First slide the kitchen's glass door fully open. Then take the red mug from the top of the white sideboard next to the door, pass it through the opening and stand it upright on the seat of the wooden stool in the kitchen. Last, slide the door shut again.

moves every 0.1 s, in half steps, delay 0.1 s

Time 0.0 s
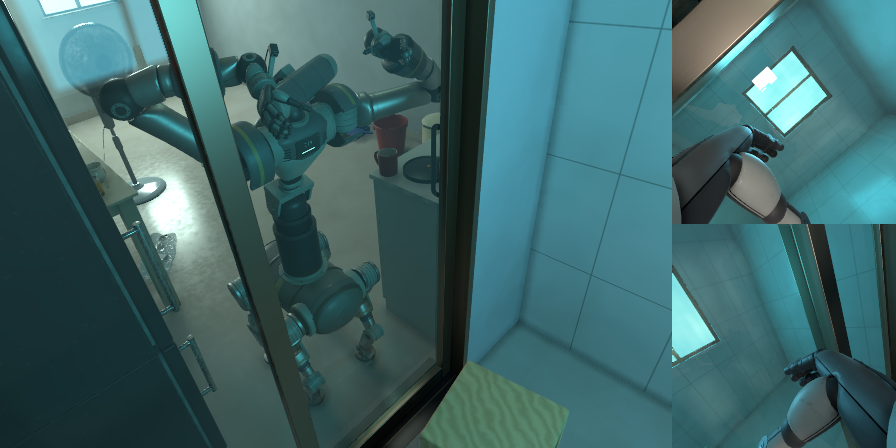C535 R470592487581547466461501408080t513490603i518589604m503590605r489590602l476588586e367577508 L523577541455495411411503545081t513510603i518411604m503411605r489410602l476412586e570634622

hold
E493498
E473492
E445484
E414476
E385468
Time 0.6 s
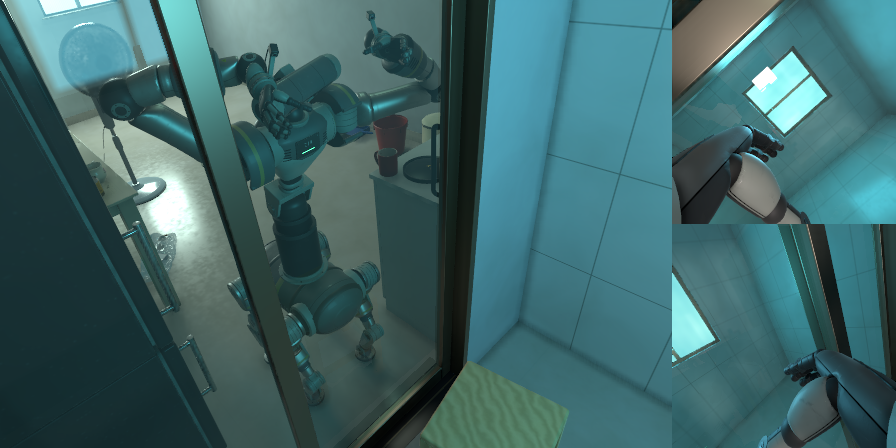C535 R470592487581547466461501408080t513490603i518589604m503590605r489590602l476588586e367577508 L523577541455495411411503545081t513510603i518411604m503411605r489410602l476412586e570634622

E363461
E348457
E342455
E344456
E356459
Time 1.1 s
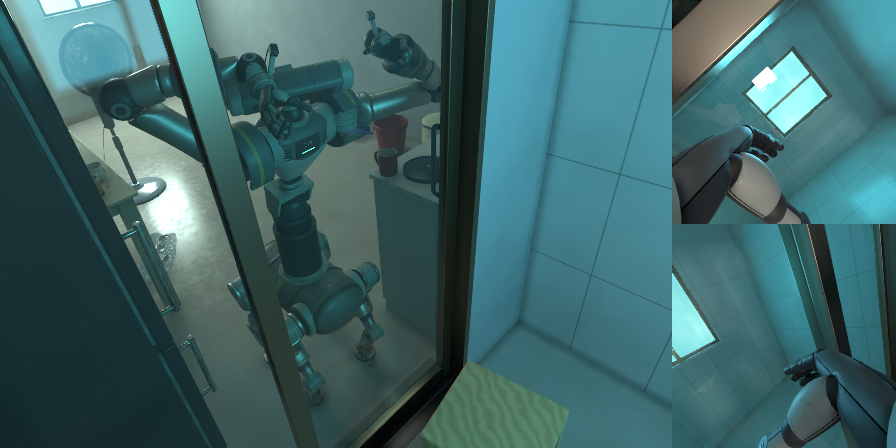C535 R470592487581547466461501408080t513490603i518589604m503590605r489590602l476588586e367577508 L523577541455495411411503545081t513510603i518411604m503411605r489410602l476412586e570634622

E375464
E402472
E434481
hold
hold
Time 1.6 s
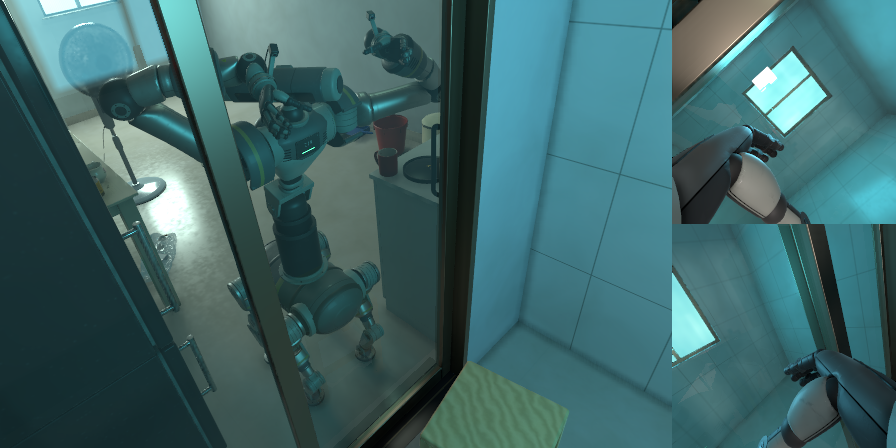C535 R470592487581547466461501408080t513490603i518589604m503590605r489590602l476588586e367577508 L523577541455495411411503545081t513510603i518411604m503411605r489410602l476412586e570634622

hold
hold
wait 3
R498498501 L498498501
Re499510498 Le505498490
R499498503e502522493 L499498503e511500479
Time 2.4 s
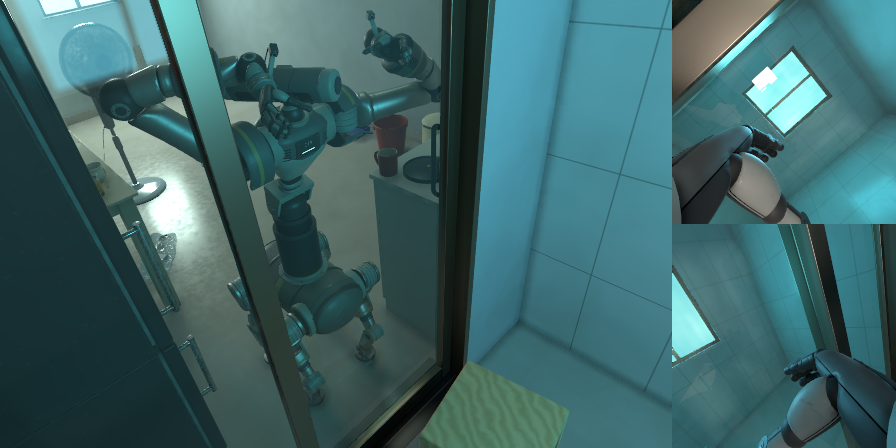C535 R470591487581547466461501408080t513490603i518589604m503590605r489590602l476588586e367577508 L523577541455495411411503545081t513510603i518411604m503411605r489410602l476412586e570634622

Re505532490 Le517502466
Re506538487 Le519500461
Re508538486 Le519498459
R498498501e510536486 L498496501e518498461
Re510532486 L500500500e515500467
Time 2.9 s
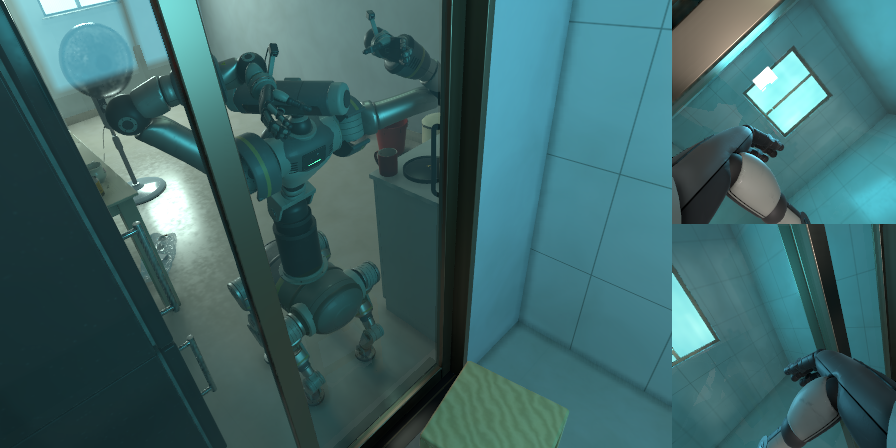C535 R470591487581547466461501408080t513490603i518589604m503590605r489590602l476588586e369585505 L523577541455495411411503545081t513510603i518411604m503411605r489410602l476412586e574634613

R502500499e508524488 L502502499e512502474
R502502499e506514493 L500502500e506500483
R498500501
hold
hold
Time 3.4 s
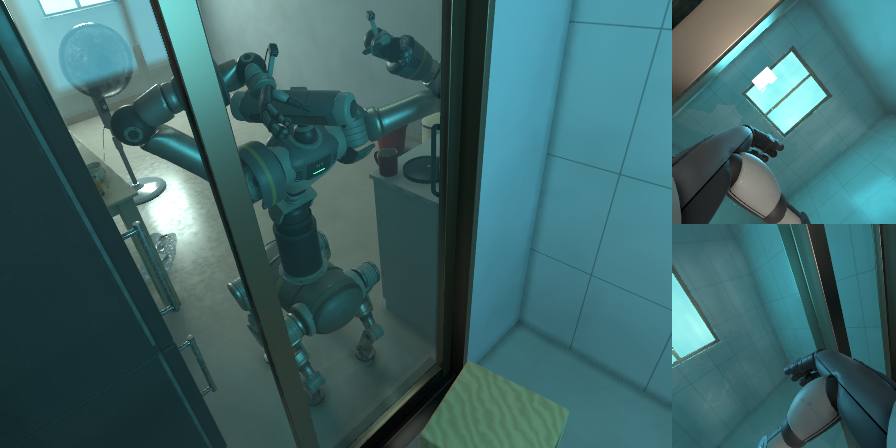C535 R470591487581547466461501408080t513490603i518589604m503590605r489590602l476588586e370591502 L523577541455495411411503545081t513510603i518411604m503411605r489410602l476412586e577634607

hold
L501500497
E503500
E517502
E542506
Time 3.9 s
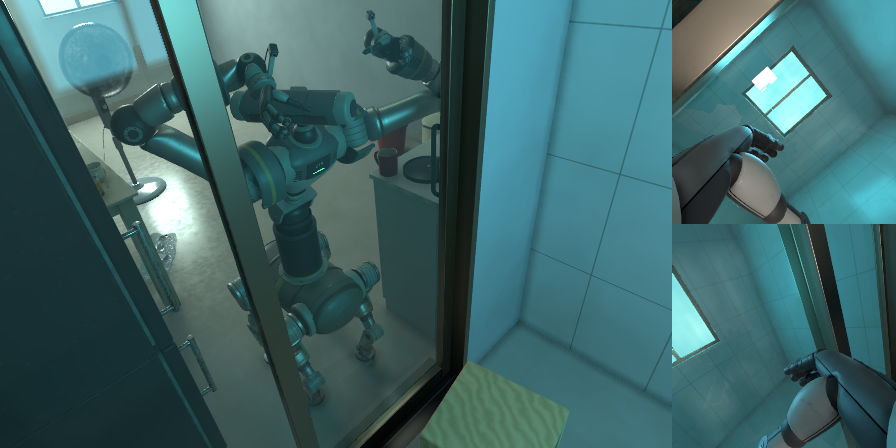C535 R470591487581547466461501408080t513490603i518589604m503590605r489590602l476588586e370591502 L523577541455495411411503545081t513510603i518411604m503411605r489410602l476412586e577634607

E572511
E602516
E627520
E646522
E658524
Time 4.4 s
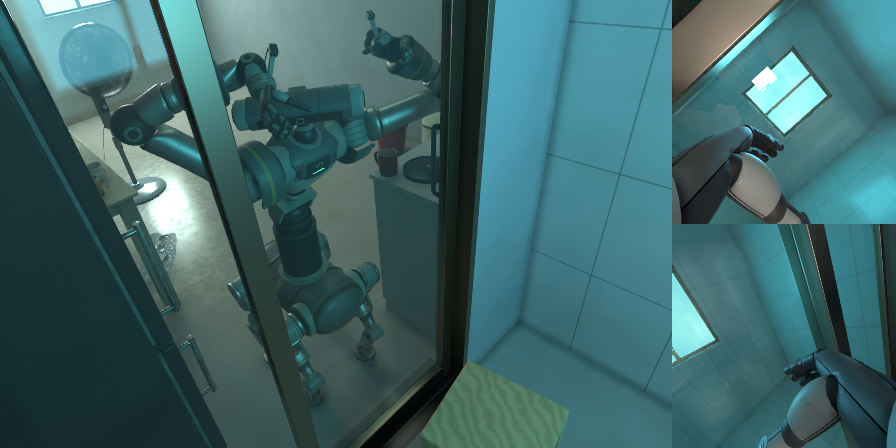C535 R470592487581547466461501408080t513490603i518589604m503590605r489590602l476588586e370591502 L523577541455495411411503545081t513510603i518411604m503411605r489410602l476412586e577634607

E661524
E656524
E642522
E621519
E594514
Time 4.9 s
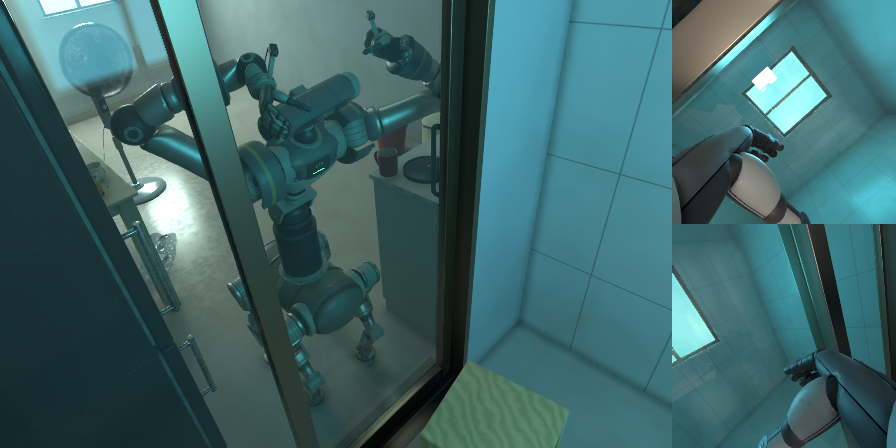C535 R470592487581547466461501408080t513490603i518589604m503590605r489590602l476588586e370591502 L523577541455495411411503545081t513510603i518411604m503411605r489410602l476412586e577634607

E562509
hold
hold
hold
hold
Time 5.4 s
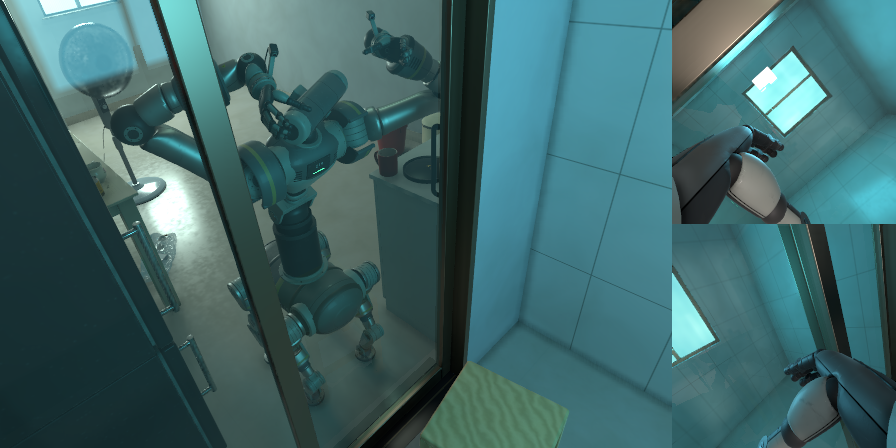C535 R470592487581547466461501408080t513490603i518589604m503590605r489590602l476588586e370591502 L523577541455495411411503545081t513510603i518411604m503411605r489410602l476412586e577634607

hold
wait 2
R495508497501498508500 L501492504494500494500
R488518496504494518500 L503480509487498485500
R479530494507490534500 L506464517475496477500
R471538495510484547500 L509454527466494467500
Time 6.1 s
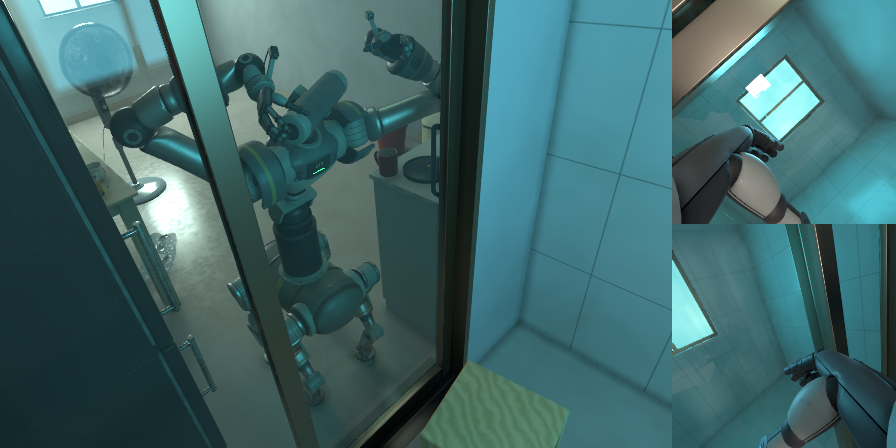C535 R468595486577556469464499407080t513490603i518589604m503590605r489590602l476588586e370592501 L524574542456492411411513543081t513510603i518411604m503411605r489410602l476412586e577635608

R470542499509476552500 L511452534463490460500
R472542503509470552500 L515454539462486456500
R471538508510464547500 L517458543464480455500
R474534511508458544500 L517466545468476456500
R477530514507454540500 L517472545471472457500e490528539
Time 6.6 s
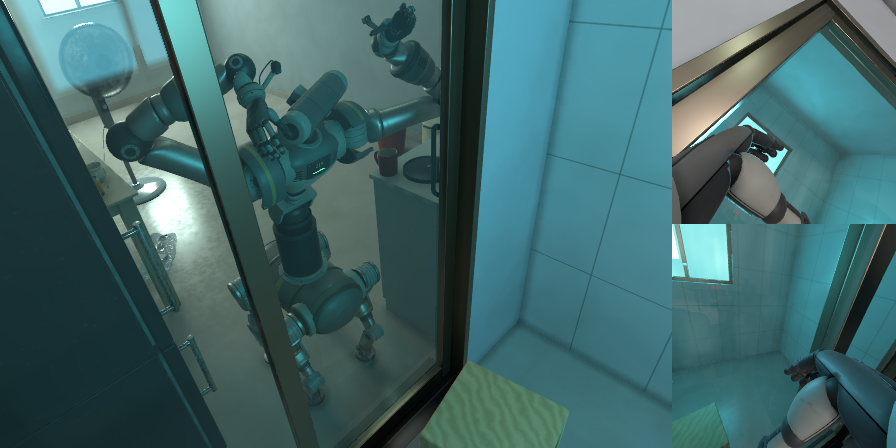C535 R458608488545589495496497400080t513490603i518589604m503590605r489590602l476588586e368599493 L528560554463478410424563516081t513510603i518411604m503411605r489410602l476412586e576644615

R480526515506452538500 L517476545473468458500e490528539
R482522516505448532500 L517480545478464459500
R482518516503444527500 L516484541480462460500
R484516516501442523500e498530469 L515488537483458461500
R485514513500442519500e500532468 L514490535487456462500
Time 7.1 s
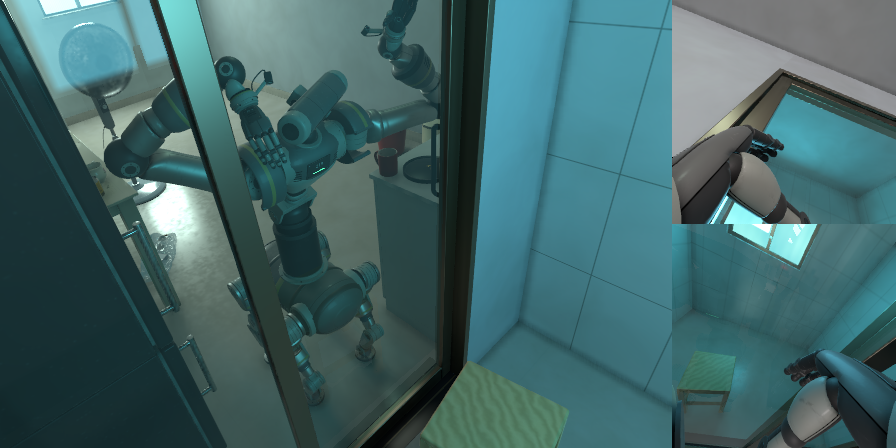C535 R452613493518598512540504409080t513490603i518589604m503590605r489590602l476588586e367604487 L533555565482470406451585482081t513510603i518411604m503411605r489410602l476412586e574650623

R489514512498440513500 L509492533492456463500
R489512512498440507500 L503492528494456462500
R491510510497440503500 L499492522497456461500
R493508504493438498500 L494492515499456460500
R495508504492438494500 L487494506503458459500
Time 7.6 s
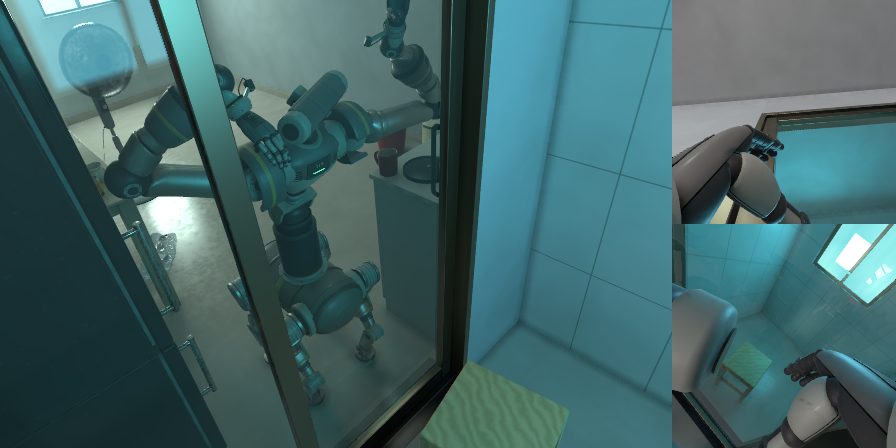C535 R449617496501599515583508445080t513490603i518589604m503590605r489590602l476588586e366614480 L535552572511465407498594465081t513510603i518411604m503411605r489410602l476412586e571653631

R494510502490440491500 L480494498507458458500
R496510499489442487500 L473494488511462456500
R496510495488442483500 L465498478514466455500
R497512492488444477500 L461504465518470454500
R499514490487446473500 L457512453522476453500
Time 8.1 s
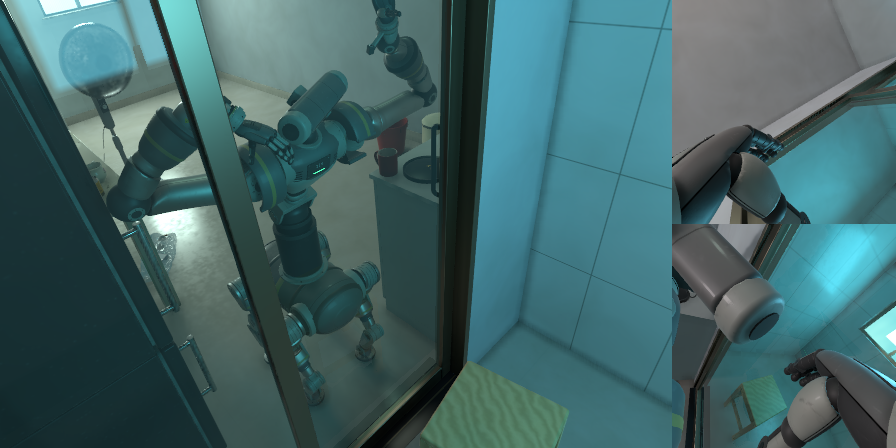C535 R448619495507600506600493498080t513490603i518589604m503590605r489590602l476588586e365626475 L529551569530465411547586482081t513510603i518411604m503411605r489410602l476412586e562646644

R499518485485450469500 L456524445528484451500
R503520484487452467500 L461538439534490451500
R504526482485454463500 L473556439540496455500
R506530479486456458500 L485574444541500459500
R507538477487460456500 L500588456545506464500
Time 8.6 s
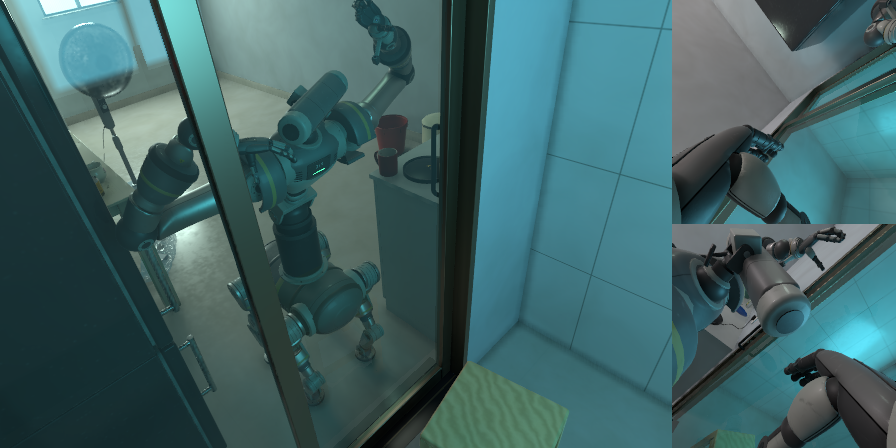C535 R450626490541591503579462548080t513490603i518589604m503590605r489590602l476588586e362651472 L518565552526482405584553513081t513510603i518411604m503411605r489410602l476412586e542627660

R511548475490464451500e498606518 L514600468547510471500
R515560476495470447500e499618530 L525606485547512478500
R521574480500474445500 L529608499547514484500
R531588492509480446500 L533608510545514489500
R540600506520484447500 L534608518542516494500
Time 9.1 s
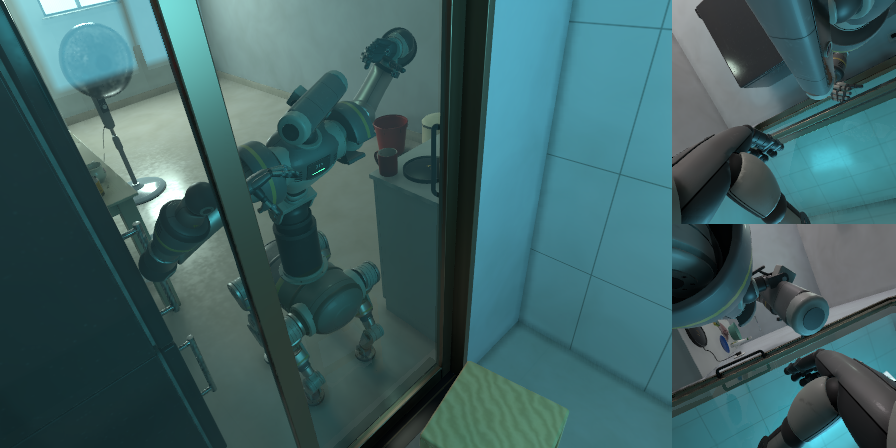C535 R455640485575565516541436565080t513490603i518589604m503590605r489590602l476588586e363677478 L524592548516517403594529520081t513510603i518411604m503411605r489410602l476412586e533623664

R547600526533486453500 L530604528541518497500
R553594545543486464500e547618596 L530602534540518499500
R558580559551484475500e543590591 L529602541539518504500
R558564567556482483500e543570585 L524602547538520506500
R558548571557480494500e539554571 L521600550539522508500
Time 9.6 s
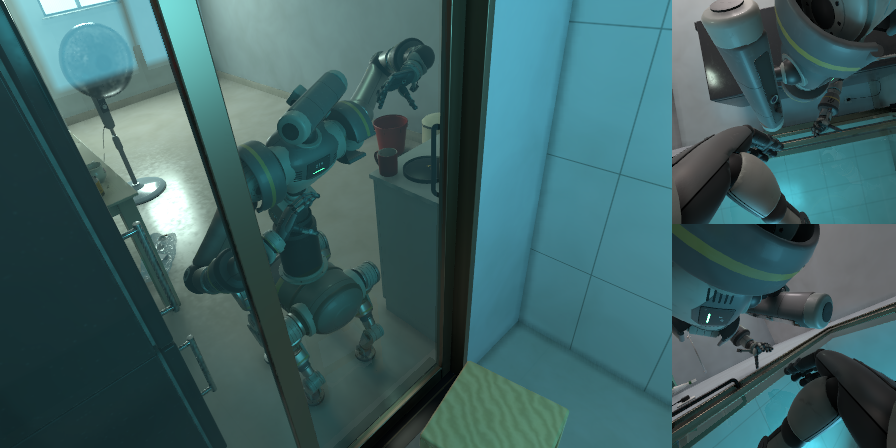C535 R470664497587522544505407537080t513490603i518589604m503590605r489590602l476588586e375712501 L532622558500551414597522513081t513510603i518411604m503411605r489410602l476412586e529623666

R554536573555476500500e537542559 L518598555537522511500
R551524571554474503500e535534547 L517594562537522515500
R553516569553472507500 L513592565535522518500
R553510569553470512500 L510588568536522520500
R550506568551468513500 L508586573537522521500
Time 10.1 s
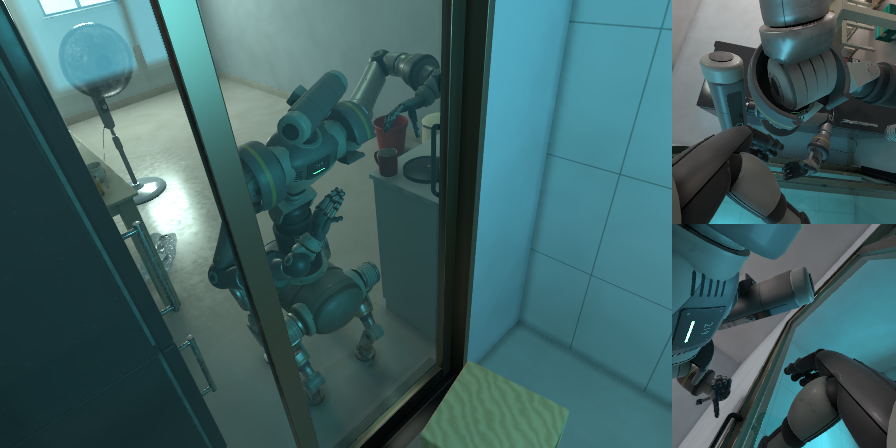C535 R484670518573494568505401486080t513490603i518589604m503590605r489590602l476588586e386724517 L535649575475575439594533502081t513510603i518411604m503411605r489410602l476412586e528621665

R550502566547466516500 L505584577535520524500
R550500566546466518500e542518537 L503580579536518526500
R550500566547466520500e542516538 L503576583539514527500
R551500565546466523500 L502572588543508528500
R555502564542466526500 L503568590548500524500
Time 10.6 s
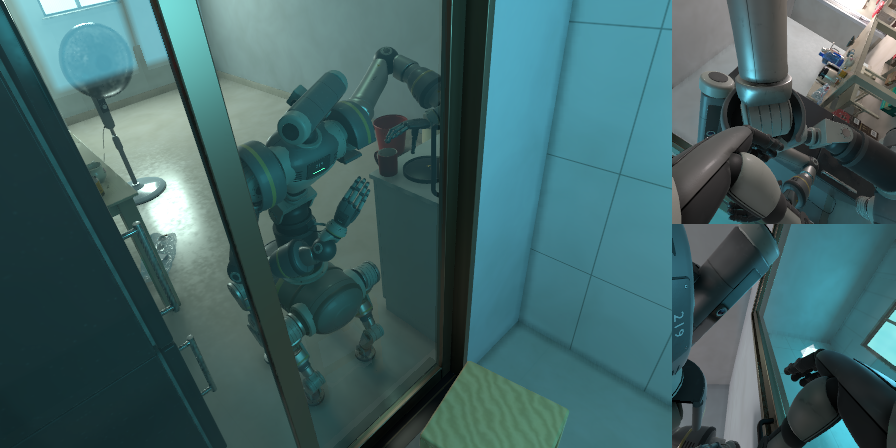C535 R498670537552469579531420449080t513490603i518589604m503590605r489590602l476588586e397730527 L536672599447581473583555503081t513510603i518411604m503411605r489410602l476412586e533619662

R558504567541466528500 L505564589551494521500
R562508570541468533500 L509556590553490514500
R567514573537470536500 L514548586556484504500
R575524572535478541500e550508504 L517536581558480495500
R583534571528486545500 L521528575556480490500e497480491
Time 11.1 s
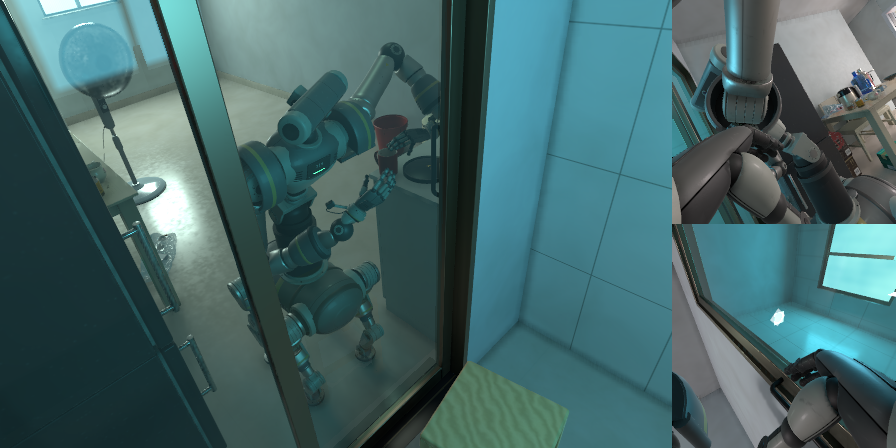C535 R515672556540451578567458439080t513490603i518589604m503590605r489590602l476588586e409733531 L538687624437578506573556540081t513510603i518411604m503411605r489410602l476412586e537614657

R590542560517496545500 L528520571554480484500
R594546547505508545500 L534512569552478480500
R594546528491520541500 L534504563549478477500
R588540511480524534500e572496495 L534500556543482477500
R566526501479520524500e561494486 L529498541532486481500
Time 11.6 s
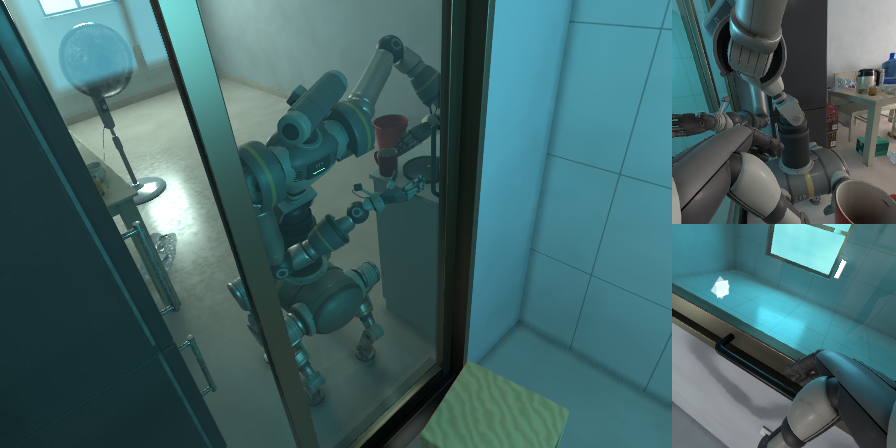C535 R540683568562466571573491432080t513490603i518589604m503590605r489590602l476588586e427733532 L546691644446578533566515573081t513510603i518411604m503411605r489410602l476412586e535607654

R542514499484514516500e545494476 L520498527521490489500
R520506496492508507500e525496481 L510496511
Re508498493 L503498503
hold
hold
R508498504e510498499
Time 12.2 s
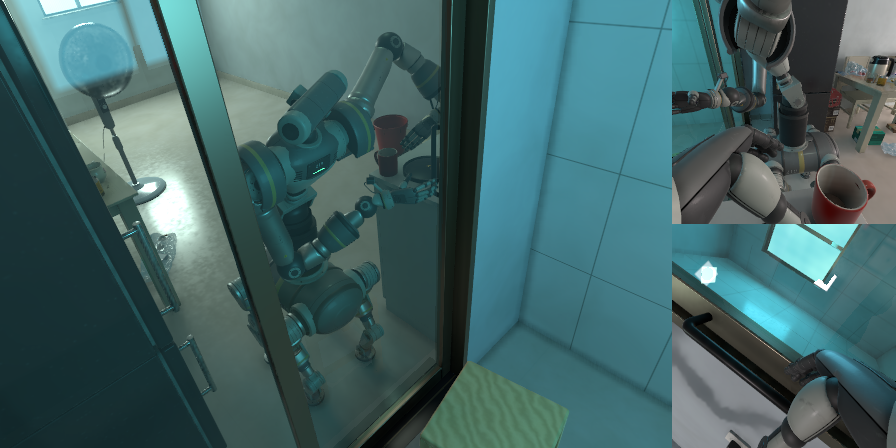C535 R549687568571479567567491427080t513490603i518589604m503590605r489590602l476588586e437732529 L550690649449576540562500578081t513510603i518411604m503411605r489410602l476412586e535604652

R516494509e524496496
R529490522e542492492
R535488530500498500500e558486485
R536486532500492500500e564480470
R530488528500486500500e558476459
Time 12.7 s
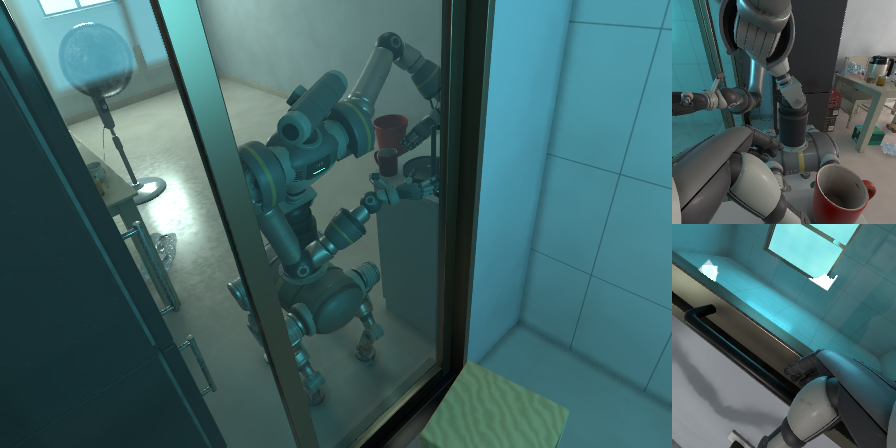C535 R554685572570479568568491427080t513490603i518589604m503590605r489590602l476588586e445730527 L550690649449576540563501578081t513510603i518411604m503411605r489410602l476412586e535604652

R519494519500488500500e542480463
R508498510500492500500e526488470
R510498509500492500500e518492484
L503502501500500500500
hold
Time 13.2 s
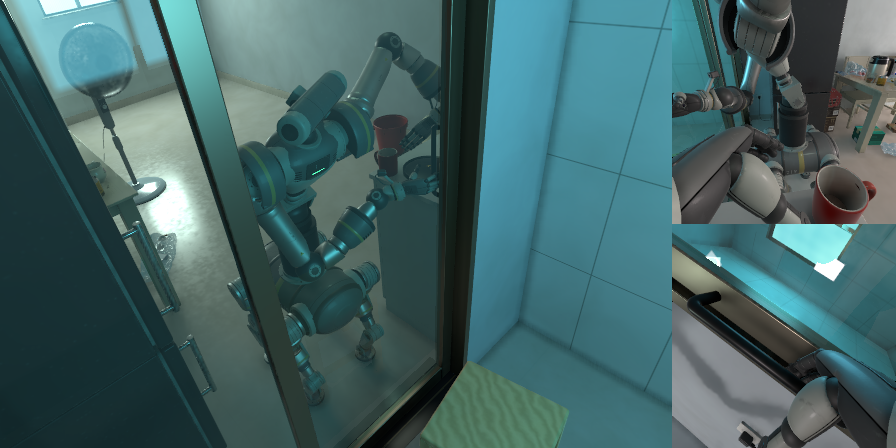C535 R558683576566479572572492431080t513490603i518589604m504590604r490590602l476588586e454727519 L549690649449576540563500578081t513510603i518411604m503411605r489410602l476412586e535604652

Rm499499502
Rm500499501 L503502501500500500500
Rt515507502i501506498m500500501
R510498511t540532497i502517491m500508499r499506498l499501499
Rt550558483i503524485m500527492r498517492l497505497
Rt534576466i504526479m500531489r497522488l493510492
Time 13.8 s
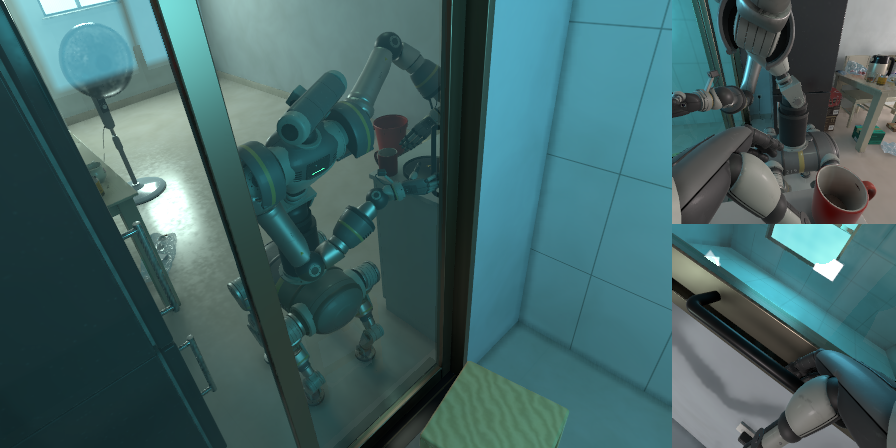C535 R558683576567479572572492431080t528497605i518594602m504590604r490591602l476588586e454727520 L549690649450577540562500578081t513510603i518411604m503411605r489410602l476412586e534604652

Rt502570461i503519484m499534483r497523484l492513488
Rt485546472i503513488r497516488l493513487
Rt483522487m499511492r498509492l496505495
Rt491507497i502500498m499508494r498508493
Rt498501501i500481505m499494500r499501498l499499501
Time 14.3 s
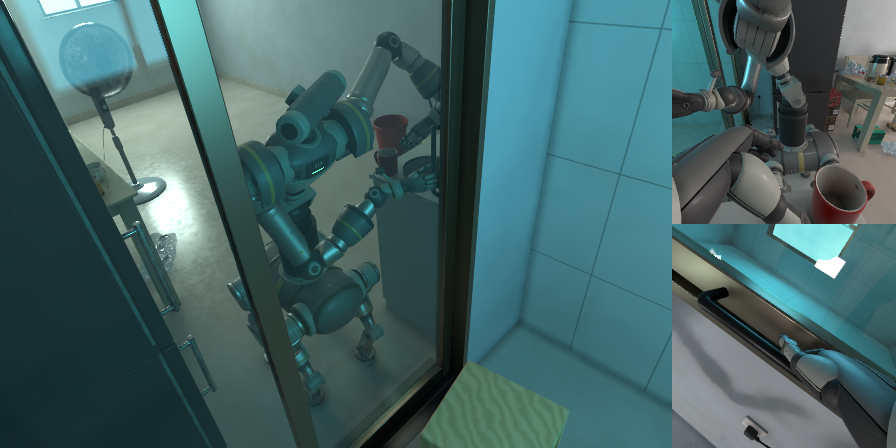C535 R556683579565479573573492432016t553583564i520611591m505612599r487611592l468602574e454727521 L549690650450577540562500578081t513510603i518411604m503411605r489410602l476412586e534604652

Rt502497502i499466501m499475501r500482504l502486508
Rt501497503i498463497m499464495r501465500l505469508
Rt502497502i499474492m499468492r501463495l506461501
Rt502499501r501476494
Rm500493495
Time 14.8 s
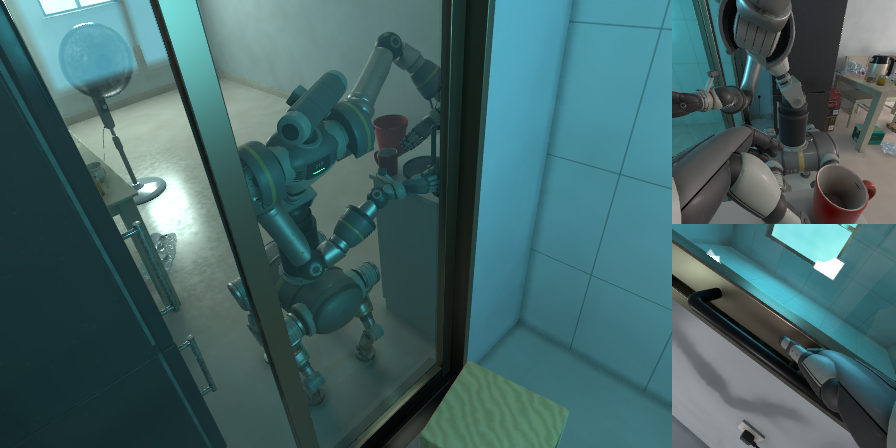C535 R559683577566479573573492432000t552582567i519572591m504576597r488577594l472572584e455727520 L550690649450577540563500578081t513510603i518411604m503411605r489410602l476412586e534604652

Rt502498500m500497497r501496498l500496497
Ri500496498m500499499r501493496l500494496
R496500501i500489494m500501501r501487492l500498498
R495500504e502496489
R493500504i500501501r500490493
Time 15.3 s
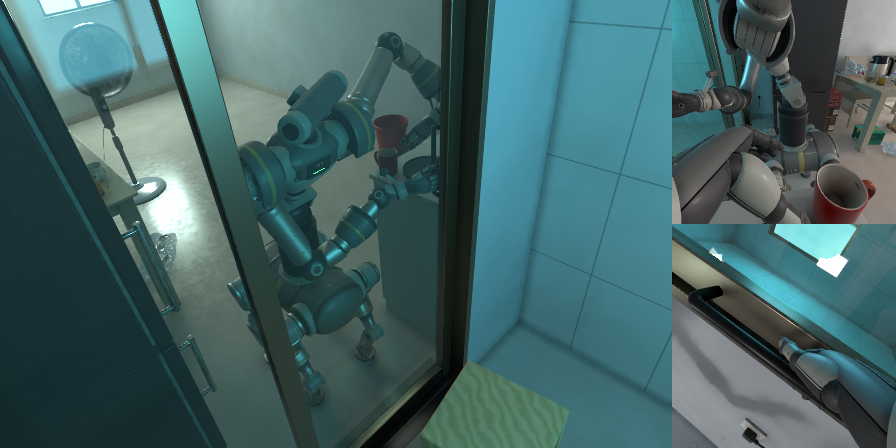C535 R559683577564479574574492433000t554581567i519563586m504570593r489559585l473558577e456726519 L550690649450577540562500578081t513510603i518411604m503411605r489410602l476412586e534604652

Rr500491492
Rr500492491
Ri500496497m500496497r500497497l501496497
R495500497t499500500m500494496r500498498l501495496
R489500493t498501500i500494496m500493496r500498498
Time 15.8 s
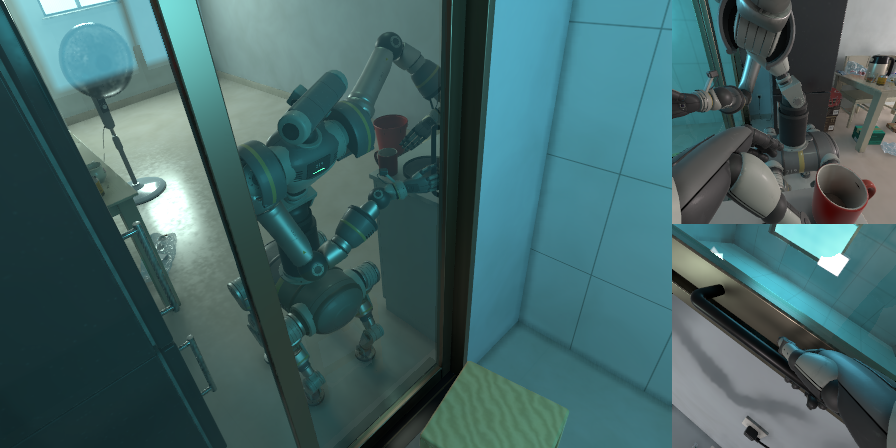C535 R559683578564479574574491434000t554580567i519565587m504569593r489549576l473558576e456726518 L550690649450577540563500578081t513510603i518411604m503411605r489410602l476412586e534604652

R480500486499500498500t497502500i500494497m500493497l500496497e490500472
R460500469499500496500t496502500i500493496m500493496r501497496l500495497e478500448
R439500449499500496500t495502499m500493495l501495497
R414500427501502496500t497501499i500492495m500493495
R400498416500502494500t497501499
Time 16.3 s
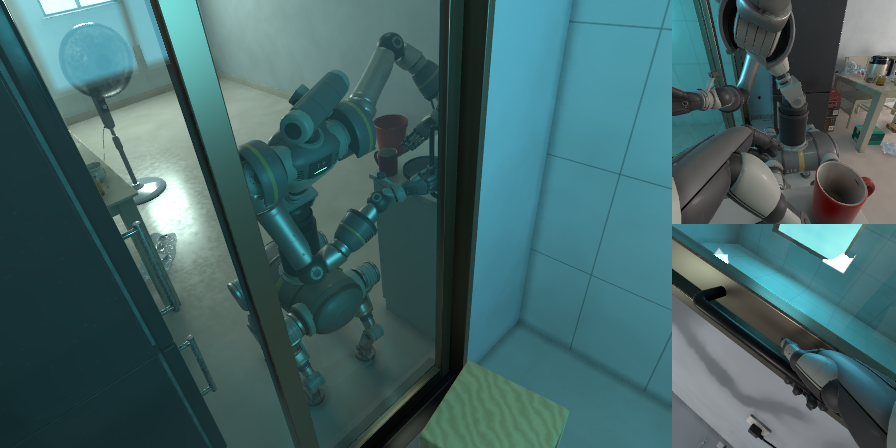C535 R553683574559476577577489438000t549583566i519562587m504557585r491548576l474556575e450726508 L551691650449576540562501578081t513510603i518411604m503411605r489410602l476412586e534604652

R397498412500502494500t498501499m500496496r499497496
R400498417498502494500t498501500m500496496
R404500422498502494500t498501500m500496496r500497497
R407502426500502494500m500496496r500498497l500498499
R407500426501502496500m500496496r500498497
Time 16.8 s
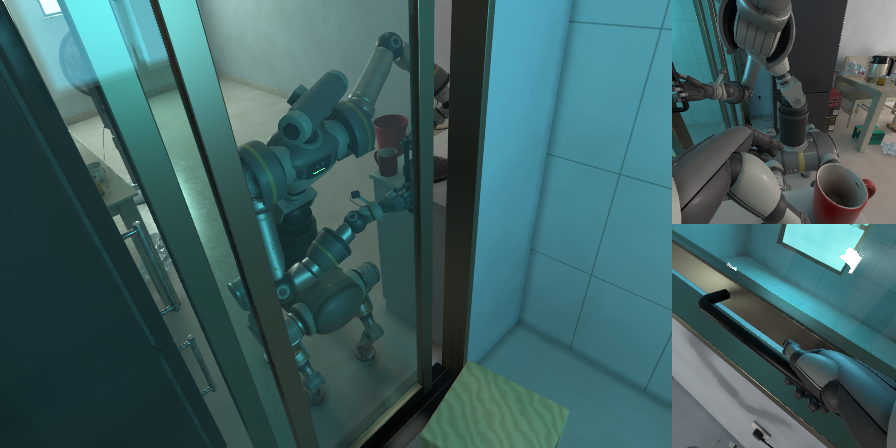C535 R533683556555472579578484440000t546584565i519561586m504552581r490545573l474553573e429726496 L550691649449577540562500578081t513510603i518411604m503411605r489410602l476412586e534604652

R407500424501502496500r500498497
R406498420501504496500m500497496l500498499
R404498421501506496500m500497496r500498497l500498499
R404498422m500497496r500498497e373482574
R407500424499506498500m500497496r500498497l500498499e386472564
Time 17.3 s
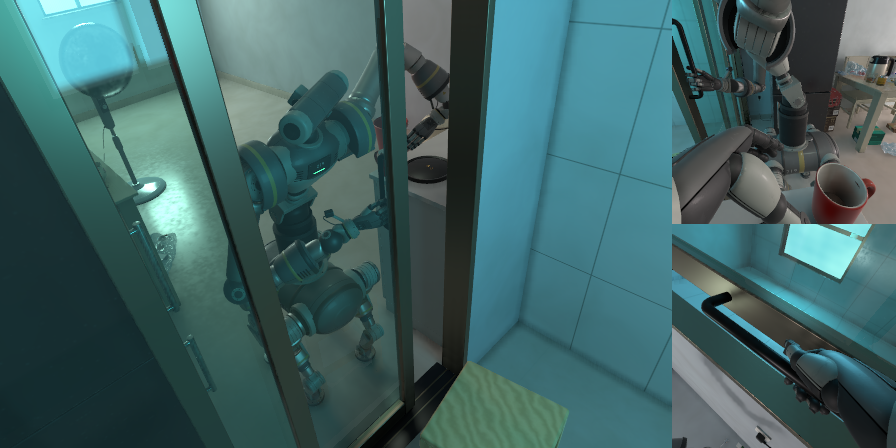C535 R512683538552469579579482441000t545584565i519562586m504548577r490544571l474551572e398725501 L550691649449576540562500578081t513510603i518411604m503411605r489410602l476412586e534604652

R407500424501506497500m500497496r500498497e398466562
R407498424501508497500r500498497l501498499
R407498424m500497496r500498497l501498499
R406498426502510499500m500497496r500498497
R407498426502512499500m500497496r500498497l500498499
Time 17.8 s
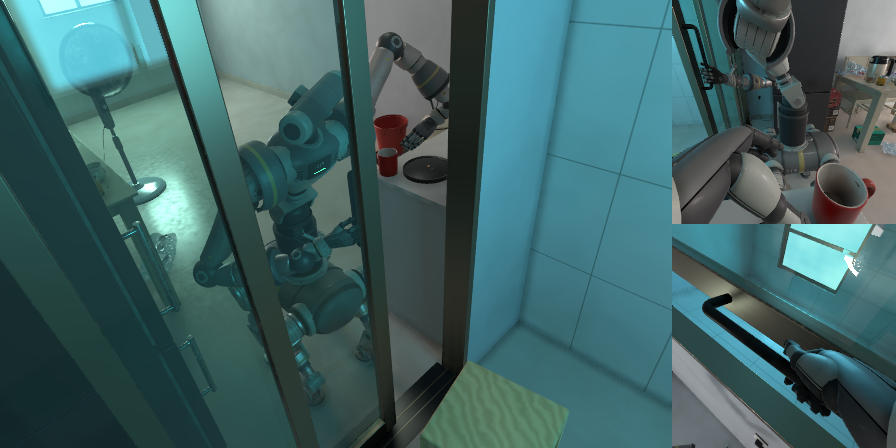C535 R491683519553468579578481440000t545584565i519561586m504546575r490543569l475548571e375717514 L550691650449576540562500578081t513510603i518411604m503411605r489410602l476412586e534604652

R407498426502512499500m500497496r500498497l500498499e450466570
R405500424502514499500m500497496r500498497l500498499e470480586
R405500424503516501500r500498497l500498499e484488584
R405500424503516501500m500497496r500498497l500498499e490490571
R405500424503518501500m500498496r500498497l500498498e500496561
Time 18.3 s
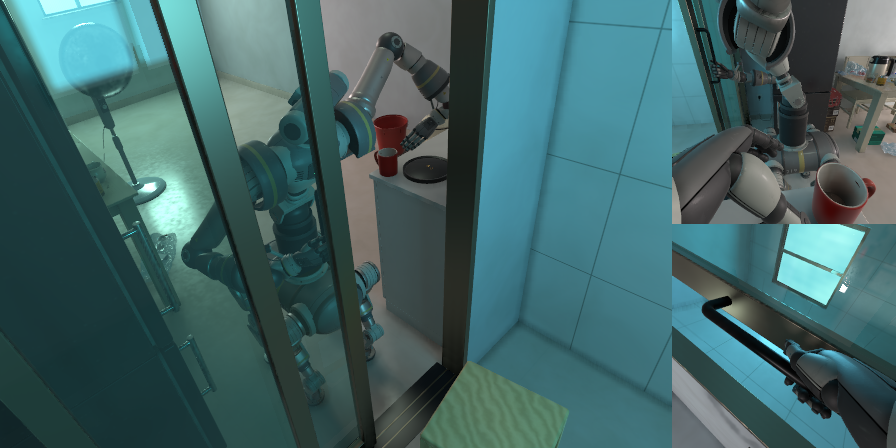C535 R470683501559467574573482434000t545584565i519561586m504546574r490542567l475546570e365710529 L550691650449576540562500578081t513510603i518411604m503411605r489410602l476412586e534604652

R405500424503520501500r500498497e508504556
R405500424505522503500m500498496r500499497e509504546
R402500423505524503500m500498496r500499497l501499498e510504535
R402500423505526503500i500494496r500499497e510506524
R406500426506526504500m500498496r500499497e511508520
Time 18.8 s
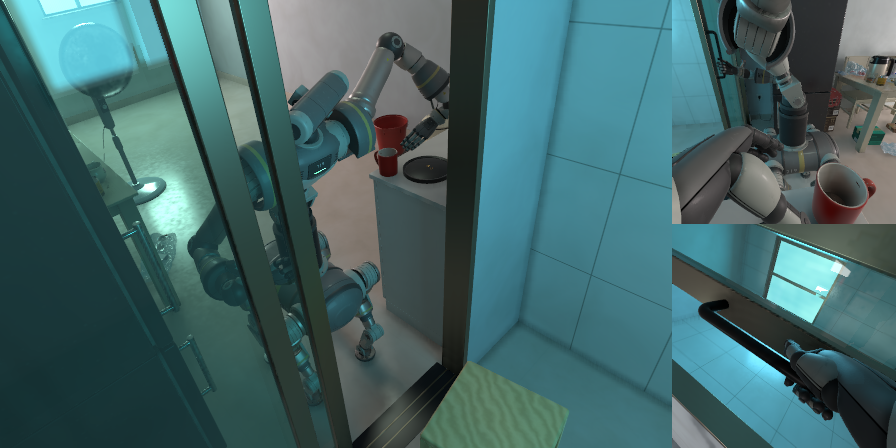C535 R451683482568466565565485425000t545584565i519559585m504545572r490542566l475544568e367712538 L550691649449576540562500578081t513510603i518411604m503411605r489410602l476412586e534604652

R411500431506526504500m500498496r500499497l500498498e511508513
R422500444506526504500i500495496m500498496r500499497e503500509
R435500457505522503500i500495496m500498496r500499497
R451500472505516503500m500498496r500499497
R463500485505514503500i500495497m500498496r500499497l500499498
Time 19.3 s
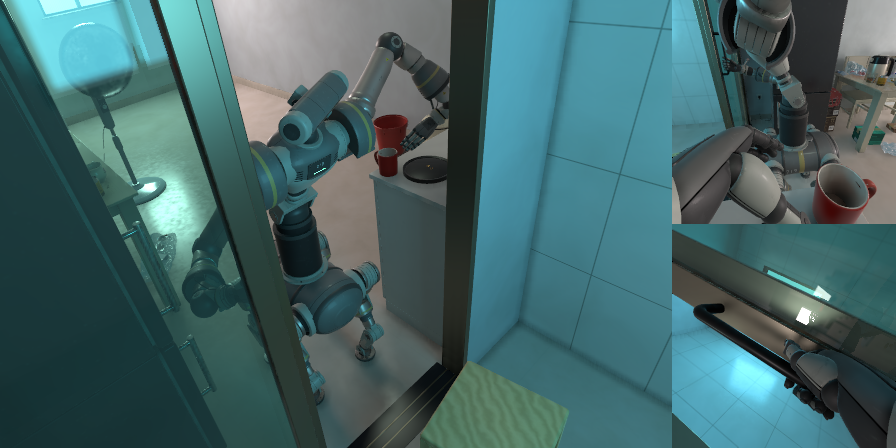C535 R434682466578466553552488415000t545584565i519556584m504544570r490542563l475544566e370714538 L550691649449576540562500578081t513510603i518411604m503411605r489410602l476412586e534604652

R473500494m500498496r500499497
Ri500495497r500499497
Rm500498496r500499497l500499498
Ri500495496r500499497
Ri500496497m500498497r500499498
Rt508493504i500498504m500498499
Rt515471519i499509517m500502513r500498508l501499502
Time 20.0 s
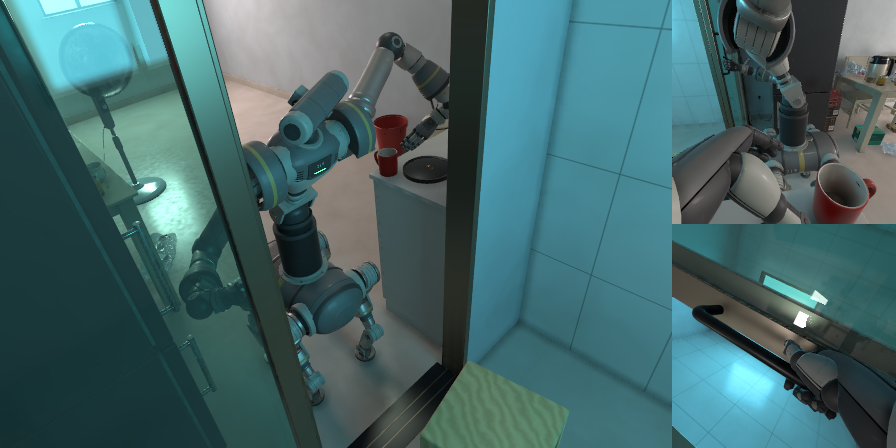C535 R433682464579465550550489414000t546584566i519554584m504543569r490542562l475544564e370714537 L550691649449576540562500578081t513510603i518411604m503411605r489410602l476412586e534604652

Rt505443535i499526522m500516529r500506527l502506517
Rt474423535i500533515m499536532r500526539l501523525
Rt457429528i500523504m499538524r500543531l501539518
R490500501t460451509m499532509r499542514l499536504
Rt478480499i500504499m500517501r500526501l499522495
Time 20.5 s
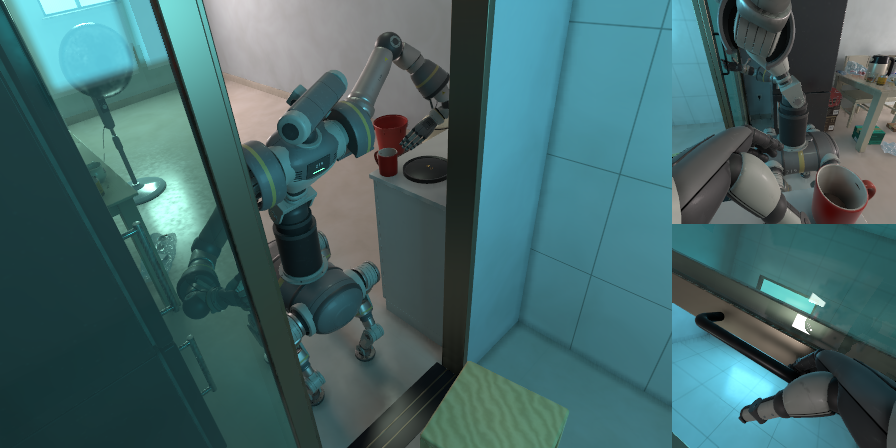C535 R430682463580464548548490413062t528507607i518586605m504577605r490572603l476575590e370714538 L550690649450577540563500578081t513510603i518411604m503411605r489410602l476412586e534604652

Rt492487497m500509499r500512498l499511494
Rt495493498l500504498
Rl501500500 Lt500502499i500497498m500499499
Rl501499501 Lt500509496i500490495m500493497r500497498l500499499
Rl501498502 Lt500515491i500481489m500488493r500492496l499494496
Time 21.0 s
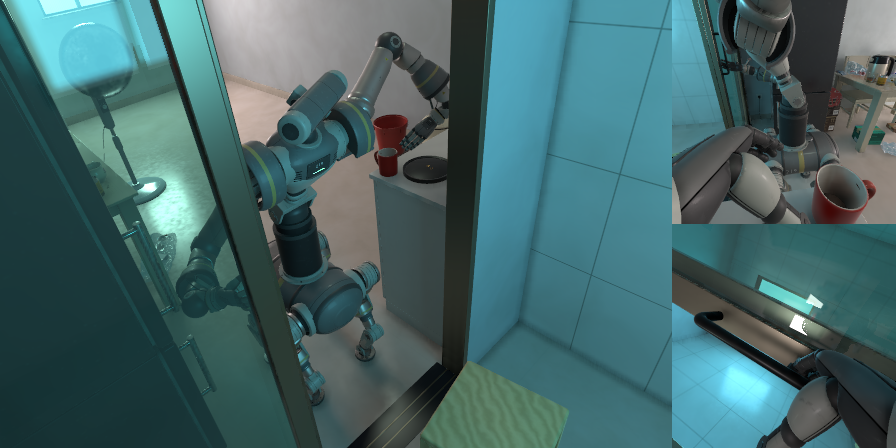C535 R430682463581465547547491412080t513490603i518589604m504590605r490590602l476590585e369713539 L550690649450577540562500578081t513511603i518410604m503410605r489410602l476412586e534604652

Lt499516489i500483489m500486491r500484490l499489491
Lt498513490i500491492m500486489r500483488l499486488
Lt500508493i500495494m500489492l498487487
Lm500493495r500493494
hold
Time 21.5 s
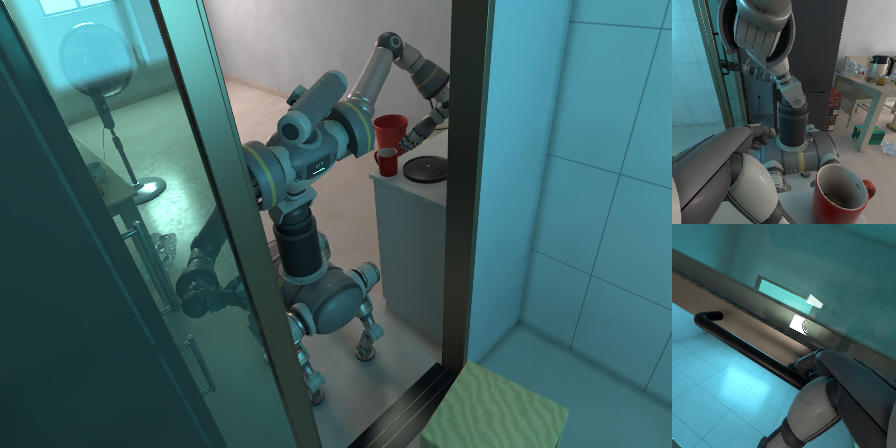C535 R430682463581465547547491412080t513489603i518589604m504590605r490590602l476588586e369713539 L550690649450577540562500578081t512530590i518392591m503391592r489391589l475398574e534604652

L500502500t501499500i500501501m500502501r500502501l501503503
R495502497501500502500 L493510504t500496504i500504504m500506504r500505504l502505505
R485506494503498501500 L481520513l502505505
R473512488503498501500e502502493 L466538524t500496504i500505504m500505504r500504504
R462518481503502503500e510510492 L453556535t500497502i500506504m500504504r500504504
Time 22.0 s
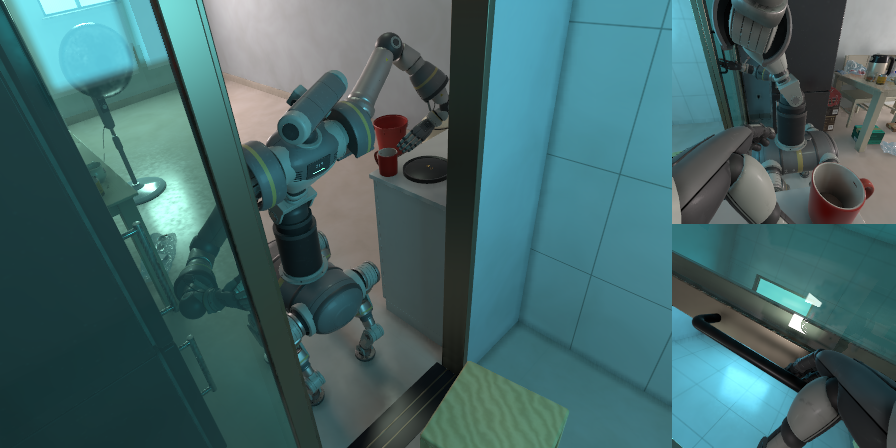C535 R427684462581465547548492412080t513489603i518589604m504590605r490590602l476588586e368713539 L547694651450577540563500578081t513528593i518394593m503395595r489394592l477403579e534605652

R460520482501508504500e511510502 L446566541499498498500m500504503r500504503e496522518
R464516487499514503500 L444566540t500497501l499498498e498524518
R472510497498518501500 L451556536t500496502e503522514
R480508503498518501500 L461544530t500496503i500502501m500502501
R487504504496518501500 L475530521t500502499i500499500m500500501
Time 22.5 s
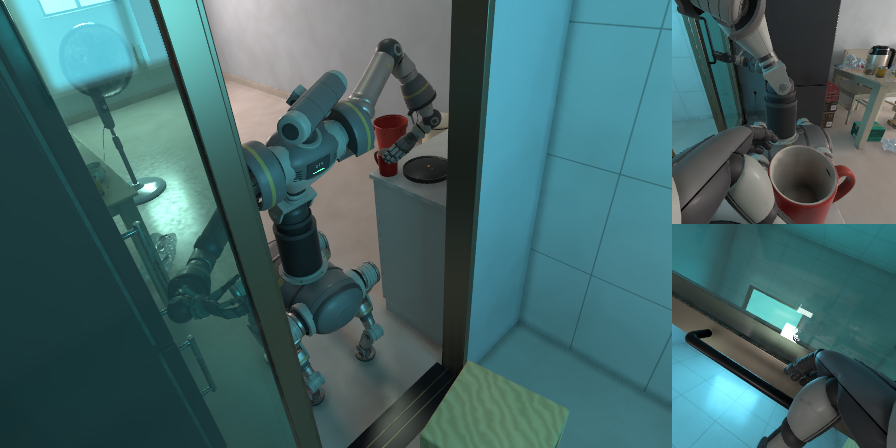C535 R418688459587467538538493408080t513489603i518589604m504590605r490590602l476588586e371715541 L533710662450577539562500579081t513523595i518399597m503399598r489398595l477404580e535610656

R492502507496520501500 L487518511499500498500t500500501i500500501
R492502509496520501500 L495508504t500496502i500503501m500502500
R495502510497518503500 Lt500483507i500510504m500506501
R496502508499512503500 L500500500t500499500i500500499m500500499
R497500505498508501500 Li500497498
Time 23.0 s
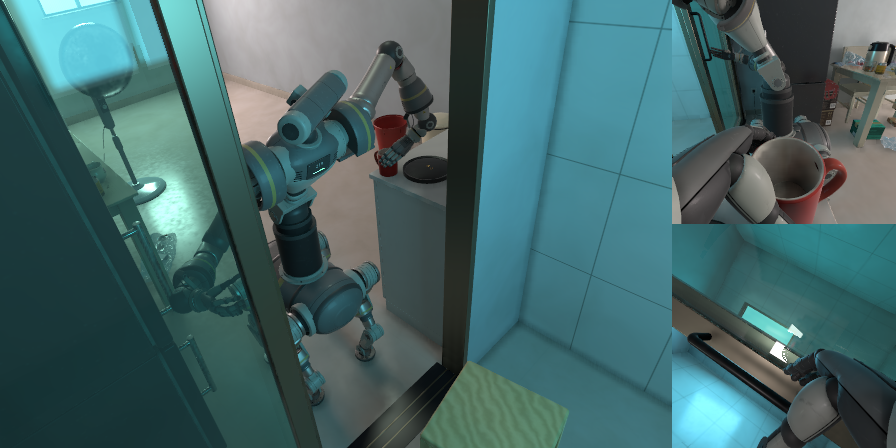C535 R416689461593470522520491403080t513489603i518589604m504590605r490590602l476588586e376716551 L530714664450577539562500579081t513514600i518405599m503403599r489398595l477404580e535613657

Li500494498m500496499
Lt500504498
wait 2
Lt500500501i500503502m500501501r500501501l500505504
Lt500496503i500506504m500505503r500505503l500509507
Li500507504r500505503l500506504
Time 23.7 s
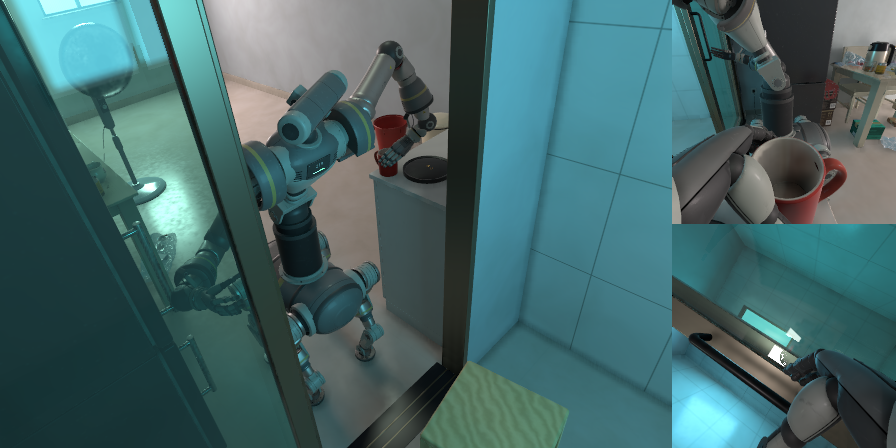C535 R416689461593470521519490402080t513489603i518589604m504590605r490590602l476588586e376716552 L530714664450577539562500579081t513521597i518400598m503399599r489398595l476404580e535613657

Lt500496502i500507504m500505503r500505503l500504503
Lt500497501i500502501m500505503r500505503l500504502
Lt500498501m500504503r500504503l500504502
Lt500498501m500505503r500505503l500502501
Lt500497502m500505502r500505502l500499500
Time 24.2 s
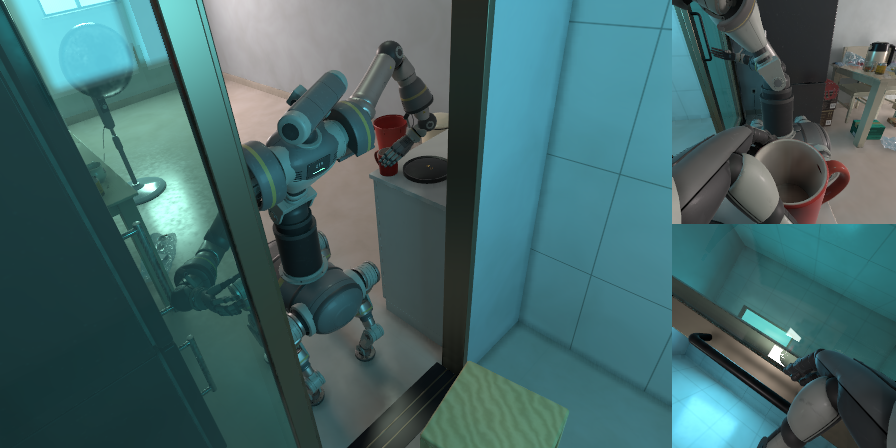C535 R416689461593470521519490402080t513489603i518589604m504590605r490590602l476588586e376716552 L530714664450577539562500579081t513516600i518405601m503407603r490406600l477415587e535613657

Lt500495503m500506501r500506501
Lm500505501r500505501
Lt500494502m500505500r500505500l500502501
Lt500494502m500505500r500506500l500504502
Lt500496501m500499500l500504502
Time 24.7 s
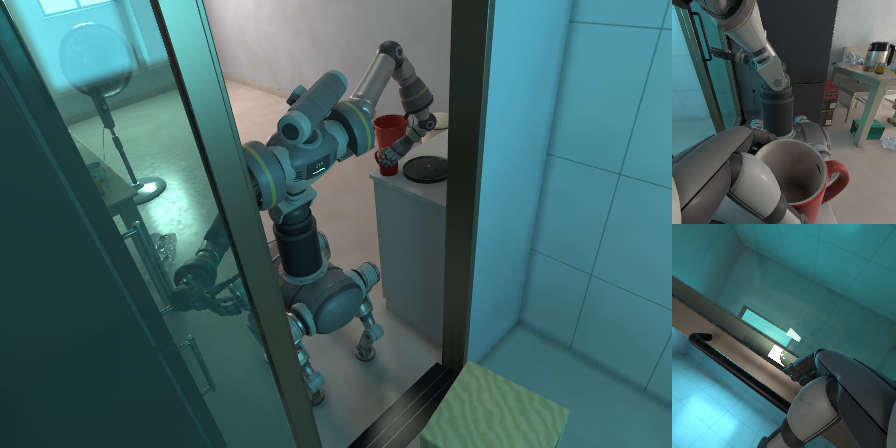C535 R416689461593470521519490402080t513489603i518589604m504590605r490590602l476588586e376716552 L530714664450577539562500579081t512511603i518405601m503413605r490413602l477415587e535613657

Lt500502499i500502501m500501500r500502500
Lt500486503i500510504m500505501r500499500l500497499
Lt501467502i499519505m500511500
Lt503447496i499530505m500518499r500502500l500499500
Li499528505m500519499
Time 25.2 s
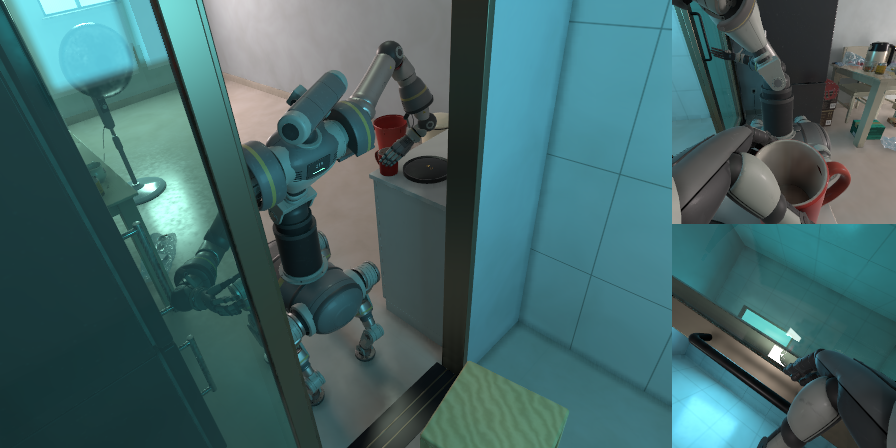C535 R416689461593470521519490402080t513489603i518589604m504590605r490590602l476588586e376716552 L530714664450577539562500579079t512504605i518409603m503415605r490417602l477417588e535613657

Lt502454495i499527505m500520499r500503500l500502501
Li499528505r500508501
Li499530505
hold
L499494498
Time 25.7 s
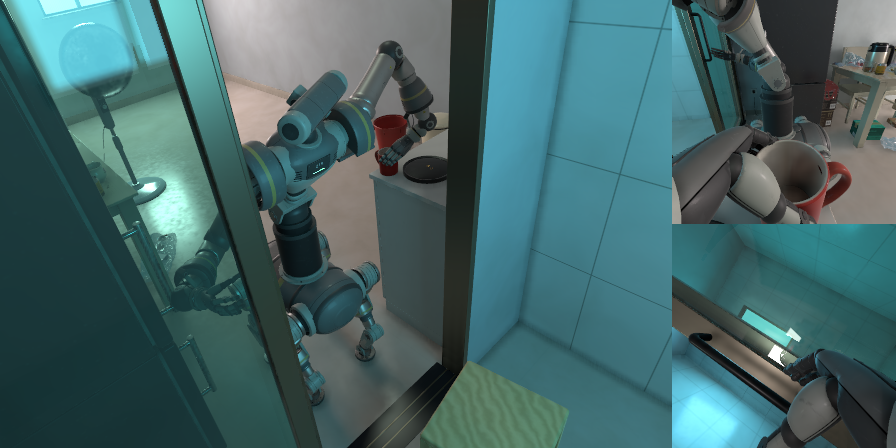C535 R416689461593470521519490402080t513489603i518589604m504590605r490590602l476588586e376716552 L530713664450577539562500579076t513502605i518409603m503417606r489420602l477419589e535612657

L498482494500498500500
L499462479500492500500
L501448458502486499500
L500452432502478499500e472466492
L502468413500470500500e478480497
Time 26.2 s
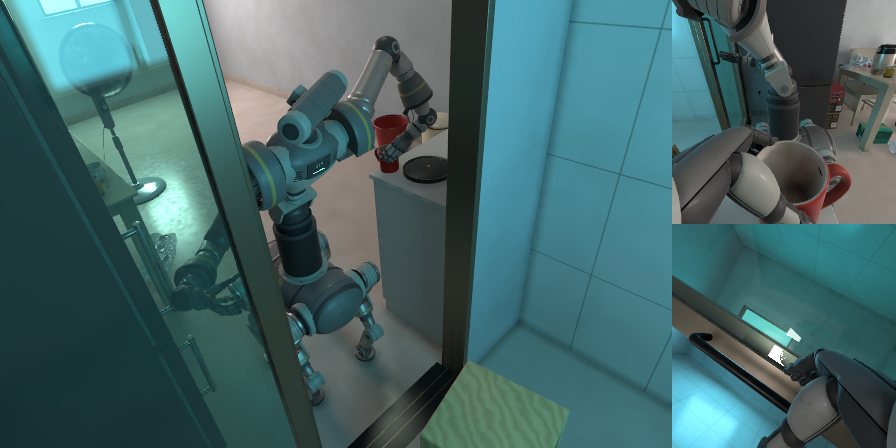C535 R416688461593470521519490402080t513489603i518589604m504590605r490590602l476588586e376716552 L530706659448577537557500582076t512502605i518409604m502417606r489420602l477419589e532607656

L506484405498468501500e489490499
L509494402498468501500e497498499
L509502400500466500500e503504501
L509506400500466500500e507510502
L510510404500468500500e512514504
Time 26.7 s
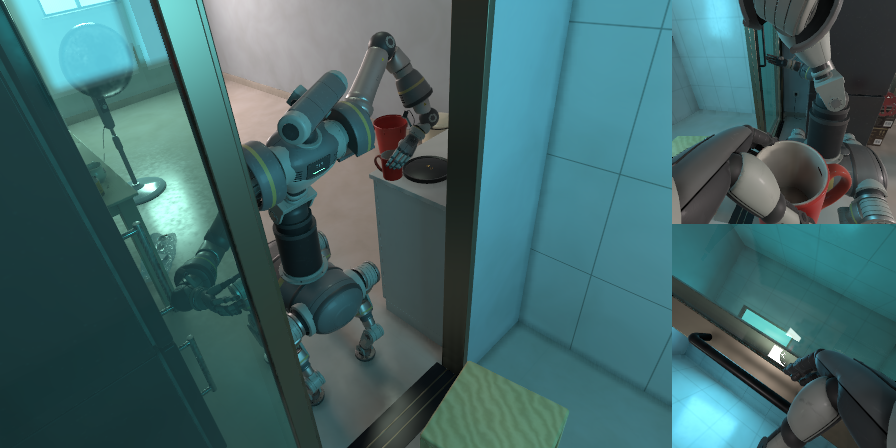C535 R416689461593470521519490402080t513489603i518589604m504590605r490590602l476588586e376716552 L531702633440577520531500595076t512502605i518409604m502417606r489420602l477419589e529604655

L512514403498468501500e516520505
L512516403498468501500e518524504
L512518403500468500500e522526503
L512520405500468500500e527530504
L511522406499468498500t504453495i498530504m502518498e530536501
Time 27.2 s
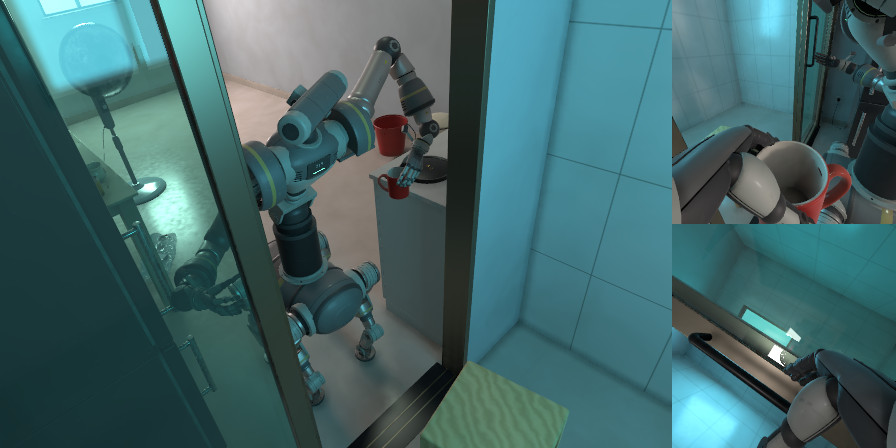C535 R416689461593470521519490402080t513489603i518589604m504590605r490590602l476588586e376716552 L534707605436577501501500600076t512502605i518409604m502417606r489420602l477419589e534609656

L511526406499470498500e534542501
L511526406500470500500
L511526406500468500500i498527504
L509528406499468498500
L507532407499468498500
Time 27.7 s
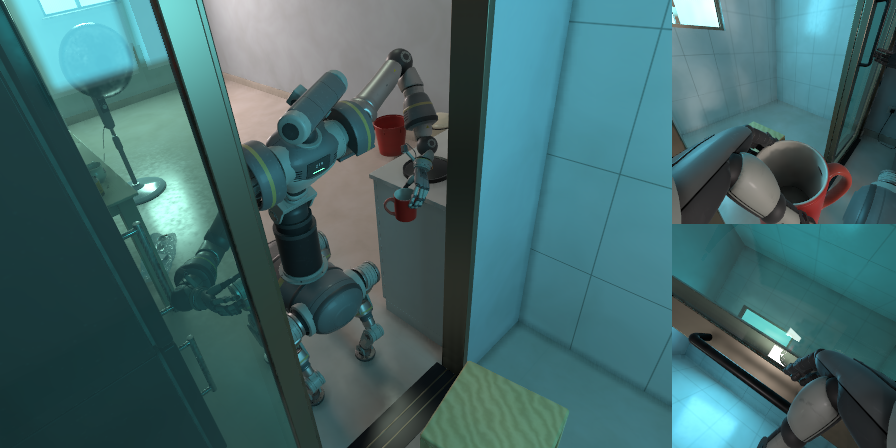C535 R416688461593470521519490402080t513489603i518589604m504590605r490590602l476588586e376716552 L537714578439577482472500596075t512502605i517412604m503417606r489420602l477419589e544621655

L507532407500468500500
L505532408500468500500
L502534406499468498500
L500536407499468498500
L498536408499468498500
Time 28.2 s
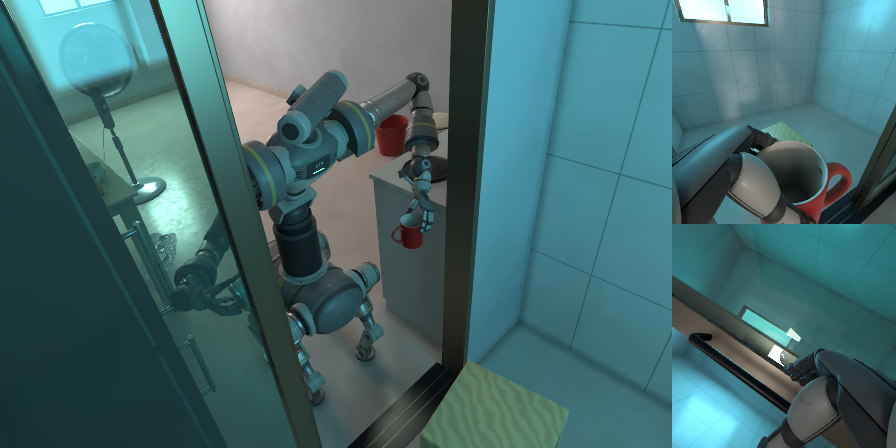C535 R416688461593470521519490402080t513489603i518589604m504590605r490590602l476588586e376716552 L539724550448577463442500581075t513502605i517411604m503417606r489420602l477419589e560650647

L495538409499466498500
L491538410500466500500t502453495i499527504r501505500
L487540411500466500500
L485542410499466498500
L481542413499464498500
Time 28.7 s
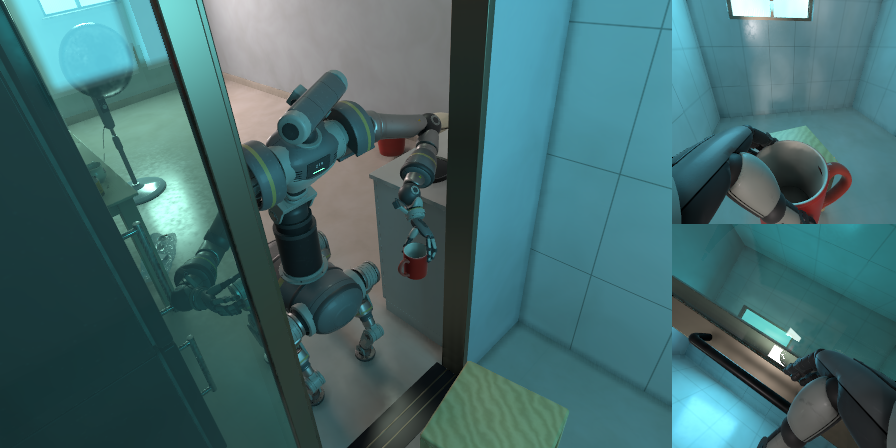C535 R416688461593470521519490402080t513489603i518589604m504590605r490590602l476588586e376716552 L537734527461577450421500561075t513502605i517411604m503417606r489420602l477419589e565677633

L476544417500464500500e470616405
L473544418500466500500e459606402
L469544420500466500500e445596400
L464544424500464500500e433586402
L458544425499466498500e425576403
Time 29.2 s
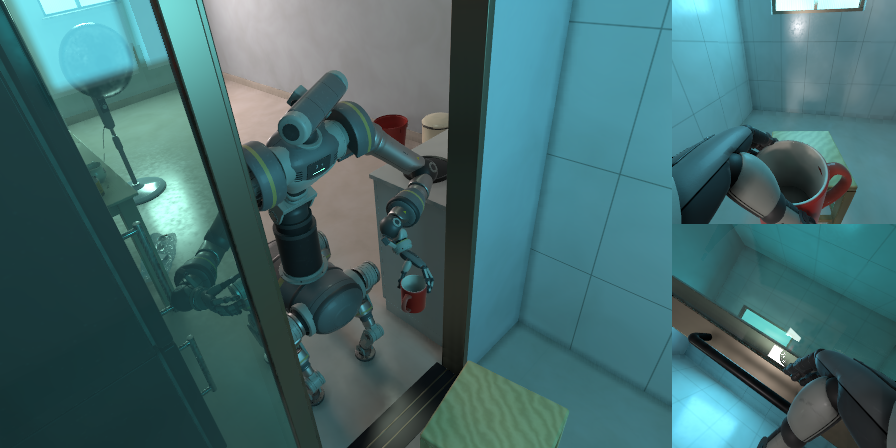C535 R416688461593470521519490402080t513489603i518589604m504590605r490590602l476588586e376716552 L530747501482577439404500529075t512502605i517411604m503417606r489420602l477419589e551712601

L457544428500468500500e421564409
L457540434500468500500t501454495i499526504e421550415
L465528453500476500500
L475518470500486500500
L489510487500492500500
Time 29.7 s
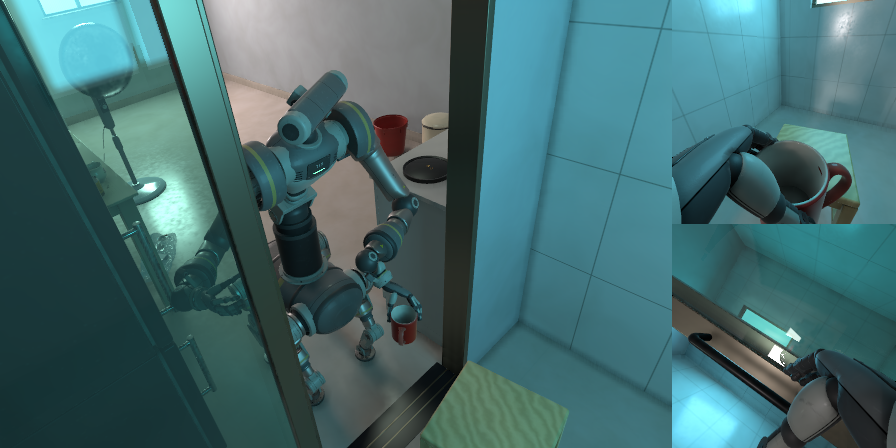C535 R416689461593470521519490402080t513489603i518589604m504590605r490590602l476588586e376716552 L521758484499577436400500502075t512502605i517411604m503417606r489420602l477419589e533724582

hold
hold
hold
L500496500
R500498500 L500494500
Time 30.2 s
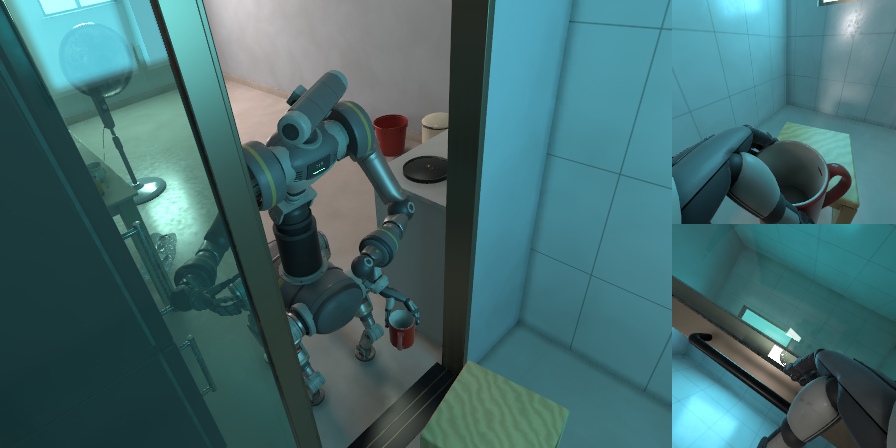C535 R416689461593470521519490402080t513489603i518589604m504590605r490590602l476588586e376716552 L520759483501577437400500499075t511502605i517411604m503417606r489420602l477419589e532724581

Re498504501 L502494499e509512497
R498498501e498508501 L502496499497500499500t503454495i499525504m501519499r501506501e513526496
R500498500e500512500 Le513536494
R500496500499500498500e502516499 Le513540489
Re504516499 L500494500500500500500e513544487
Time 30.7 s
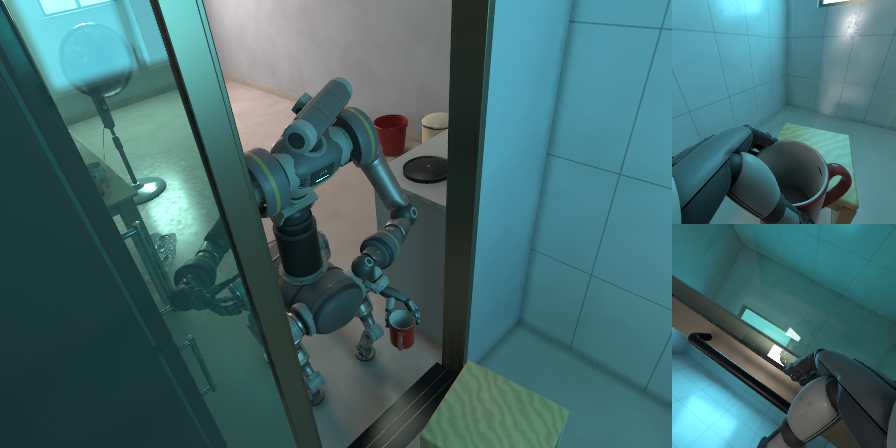C535 R416688461593470521519490402080t513489603i518589604m504590605r490590602l476588586e376718551 L520758483501577436400501500075t512502605i517411604m503417606r489420602l477419589e535731579

R500498500e503516497 Le513548487
Re501516497 L500496500e510546486
Re503514497 L498498501e508542487
R500500500e502512499 L500500500e504534488
R500502500500500500500e502508499 L500500500e504526492
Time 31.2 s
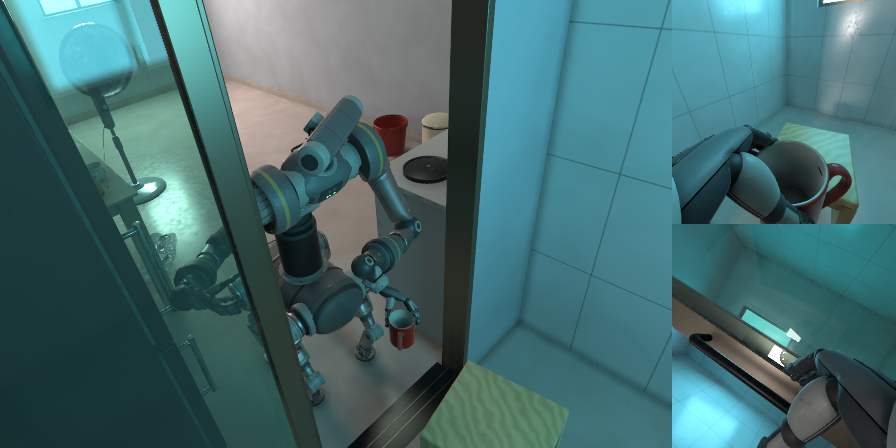C535 R416688461593470521519490402080t513489603i518589604m504590605r490590602l476588586e376722551 L520759483501577436400501499075t512502605i517411604m503417606r489420602l477419589e537743576

R500502500e502504499 L498500501e501516496
hold
hold
hold
R500502500
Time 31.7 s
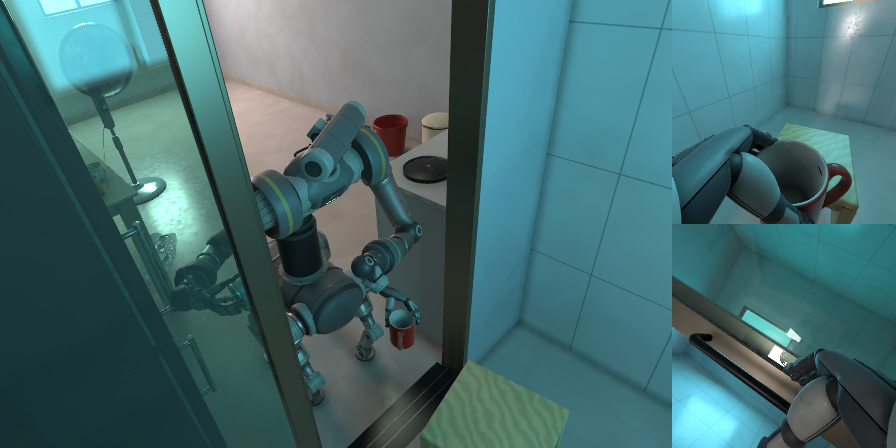C535 R416688461593470521519490402080t513489603i518589604m504590605r490590602l476588586e377723551 L520759483501577436400501499075t512502605i517411604m503417606r489420602l477419589e537745575

hold
L504502499
L509508490t504454495i499524504
L521518476
L541530459500498500500
L559540449e518490477
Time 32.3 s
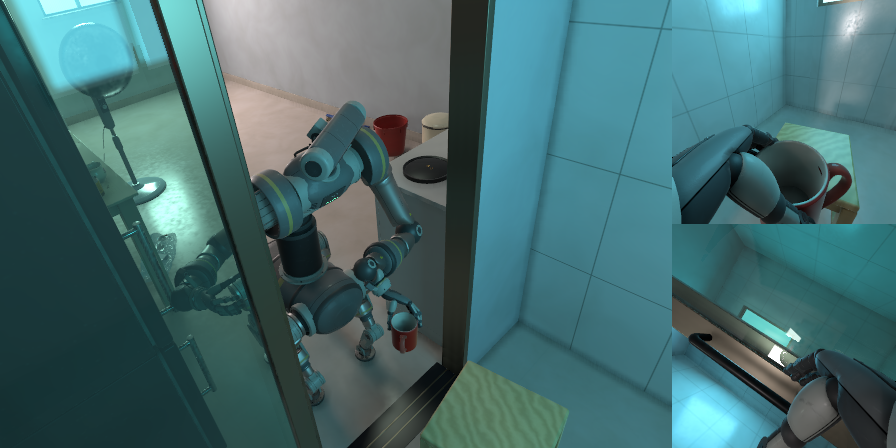C535 R416689461593470521519490402080t513489603i518589604m504590605r490590602l476588586e377723551 L522761480501577436400501500075t512502605i517411604m503417606r489420603l477419589e538745575

L569544447498496501500e523486475
L575544447e519486475
L576544449500498500500e516486473
L579544452500498500500e515486470
L580544454498496501500e513486468
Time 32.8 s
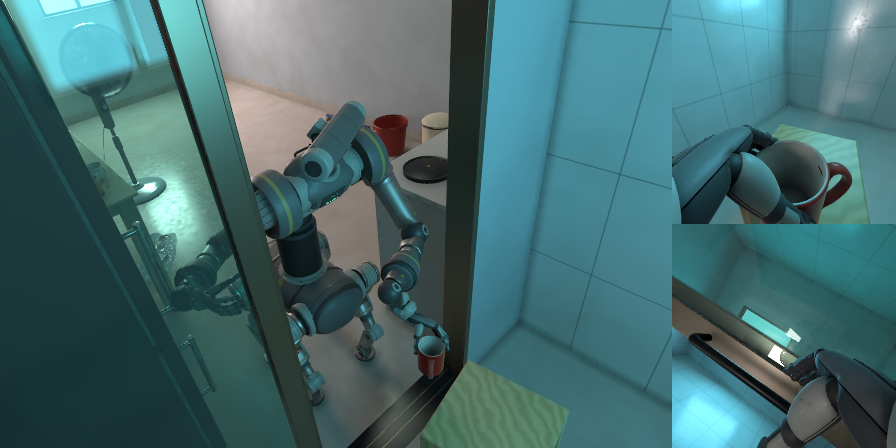C535 R416688461593470521519490402080t513489603i518589604m504590605r490590602l476588586e377723551 L541773466502577436400501497075t513502605i517411604m503417606r489420603l477419589e542742568

L578546457e509484463
L578548457500498500500e506484460
L578550461499498498500e502484455
L571554466499498498500e496484451
L562554471500498500500e492484450
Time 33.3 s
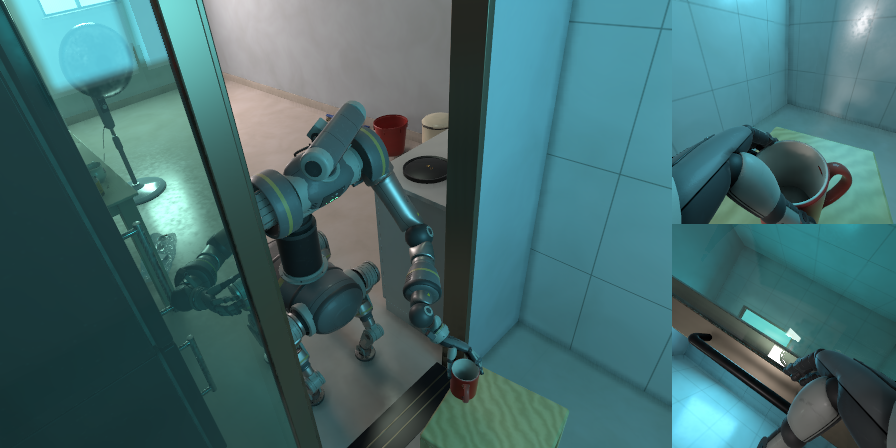C535 R416689461593470521519490402080t513489603i518589604m504590605r490590602l476588586e377723551 L563787453504576435400500494075t513502605i517411604m503417606r489420603l477419589e544737557

L542546480498498501500e488488458
L525536487e487492467
L515528493
L508524497t502454495i499523504
L502518499
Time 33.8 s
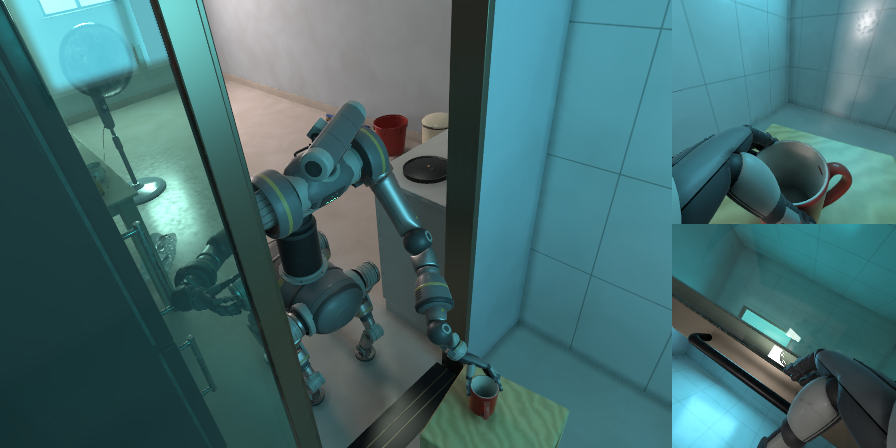C535 R416689461593470521519490402080t513489603i518589604m504590605r490590602l476588586e377723551 L574800448505576435400500493075t513502605i517411604m503417606r489420603l477419589e540734546

L502508499
L501506502
hold
hold
L501506502t501470500i499515504m500513500r501504501
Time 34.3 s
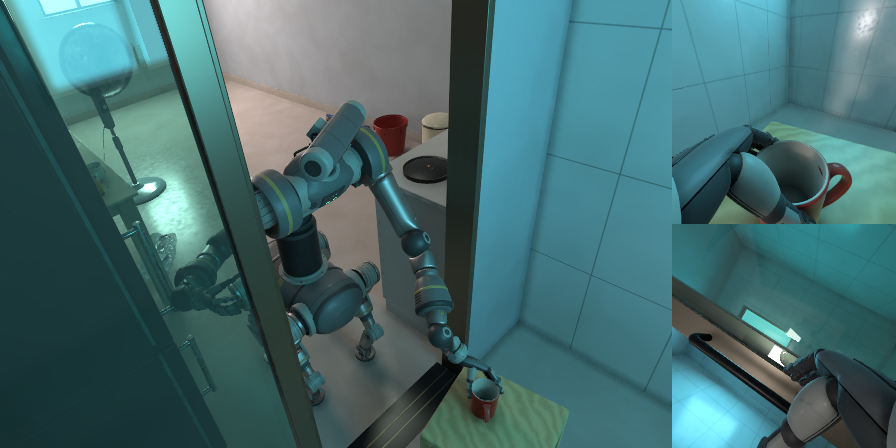C535 R416689461593470521519490402080t513489603i518589604m504590605r490590602l476588586e376723551 L574801448505576435400501493075t513502605i518411604m503417606r490420603l477419589e540734545

Lt500493501i500503501m500503500r500501500
Lt500501500i500501500m500499500r500499500
Li499501500l500499500
Lt499500500m500499500r500499500l500499499
Li499499499m500499500r500499500l500498499
Lt499501500i500497498m500496500r500496500l500496498
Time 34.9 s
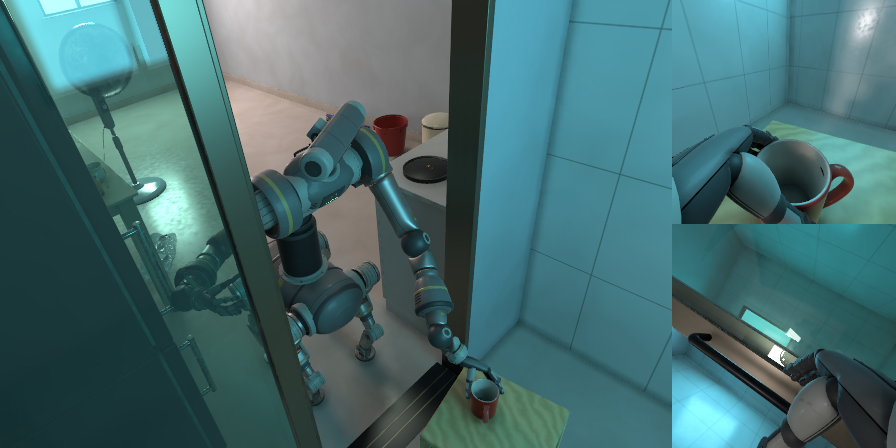C535 R416689461593470521519490402080t513489603i518589604m504590605r490590602l476588586e376723551 L574801448505576435400501493081t513506605i518409603m504415606r490418603l477419589e540734544

Lt499509496i500491494m500491497r500490499l500492496
Lt499515493i500488493m500488495r500485495l500491494
Lt500517490i500488492m500488493l500489492
Lt500510494i500493496r500491495
Lt501503498i500498499r500494496
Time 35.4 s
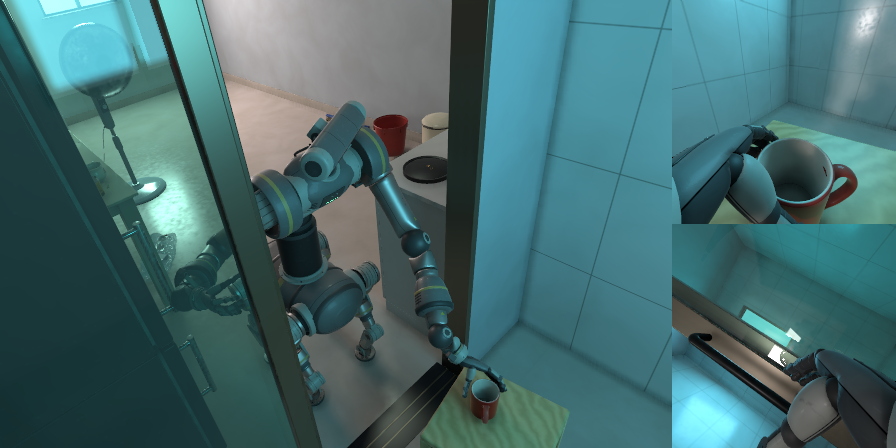C535 R416689461593470521519490402080t513489603i518589604m504590605r490590602l476588586e377723551 L574802448505576435400501493081t512521597i518396595m503402600r490403598l477408583e540734545

Lt500500501i500501501m500498499
Lt500499501i500503502l499497497
L498500501i500503502
L497500503i500503502l499497497
L495498510
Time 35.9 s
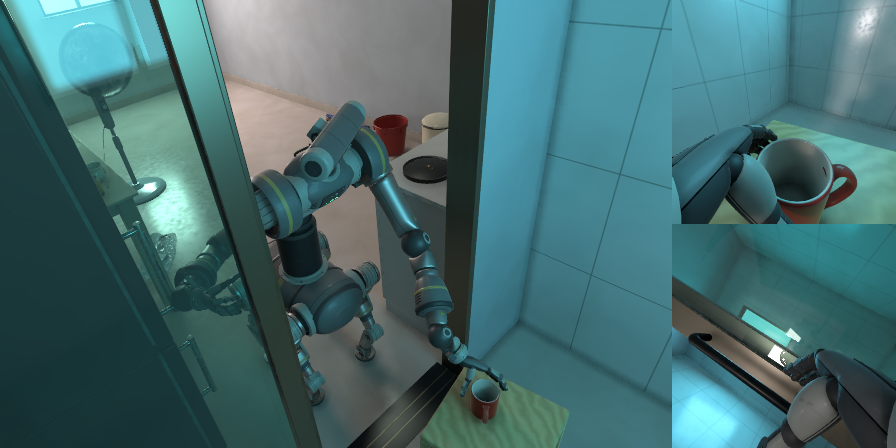C535 R416689461593470521519490402080t513489603i518589604m504590605r490590602l476588586e377723551 L574802448505576435400500493081t512522597i518397596m503399599r490399595l477405581e540734545

L489496518
L482494527500498500500
L473492539
L466488549500498500500e512520561
L457484561500496500500e512520572
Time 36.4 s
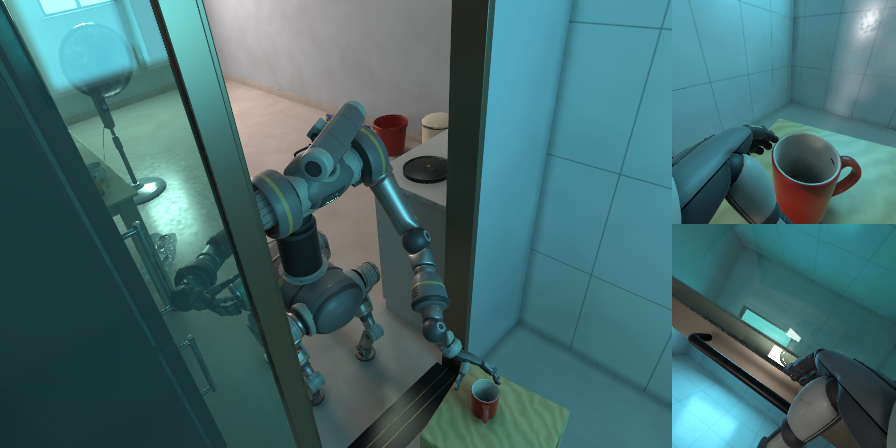C535 R416689461593470521519490402080t513489603i518589604m504590605r490590602l476588586e377723551 L570800454506576435400501492081t513522597i518399597m503399599r490399595l477405580e541738554

L450480570500494500500e504520575
L445478574500494500500e498520575
L445476574500494500500e494516570
L445476574500492500500e491514566
L444474572500492500500e487512561
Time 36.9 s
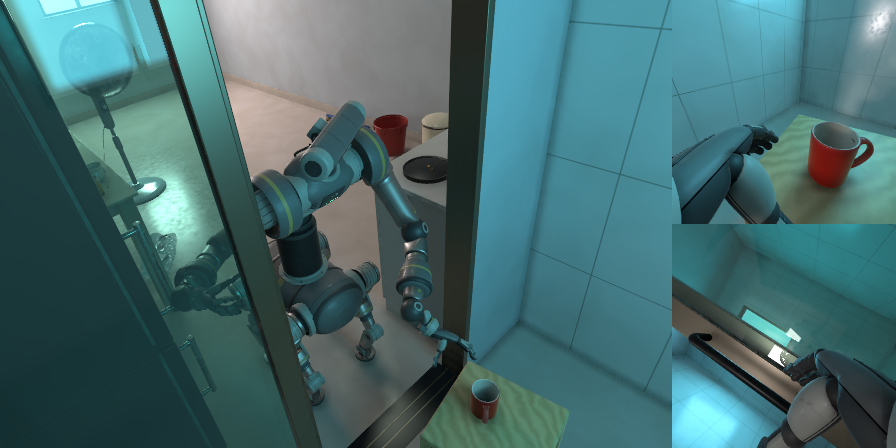C535 R416689461593470521519490402080t513489603i518589604m504590605r490590602l476588586e377723551 L556795473509576436401501487081t512522597i518399597m503399599r490399595l477405580e542743574

L442476572500492500500e484510558
L444474572500490500500e481508555
L444474572500490500500e479506551
L442474572500490500500e477506550
L442474572500490500500e474504549
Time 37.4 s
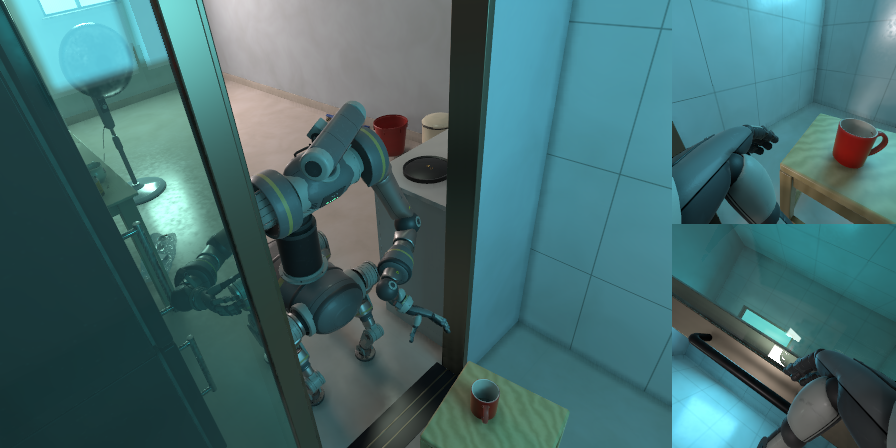C535 R416689461593470521519490402080t513489603i518589604m504590605r490590602l476588586e377723551 L541787493514576437402501478081t513522597i518399597m503399599r490399595l477405580e538745590

L443472570500490500500e473504545
L445472567500490500500e470502542
L451478561500490500500e458504544
L464484544e451504542
L479490526500496500500e458504531
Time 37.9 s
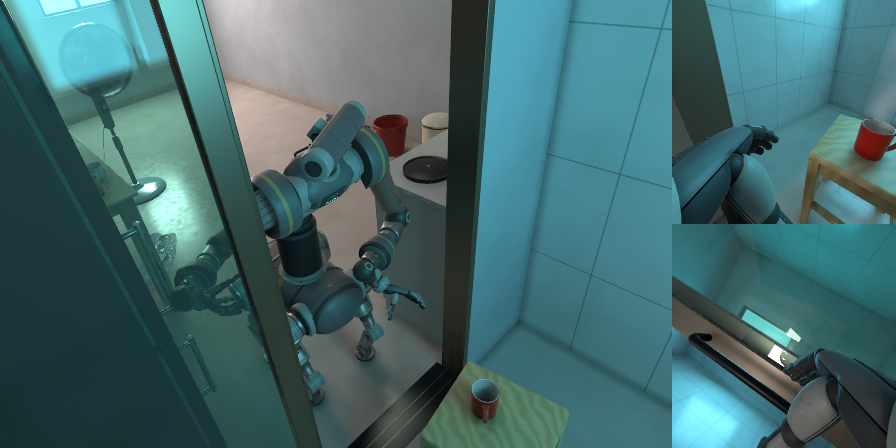C535 R416688461593470521519490402080t513489603i518589604m504590605r490590602l476588586e377723551 L526780512520576438405500469081t513522597i518399597m503399599r490399595l477405580e529746603

L491496511e477502514
hold
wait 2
R500502500 L500502500
Re501496502 Le498490501
Re499494503 L500502500e497484499
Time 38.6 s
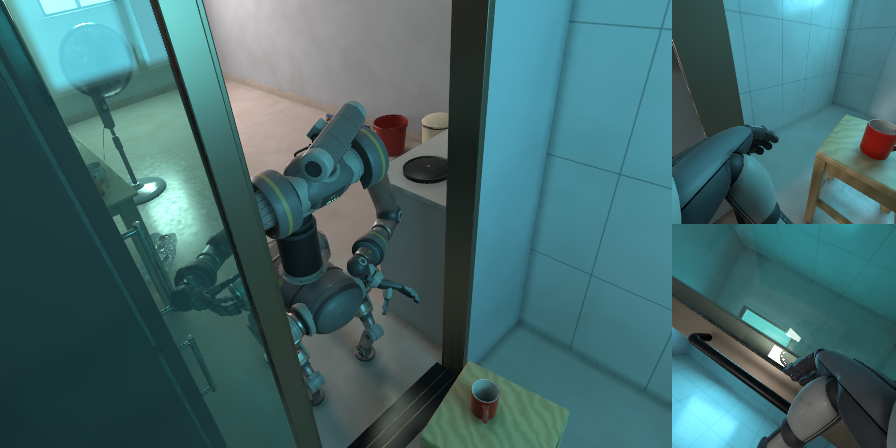C535 R416689461593470521519490402080t513489603i518589604m504590605r490590602l476588586e377722551 L523779516521576439405500468081t512522597i518399597m503399599r490399595l477405580e523746607

Re499492503 L498502501e496480499
Re499490503 Le494476500
Re499488503 Le494470500
R500502500501500502500e499486503 L499502503e494466500
Re499486503 L499504503e491464499
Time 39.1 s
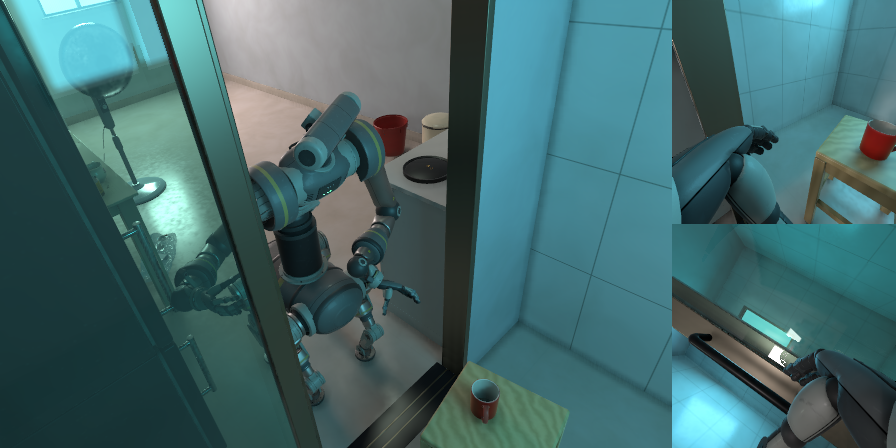C535 R416689461593470521519490402080t513489603i518589604m504590605r490590602l476588586e376720551 L523779516522576438405500468081t512522597i518399597m503399599r490399595l477405580e522739607

Re499484503 Le489462498
Re499482503 Le488460496
R500502500e499480504 Le486458496
Re499480504 Le484458495
Re499480503 Le483458493
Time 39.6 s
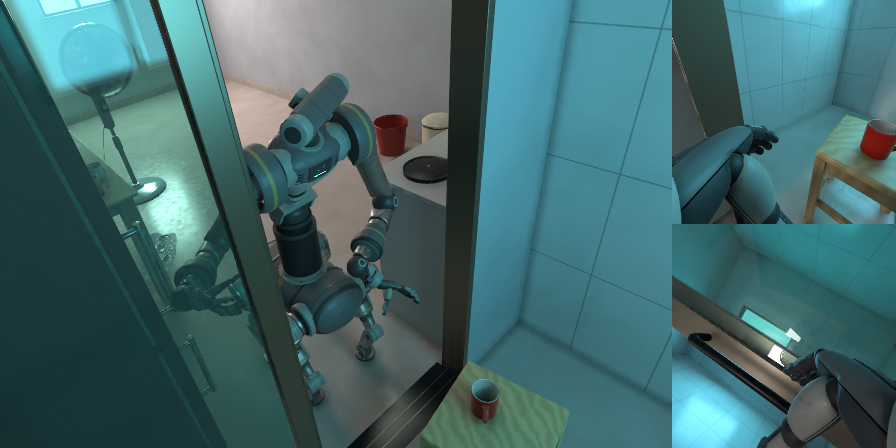C535 R416689461593470521519490402080t513489603i518589604m504590605r490590602l476588586e376716552 L523779516522576438405500468081t512522597i518399597m503399599r490399595l477405580e519730606

Re501478502 Le481460494
Re501478502 Le480460492
Re503478501 L500500500e480460490
R500500500e503476501 Le479458488
Re503476501 L498500501e479458488
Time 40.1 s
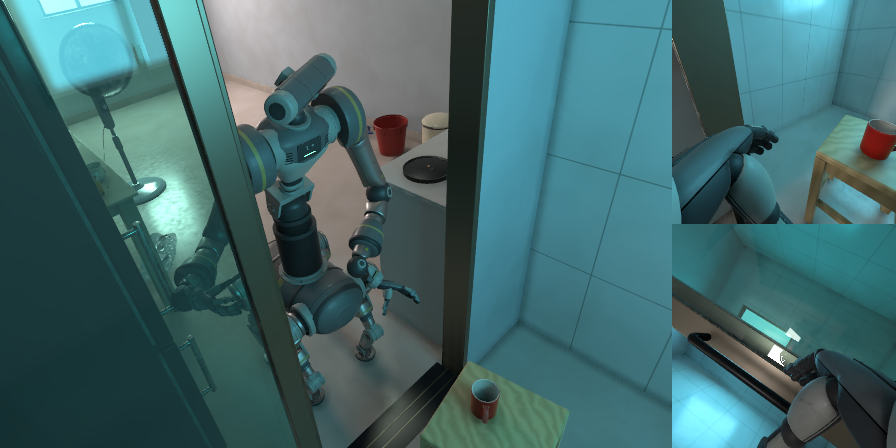C535 R416689461593470521519490402080t513489603i518589604m504590605r490590602l476588586e377710552 L523779516522576438405501467081t512522597i518399597m503399599r490399595l477405580e514718604

R500500500500500500500e503478501 Le481464487
R500500500e503482501 L500498500e484470489
Re500484500 L502498499e487476492
R500498500e500488500 Le489482493
Re500492500 L500498500
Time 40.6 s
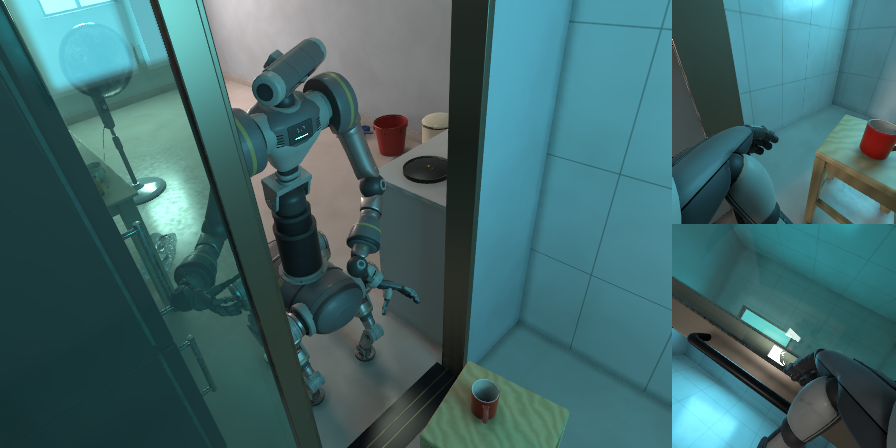C535 R416689461593470521519490402080t513489603i518589604m504590605r490590602l476588586e377705552 L523779516521576439405500468081t512522597i518399597m503399599r490399595l477405580e509709601

R500496500
hold
R500498500
hold
hold
Rt500501500i500501500
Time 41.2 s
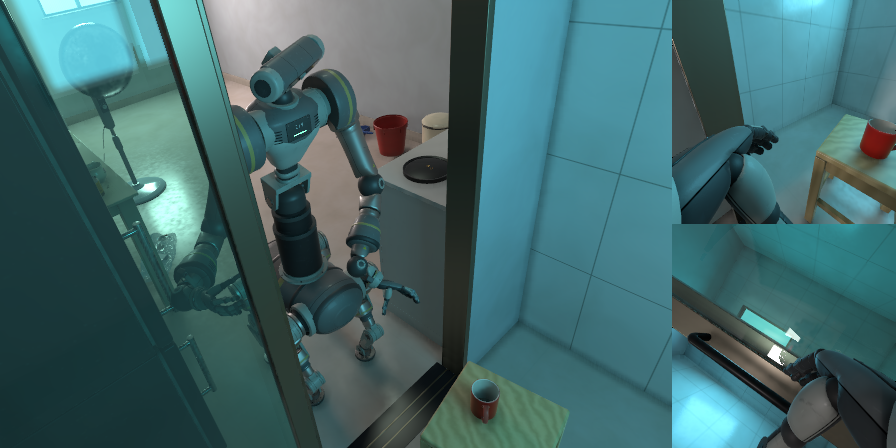C535 R416689461593470521519490402080t513489603i518589604m504590605r490590602l476588586e377704552 L523779516521576439405500468081t512522597i518399597m503399599r490399595l477405580e508707601

Rt515510502i500506498m500503500
Rt541534497i501514493m500511497r499507498l499502499
Rt550559482i503526483m500527491r498512495l496505496
Rt532576465i504525481m500533484r496525486l493511491
Rt497571461i503516486m500523488l492510490
Rm500511491r497518486l493512487
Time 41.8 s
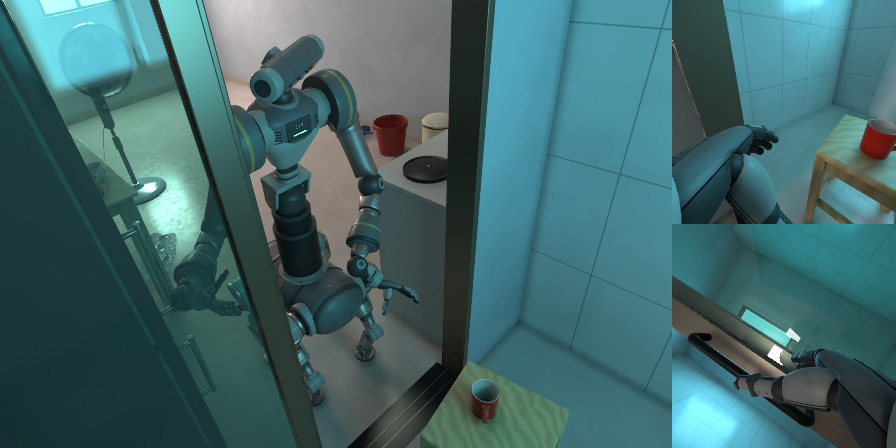C535 R416689461593470521519490402050t568554582i521615588m503620594r487608594l472594582e377704552 L523779516521576439405500468081t512522597i518399597m503399599r490399595l477405580e508707601

Rt483520489i501500500m500505495l496507493
Rt494502501i500483512m500493505r500503497
Rt498491510i497440512m500452517r501476515l500492506
Rt494481517i495420484m501414497r504430511l506458515
Rt484474518i496437458m501419462r506414477l513432494
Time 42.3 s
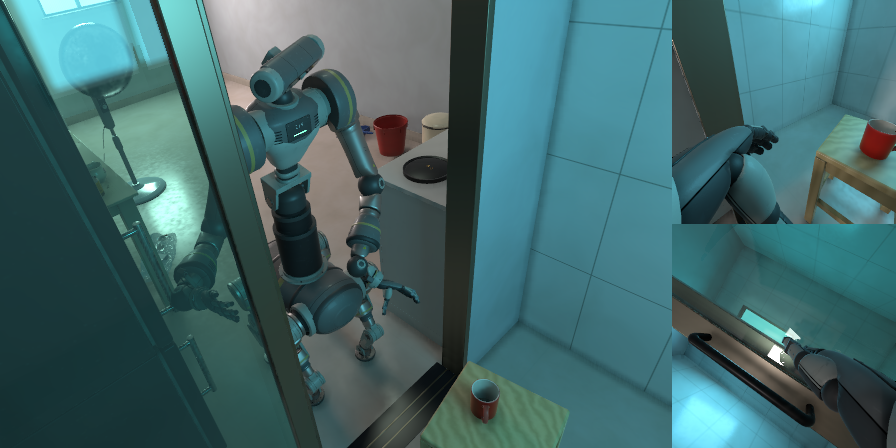C535 R416689461593470521519490402010t549583567i522598597m503614598r486616588l467601575e377704552 L523779516521576439405500468081t512522597i518399597m503399599r490399595l477405580e508707601

Rt482480512i498473457m502453449r505437453l513441468
Rt485487506l511469459
Rt494493502l505495473
Rt498496502i500500498m500500496
R501498497r500501495 L499500503
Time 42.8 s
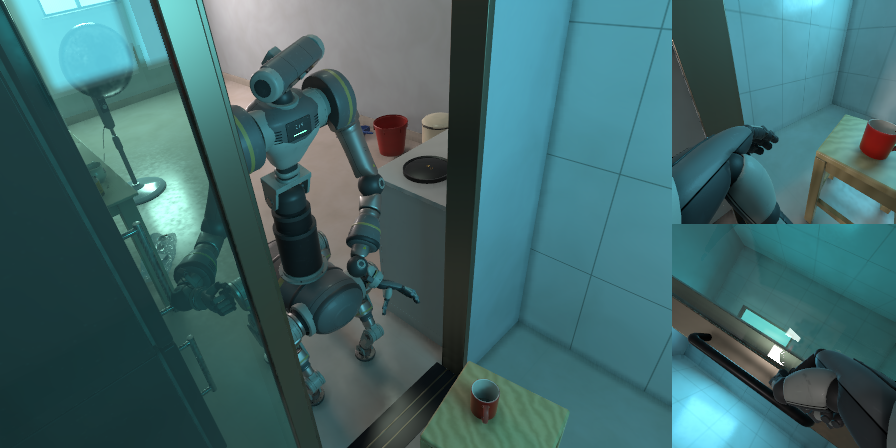C535 R416689461593470521519490402000t530557585i517535555m505533556r491531554l481531549e377704552 L523779516521576439405500468081t512522597i518399597m503399599r490399595l477405580e508707601

R508492487501496502500i500500499 L492500513502496499500e480502509
R520484477502490506500t499499500 L482504529506488498500e463506517
R541476471504484511500r500500499 L465508552508480499500
R559474474504482513500 L450512570511474501500
R561478494503486509500 L440510573511472501500
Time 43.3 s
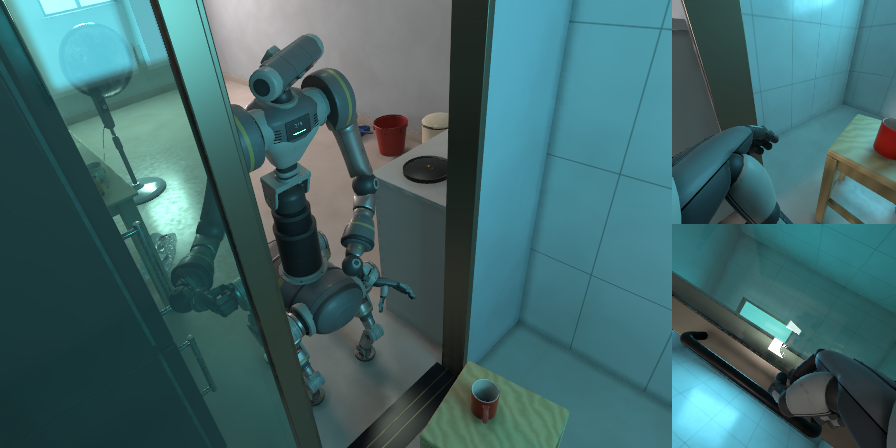C535 R423685456593475529528494404000t529555586i517535554m505533554r491532549l482531546e373702542 L518780525528579445409502458081t512522597i518399597m503399599r490399595l477405580e499709606

R552488516502492506500 L443510568511474501500
R546494529503496508500 L456508551509480501500
R549498538506494511500 L475504532504488501500
R577496559505490515500t499497504 L491504516503494501500e496500501
R605496581506486519500
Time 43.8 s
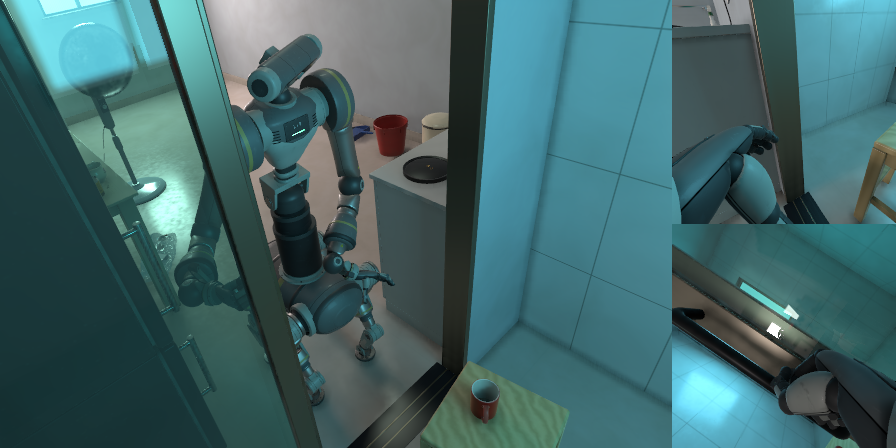C535 R432683459593480532533500405000t530560578i518536553m505534554r491532549l482531546e371701545 L506782539537583457419506442081t512522597i518399597m503399599r490399595l477405580e491710610

R625494597506484519500t498494508
R628494598506484519500t498493509m500499499
R619494589506484517500t498492511
R607496580505486515500t497492510
R598498577502488512500t496493509 L502500499
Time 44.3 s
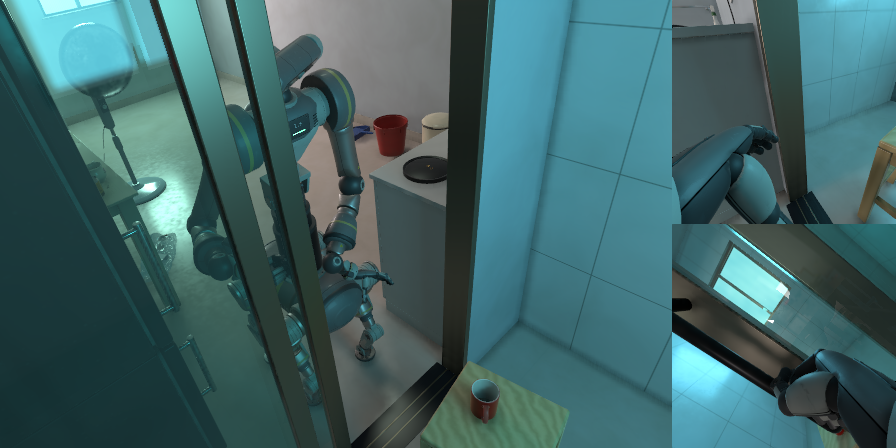C535 R454683479591491539540510409000t530558581i518535553m505533554r491532549l482531546e367698551 L506782539536583457419506442081t512522597i518399597m503399599r490399595l477405580e491710609

R594498578501488510500t496494508
R594500580501486510500t496494508
R598500583501486508500
R600500584498486507500t497493509
R602500584497486505500t497492509
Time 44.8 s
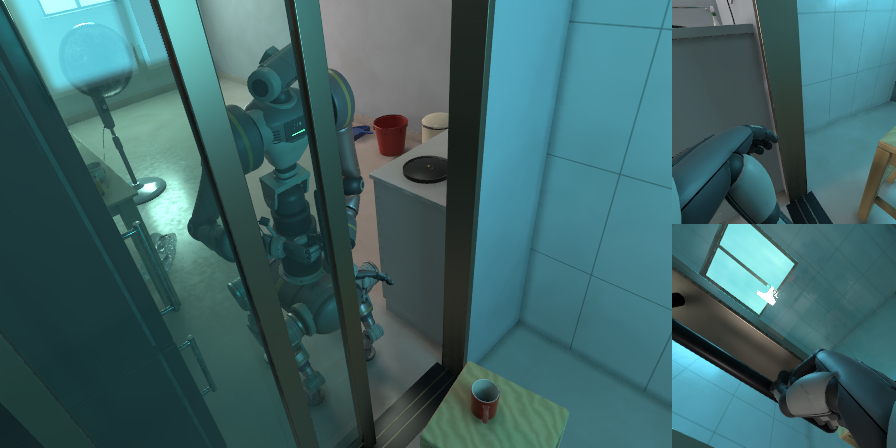C535 R474683497588496547547515413000t529557583i517535553m504533554r491532549l482531546e370700550 L506782539536583457419506442081t512522597i518399597m503399599r490399595l477405580e491710609

R600502584499486503500t497491509e563528504
R600502584498486501500t497491509e554522492
R598502583496486499500e550520479
R596502584495486497500e555520482
R596502584496486495500t498491509e561520481
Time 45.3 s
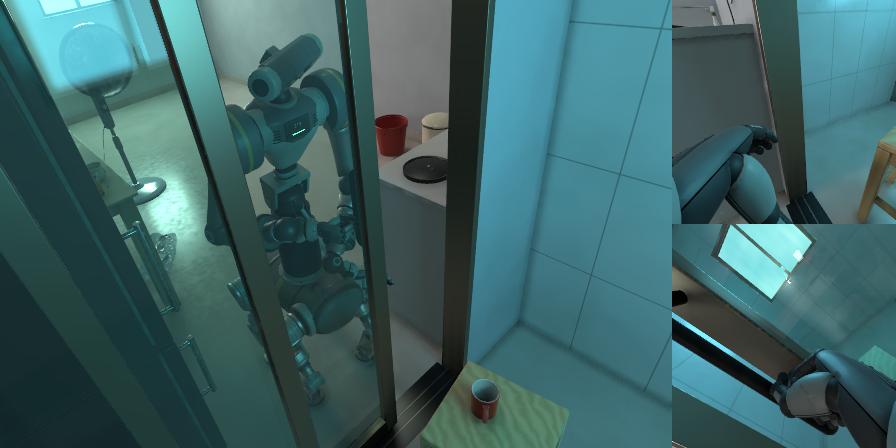C535 R497682516583497556556513418000t528556585i517536553m504533554r491532549l482531546e382706548 L506782539536583457419506442081t512522597i518399597m503399599r490399595l477405580e491710609

R596502586496488495500e564518476
R597502588494488496500t499490508e570516476
R595502588494486494500e578516495
R595502588495486491500
R595502588495488491500t499489509
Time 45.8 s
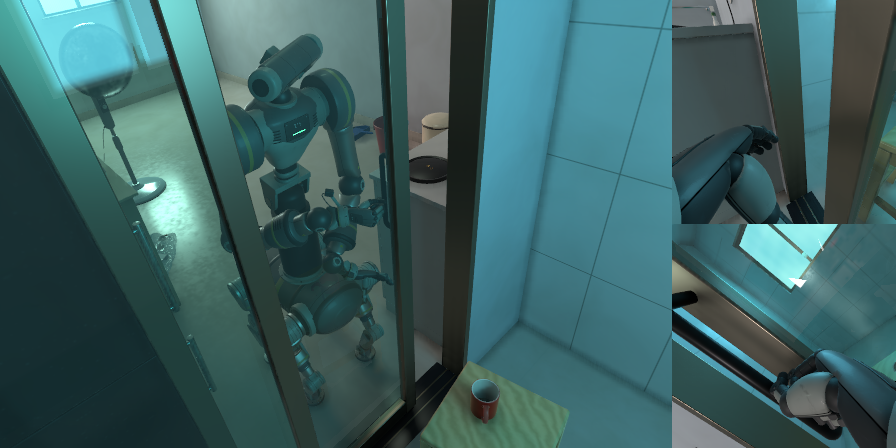C535 R518683535577493564564506424000t528556585i517536553m504533554r491532549l482531546e397710542 L506782539536583458419506442081t512522597i518399597m503399599r490399595l477405580e491710609

R596502590494488489500
R596502590494488489500t499489510
R594502591492488490500
R589502588493490492500t499488510e590490497
R581502583495492491500t499488511e582488500
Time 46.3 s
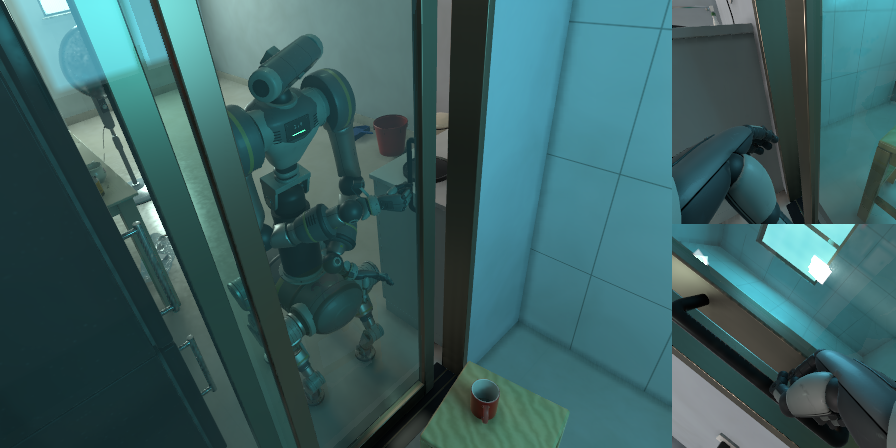C535 R540683554570487571571495429000t529556584i517536553m504533554r491532549l482531546e418710541 L506782539536583458419506442081t512522597i518399597m503399599r490399595l477405580e491710609

R571500573496492493500t499487511
R560500564494494496500
R551500557494494496500
R543500551494496496500t498486511
R539500548495496497500
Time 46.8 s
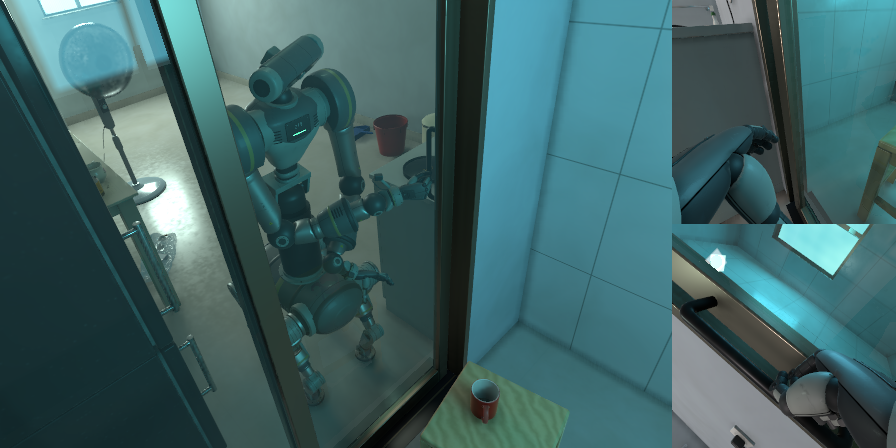C535 R555683568565483574573488433000t529556584i517536553m504533554r491532549l482531546e435707539 L506782539536583457419506442081t512522597i518399597m503399599r490399595l477405580e491710609

R531500542
R525500536 L501500502
R522500535496496501500
Rt497485512
Rt496485513
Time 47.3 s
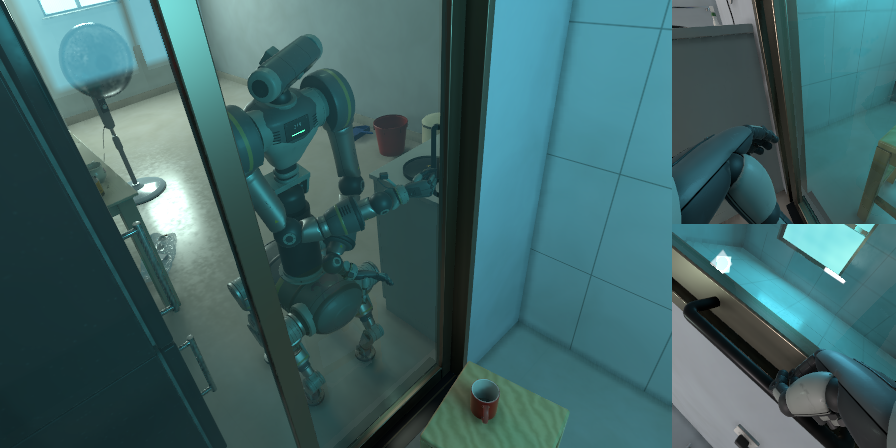C535 R559683571564482575573485434000t530557583i517536553m504533554r491532549l482531546e440706538 L506782539536583458419506442081t512522597i518399597m503399599r490399595l477405580e491710609

hold
Rt495485513
hold
Rt494485513
hold
L504500505
Rt494484513
Rt493484513 L506502504
hold
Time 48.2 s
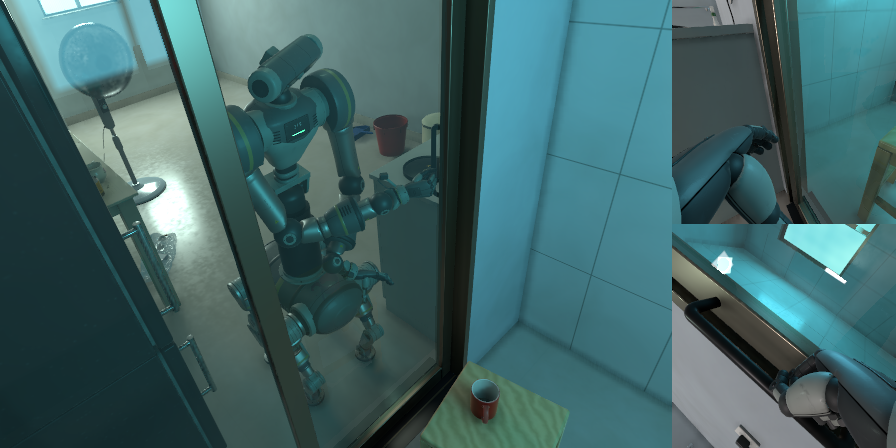C535 R559683571564481575573485434000t530556583i517536553m504533554r491532549l482531546e440705538 L506782539536583458419506442081t512522597i518399597m503399599r490399595l477405580e491710610

hold
R519500532t493485513
R511500526
R499502517t493485513
R477504499497498503500
R453502484t495485513
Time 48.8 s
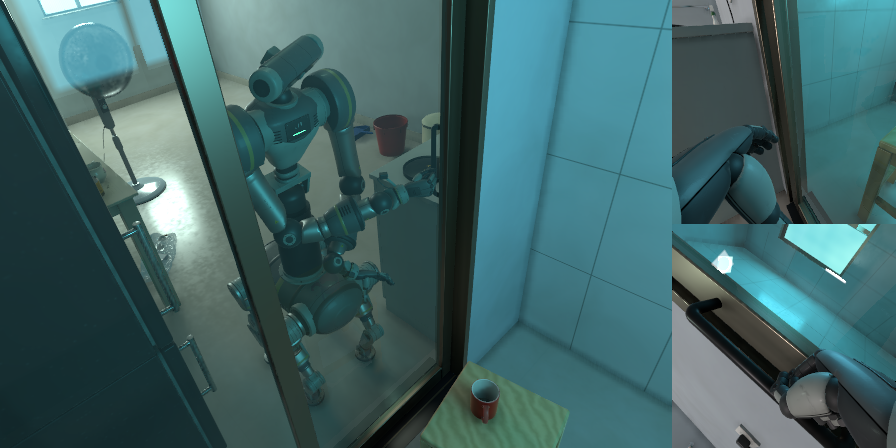C535 R558682571563482575574485434000t527555585i517536553m504533554r491532549l482531546e439706537 L507782539536583457419506442081t512522597i518399597m503399599r490399595l477405580e491710610

R437500475t498488508
R434500474t504504497
R448502484t506510492
R466500494
R485500499t503509493
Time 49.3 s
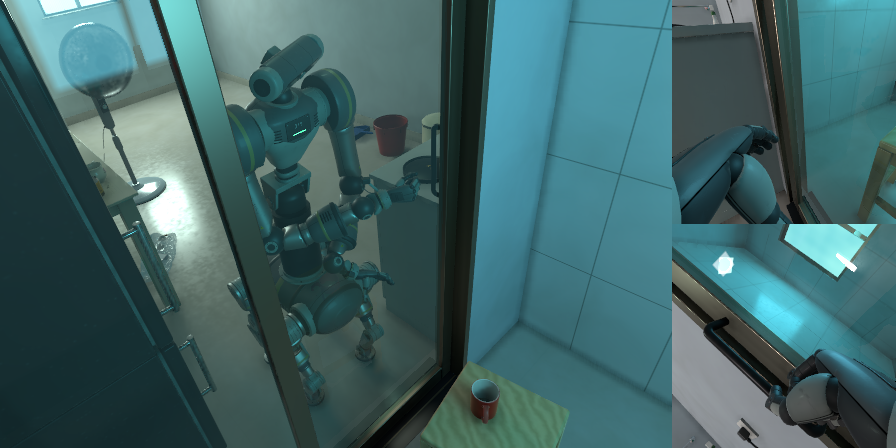C535 R543683566563484576574485435000t527548591i517535553m504533554r491532549l482531546e422710534 L507782540536583457419505442081t512522597i518399597m503399599r490399595l477405580e491710610

Rt501505495
hold
hold
Rt500500501i500498503m500500501
Rt499490509i499495520m500499510r500499502l500500501
Rt497470519i500509543m500509534r500498521l502496509
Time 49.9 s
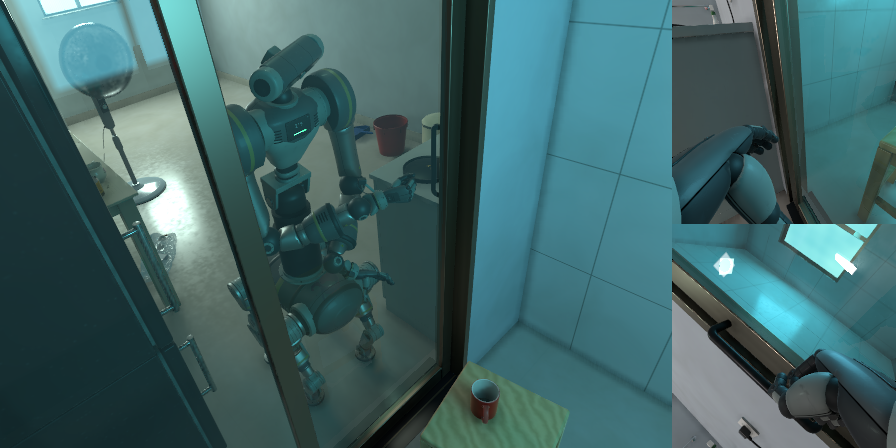C535 R541683566563484576574485435000t529554586i517535554m504533554r491532549l482531546e422710534 L507782540536583457419505442081t512522597i518399597m503399599r490399595l477405580e491710610

Rt492448518i501541549m499535548r498522549l500505534
Rt486450510i503553534m499555540r496552550l496534544
Rt487463501i500547510m499548520r498555533l493558530
Rt490480496i499524498r500538508l497550510
Rt495490497m500511499r501514499l497528496
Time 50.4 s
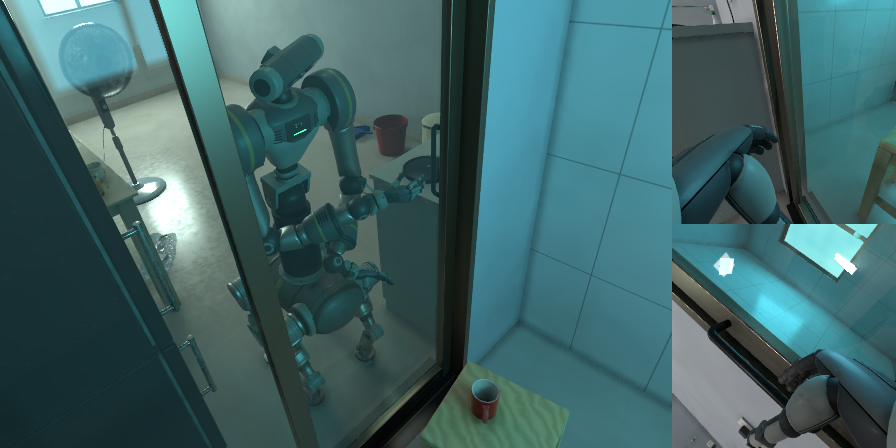C535 R541683566563484576574485435067t518499606i519579607m504579606r489571604l480557591e422710534 L507782540536583457419505442081t512522597i518399597m503399599r490399595l477405580e491710610

Ri500503499r500509498l500510496
R491500499l499505497
R473500494m500501500r500505499
R448500490
R425500485l500502499
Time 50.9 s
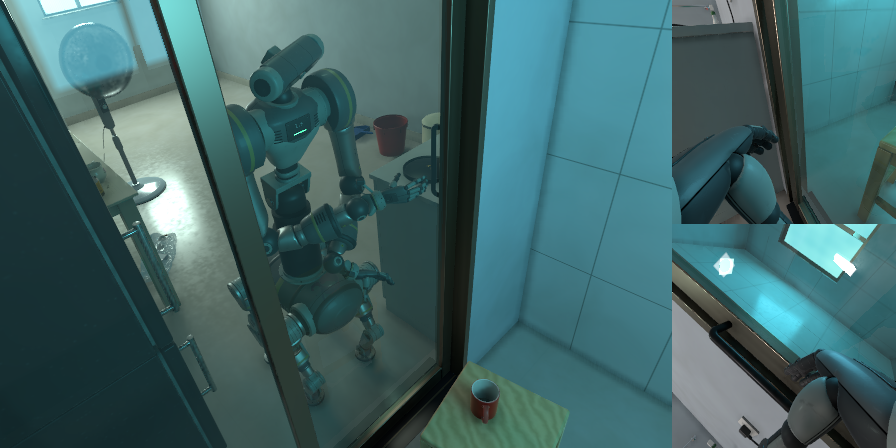C535 R539683565563484576574485435080t513489603i518589604m503590605r489589602l477586587e419710534 L507782540536583457419505442081t512522597i518399597m503399599r490399595l477405580e491710610

R417500486
R430500488
R453500493
R478500497
hold
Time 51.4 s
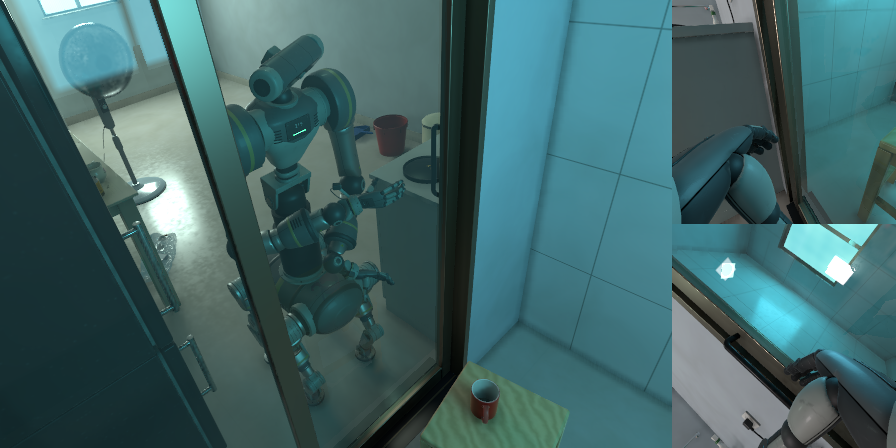C535 R520683562563484576574485435080t512489603i518589604m503590605r490590602l477588586e400709530 L507782540536583457419505442081t512522597i518399597m503399599r490399595l477405580e491710610

hold
R502500499
hold
hold
hold
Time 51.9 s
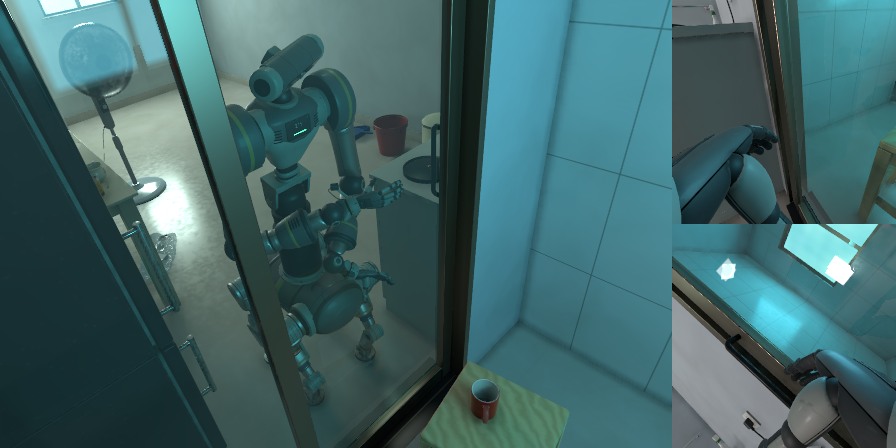C535 R520683562563484576574485435080t512489603i518589604m503590605r490590602l477588586e400709530 L507782540536583457419505442081t512522597i518399597m503399599r490399595l477405580e491710610

hold
hold
hold
hold
hold
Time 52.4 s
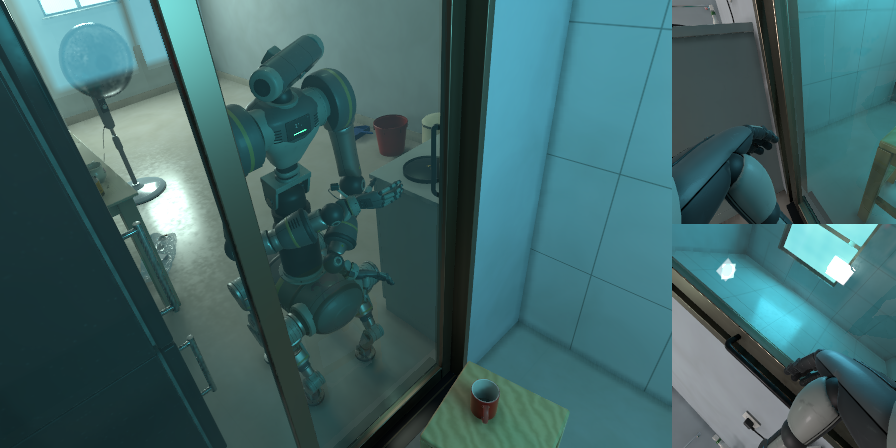C535 R520683562563484576574485435080t512489603i518589604m503590605r490590602l477588586e400709530 L507782540536583457419505442081t512522597i518399597m503399599r490399595l477405580e491710610

hold
hold
hold
hold
hold
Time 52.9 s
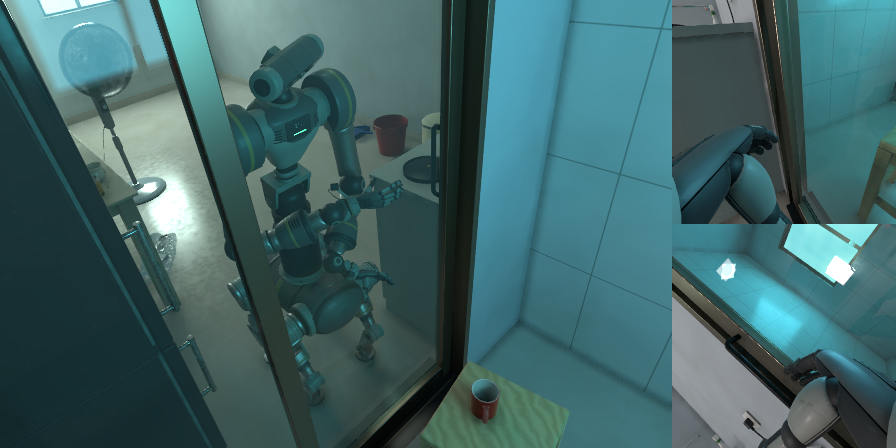C535 R520683562563484576574485435080t512489603i518589604m503590605r490590602l477588586e400709530 L507782540536583457419505442081t512522597i518399597m503399599r490399595l477405580e491710610

done
